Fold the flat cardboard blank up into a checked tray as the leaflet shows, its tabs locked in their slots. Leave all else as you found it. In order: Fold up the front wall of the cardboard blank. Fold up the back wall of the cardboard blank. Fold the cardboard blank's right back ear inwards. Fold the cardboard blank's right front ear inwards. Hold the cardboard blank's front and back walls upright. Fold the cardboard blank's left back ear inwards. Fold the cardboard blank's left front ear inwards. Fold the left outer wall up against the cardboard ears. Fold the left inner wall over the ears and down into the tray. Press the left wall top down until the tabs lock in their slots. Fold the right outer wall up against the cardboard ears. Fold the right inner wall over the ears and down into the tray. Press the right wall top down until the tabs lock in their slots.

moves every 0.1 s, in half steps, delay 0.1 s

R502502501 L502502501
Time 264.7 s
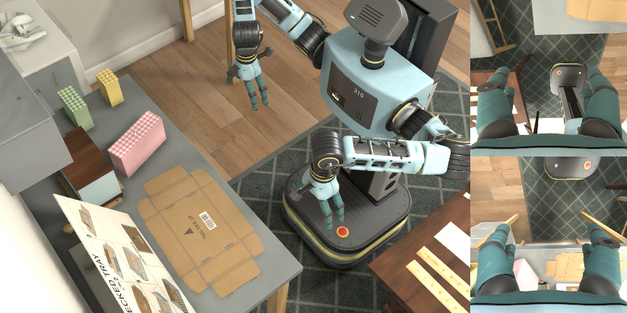C554 R498792520500600500558500419112t519434631i519566631m481566631r481434631e500751595 L540786418500600500442500581112t519566631i519434631m481434631r481566631e614749425

R502500501 L502498501
R502492501e501490498 L502492501e499490502
R502482501e501478498 L502482501e499478502
R502472501e500466500 L502472501e499466502
R502462501e500458500 L502462501e499458502
R502454501e501452498 L502454501e499452502
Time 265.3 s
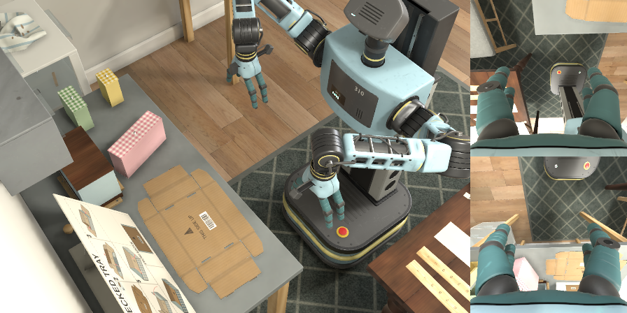C554 R498789520500600500558500419112t519434631i519566631m481566631r481434631e500748595 L540783418500600500442500581112t519566631i519434631m481434631r481566631e614746425

R502444501e504446498 L502444501e498448503
R502442501e504444498 L503440502e496446505
R502446501e503446500 L503444502e498446503
R502448501e501448498 L502448501e498446503
R502452501e500448500 L502454501e499448502
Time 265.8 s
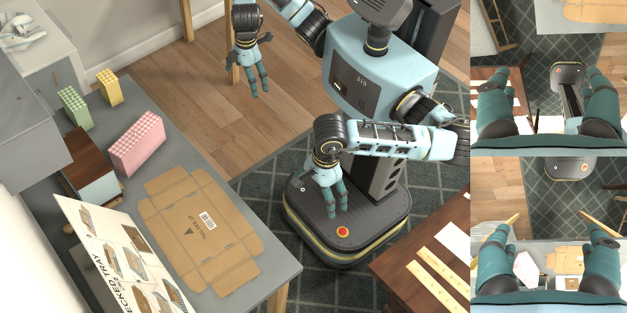C554 R498777520500600500558500419112t519434631i519566631m481566631r481434631e500737595 L540771418500600500442500582112t519566631i519434631m481434631r481566631e614735425

R502452501e500448500 L502452501e499448502
R502452501e501448498 L502452501e499448502
R502452501e501448498 L502452501e499448502
R502450501e503448500 L502450501e499448502
R502452501e503448500 L502452501e499448502
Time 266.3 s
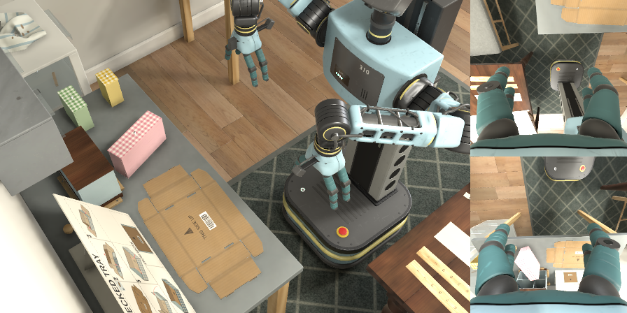C554 R498765520500600500558500419112t519434631i519566631m481566631r481434631e500726595 L540760418500600500442500582112t519566631i519434631m481434631r481566631e614724425

R502454501e501448498 L502454501e499448502
R502452501e501448498 L502452501e499448502
R502452501e500448500 L502452501e499448502
R503450502e501448498 L502450501e499448502
R503452502e500448500 L502452501e499448502
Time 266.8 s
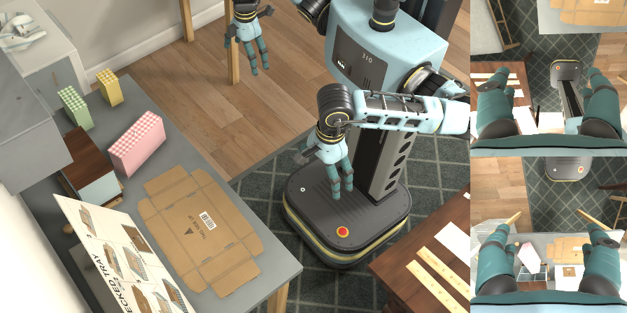C554 R498753520500600500558500419112t519434631i519566631m481566631r481434631e500713595 L540747418500600500442500582112t519566631i519434631m481434631r481566631e614711425

R502450501e501446498 L502450501e499448502
R502450501e501446498 L503450502e499446502
R502450501e501446498 L503450502e499446502
R502452501e500448500 L503452502e499446502
R502452501e503446500 L502450501e499446502
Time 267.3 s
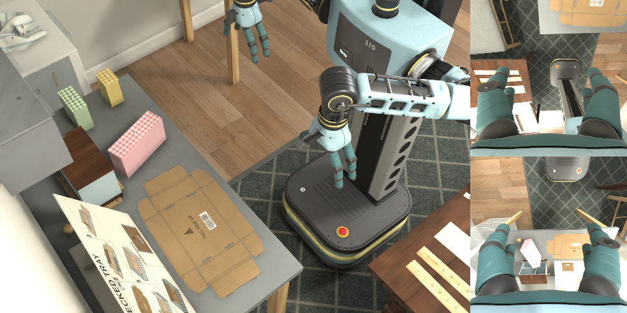C554 R498743520500600500558500419112t519434631i519566631m481566631r481434631e500704595 L540737418500600500442500582112t519566631i519434631m481434631r481566631e614701425

R502452501e503446500 L502450501e499448502
R502450501e503448500 L502450501e499448502
R502452501e500450500 L502452501e499448502
R502452501e500448500 L502452501e499448502
R503456502e500448500 L502456501e500448500
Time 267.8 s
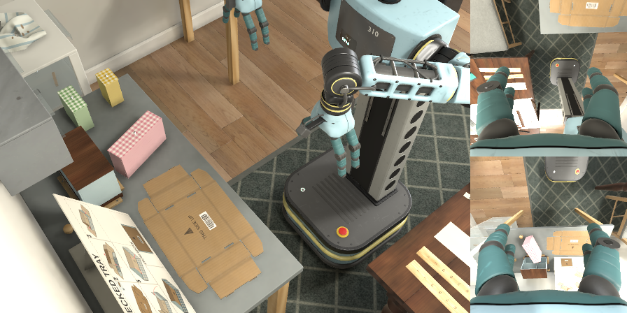C554 R498732520500600500558500419112t519434631i519566631m481566631r481434631e500692595 L540726418500600500442500582112t519566631i519434631m481434631r481566631e614690425

R503462502e499450502 L502462501e501450498
R502472501e499460502 L503472502e501460498
R502482501e500474500 L503482502e500474500
hold
hold
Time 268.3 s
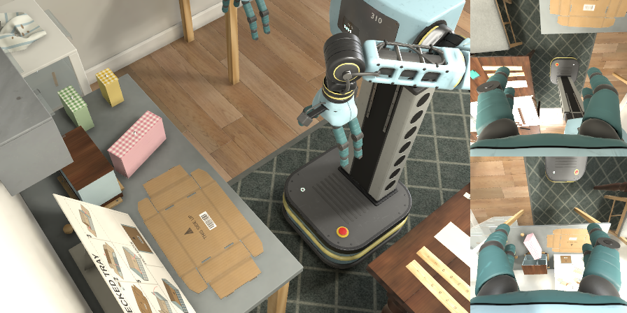C554 R498723520500600500558500419112t519434631i519566631m481566631r481434631e500683595 L540718418500600500442500582112t519566631i519434631m481434631r481566631e614681424

hold
hold
R503502500498498499500
R508508493496492495500
R516516482493484490500e496502495
R526526467486474485500e494502491
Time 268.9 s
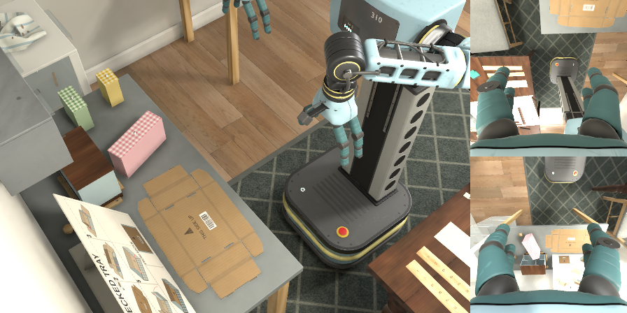C554 R498724519502600499560498420112t519434631i519566631m481566631r481434631e500683595 L540717418500600500442500582112t519566631i519434631m481434631r481566631e614681425

R537532453479466477500e491506489
R549538439471456472500e486512485
R559542426460450466500e483516483
R568542416450446464500e480520483
R573538407438446462500e477526481
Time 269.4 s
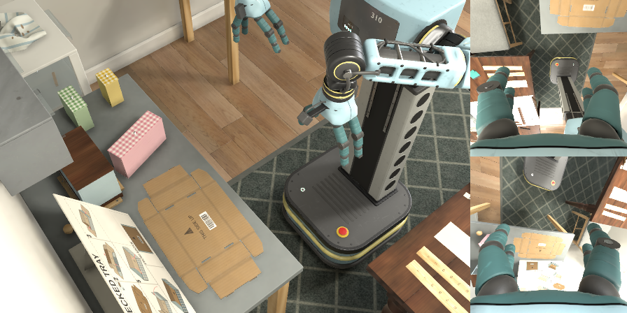C554 R508731506524596483578471445112t519434631i519566631m481566631r481434631e497685592 L540717418500600500442500582112t519566631i519434631m481434631r481566631e614681425

R576532399428450463500e474530478
R568526393419460468500e472536477
R556522390412472475500e472540477
R535522387407488485500e472546477
R510528388408504495500e472552477
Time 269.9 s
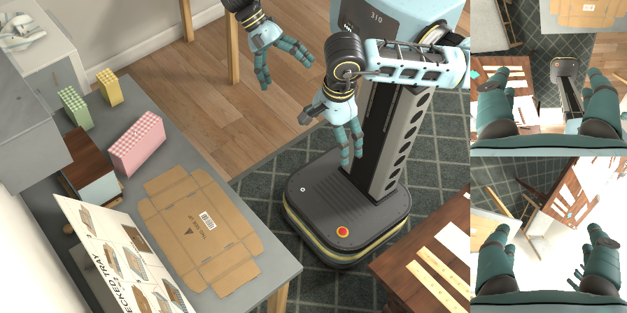C554 R524738479556562445576436505112t519434631i519566631m481566631r481434631e490693584 L540717418500600500442500582112t519566631i519434631m481434631r481566631e614680424

R479542396415522508500e472558477
R450568412430540525500e474562478
R425596430451556541500
R413614446477566545500e478570472
R414622462501574540500e481578461
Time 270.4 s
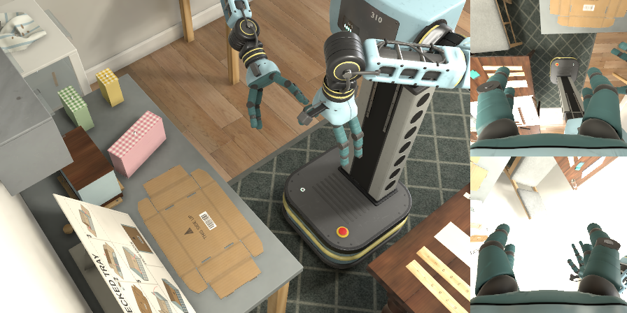C554 R515750459532535412588454513112t519434631i519566631m481566631r481434631e485704580 L540717418500600500442500582112t519566631i519434631m481434631r481566631e614680424

R422640488528576533500e486584455
R442660522553570529500e492590450
R470678565576558525500e499596454
R502684606596540521500e506598458
R535674642613522515500e513600462
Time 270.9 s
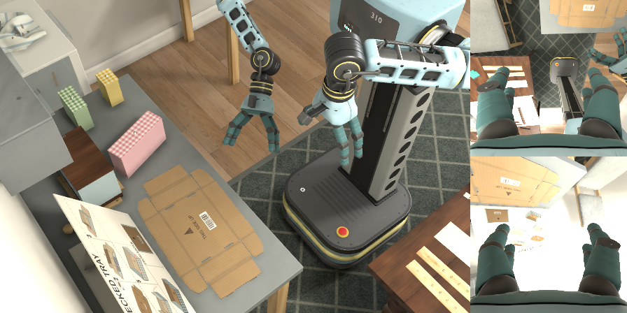C554 R500783462478562425589482459112t519434631i519566631m481566631r481434631e482724570 L540717418500600500442500582112t519566631i519434631m481434631r481566631e614681425

R568652668622500505500e521602468
R588612671620474501500e526600474
R582558629596444501500e529590487
R553512566558424505500e527574500
R525484516529418508500e525562510
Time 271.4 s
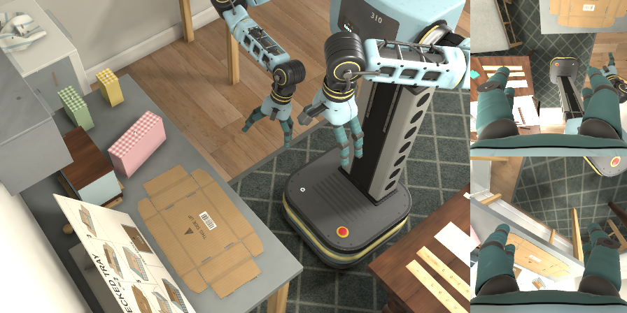C554 R514809495476597489595520475112t519434631i519566631m481566631r481434631e486746565 L540717418500600500442500582112t519566631i519434631m481434631r481566631e614681425

R505476494512422511500e523552516
R497476490505430514500e520544520
R490478493504438515500e517536520
R488480499504446515500e516532519
R487482501505456514500e514526515
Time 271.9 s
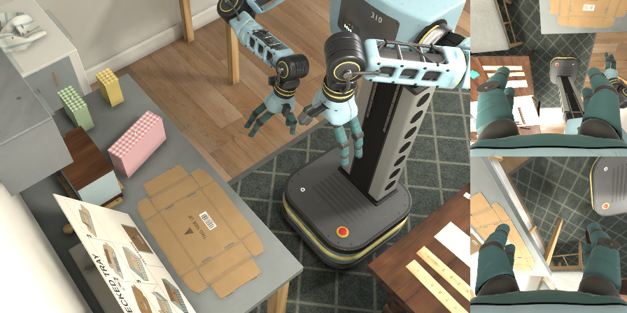C554 R514803494475595483589529534112t519434631i519566631m481566631r481434631e492759570 L540717418500600500442500581112t519566631i519434631m481434631r481566631e614681424

R489486502505464511500e513522512
R490490503503472510500e510516510
R492494504503480510500e507512508
R495496504502488507500e505506504
hold
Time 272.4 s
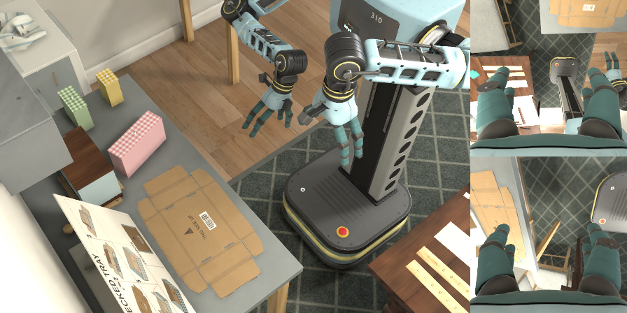C554 R512801494472594481578534553112t519434631i519566631m481566631r481434631e494763572 L540717418500600500442500582112t519566631i519434631m481434631r481566631e614681425

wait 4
R502502501
hold
hold
B501500500
B507501500
R502502501 B516502499
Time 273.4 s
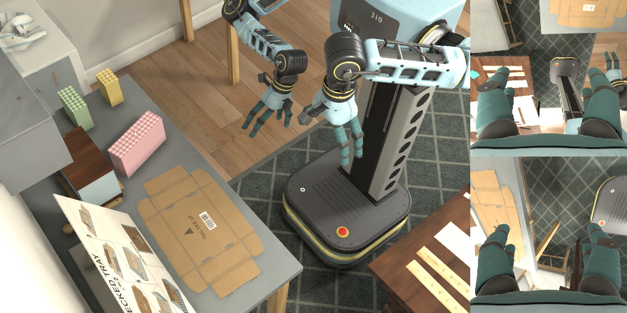C554 R512800494472594481577534553112t519434631i519566631m481566631r481434631e495763572 L540717418500600500442500582112t519566631i519434631m481434631r481566631e614680424

B525503499
R497506498 B533504499
B540505499
B546506498
B551506498
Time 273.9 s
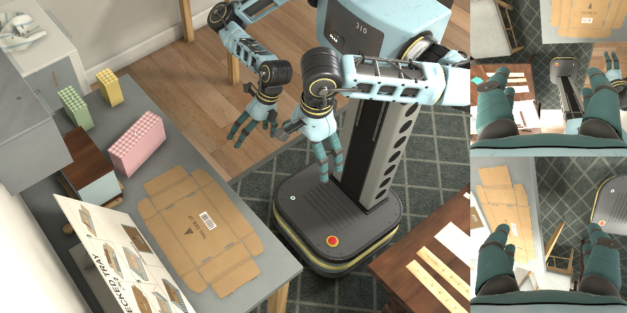C554 R497801481471594481578534553112t519434631i519566631m481566631r481434631e480763559 L525717405500600500442500582112t519566631i519434631m481434631r481566631e599680411

B553506498
B554507498
B553507498
B551506499
B547505499
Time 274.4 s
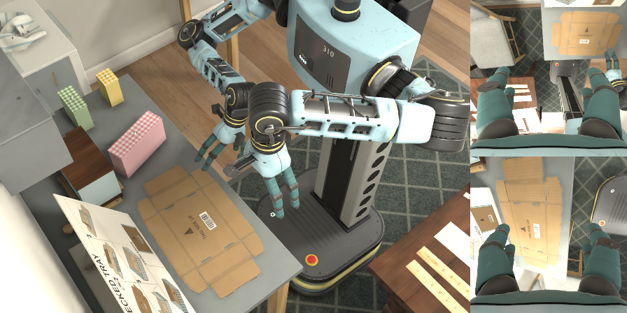C554 R477801464472594481578534552112t519434631i519566631m481566631r481434631e463763544 L504718387500600500443500582112t519566631i519434631m481434631r481566631e581680395

B542505498
B535505498
B528504499
B519502500
B509501500
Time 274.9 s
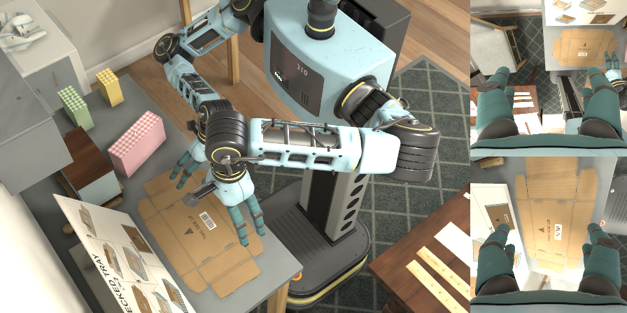C554 R461801450472594482578534552112t519434631i519566631m481566631r481434631e446763529 L488718374500600500443500582112t519566631i519434631m481434631r481566631e563680379

hold
hold
hold
hold
hold
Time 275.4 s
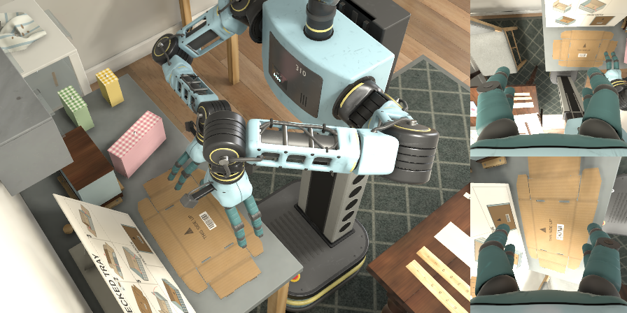C554 R462801451471594481578534552112t519434631i519566631m481566631r481434631e445763529 L489717374500600500443500582112t519566631i519434631m481434631r481566631e563680379

hold
hold
hold
hold
hold
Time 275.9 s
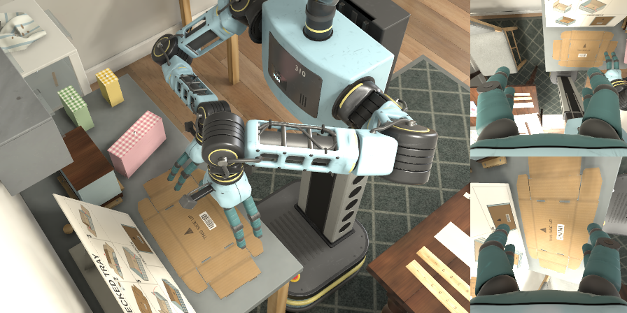C554 R461801450471594481578534552112t519434631i519566631m481566631r481434631e445763529 L488717374500600500443500582112t519566631i519434631m481434631r481566631e563680379

hold
hold
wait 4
R508508503t500507500i500493500m500493500r500507500 L490522525500538500500
R515514503t500512500i500488500m500488500r500512500 L476544547500576500500
R521520505t500511500i500489500m500489500r500511500 L467566562500602500500e471516492
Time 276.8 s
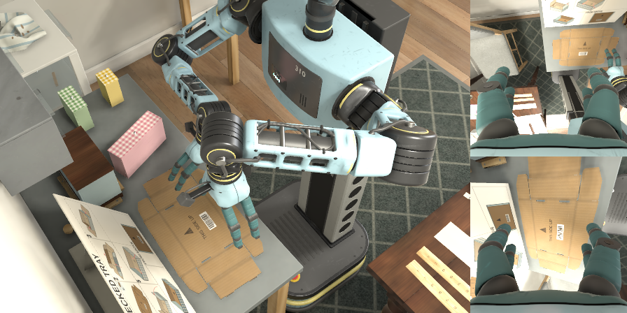C554 R462801451471594482578534552108t519438631i519562631m481562631r481438631e445764529 L487719376500600500454500589112t519566631i519434631m481434631r481566631e562681379

R521524505t500511500i500489500m500489500r500511500 L464580563500608500500e470520490
R521526505t500511500i500489500m500489500r500511500 L467590562502610501500e467524488
R520528503t500511495i500489497m500489497r500511497 L468598561502612501500e463530486
R518530503t500511489i500489492m500489492r500511492 L469604559502612501500e461534486
R518534503t500516482i500486485m500486485r500514485 L472610556502610501500e457538488
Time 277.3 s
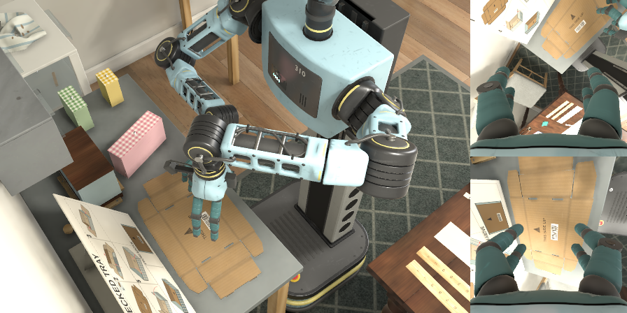C554 R466806451471594481578534552072t519457629i519545630m481545630r481455630e447766529 L480738389501600500535500594112t519566631i519434631m481434631r481566631e555686376

R516534505t500514485i500485483m500485483r500515483 L473616554502610501500e455542490
R516534505t500510489i500488486m500488486r500512486 L474620550502610501500e453544493
R516536505t500504496i500491490m500491490r500509490 L475624548502612501500e449548495
R516538505t500502497i500497496m500497496r500503496 L477628545502612501500e448552497
R515538503t500502499i500498498m500498498r500503498 L479632542502610501500e448556500
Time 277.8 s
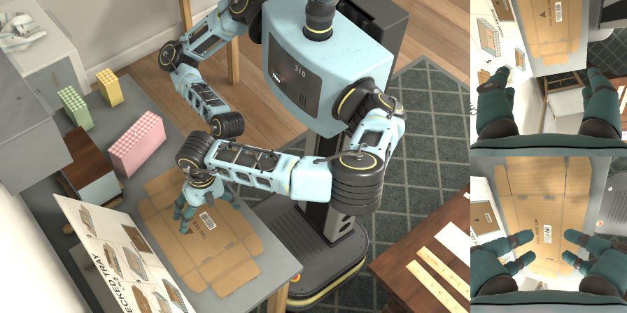C554 R470814452471594482578534552037t519474611i519526611m481526611r481474611e449769529 L473763401501600500593499536112t519566631i519434631m481434631r481566631e544695374

R513538502t500503499i500496499m500496499r500504499 L481636540502610501500e449560502
R513540502t500501500i500499500m500499500r500501500 L481638536500610503500e448566507
R510542503t500503498i500495498m500495498r500504498 L484642533500610503500e451570509
R510542503t500499499i500501499m500501499r500499499 L487644528500610503500e453574513
R509542501t500499500 L490648525502606501500e454576519
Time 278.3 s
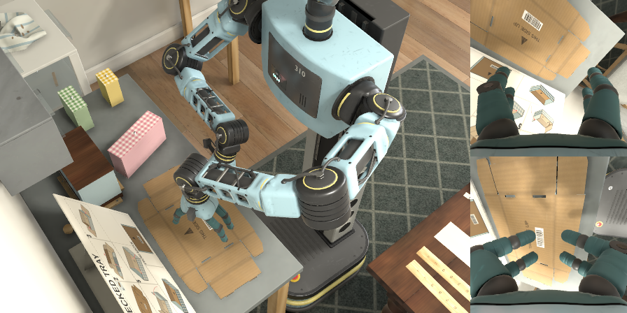C554 R472822452471594482578534552030t519477609i519523609m481523609r481477609e452771529 L469794409501600500588499453112t519566631i519434631m481434631r481566631e532709376

R508542503 L491650519502584501500e460578521
R506540502e503504502 L495644514499556502500e464576526
R503528502e505504504 L497600508
L499552504499510502500
R502506501
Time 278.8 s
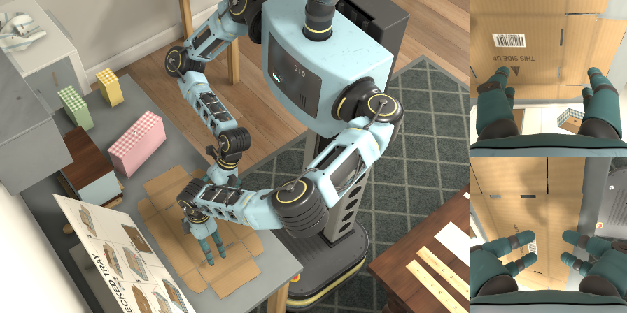C554 R473830452471594482578534552033t519475609i519525609m481525609r481475609e454773530 L467822412501600500556500417112t519566631i519434631m481434631r481566631e523726380

hold
hold
hold
hold
R507504510498500503500 L464516496
R516508519496500505500 L424530492
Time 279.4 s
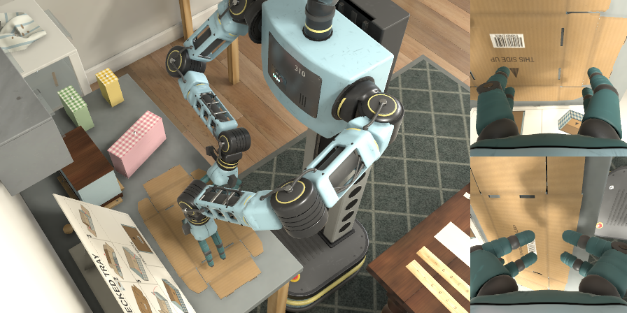C554 R473831452471594481578534552033t519475609i519525609m481525609r481475609e454773530 L467823412501600500555500417112t519566631i519434631m481434631r481566631e523727381

R520512527495500506500 L397540489
R520512527494498508500 L394544490
R520512527494498508500 L421546492
R523512526494500508500 L454546496
R523512526494500508500 L480542497
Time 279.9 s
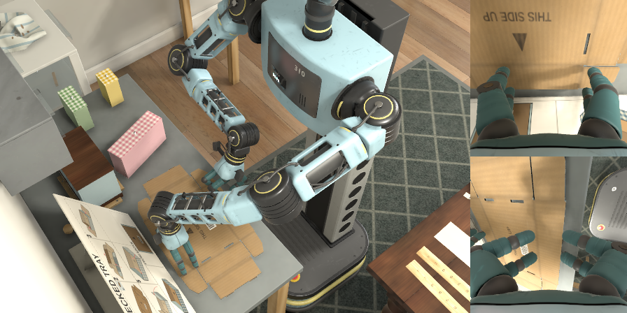C554 R477833458466591477576540551033t519475609i519525609m481525609r481475609e455774534 L447831410502600501555500417112t519566631i519434631m481434631r481566631e513740395

R523512526495500506500 L493534500
R523512526495500506500 L502522504
R520512527495500506500 L513514509
R520514527496500509500 L532514524e510478473
R518514526496500509500 L556514538500498500500
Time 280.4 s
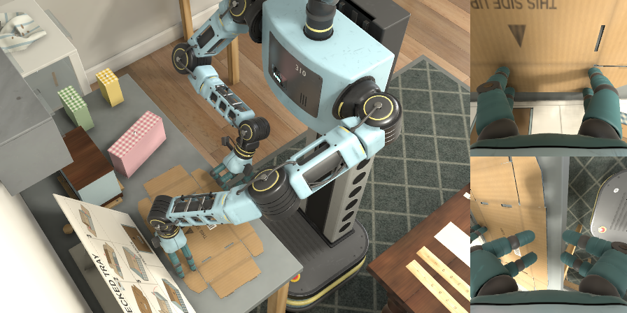C554 R482835464461588474573547549033t519475609i519525609m481525609r481475609e458776538 L447835411500600500555500417112t518567631i519434631m481434631r481567631e512743398

R520512527494500508500 L574514549
R523512526495500506500 L575514547
R521512525495500506500 L551516532r500499501
R520512524495500506500 L524518515t501499501
R514508518496500505500 Lt501498501r500498501
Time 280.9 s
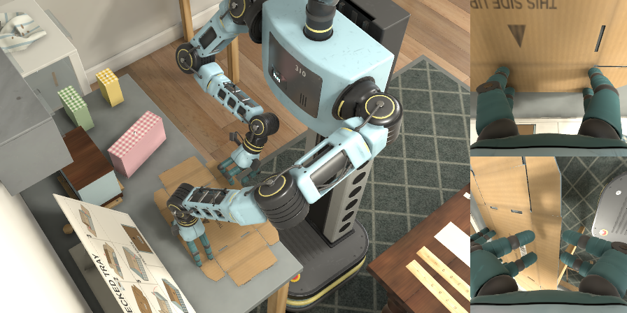C554 R486837469456585471571553547033t519475609i519525609m481525609r481475609e460778541 L458835418499600500556500417112t518567631i519433631m481434631r481567631e515739392

Li500501501
hold
Lm500501501
hold
R498506499
R491520489 Li500502500r500497500
R479532477
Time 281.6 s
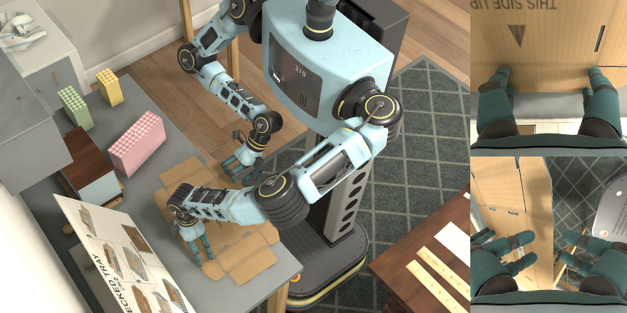C554 R487838471455584470570554547033t519475609i519525609m481525609r481475609e461778542 L458835418499600500556500417112t518567631i519433631m481433631r481567631e515739391

R466528468 Lt501497501r500497501
R460512466 Lm500502500
R468484476501500498500
R482456487502500497500 Li500502501
R489420492
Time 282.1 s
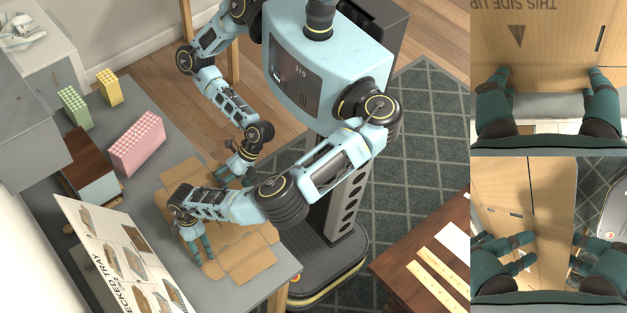C554 R481841465455584470570554547033t519475609i519525609m481525609r481475609e459777540 L458836418500600500556500417112t518567631i519433630m481433631r481567631e515739392

R484394488
R473380480
R460380473
R449388465 Li500503502
R442400460i500499500m500499500 Lr500496502
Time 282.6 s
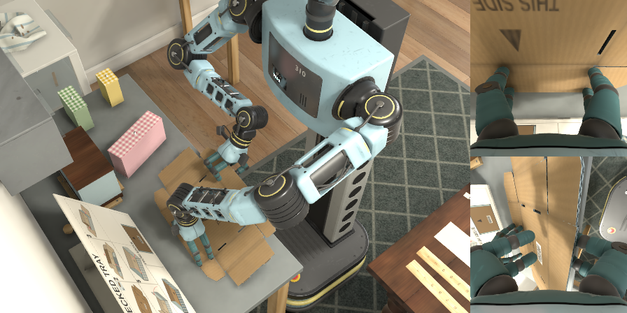C554 R476819462456585470571553547034t519475609i519525609m481525609r481475609e454772539 L458836418500600500556500417112t518567631i519433630m481433630r481567631e515739392

R449426465 Lt501496501m500503501
R463452473 Lm500503502
R481478486
R498500499
R525532516
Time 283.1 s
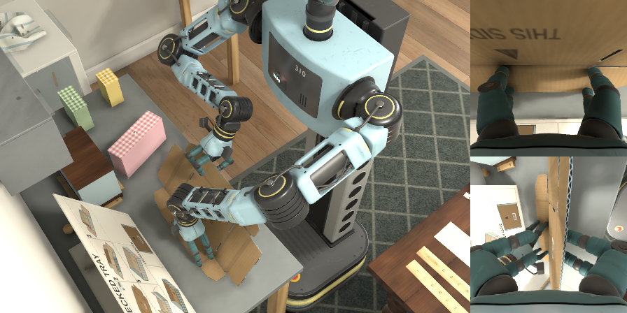C554 R466803455456585471571553547034t519475609i519525610m481525610r481475609e448767534 L458835418500600500556500417112t518566631i519433631m481433631r481566631e515739391

R548566533m500498499 Li500504501
R559594541 Lt501497502
R558610540
R546618531499500502500
R535614523 Li500504502m500503501
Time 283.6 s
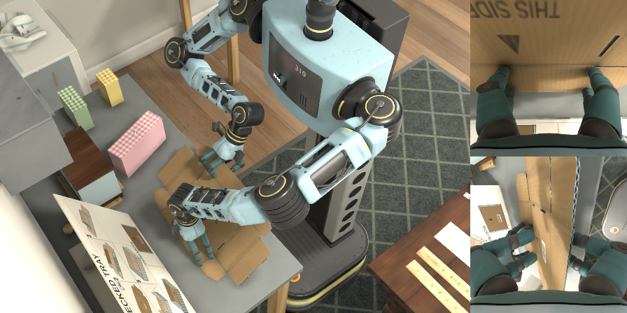C554 R475817461455585471570553547033t519475609i519525610m481524609r481475609e453772538 L458835418499600500556500417112t519567631i519434631m481434631r481567631e515739391

R521580513499498502500m500501500
R510540507m500501500 Lt501496502
hold
hold
Lt501496501r500495502
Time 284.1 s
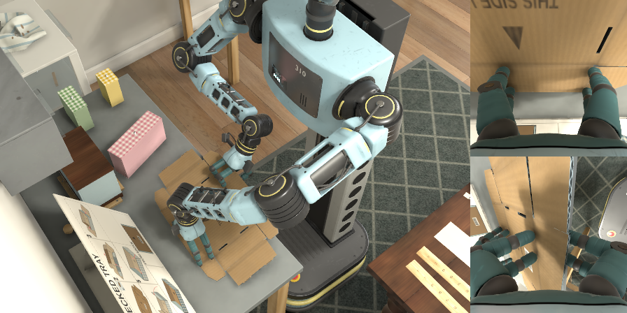C554 R479833464454584470569555547033t519475609i519524609m481525609r481475609e457776540 L458835418500600500556500417112t519567631i519434631m481434631r481567631e515739392

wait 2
Lt501496501
R500504497
Li500505501
hold
R498502499 Lm500504500
hold
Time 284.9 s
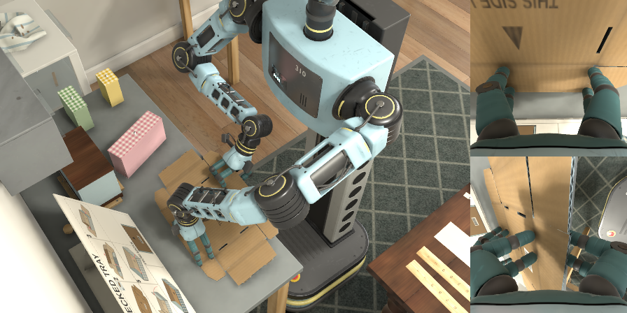C554 R479833464455584470569554547033t519475609i519524609m481525609r481475609e457776540 L458835418500600500556500417112t519566631i519434631m481434631r481566631e515739391

Lm500504501
R500504500501500498500 L507506500
R502506501502500497500 L509486501t501495502
R502510501505500494500 L530468510e510460475
R503510500505500494500 L565458523t500498501i500502502m500501501r500496501e521442461
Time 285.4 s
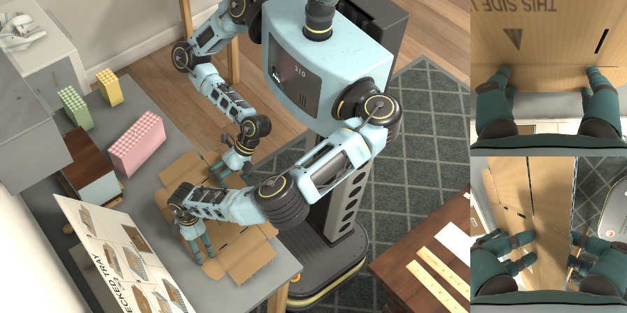C554 R479833464457585471570552548033t519475609i519524609m481525609r481475609e457776540 L459833419500600500556500417109t520562632i519437632m481437631r481563632e516736390

R502510501506500492500 L597462536t499503499i500498500m500498500r500499500
R502512501504502491500 L613474545i500497499r500503498
R502510501 L598498542t499503499i500497499
R502508501502500497500 L566528531t500502499r500504498
R502504501 L536550519m500499500r500502500e504534501
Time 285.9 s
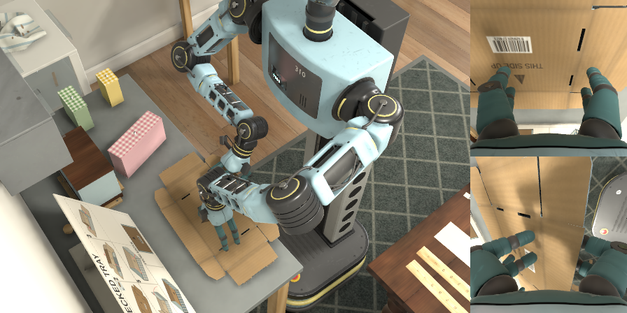C554 R479835464461588473573547549033t519475609i519524609m481525609r481475609e457776540 L478829426499600500556500417112t519565631i519435631m481435631r481564631e521728383

L516560509e505548504
R498498499502500497500 L508550503e504542505
R496488495505500494500i500500499 L506536502
R487474491506500492500i500498498 Lm500501500
R476464482503500492500i500497497m500497497 Lt500499501i500501500r500499500
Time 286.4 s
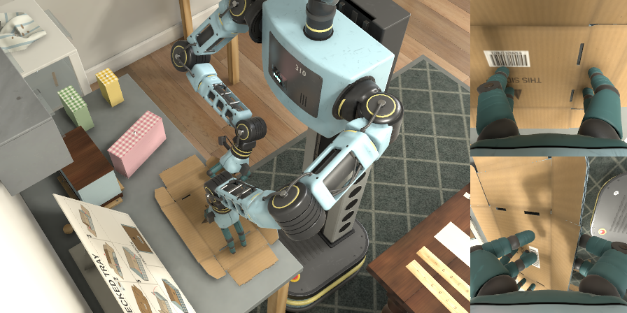C554 R479834464463590475574544550036t519475609i519527612m481527612r481475609e456774539 L480836428499600500556501417112t519567630i519433631m481433631r481567631e522735383

R466466475m500496496 Li500501500
R456474468i500496496 Lm500501500
R455486467501500498500i500496496m500495496 Lt500498501r500498501
R455498467
R461508472i500497497m500496497 Lt500497501m500502501r500497501
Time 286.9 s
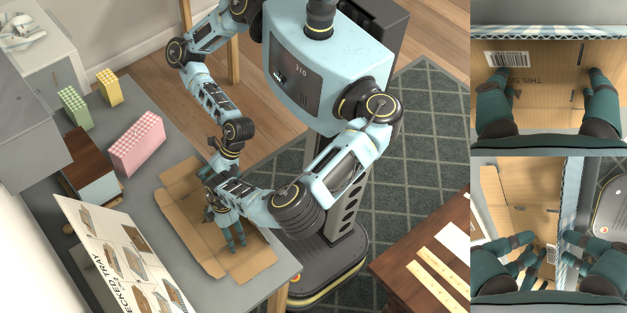C554 R471829458465591476575542551033t519475609i519524608m481525610r481475609e453771537 L480836428500600500556500417112t519567631i519433631m481433630r481567630e521735383

R468516476i500499499
R475516484i500501501 Li500502501
Ri500502502
R486492492504502495500
R481466489509502487500i500501502m500499501 Lt500497501r500497501
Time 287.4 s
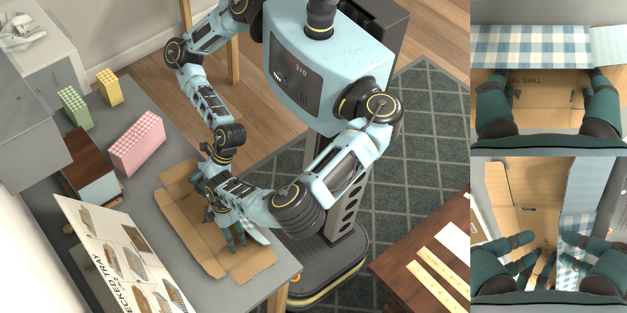C554 R467831456466591476575542551032t519475609i519524608m481523607r481475609e452771536 L480836428500600500557500417112t518567631i519433630m481433630r481567630e521735383

R463462476518500476500i500501502m500501502 Lm500503502r500497502
R439482461526498464500m500502502 Li500503502
R421506445532500456500 Lt500497502m500504502
R410518437533500452500m500502501
R408520436531500451500i500500499 Lr500496502
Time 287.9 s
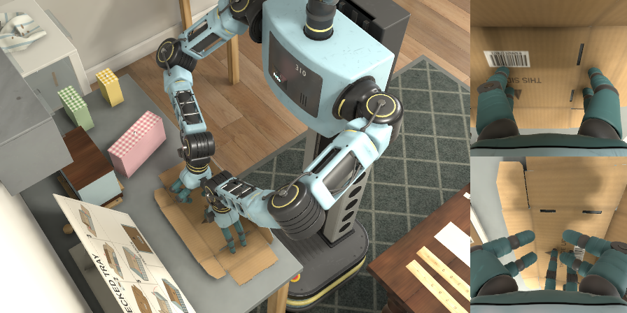C554 R454828447491600496582509556034t519475609i519525610m481524609r481475609e447766524 L480836428500600500556500417112t518567631i519433631m481433631r481567631e521735383

R410522437530500452500 Lt500496501
R424530447525502459500 Li500503501
R455552467521502468500 Lm500504501
R481562486513500479500
R497548498507500490500 Lr500495501
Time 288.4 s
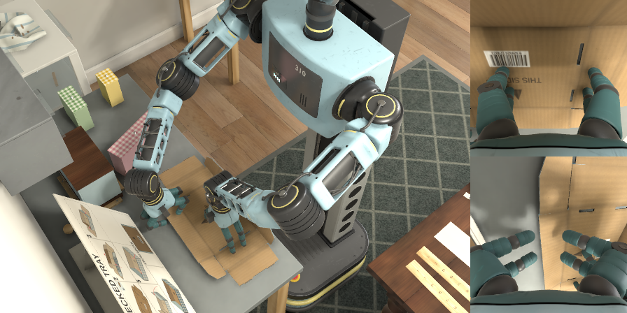C554 R441836438522596514580474554033t519475609i519525609m481525609r481475609e453761498 L480836428500600500556500417112t519566631i519433631m481433631r481567631e521735383

hold
Lt500496502
Lr500495502
R497504500 Li500504502m500505502
hold
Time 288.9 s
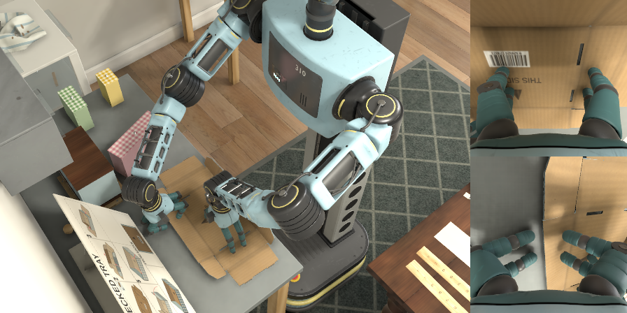C554 R440838438523596515580472554033t519475609i519525609m481525609r481475609e455762496 L480836428500600500556500417112t518567631i519433631m481433631r481567631e521735383

hold
R501506508500498500500 Lt500495502
R505508516
R510508520501498498500 Li500505501r500494502
R514504515502498497500 Lm500506502
R515494511504498495500
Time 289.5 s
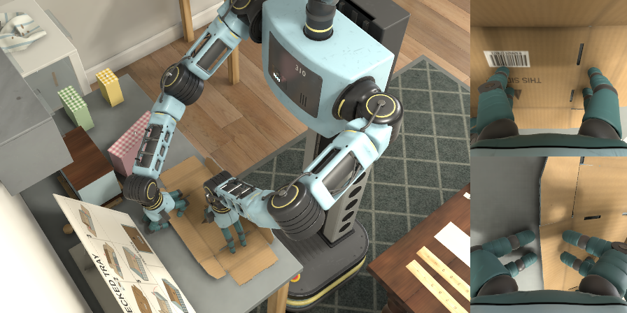C554 R441839440523596516579472554033t519476609i519525609m481525609r481475609e454763500 L480836428500600500556500417112t518566631i519433631m481433631r481566631e521735383

R515484511504500495500
R516480512504500495500 Li500505502m500506503r500494503
R522478514504500495500
R534470522504500495500
R543462529504500495500
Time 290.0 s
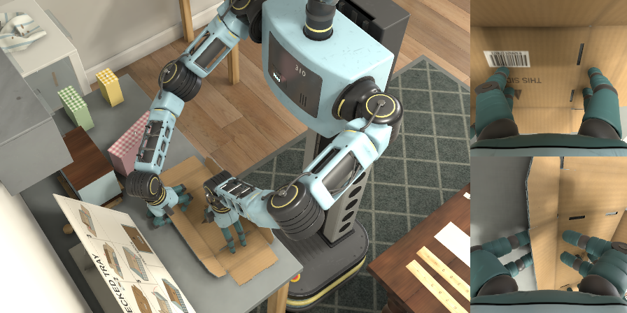C554 R445836443526595518578469554034t519475609i519525609m481525609r481475609e452764503 L480836428500600500556500417112t518566631i519434631m481433631r481567631e521735383

R549468535r500501500
R550480534502500497500
R546498531i500499500m500499500 Lt500494501m500507502r500493502
R542508528t500503499i500496499m500496499r500505498
R535516523t500504498i500495498m500495498r500506497 Li500505502
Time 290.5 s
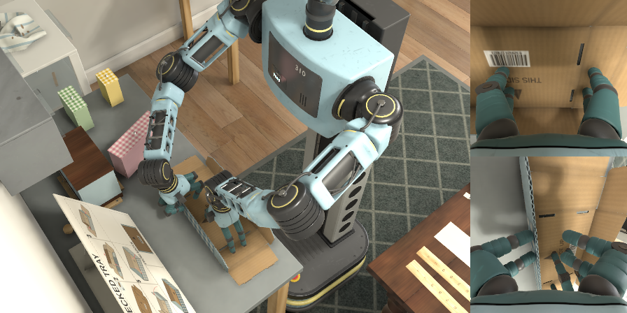C554 R454830449528594519578466553035t519474610i519525609m481525609r481474611e450766513 L480836428500600500556500417112t518566631i519434631m481433631r481567631e521735383

R529518518 Li500505503
R519516511t500502499 Lt501495503
R512506507500500500500t500502499m500500499 Li500506503
R511480508494500508500t500501500i500501501m500501500r500503499 Lr500493503
R514454515488500516500i500502501m500502501r500502500e478484541 Lm500507503
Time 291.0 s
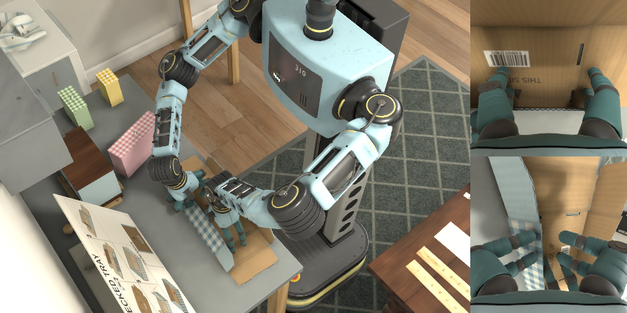C554 R459832453528594519578466553027t519477608i519520607m481520607r481476609e450768517 L480836428500600500556500417112t519566631i519433631m481434631r481566631e521735383

R495448531t500499500i500503501m500502501r500501500 Lt500494502
R469456546498500503500t500498501i500504502m500504502r500498501 Li500506502
R449466557505500494500 Lm500508503
R442468562507500490500i500502501
R442470562507498490500
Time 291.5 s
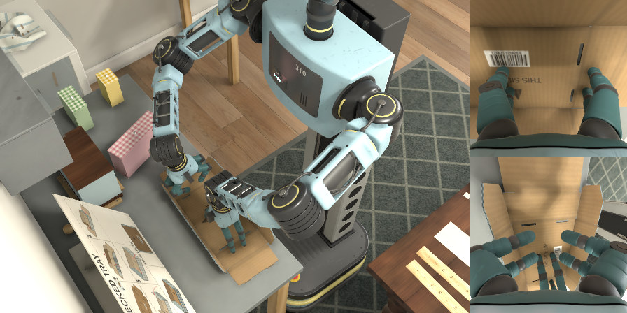C554 R455821462523596515579473554032t519476609i519524609m481524609r481476609e445763530 L480836428500600500556500417112t519566631i519434631m481434631r481566631e522735383

R446472560506498492500 Li500506502r500492503
R463482540
R481490519
hold
R500502500
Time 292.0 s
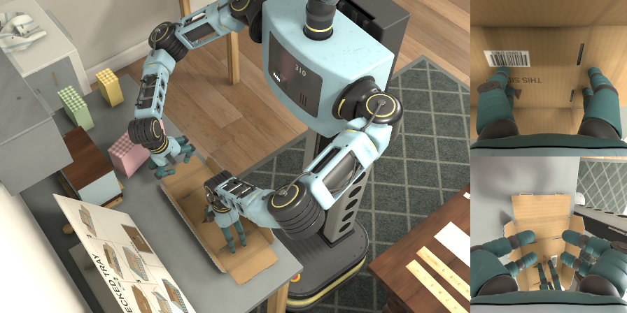C554 R446816471527595518578468554033t519476609i519525609m481525609r481476609e443759536 L480836428500600500556500417112t519566631i519434631m481434631r481566631e521735383

hold
Rt500499501r500499501
Rt500491508i500509508m500509508r500491508 Li500507502
Rt500472515i500532516m500532516r500467516
Rt500453512i500556510m500556510r500444510 Lr500492502
Rt500443496i500558496m500558496r500442496 Lt500494502
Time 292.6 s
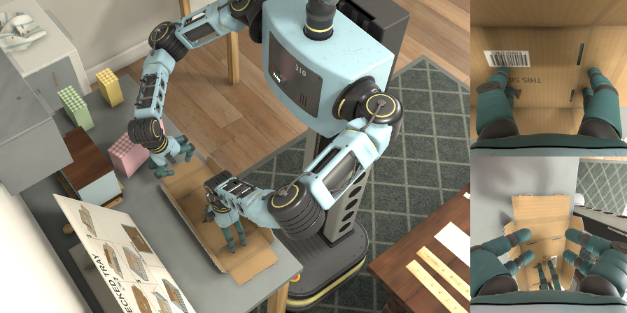C554 R447816471527595518578468554054t519465618i519534618m481534618r481466618e443759536 L480836428500600500556500417112t519566631i519434631m481434631r481566631e521735383

Ri500539490m500539490r500461490
Ri500522489m500521489r500479489 Lm500509503r500492503
Rt500492495m500511493
hold
R500510500
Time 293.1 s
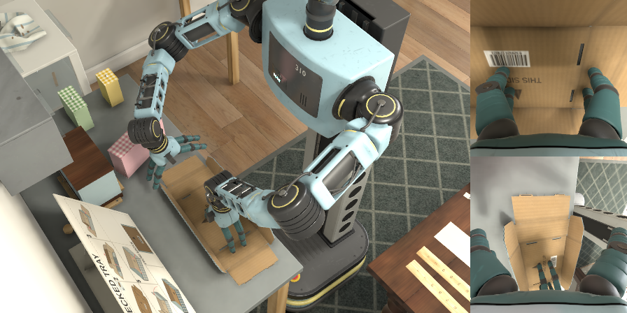C554 R447816471527595518578468554112t519406614i519594614m481593614r481407614e443759536 L480836428500600500556500417112t519566631i519434631m481434631r481566631e521735383

R502548501500502500500 Lr500491503
R508584506 Li500506503
R526572526
R549534545
R574502544 Li500507503
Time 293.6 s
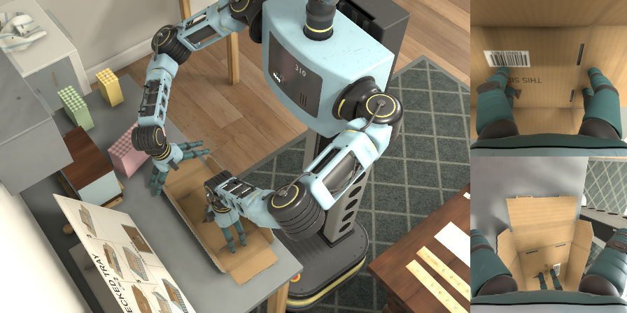C554 R448826473527594518578467553112t519405613i519595613m481595613r481405612e445762537 L480836428500600500556500417112t519566631i519434631m481434631r481566631e521735383

R594496527
R599498490
R592506455
R565514421r500502502
R535522404 Lt500494503r500491504
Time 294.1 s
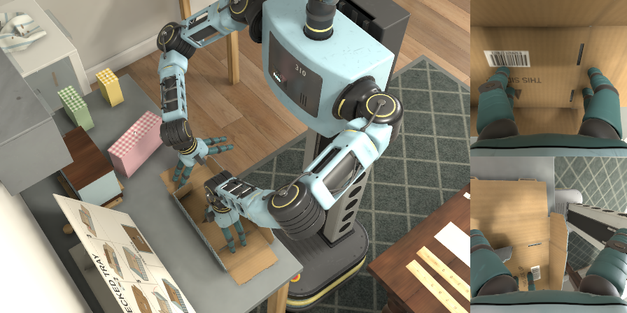C554 R467826476526595518578468553112t519405613i519595613m481595613r481405612e448765541 L480836428500600500556500417112t519566631i519434631m481434631r481566631e522735383

R508522417 Li500507502
R494518441
Li500507502
R494506488 Lt500493502r500491503
Rr500500499
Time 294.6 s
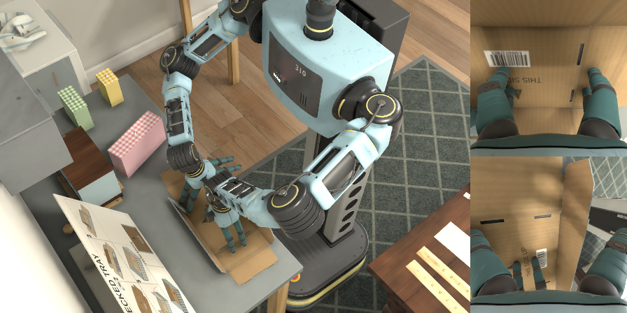C554 R470830460527594518578467553112t519405613i519595613m481595613r481407614e450769525 L480835428500600500556500417112t518566632i519434631m481434631r481566631e521735383

Rr500499499
hold
Rr500498498
Rr500498498
R500498500r500497497
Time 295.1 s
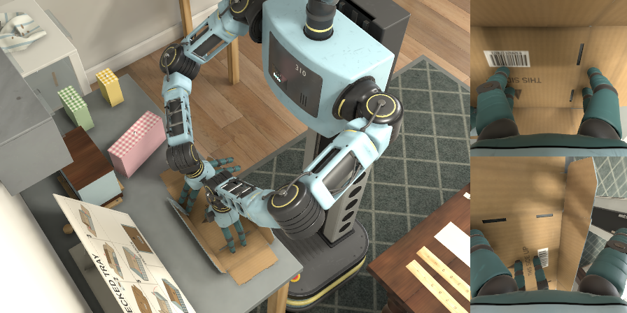C554 R470830460527595518578468554112t519405613i519595613m481595613r481407614e450769525 L480836428500600500556500417112t518566631i519434631m481434631r481566631e521735383

R504476505
R506450512
R504420518 Lr500491503
R498408526500500503500r500497497 Lr500491502
R477436535489500519500r500499499 Lm500509503
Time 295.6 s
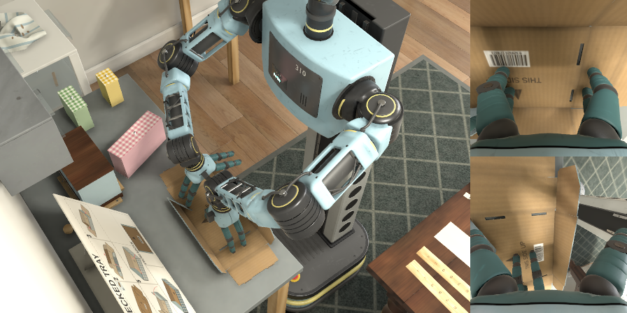C554 R471820462526595517578468554112t519405613i519595613m481595613r481406613e447766529 L480836428500600500556500417112t518566631i519434631m481434631r481566631e521735383

R458476544475500538500
R446504547465500551500 Lm500510503
R443514548462500556500 Lt501494502
R441516546460500558500 Li500508503
R444524543462500556500
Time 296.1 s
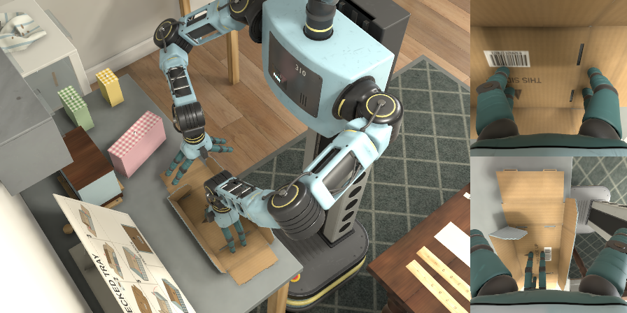C554 R462815471499600499583501556112t519405613i519595613m481595613r481406613e446761545 L480836428500600500556500417112t518566631i519434631m481434631r481566631e521735383

R462556529475498538500 Lr500491503
R475586511
R463572490
R441534472499500502500 Lr500491504
R433500446
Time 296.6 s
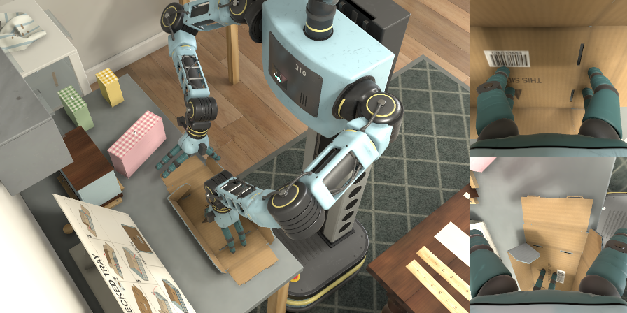C554 R452826475474595482578532554112t519405613i519595613m481596612r481406613e450759558 L480836428500600500556500417112t519566631i519434631m481434631r481566631e521735383

R442490420m500498502
R473494401m500497502 Lt500493502
R509502395
R550514410 Lm500509503
R575522431
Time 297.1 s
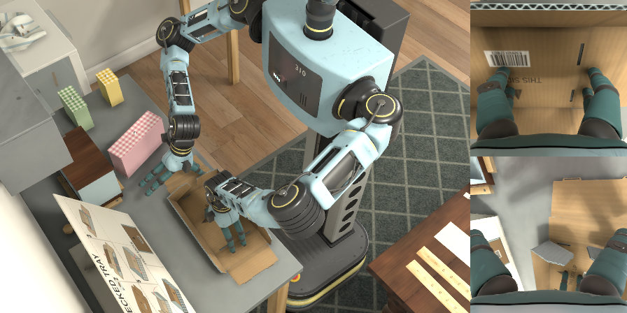C554 R443826459474595482578532554112t519405613i519595613m481593614r481406613e447763544 L480836428500600500556500417112t519566631i519434631m481434631r481566631e521735383

R574524463
R556520484m500503497
R531514498m500505496 Lt500494503
Rm500505495 Lr500490503
Rm500505495
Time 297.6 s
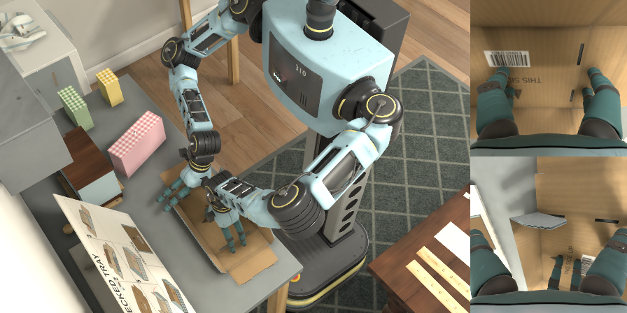C554 R456830450473595482578533554112t519405613i519595613m481592614r481406613e451770533 L480836428500600500556500417112t519566631i519434631m481434631r481566631e521735383

Rm500504496
hold
Rm500506494
hold
R498498499m500506494 Lt500493502
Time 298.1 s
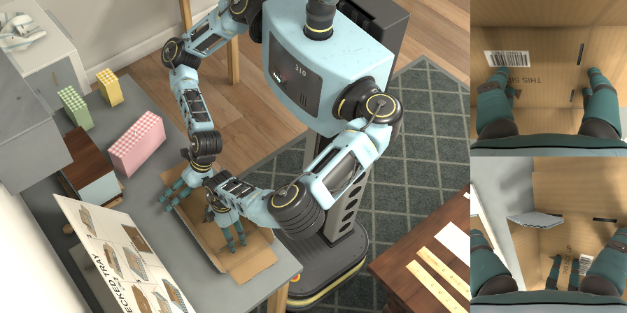C554 R456830450473595481578533553112t519405613i519595613m481593614r481406613e451770533 L480836428500600500556500417112t519566631i519434631m481434631r481566631e521735383

R494476498 Lm500509504
R487450498
R479420502
R481408506m500499500 Lr500491503
R520442507504500495500m500497503
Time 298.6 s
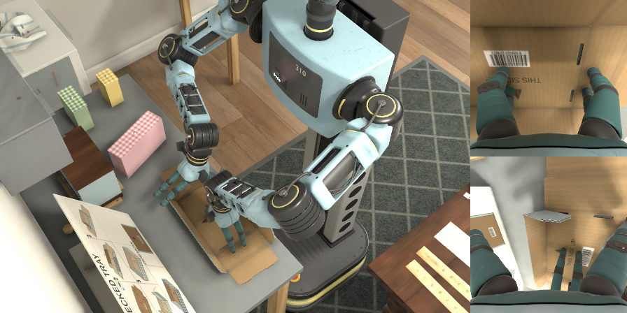C554 R454820451473594481578533553112t519405613i519595613m481598609r481406613e448767534 L480836428500600500556500417112t518566631i519434631m481433631r481566631e521735383

R565488505507500490500
R599524503509500487500
R605540502511500485500 Lm500510503
R573564501508500489500
R534580498506500492500
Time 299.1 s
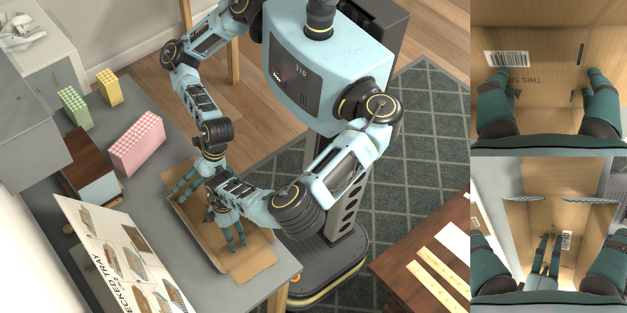C554 R471820452481597487580523555112t519405613i519595613m481595612r481406613e451771529 L480836428500600500556500417112t518566631i519434631m481434631r481566631e521735383

R492558487506500492500 Lt501494502
R466524475506500492500
R456502468507500488500
R460504473510500483500
R473516483515500479500i500498501m500499501
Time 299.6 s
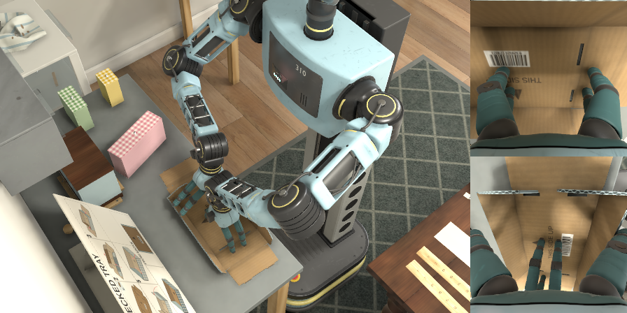C554 R467827448488599492582515556112t519405613i519596612m481595612r481406613e452771526 L480836428500600500556500417112t519566631i519434631m481434631r481566631e521735383

R489526492518500476500 Lm500510502
R506520505513500482500 Li500508503
R515510511503500492500i500498501
R515506511 Lt500494503m500509503
Ri500501498 Lr500491503
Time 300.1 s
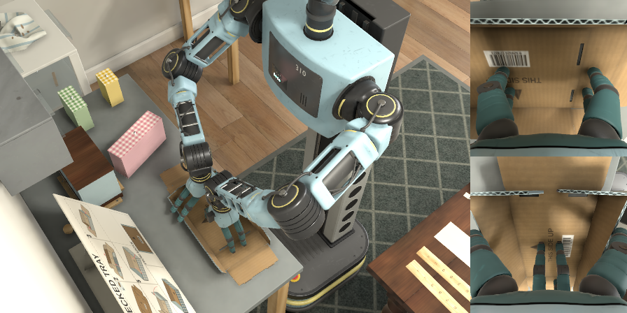C554 R466829448501600500582499557112t519405612i519591615m481595613r481405612e452771522 L480836428500600500556500417112t519566631i519434631m481435631r481566631e521735383

Ri500503497
Ri500505496r500501501
Rt500502501i500506495 Lt500494502
Ri500505495
Ri500503497 Lm500508504r500492503
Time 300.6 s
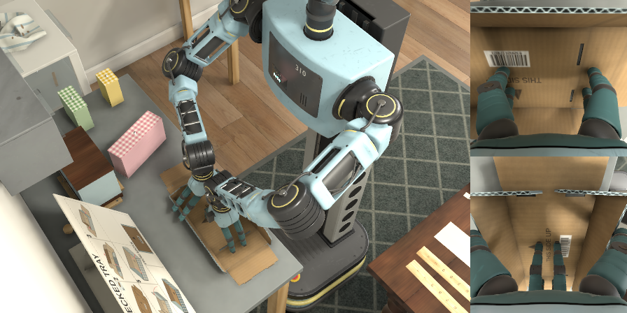C554 R467830448500600499582501557112t519407614i519594613m481595613r481405612e452771523 L480836428500600500556500417112t518566631i519434631m481435631r481566631e521735383

Ri500503497
hold
Rt500498498i500503497 Lm500508503
Ri500501499 Li500508503
Rt500497497i500499500
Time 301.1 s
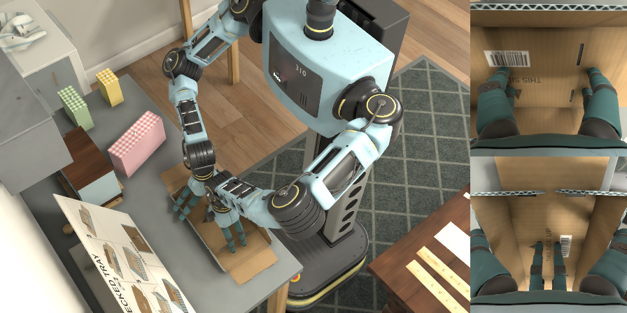C554 R467829448499600499582501557112t519408614i519596612m481595613r481406613e452771523 L480835428500600500556500417112t518566631i519434631m481434632r481566631e521735383

Rt500497497i500499501
Rt500499499r500505504 L504522498
R502504501t500501500r500510507 L504502498t500494501m500507502
Rt500504503i500492506m500494505r500505504 L506474495
R502502501t500503503i500490509m500493506r500502502 L515438483
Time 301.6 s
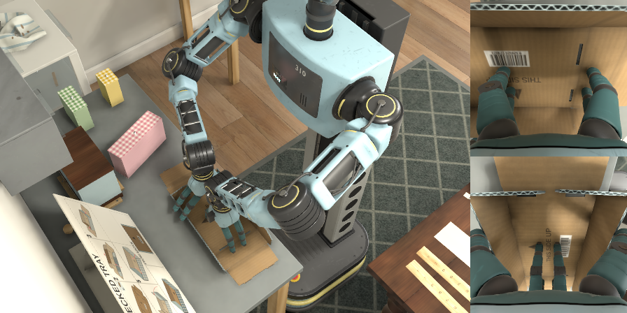C554 R467829448500600499582501557112t519410616i519594613m481594613r481410616e452771523 L481834427500600500556500417107t518562632i519438633m481438633r481562633e522734382

R503500502 L524406468500504500500t500501500i500501500m500501500r500499500
Ri500494505m500496503 L526418454506540499500t500505499i500495498m500495498r500505498e554432453
R502502501m500499501 L523448445512582497500t500505499i500494498m500494498r500507498
R502502501t500502502r500502502 L520474443518612496500i500495498
R502500501i500498501m500498501r500501501 L518482441519622494500m500497499r500503499
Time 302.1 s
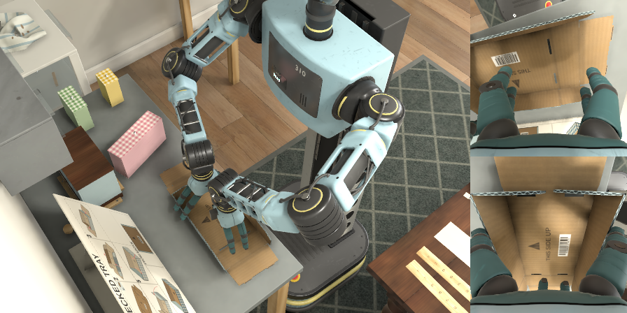C554 R467829449500600500582500557112t519410617i519589618m481589617r481409616e452771523 L485820419501600504529504404112t518565631i519436632m481436632r481564632e530724375

R502498501m500498502 L517484443521626495500i500498499
R502498501t500502501 L517486443521628495500e532496484
Rr500503502 L517486443520628497500e524498488
L516490445520622497500e512498494
R502502501i500499501m500498501r500503502 L514522461514588498500e500510500
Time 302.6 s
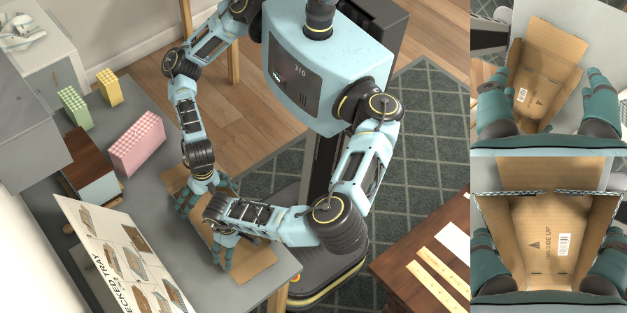C554 R467828448500600500582500557112t519412618i519588618m481588618r481411618e452770523 L489816406514598513439519423112t518566631i519434631m481434631r481566631e539724370

Rt500502501m500497502r500503502 L513560482
Rm500496502r500504503 L529562511500516500500
Rt500503502i500495503m500497502 L551538532
Rt500503502i500494504m500497502r500504503 L554514554
R502502501t500503502m500496502 L543504573
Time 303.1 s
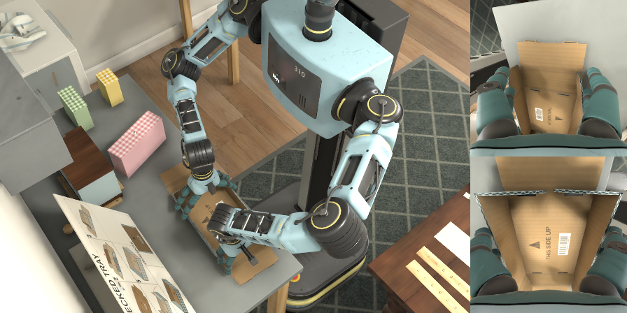C554 R467828449500600500582500557112t519414619i519585620m481586620r481415620e451771523 L497824407519598512419522445112t518566631i519434631m481434631r481567631e541728369

Rt500503502i500495503m500496502r500504502 L515502585
Rm500496502 L486502587e450500525
Rt500503502i500495503r500503502 L453502572r500497501
Rm500496502r500503502 L428502554
R502502501t500503501 L432502532
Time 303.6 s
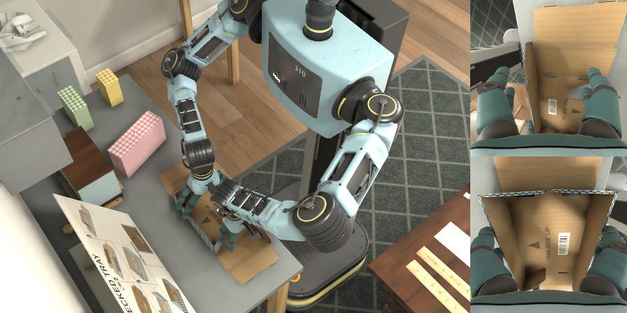C554 R467828449500600500582500557112t519417621i519582622m481582621r481417622e452770523 L492824423519597512420522445112t518566631i519434631m481434631r481565631e530729375

Rr500503502 L452502515
L476502502
Rt500503502i500494503m500496503r500505503 L490502500r500501499
Rt500504502 Lr500502499
Rm500496502r500505502 L500498500
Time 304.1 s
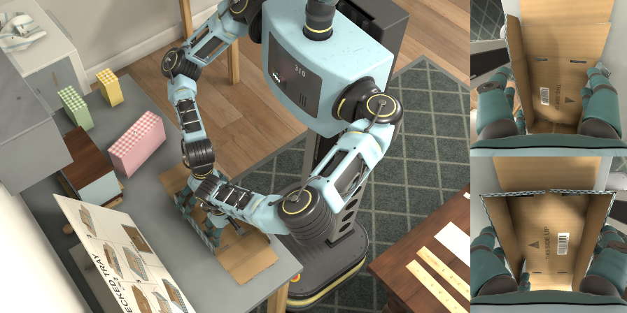C554 R467827449500600500582500557112t519419622i519580623m481581622r481419623e452770523 L486824425519597512420523445112t518566631i519434631m481434631r481564632e526731378

L504470501r500503499
Rm500496502 L514440498499500502500
Re497498500 L538442475487500518500r500503499e549436464
L566466449472500539500e581434450
L587488432464500553500r500501500e618464440
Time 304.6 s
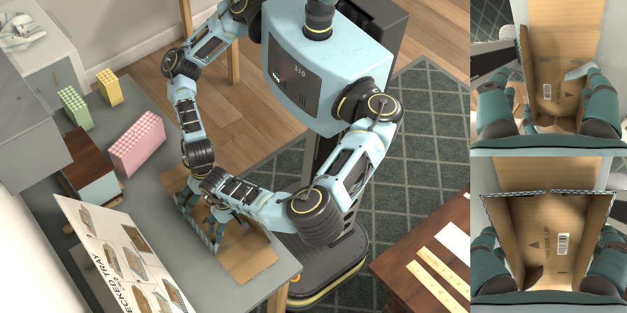C554 R467828449501600500582500557112t519420622i519580622m481581622r481420622e451770523 L489816422513599508418515444112t518566631i519434631m481434631r481566631e530726375

L589500431463502557500r500499500e641512442
L561530453472500542500e611554462
L527562473e557568487
L486564475
L456544465
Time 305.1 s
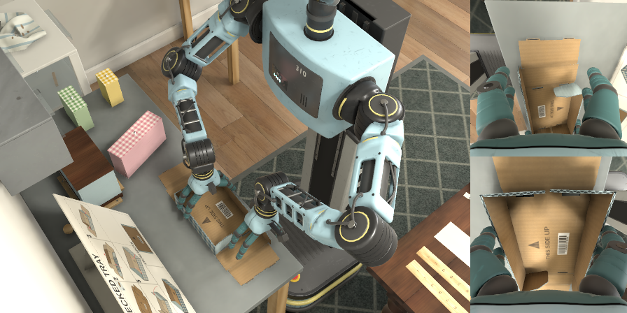C554 R467828448500600500582500557112t519420622i519580622m481581622r481420622e451770523 L501822409482598487420478445112t518566631i519434631m481434631r481566631e552731366

L432520471
L419506488
L418502517
L425502545m500503501
L451502571
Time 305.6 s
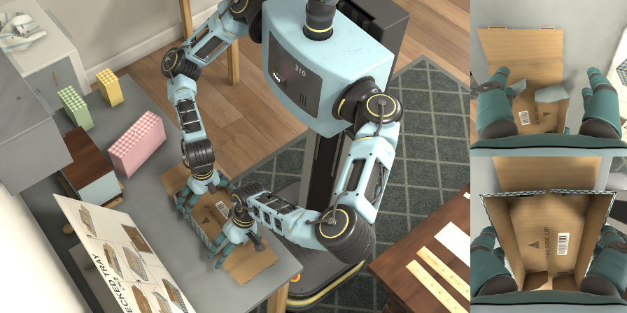C554 R467828448500600500583500556112t519420622i519580622m481581622r481420622e451770523 L486825407482598487419478445112t518566631i519434631m481432630r481566631e544732369

L477500590
L498500578m500503501
L508500553
L508500526
Lm500499500
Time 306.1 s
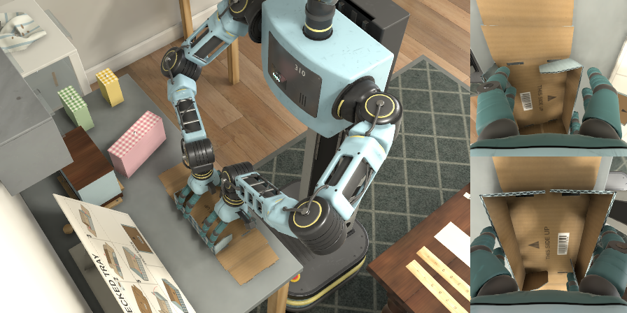C554 R467828449500600500582500557112t519420622i519580622m481581622r481420622e451770523 L482825423482597487420478445112t518566631i519434631m481437632r481566631e532736375

L503502502m500498500
Lm500497499
hold
Lm500497499
L502502501
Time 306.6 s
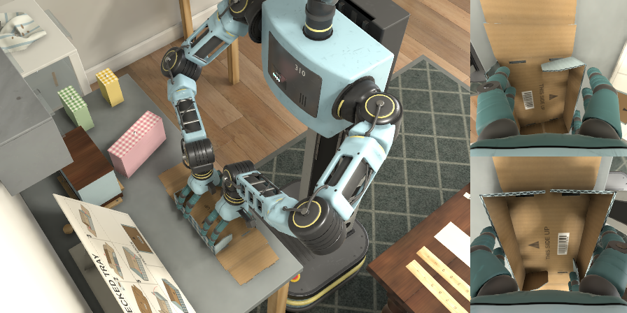C554 R467828449500600500582500557112t519420622i519580622m481581622r481420622e451770523 L483825423482597487420478445112t518566631i519434631m481435632r481566631e532736375

hold
Lm500498499
L502502501
L503504502
hold
Lm500498499
hold
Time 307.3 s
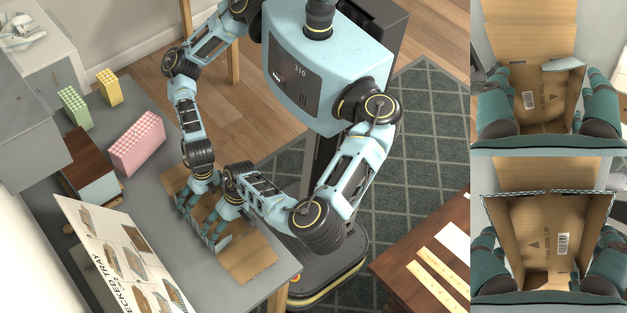C554 R467828449500600500582500557112t519420622i519580622m481581622r481420622e451770523 L483825423482598487420478445112t518566631i519434631m481435631r481566631e532736375

hold
Rt500501501i500497501m500498501r500502501 L500466497t500495500i500505500m500504499r500494500
R500502500502500501500t500501500i500499500m500499500r500501500 L503436490499500502500m500504500
R502502501503500502500t500498499i500502499m500502499r500498499 L533440472492496511500i500505500m500504500r500495500e540452469
R503502500506500505500t500497498i500503498m500503498r500497498 L573468454486492519500i500502501r500497501e569474463
R503502500508500506500 L600490444480488527500t500494501i500510502m500511502r500489502e589488459
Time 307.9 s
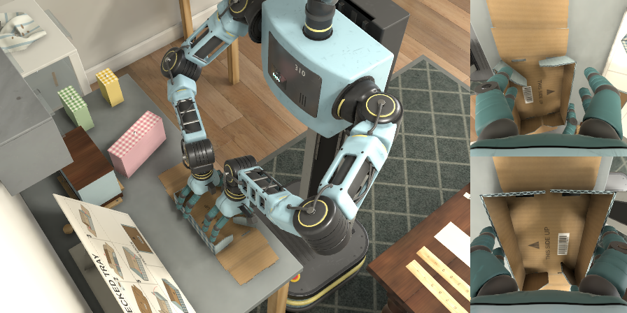C554 R467828449500600501582500557112t519418621i519582621m481582621r481418621e452770522 L486816420479596484421473445105t518561631i519439631m481439631r481560631e538730371

R503500500510500507500t500498499 L603498444480486527500t500499500i500501500m500501500r500499500e603510464
L573500461486490519500t500495501i500508501m500508502r500492501e575510478
R500502500t500498499 Lt500501499i500497499m500497499r500505499e544512490
Rt500501501 Lr500504499
Rt500501501 L502502501
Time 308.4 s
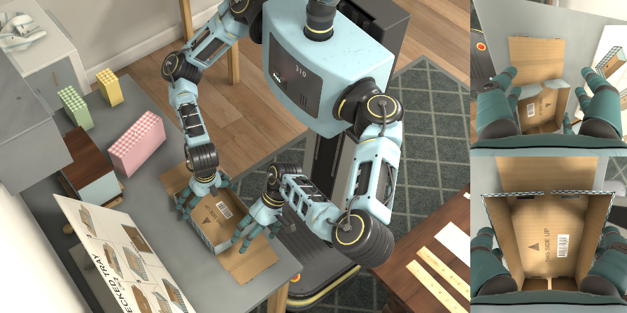C554 R467827448496600506582500557112t519416620i519583620m481584620r481417620e452770520 L501815410466590473430457443095t518557632i519445632m481445633r481554632e552732366

Li500498499
R502502501
Rm500501500
R503502502t500501500r500499500
R504504505
Rm500499500
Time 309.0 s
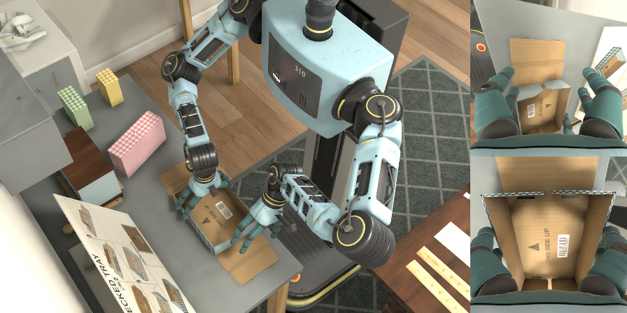C554 R467828448496600506582500557112t519417620i519583620m481586619r481416620e452770519 L501815410466590472430456443101t518559631i519441631m481442631r481558631e553733366

Rr500501500
R502502501
hold
Rm500499500
Ri500501500
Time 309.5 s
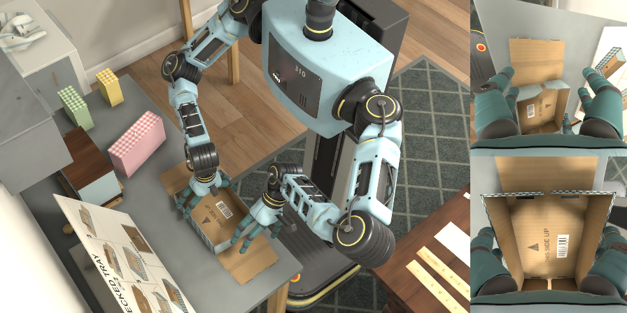C554 R467828449496600506582500557112t519417621i519584620m481584620r481416620e452770520 L501815410466590472430457443101t518559631i519441631m481441631r481558631e553733366

Ri500495503 L510508503494500505500
L525518506484498518500e508540506
Ri500496502m500501499 L540528509477498528500e517566510
Rt500503502i500498501m500496503r500505503 L548532513472498534500e524586518
Rt500509505i500491505m500487507r500513507 L542534513470498535500e517590525
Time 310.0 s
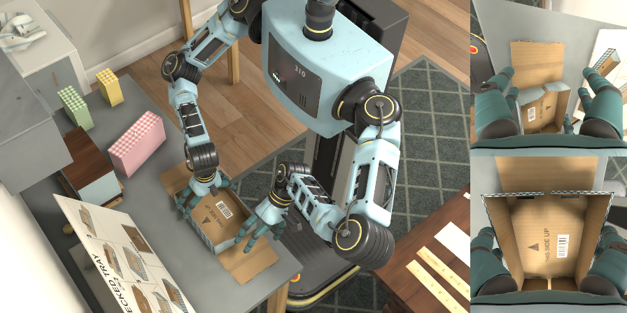C554 R467828449496600506582500557112t519417621i519581622m481583621r481417620e452770520 L504818411459585466434447446101t518559631i519441631m481441631r481559631e554739367

Rt500515507i500482508m500479510r500521510 L530538517468500534500e510592534
Rt500514506i500480508m500478509r500521509 L515532516474500526500e502576534
Ri500481508 L508520513
hold
L500502503499500502500
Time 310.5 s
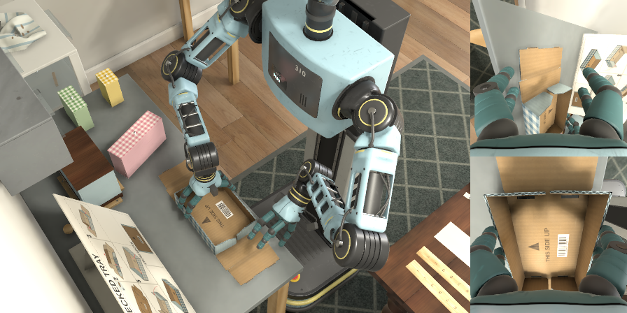C554 R467827449496600506582500557112t519422623i519578623m481579623r481421623e452770520 L510824413443565450449424459101t518559631i519441631m481441631r481559631e556757373

L500502500
hold
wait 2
R498490506494500495500
R496476509487500491500
R493464512481500489500 L499502502499500502500
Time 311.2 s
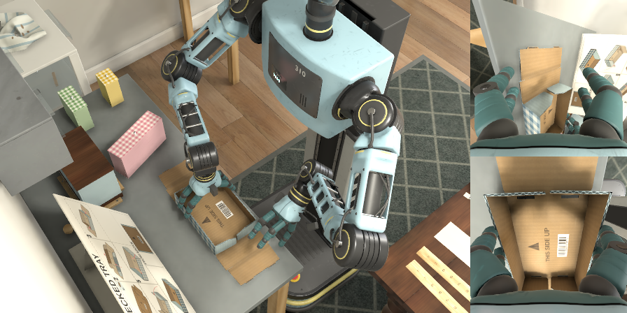C554 R467827449497600505582500557112t519422623i519578623m481579623r481421623e452770520 L510824413443565450449424459101t518559631i519441631m481441631r481559631e556757373

R493466512481500489500 L494502498e513502499
R496478509 L476504485e528500496
R498492503 L460502471e535496493
R502512497505500504500 L466502472e527494493
R507528490514500508500
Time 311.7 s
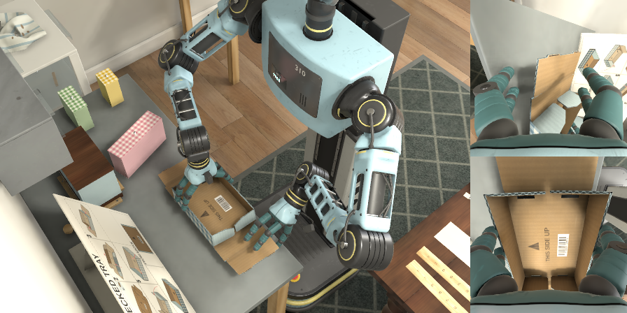C554 R466821451504600494582500557112t519422623i519578623m481579623r481421623e449769528 L505824410443565450450424459101t518559631i519441631m481441631r481559631e560757373

R510536490516500512500 L498502493505502506500
R509532491515500511500 L505502494512500511500
R506526495511500508500 L506496492521500515500
R504522498508500506500 L507488490526500519500e566466481
L511480481532500524500m500504501e599452480
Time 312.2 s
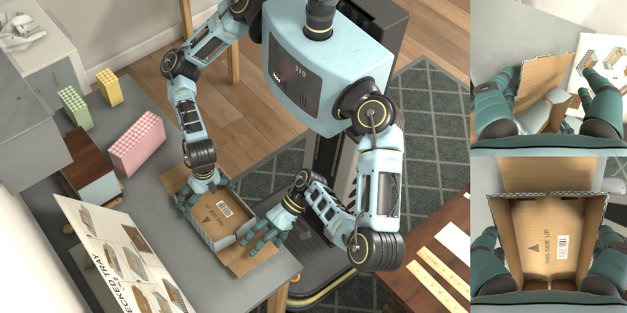C554 R467826449497600505583500556112t519422623i519578623m481579622r481420622e451770520 L504824408438565455454424454101t518559631i519441631m481437630r481559631e567754370

L514476473537500524500m500507502
R502516504 L501478486540502519500m500509502
L479484505542506511500m500511503
L456492520543512499500m500511503
L446496523541518488500m500510502
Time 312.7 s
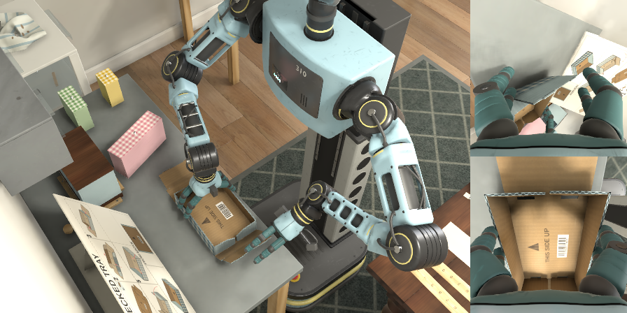C554 R467827448496600506583500556112t519422622i519578624m481579623r481421622e452770519 L504820406429566475462435434101t518559631i519441631m481438630r481559631e582744368

L449490510536522481500m500508502
L457480498531522481500
L465472494526518484500
L468472499523514489500m500501500
L469484509517510493500m500498500
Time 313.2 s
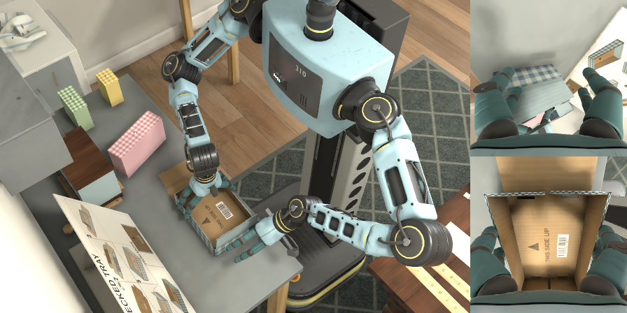C554 R467827448496600507583500556112t519422622i519578624m481579623r481421622e452770519 L495817408436577501446456428101t518559631i519441631m481447632r481559631e581737366

L470500520512506497500m500497499
L474516526508502499500m500496499
L480524527m500496499
L483524527498498499500m500496499
L485518524494498495500m500495499
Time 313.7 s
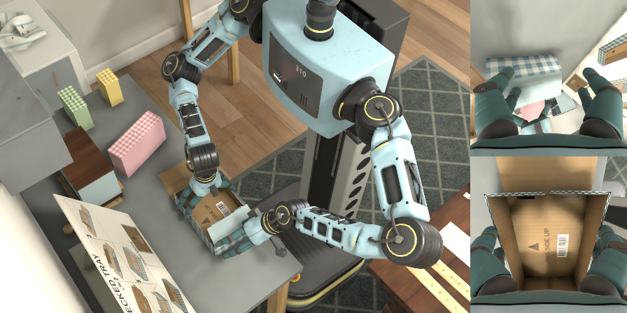C554 R467827449496600507582500557112t519422622i519578624m481579623r481421622e452770519 L489817411439578512441465427101t518559631i519441631m481445632r481559631e575736365

Rt500513506i500483507 L490512517m500494499
Lm500493499
Lm500492499
Lm500491499
hold
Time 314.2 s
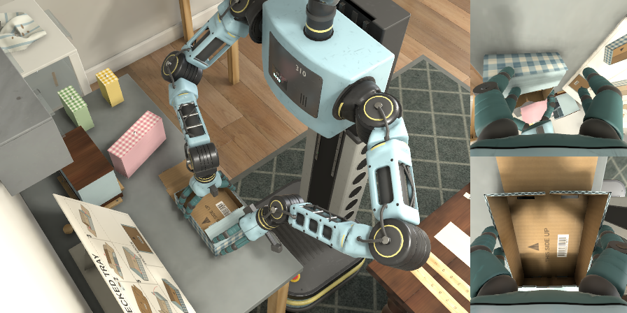C554 R467827449496600507582500557112t519422623i519578623m481579623r481421622e452770519 L488818414441580511440465428101t518559631i519441631m481444632r481559631e570737365

Lm500492498
Lm500491498
R499502502500500500500
Lm500491497
Lm500491497
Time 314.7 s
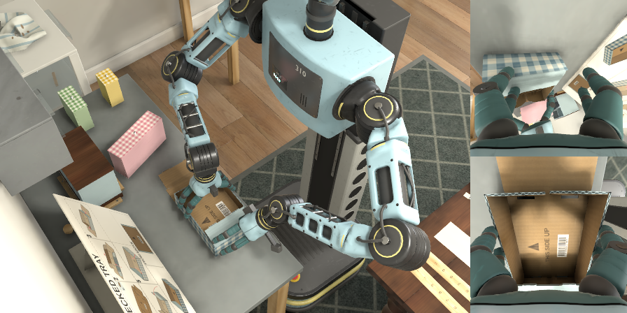C554 R467827449496600507582500557112t519422623i519578624m481579623r481421623e452770519 L487818414441580510440465428102t518559631i519441631m481443632r481559631e570737365

Lm500491497
R500502503500500500500 Lm500491497
Lm500491497
Lm500491497
hold
Ri500484507m500481508r500518508 Lt500499500i500502500m500493497r500499500
R502504501497500498500t500506503i500493503m500491504r500508504 L501512508489500495500t500495500i500506500m500502499r500495500
R500508503492500494500t500499500i500501500m500501500r500499500 L501516516477500488500t500495500m500504500
R500510503489500492500t500497499i500503499m500503499r500497499 L499520522465500480500t500495500i500506500m500506500r500495500
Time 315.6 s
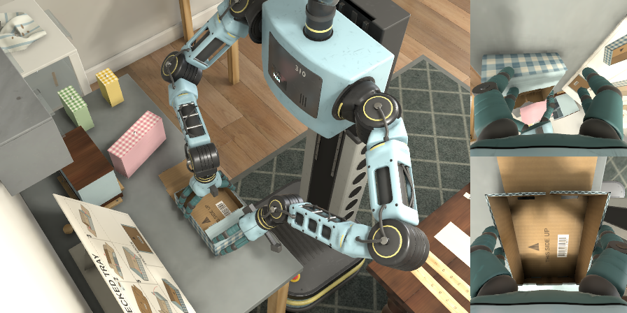C554 R467827449496600507582500557112t519422623i519578623m481579622r481421622e452770520 L487818414442581508440465429096t518556631i519443631m481443631r481556631e567738365

R499510504489500492500t500497498i500503498m500503498r500497498 L497522525457498474500t500498500i500502500m500502500r500499500
R500508503492500494500m500502499 L495526521457496471500t500494501i500508501m500508501r500492501
L497528515460492473500t500488501i500517501m500516501r500483501
R502502501 L503530510469490482500t500485500i500523500m500522500r500477500
L508530506479486492500t500503499i500496499m500496500r500503499
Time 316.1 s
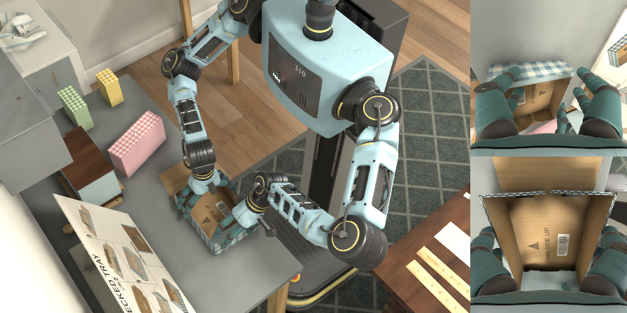C554 R467828449500600500582500557112t519419621i519582621m481583620r481417621e451770523 L487823418459590484433459438072t518545632i519457632m481456631r481543632e546742370

Rt500498499 L512524501479482492500i500487499m500488499r500511499
L511514498475478484500i500481499m500483499
Ri500499501 L510506497469478482500i500486498m500486498
L507504498466480485500i500491498
Rm500499500 L505506496468484486500m500493499
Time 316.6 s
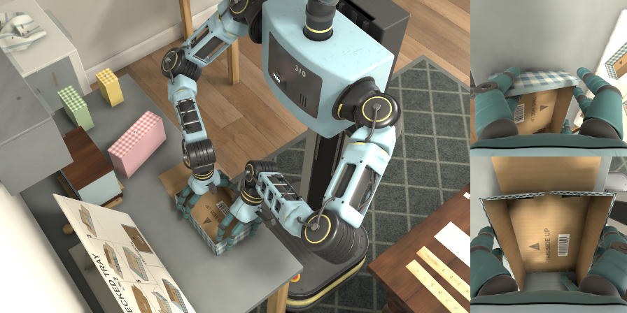C554 R467828449500600500582500557112t519418621i519582621m481583620r481418621e451770523 L489826417471589466437455437086t518550631i519448631m481449631r481549631e538746375

L504506498469486485500m500496500
Rt500501500 L504504501473488483500i500499500m500499500
L504504501477492484500i500501500
L503506502487494483500i500501501m500502501
L503510502497496480500i500502501m500502501
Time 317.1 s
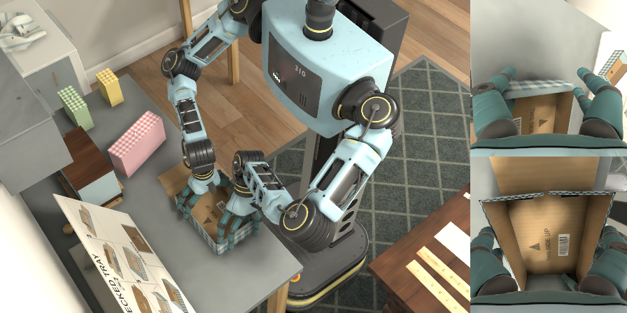C554 R467828449500600500582500557112t519419621i519582621m481582621r481418621e451770523 L490826416485583446436450441089t518550631i519445630m481444630r481550631e528750383

Rt500499500m500500501 L503514500504496481500m500503501
L502516497507498483500i500502500m500503501
Rm500499501 L502518497508498486500i500502500
L504520495508496489500r500496501
L504520495509496491500i500501500r500493502
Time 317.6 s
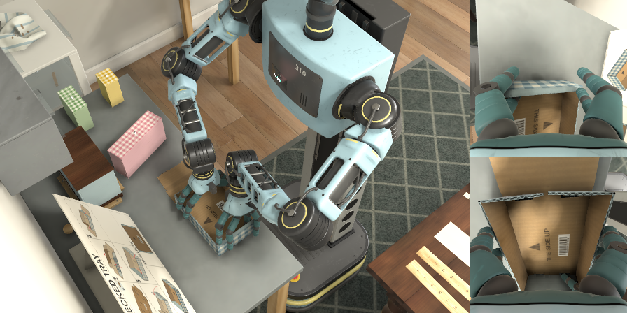C554 R467828449500600500582500557112t519417620i519581621m481583621r481418621e451770523 L490827417494586450431460439085t518550631i519449631m481450631r481557629e528750384

L505516494509496494500r500490502
Rt500503501 L506514492510496497500i500501499r500488503
L505514494511496498500m500498499r500485503
Rr500499500 L505508494525496493500r500484504
Rt500502501 L503500492541494485500r500482504
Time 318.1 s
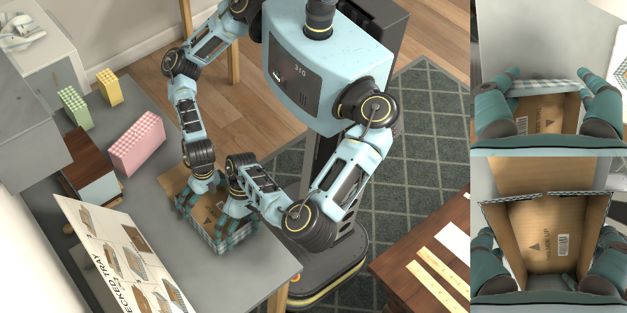C554 R467828449500600500582500557112t518418621i519581622m481583621r481417621e451770523 L490828418493590456430464438084t518550631i519450631m481450631r481559629e531749381

L504494491554494480500r500480504
L504494488564496477500m500501500r500479504e559474456
Rm500499500 L504498488554498480500r500478504
Rt501501500i500500499 Lr500476504
L506514495515496489500i500500501r500476504
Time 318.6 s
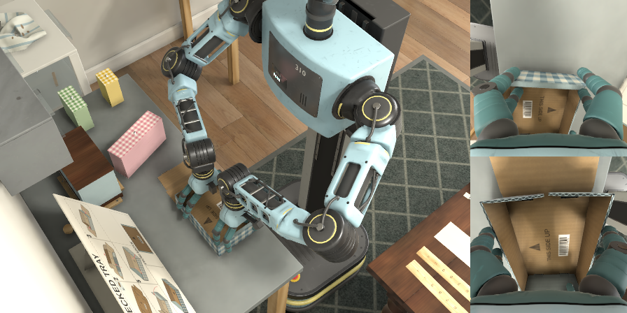C554 R467828449500600500582500557112t518418621i519582621m481583621r481416620e451770523 L489824417501599489428493431084t518550631i519450630m481449631r481557629e540745373

Lr500476503
Lr500475503
Rt500499500i500501500 Lr500475503
Lr500474503
Rt500499500 Lr500473503
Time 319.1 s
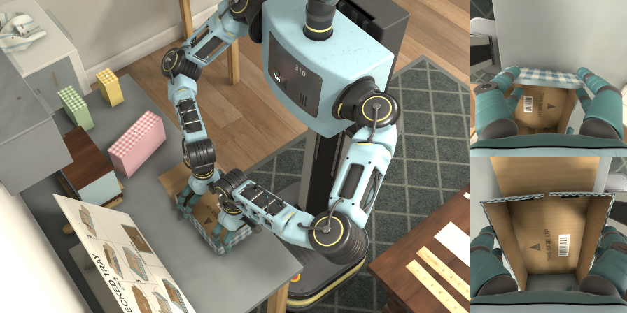C554 R467828449500600500582500557112t519418621i519582621m481583620r481416620e451770523 L489823417501600494429497430084t518550631i519450631m481449631r481555630e542744372

L512518501497498498500
Rt500501500 L514518505485498507500r500473502
L516518509474496516500
L516514512469496522500r500475501
Ri500499500 L515510513468496524500
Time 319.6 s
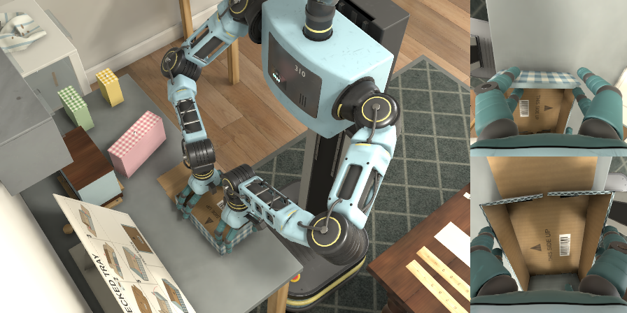C554 R467828449500600500582499557112t519418621i519582621m481584620r481416620e451770523 L490824417493598483431483430084t518550631i519450631m481449631r481548632e541745373

L512506514467496525500
Rm500497502 L508504513475498521500r500486499
Rm500497502 L502500507485498514500r500498499
Rm500496502 Lr500515499
L502502501r500520499
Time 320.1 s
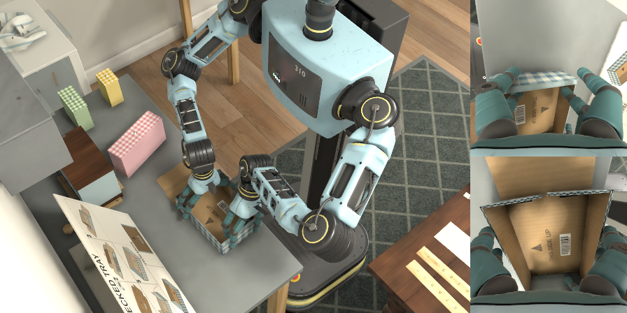C554 R467828449500600500582500557112t519418621i519581621m481584620r481416620e451770523 L491824419479591464437459434084t518550631i519450631m481449631r481532633e538749376

Rm500495503 Lr500518498
Lr500511499
hold
hold
Rt499500500m500495503 L503504500
hold
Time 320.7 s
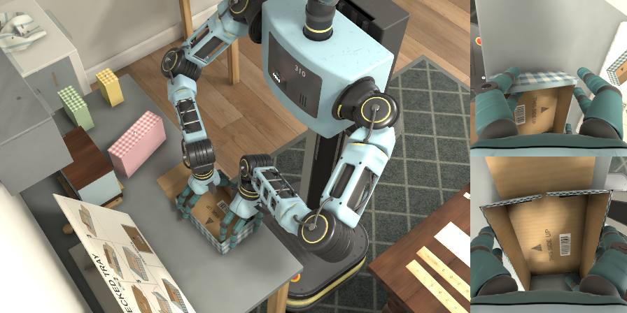C554 R467828449500600500582499557112t519418621i519581621m481584620r481416620e451770523 L491824419479591464437459434084t518550631i519450631m481449631r481550631e538749376

hold
Rm500494503
hold
Rm500494503
Rt500501500m500495503 L502504501496498499500
Rm500495503 L510508503484488501500
L519514504473478503500
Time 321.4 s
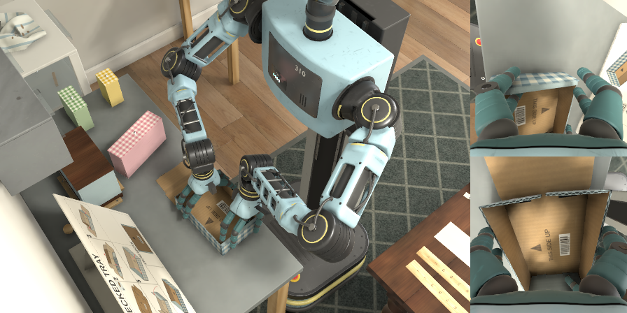C554 R467828449500600500582499557112t518418621i519581621m481583620r481416620e451770523 L492825418480590461438457434084t518550631i519450631m481449631r481550631e537750377

L518512503470476498500
Rt501500500 L512506501473482490500
L504504501480488483500
Rm500494504 L503506502486492482500m500499500
L503510502494496481500i500499499
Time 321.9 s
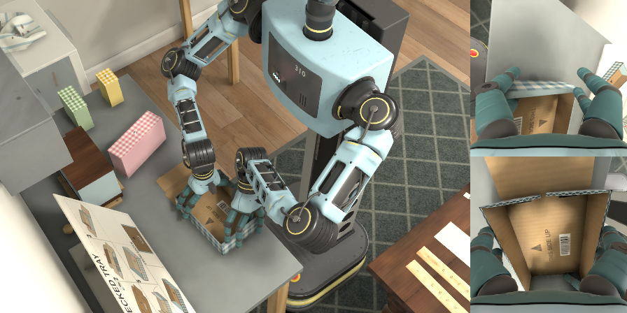C554 R467828449500600500582499557112t519417621i519581621m481583620r481416620e451770523 L494826418490583445444450434084t518550631i519451632m481450631r481550631e531754383

L503514500501496478500
Rm500493504 L504516498505496479500i500498499
Rt500501501 L504518495509496481500
Rm500492505 L504520495510498483500m500496500r500498500
Rt500502501 L504522495511498481500i500496499m500494500r500496501
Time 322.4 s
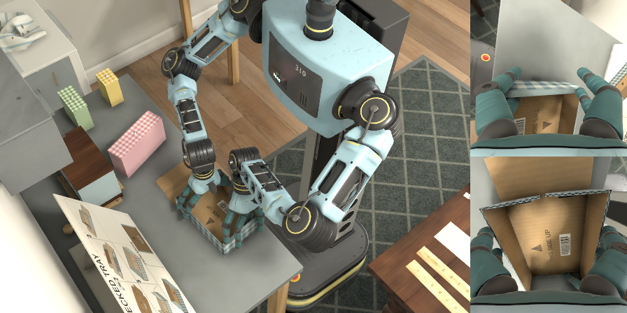C554 R468828449500600500582500557112t519416620i519581621m481583620r481416620e451770523 L494827419498587451440459431082t518550631i519452631m481454631r481556630e531754384

L504520495512498484500i500495499r500492502
Rt500503501 L504520495511500488500m500491500r500489503
Rt500503501 L502518497513500492500i500495499m500491500r500486504
Rm500492505 L502514497519502491500i500495499m500492499r500483504
L501508496535502489500r500480505
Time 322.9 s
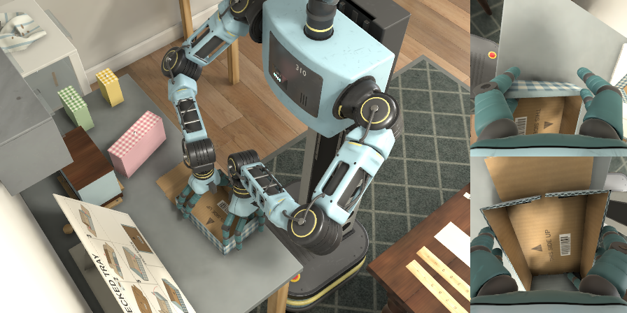C554 R468828449500600500582500557112t519418621i519581621m481584620r481416620e451770523 L495827419499590457440465428085t518550631i519449631m481447631r481562628e533754381

Rm500491505 L499502494548502485500r500477505
L498500493551502485500i500500501m500501500r500475505
Ri500501500 L498502493548502485500i500502500m500504500r500473505
L499506494543502485500r500472504
Rm500490505 L500510497539502487500i500502500r500472504
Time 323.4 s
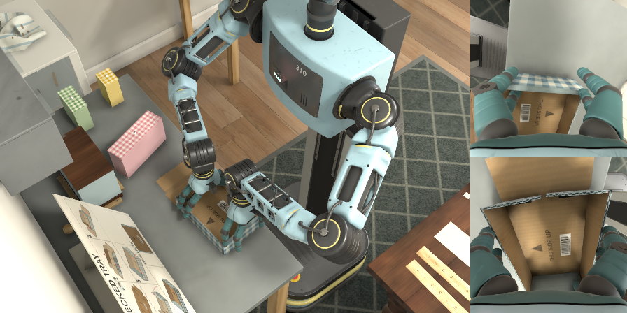C554 R468828449500600500582500557112t519419621i519582621m481584620r481416620e451770523 L494824419501598483438487422086t518550631i519448631m481447631r481558629e542750375

Rt501501500 L501514498529502487500m500502500r500471504
Lr500470504
Rm500490505 Lr500470504
Lr500469503
Lr500468503
Rt499500500m500490506 Lr500467503
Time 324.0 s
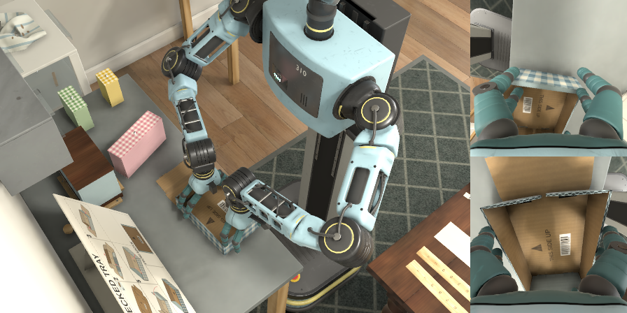C554 R468828449500600500582500557112t519418621i519582621m481583620r481416620e451770523 L494823418502600494439497421085t518550631i519449631m481449631r481555630e547749372

hold
L505522504r500466502
L503510500
Rm500489506 L501496496r500465501
L501488498
L504486505r500469499
Rm500488507 L504488508r500474498
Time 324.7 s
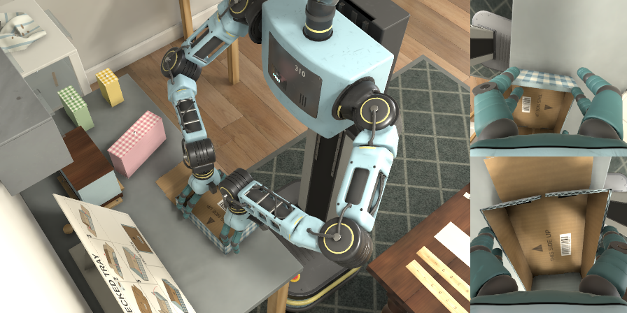C554 R468828449500600500582499558112t518418621i519582621m481584620r481416620e451770523 L493821417505600496438500421085t518550631i519449631m481449631r481546633e547748371

Rm500487507 Lr500477497
Rm500487507 Lr500488498
Rm500487507 Lr500517499
Lr500525500
Lr500522499
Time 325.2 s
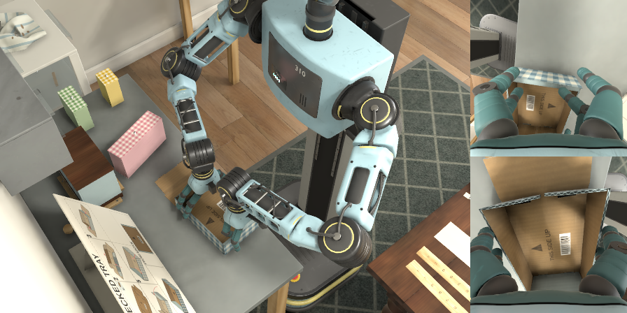C554 R467828449501600500582499557112t519417620i519582621m481583620r481416620e451770523 L494820418508600498438503422085t518550631i519449631m481449631r481528632e546747371

Rt501502501 Lr500513499
Lt500498500i500503500m500503500r500504499
L503502502500506503500
Rt500503501 L506502505501512506500
Rm500487507 L510502507502516507500
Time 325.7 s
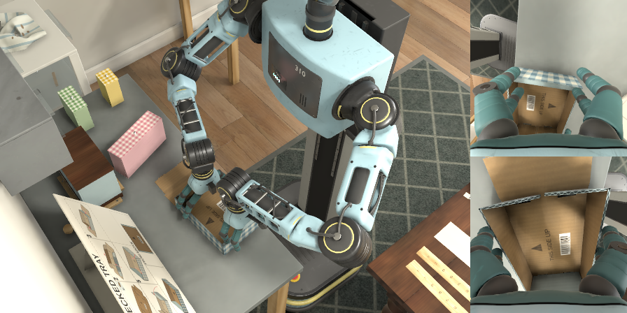C554 R467828449501600500582499557112t519417620i519582621m481583620r481416620e451770523 L494820418507600498437503423082t518549631i519451631m481451631r481548631e547747371

L510502507504516508500
Rt499502501 L511502505504516508500
L509502504501514508500
L506506505501510506500
L503508502
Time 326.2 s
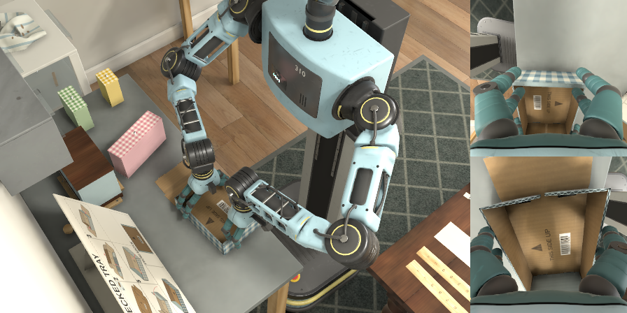C554 R467828449501600500582499557112t519418621i519582621m481583620r481416620e451770523 L496820419501600500427500431081t518549631i519452631m481452631r481548631e551747370

L502510501
L500512500
L502518501
Rt499503501 L502524501
Rt499503502 L502528501e496502502
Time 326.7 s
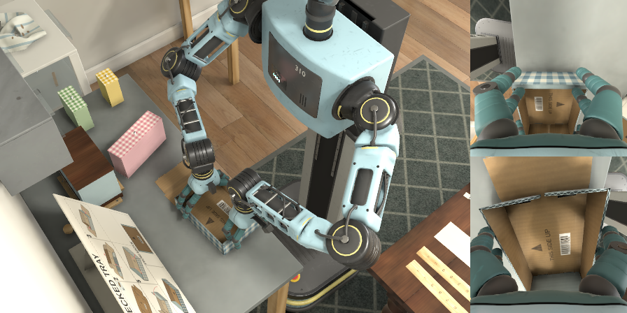C554 R467828449501600500582499557112t519418621i519582621m481583620r481416620e451770523 L496821419500600500426500432081t518549631i519452631m481452630r481548631e551747370

L503532500m500500501
L503532500r500500501
Rt500504502m500487507
Rt500505502 Lm500500502
Lr500499502
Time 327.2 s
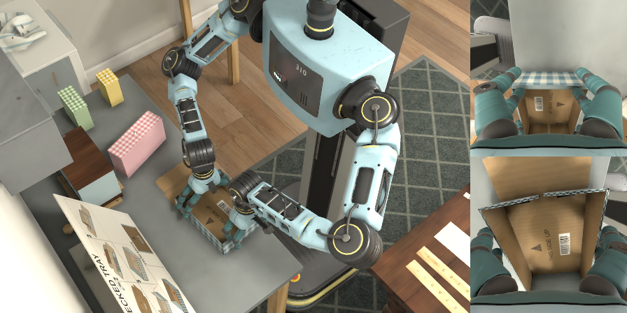C554 R467828449501600500582499557112t518417620i519582621m481582621r481416620e451770523 L496822419499600501426500432081t518549631i519452631m481452630r481549630e551747370

Rt500505502
Lm500500502
Rt500504502 Lm500500503r500499502
Rt500497499i500507496m500494505r500494497 L503522500
Rt500494497i500508495m500497503r500493495 L502488501r500499502
R499500502t500493496m500499502 L495462506r500499502
R492482507t500494496i500504497m500501501 L482462521m500500501
R483466520m500503499 L469482536497500498500m500500499r500500499
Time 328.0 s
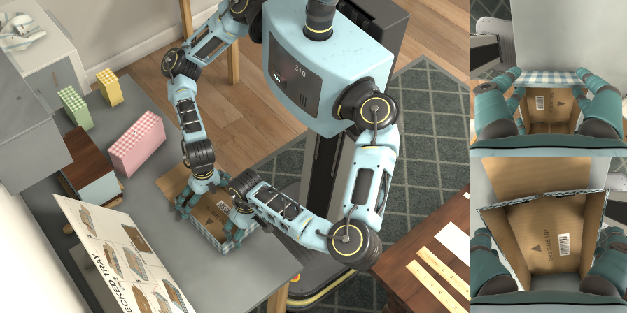C554 R467828449501600501582499557112t519412618i519589617m481583622r481411617e451771523 L496820419500600501426501432081t518549631i519452631m481452633r481548632e551746370

R464456543t500499499m500507495 L460506548497500498500
R446456560499500502500m500506494r500498499 L456514550497500498500
R443464565495494506500m500505495 L456516550m500500499
R451474561491490513500m500503497 L456518550498500499500
R456480557488486516500 L456518550498500499500
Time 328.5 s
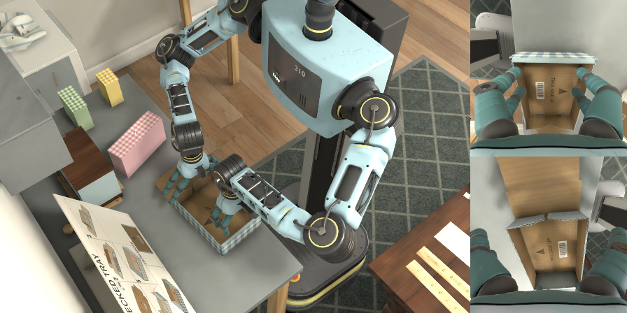C554 R459819458499600499582502557112t519409616i519591616m481589617r481409616e447765534 L487819428502600499426501432081t518549631i519452631m481452632r481548631e538749376

R462484549488488516500 L460516545
R475490534492492511500 L473512530497500500500
R488496516 L488506516
hold
hold
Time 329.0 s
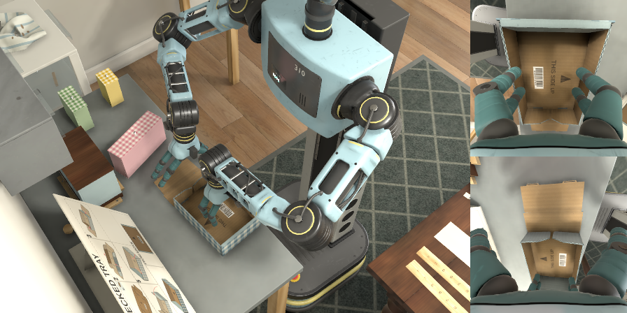C554 R451815467489599491577514563112t518409616i519591616m481591616r481409616e446759547 L480821437503600497426500432081t518549631i519452631m481452631r481548631e529752383

hold
Li500499500m500499500r500501500
Lt500508500i500491500m500491500r500509500
Lt500525495i500475495m500475495r500525495
Lt500535489i500466490m500465489r500535489
Lt500536482i500463482m500463482r500537482
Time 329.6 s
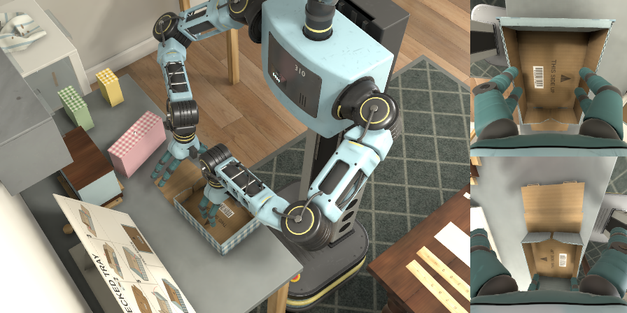C554 R451815467489599491577514563112t518409616i519591616m481591616r481409616e446759547 L480821437503600497426500432111t518565629i519437629m481438630r481562630e529752383

Lt500523486m500474485r500526485
hold
hold
hold
R501502516489502515500t500508505i500492505m500492505r500506503 L498524496497502498500t500492506i500508505m500508505r500492505
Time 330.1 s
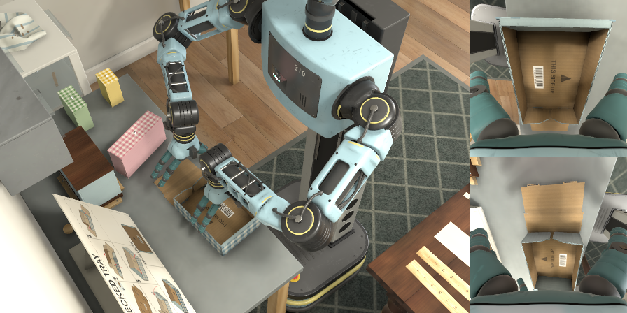C554 R451815467489599491577514563112t518409616i519591616m481591616r481409616e445759547 L480821437503600497426500432112t518594613i519409616m481406613r481594613e529752383

R502502531480504527500t500513508i500487508m500487508r500511506 L495542494495502496500t500486509i500513509m500513509r500487509
R503500544471506536500t500513508i500487508m500487508r500511507 L495540496495502496500i500512508m500512507r500488507
R504502545469506539500t500511507i500488507m500489507r500512508 Lt500490506i500504502m500511506r500489506
R510512544469504539500t500512508i500488508m500489507r500512508 Lt500496503i500501500m500503502r500497502
R517522542470502538500t500512506i500488507m500487507r500514508 Lt500501499i500502501m500504502r500502498
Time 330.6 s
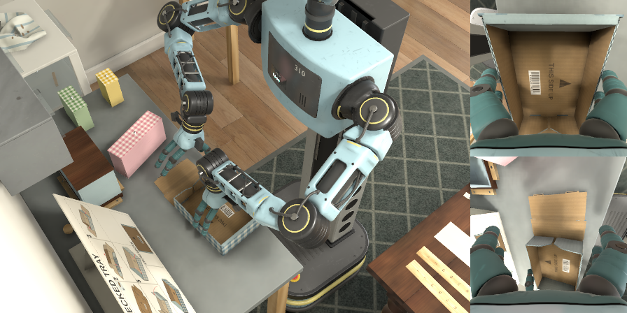C554 R451815474467591476573541555112t519425626i519576625m481577625r481422624e450756562 L479827436505600495426500433112t518580622i519420623m481420622r481581622e527754386

R519530541471500536500t500513504i500489505m500488505r500514506 Lt500495502i500511506m500506503r500494503
R521532540473500537500t500505501i500489502m500488503r500513503 Lt500489505i500519509m500514506r500485507
R522536528476498537500t500505500i500496501 Lt500484508i500525510m500520509r500478510
R521536515477498535500t500502500i500497501m500497501r500503501 Lt500484507i500525509m500520508r500478509
R515526503484498525500t500509502i500490503m500490503r500510503
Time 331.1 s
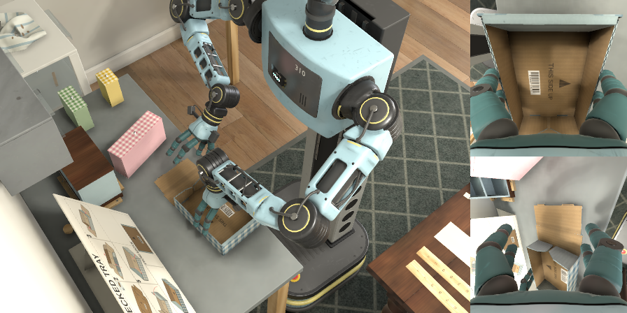C554 R454821481446574460559567545108t519438631i519562631m481561631r481439631e457756570 L479827436505600495426500433112t518579623i519423624m481422623r481580622e527753386

Rt500503501i500494501m500495501r500506501 Lt500486506i500523508m500518507r500481508
Rt500507502i500488502m500488502r500512502 Lt500487506i500522508m500517507r500483508
R500502500t500497499i500503498m500504498r500496498
hold
Ri500506498
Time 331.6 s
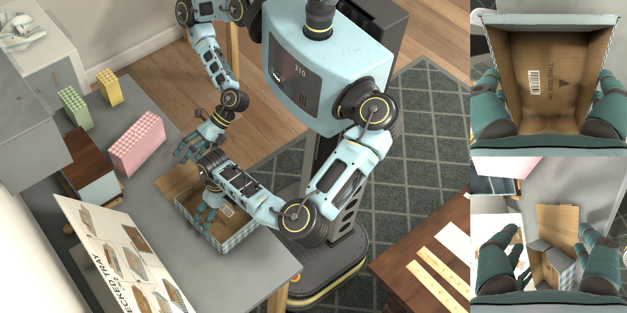C554 R455823482439565455551576540092t519445633i519553633m481552633r481448633e460760570 L479827436504600494426500433112t518578623i519423624m481422623r481579622e527753386

Li500521508m500516507
Li500520508
Rr500499500 Lt500488506
R501500498 Lm500515507r500484508
hold
Li500519507m500514506r500485507
Lt500489505i500517507m500513505r500486506
R500502500 Lt500490505i500516507m500511505r500487506
Li500515507r500488506
Li500516507m500512506r500487506
L504496498503500502500t500489505i500517507
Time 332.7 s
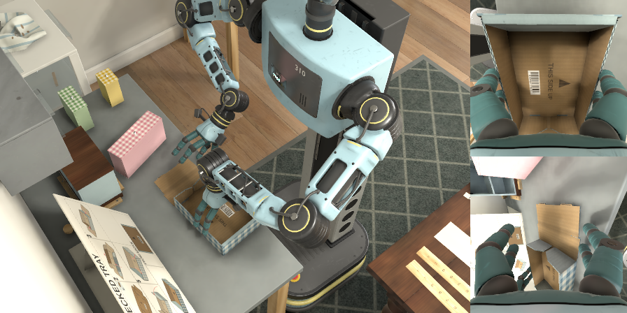C554 R455823482439565455551576540102t519441631i519559631m481559631r481440631e459760570 L479827436504600494426499433112t518578623i519422624m481422623r481580623e527753386

L506482495510500507500
R501502498 L510470490516500512500
R500502497499500502500 L511464488517500515500e542476456
R488502486 L510470490513500512500
R470502470
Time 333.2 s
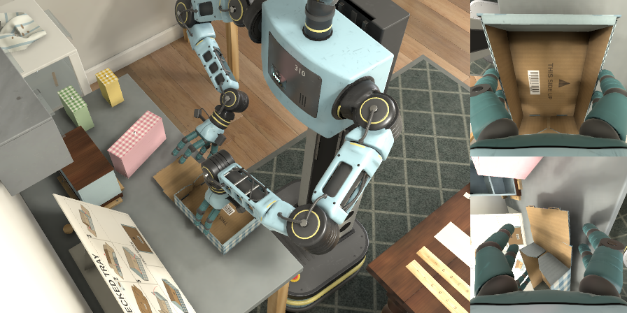C554 R455823481439565455551576540102t519441631i519559631m481559631r481440631e459760570 L480822435498600502426500433112t518578623i519422624m481422623r481579623e533752380

R463502466 L500502503500500500500
L495522506491500491500
R489502492497500498500 L493534510487500488500
R495504504491500491500 L492536511485500487500
R494500508485500487500 L496530509488500489500
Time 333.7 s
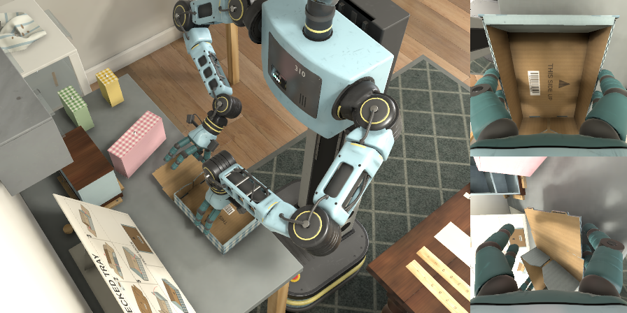C554 R449824476439564454551577539102t519441631i519559631m481560631r481440631e458760568 L479824435500600500426500433112t518577624i519423624m481421623r481579623e530752383

R494492508480500480500m500498501 L498526506493500492500
R486484512475500477500 L500522503496500495500m500514506r500486507
R479476519468500472500m500494502 Lt500488505i500518507m500515506r500484507
R481476513470500466500m500493502 L506516499t500487506m500516507
R494482491475496462500m500492502 Lt500486506i500519508m500516507r500482508
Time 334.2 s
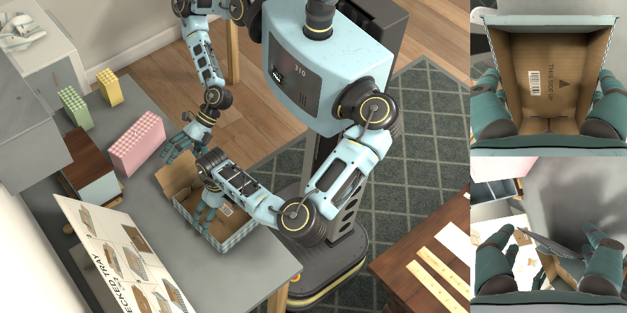C554 R447821479448564444561574528102t519441631i519559631m481564630r481440631e457752574 L478826436505600494426500432112t519578623i519423624m481422624r481580622e527753386

R508490466488492459500 Lt500484507i500522509m500519508r500480509
R512496447498486459500m500492502 Li500523509r500479509
R505492442507480460500m500493502
R494484451511476464500
R488474462511478468500
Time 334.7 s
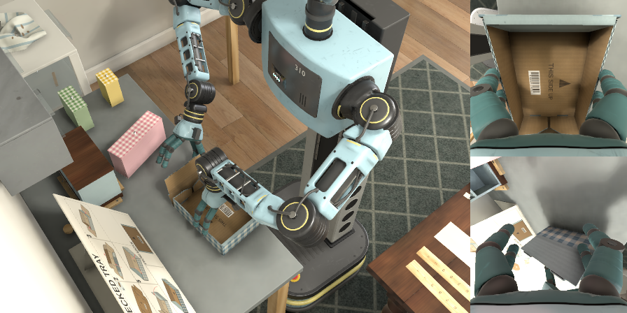C554 R447819471476573436580553529102t519441631i519559631m481556632r481441631e453745573 L478826436505600494426500432112t519578623i519423625m481423624r481580622e527753386

R489470467508484471500m500499501
R498478469505488476500m500501500 Li500522508m500518507
R511492468502492484500m500502500
R518508469500496490500m500502500
R523520472m500503499
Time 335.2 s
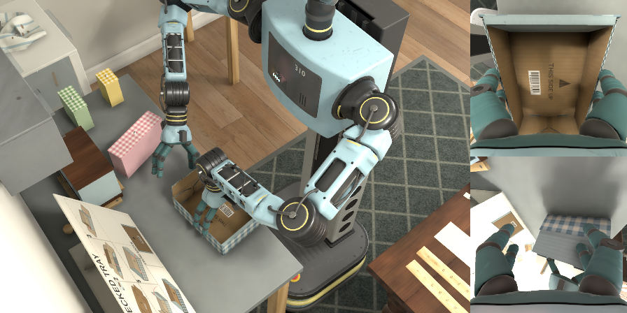C554 R446814465495578438584537540102t519441631i519559631m481556632r481441631e449743569 L478826436505600494426500433112t519578623i519423625m481423624r481580622e527753386

R522524476501502498500m500503499
R521522478503502502500 L503510500
R517516483505502504500m500504499
hold
Rm500504499
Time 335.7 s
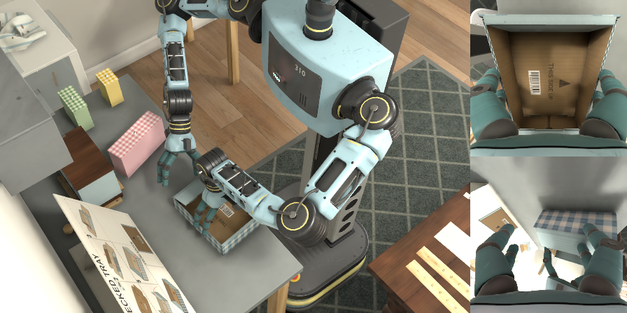C554 R450817460497579439583535542102t519441631i519559631m481557632r481441631e447748564 L479826436505600494426500433112t519578623i519423625m481423624r481579622e527753386

R504508498500502503500m500505499
hold
hold
hold
Rm500503499
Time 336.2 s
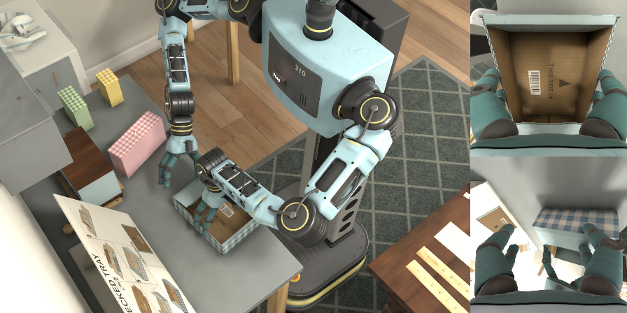C554 R450818459497580440583535542102t519441631i519559631m481560631r481441631e447748564 L479826436505600494426500433112t519578623i519423625m481423624r481579622e527753386

hold
L500502500500500500500
Lt500483507i500521508
hold
Rm500501500
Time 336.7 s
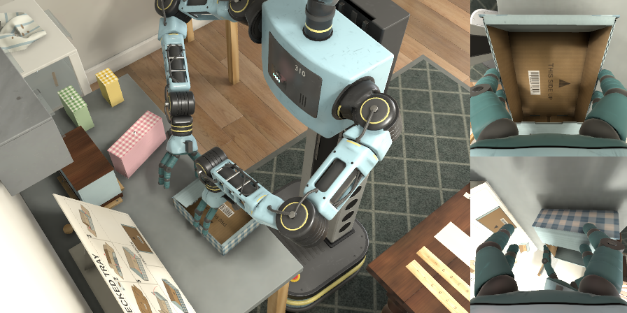C554 R450818459497580440584535542102t519441631i519559631m481561631r481441631e447748564 L478826436506600493426500433112t519577623i519423624m481422624r481579623e526753386

L502502501500500500500
hold
hold
Rm500500501
L502502501500500500500
Rm500499500
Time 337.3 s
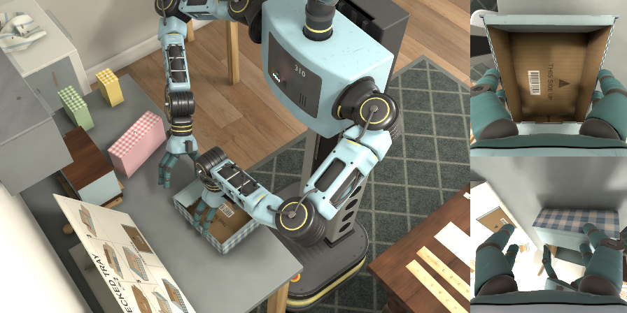C554 R450818459497580440584535542102t519441631i519559631m481561631r481441631e447748564 L478826436506600493426500433112t519577623i519423624m481422624r481579623e526753386

Rm500499500
hold
R502508501502502504500t500504500i500495500m500495500r500505500 Lt500487506i500517507m500515506r500485507
R510510500512502511500m500494500 L503506500505500504500t500495503i500506503m500505503r500494503
R518514499522500521500t500504500i500495500r500505500 L503510500510500507500t500501499i500499499m500499499r500501499
R521520495530500530500t500504500i500495500m500493501r500505500 L504510498511500508500t500503498i500497498m500497498r500503498
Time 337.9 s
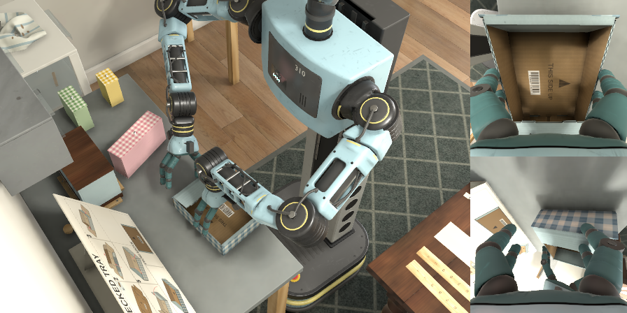C554 R451818459494582443583536543094t519445631i519555631m481558630r481445631e447749563 L478826436505600494426500433112t519578623i519422624m481422623r481580622e526753386

R522524494534502535500t500501500i500498500m500496501r500502500 L504510498511500508500i500498498m500497498
R517526493534506535500t500506501i500490501m500489502r500510501 L503506500t500501500
R512526497534510532500t500512501i500481501m500481501r500519501 Lt500501500r500501500
R508528503524512525500t500517501i500475500m500476500r500525500
R504528508513514519500t500497499i500506499m500506499r500495499
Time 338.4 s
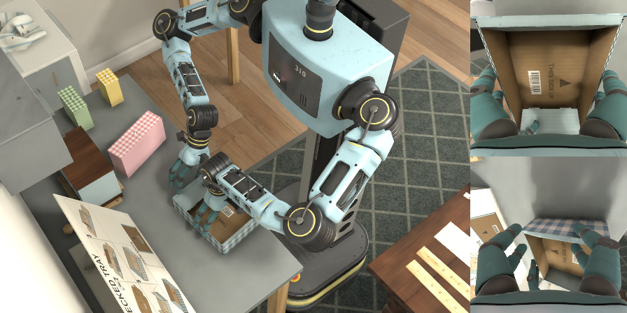C554 R455822458474590465575541552070t519455632i519541632m481542632r481459632e445758550 L479827436501600500426500433112t519582621i519420622m481419621r481584620e530753383

R500522510513520519500i500516499m500514499 Lt500499501
R499514512522524524500i500522498m500520498r500484499 L502502501
R499506509524522528500i500517497m500516498
R499506509522520531500m500512498 Lt500499500r500499500
R497510508522516531500i500508498
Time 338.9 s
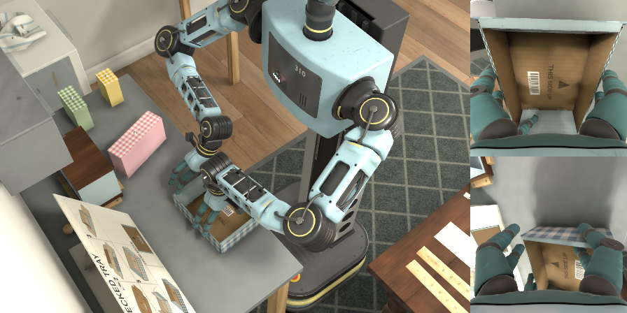C554 R455824460456588482574547548089t519449631i519554631m481551630r481450631e447765538 L479827436501600500426500433112t519582621i519420621m481418621r481583621e530753383

R497512508526514532500
R495514506529514528500i500505498
R496512505528512523500m500506501
R499514504525508510500i500503499m500503501
R501518506522506501500i500502499m500501501
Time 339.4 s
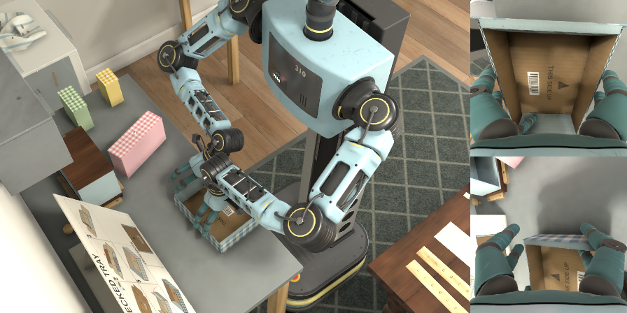C554 R454824461444583499571549551090t519449631i519555630m481556630r481449631e449768529 L479827436501600500426500433112t519582621i519419621m481418621r481582621e530753383

R502518504516504495500i500501500m500500501 Lt500499501
R501520506511504491500i500501500m500499501 Lm500501501
R501520506508502489500i500501500m500499501
R499520504507502488500 Li500500501
R498520506503502490500i500502500m500501500r500503501
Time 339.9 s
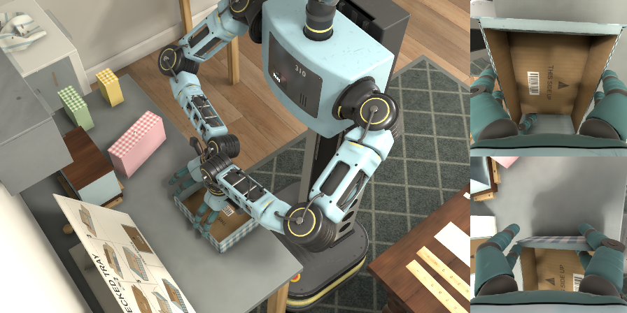C554 R454826461452587507575536555086t519449631i519552631m481551632r481445630e449768526 L479827436501600500426500433112t519582621i519419622m481418621r481582621e530753383

R496518505499504492500i500502500r500505502
R498516506497504490500r500507502
R496514505497504488500m500501499r500509502
R496508505500504473500i500502500m500500499r500510503
R495500504503504455500i500501500m500498500r500511503 Lt500498501
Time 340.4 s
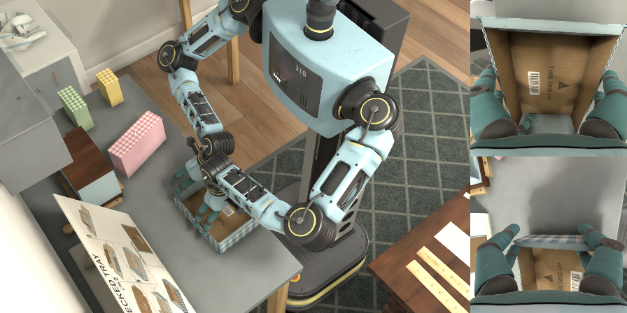C554 R455827461458591504576533555087t519449631i519552631m481553631r481443629e449768528 L479827436501600500426500433112t519582621i519419622m481418621r481582621e530753383

R492494504505504439500r500512503 Li500500499
R490492503507504433500m500499500r500514503
R493498502506504450500i500499500r500515503 Lt500498501
R496506505507504470500i500498500r500516503
Rr500515503 Lt500498501
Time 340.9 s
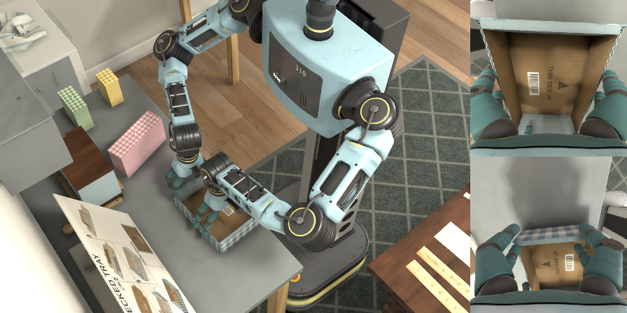C554 R454823461494600504583503555087t519449631i519552631m481551631r481445630e446764534 L479827436501600500426500433112t519581621i519419621m481418621r481582621e530753383

R501516506i500499500r500516503 Lm500501500
hold
Rr500517503 Lt500499501i500501501
hold
R502516507t500503500i500497500m500497500r500510502 Li500500501r500495504
R500506503t500504501i500493501m500494501 L500502503495504496500t500495503i500507504m500508505r500492505
R498496499506502499500t500510501i500484501m500485501r500518502 L504500505490508493500t500490505i500516507m500516508r500484507
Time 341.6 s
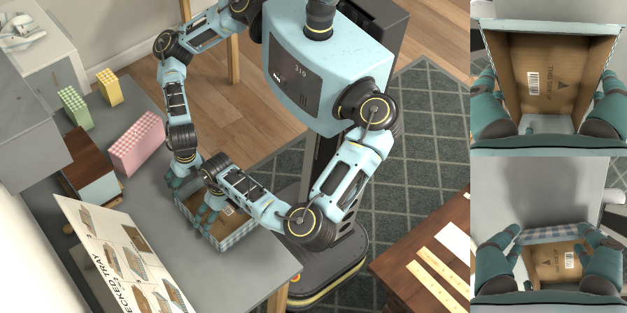C554 R454823461496600504584501555083t519451631i519550631m481550631r481446631e446764534 L479827436501600500426500433112t519581622i519419622m481418621r481581622e530753383

R500496500499504512500t500514500i500477499m500478499r500526500 L504500505489508492500t500485507i500524510m500525511r500478509
R504502505488506526500t500498499i500504499m500503499r500502499 Lm500523509
R507508510482510539500 Lm500524509
R507512510478510544500 Li500521508m500523509
R509512509478510544500r500495500 L502504501500500500500r500479508
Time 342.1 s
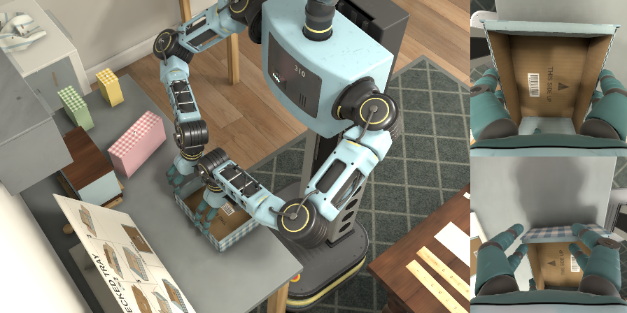C554 R454823461477597497584522550077t519453631i519546631m481546631r481454631e447765536 L479827436505600495423500436112t519578623i519422624m481421622r481578623e527753385

R509512509477508542500
R507508508483506530500i500501500
R505506504491504516500
hold
hold
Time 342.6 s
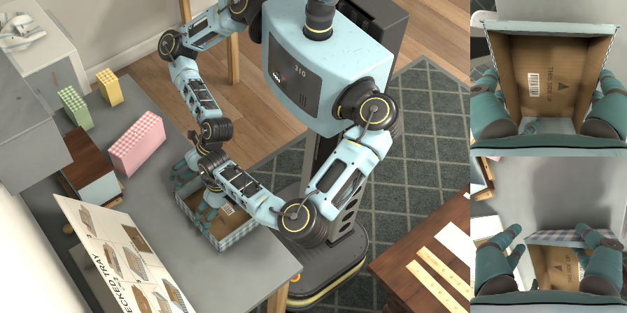C554 R454824462457590488579543543080t519452631i519548631m481548631r481452631e449767538 L479827436505600495423500436112t519578623i519422624m481421622r481578623e527753385

hold
R503508510498502513500
R505514516497504525500
R508514516506506529500 Li500519507
R506508509517508525500
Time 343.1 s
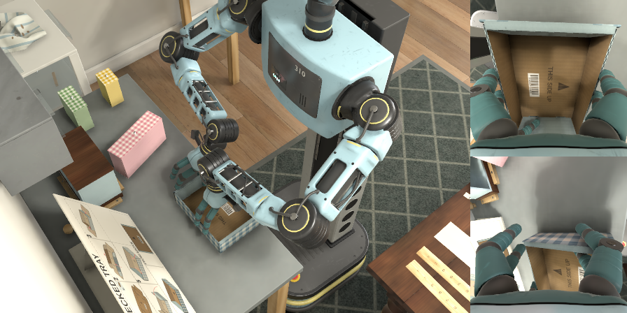C554 R455825464448585489575552541080t519452631i519548631m481548631r481452631e450769538 L479827436504600495423500436112t519578623i519422623m481421622r481578623e527753385

R503504502521508518500
R500504503523508512500
R500506503523506502500
R499510504524506495500m500501501
R498514503523504489500m500502501
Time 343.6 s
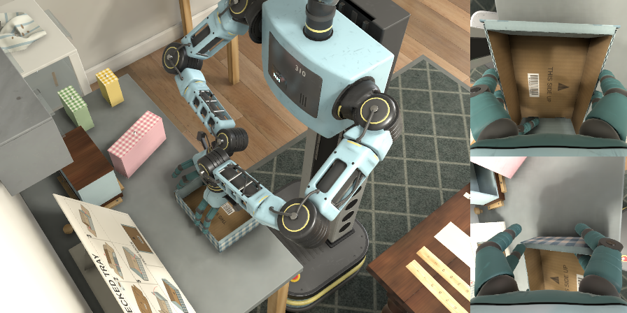C554 R456825464443582501573550546079t519452631i519547631m481546630r481452631e452771531 L479827436504600495423500436112t518578623i519422623m481421622r481578623e527753386

R496518505518504489500i500502500m500504501
R496518505517504487500
R497518508516504485500m500506500
R495518506513504485500m500508500
R495518506508504486500i500504499m500508500r500506502
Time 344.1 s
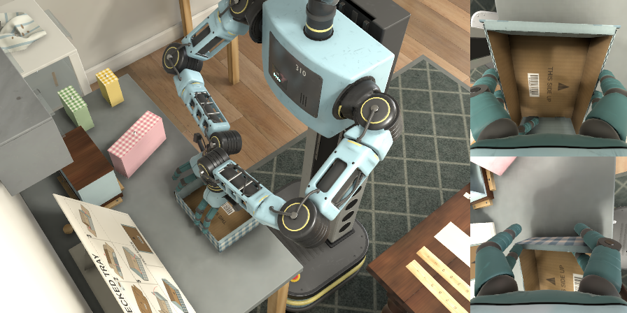C554 R456827464452587507578540548078t519452631i519546632m481545632r481446629e452771530 L479827437504600495423500436112t518578623i519422623m481421622r481578623e527753386

R495516504504502488500m500507499r500509502
R493516502502502484500r500511503
R493512502504502478500r500512503
R493508502505504469500m500499500r500514504 Lm500524510r500478509
R493506502507504463500m500496500r500515504
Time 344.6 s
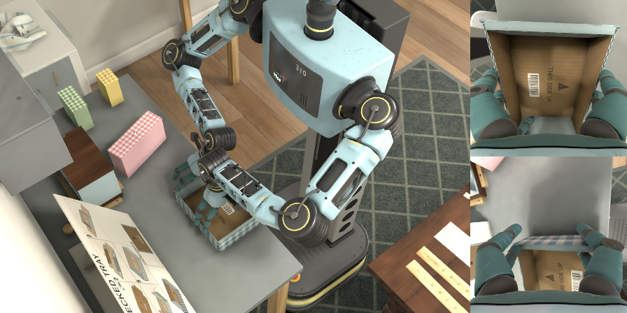C554 R456826465459591504581534548082t519452631i519550631m481553631r481445629e451770532 L479827437504600495423500436112t518578623i519422623m481421622r481578623e527753386

R493506502507502460500i500499500r500516504
R493508502508502459500m500497500r500517503
R492508501509502457500i500498500m500498500r500519503
R492508501509502457500r500520503
R493510502509500460500r500520503
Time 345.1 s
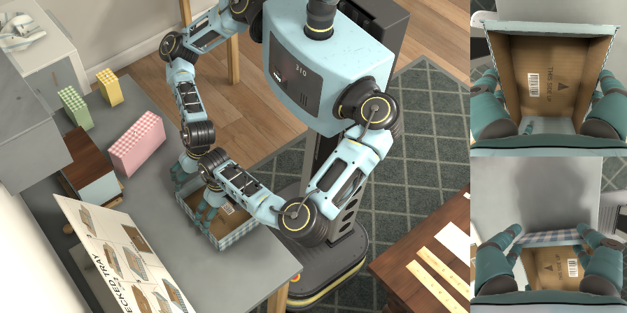C554 R456824464483598504587513548081t519452631i519549631m481549631r481446630e449768536 L479827437504600495423500436112t518578623i519422623m481421622r481578623e527753386

R498512503508500469500r500521503
Rr500521503
Rr500522503
Rr500522503
Rr500523502
Rr500523502
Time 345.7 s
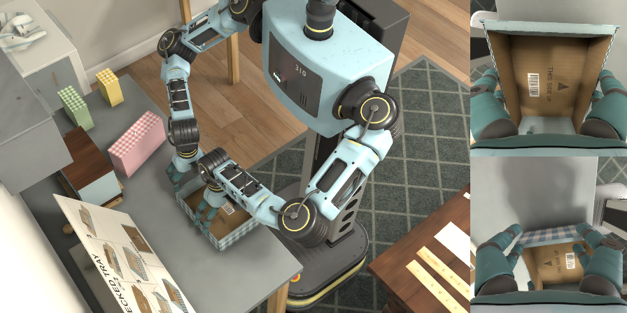C554 R455822464495600503588503548080t519452631i519548631m481549631r481449631e448766538 L479827437504600495423500437112t518578623i519422623m481421623r481578623e527753386

Rr500524502
L500502500500500500500
Rr500525502
hold
Rr500525501
R504518505r500526501 Lt500489505i500515507m500521509r500482508
R502490501 L501502498t500496502i500506503m500508504r500493504
R500456497r500527501 L501502496498498499500t500501500i500499500m500499500r500501500
R497438508504494495500 Lt500503498i500497498m500497498r500503498
R492440524496488502500r500505499 L501500498t500505497i500495498m500496498r500506497
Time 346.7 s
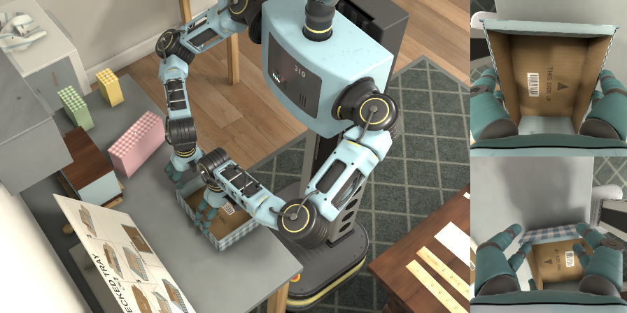C554 R454817464498600505588499548080t519452631i519548631m481549631r481471633e447765537 L479827436505600495423500436112t518580622i519420622m481418621r481580623e527753385

R489454539490482507500r500485499 L503482500t500512492i500488493m500489493r500512492
R489462546486480509500r500480499 L506458499i500490494m500491494
R490464547483480510500r500484499 L512430487r500507495
R490464545485482511500 L523410475t500503498
R492474534490486507500 L544410460i500499499
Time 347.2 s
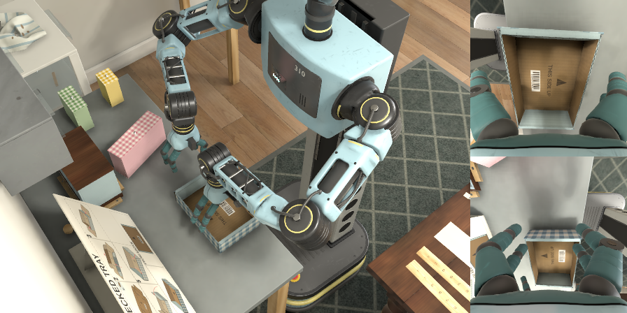C554 R452808472491599495580510559080t519452631i519548631m481549631r481454632e445759548 L481818435505600495423500436112t518590616i519409616m481409616r481590616e528750383

L563424451
L555452458m500499499
L534478478
L513494492
hold
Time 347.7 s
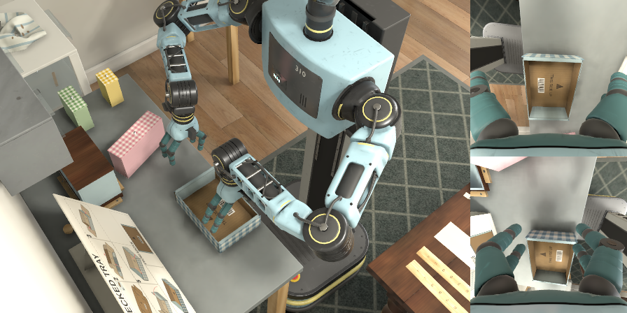C554 R451805475489599491577514562080t519452631i519548631m481549631r481452631e446755555 L490805427504600495423500436112t518591615i519409615m481409616r481591615e538743374

R502502501
hold
hold
hold
hold
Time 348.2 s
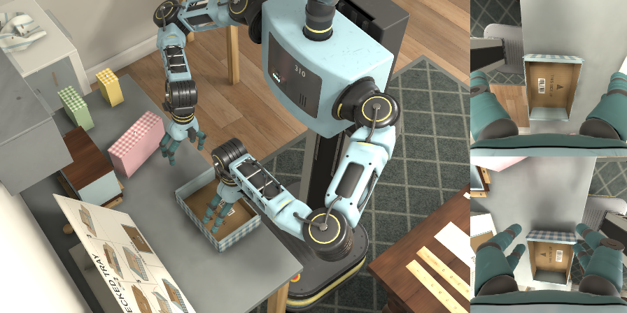C554 R451805475489599492577514562080t519452631i519548631m481549631r481452631e446755555 L490805427505600495423500436112t518591615i519409615m481409616r481591615e538743374

hold
hold
hold
hold
hold
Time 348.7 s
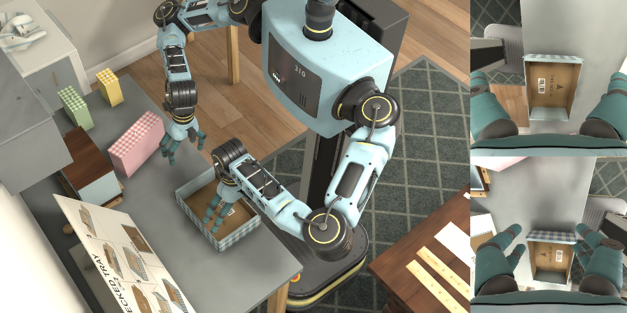C554 R451805475489599492577514562080t519452631i519548631m481549631r481452631e446755555 L490805427505600495423500436112t518591615i519409615m481409616r481591615e538743374

hold
hold
hold
hold
L502502501
done
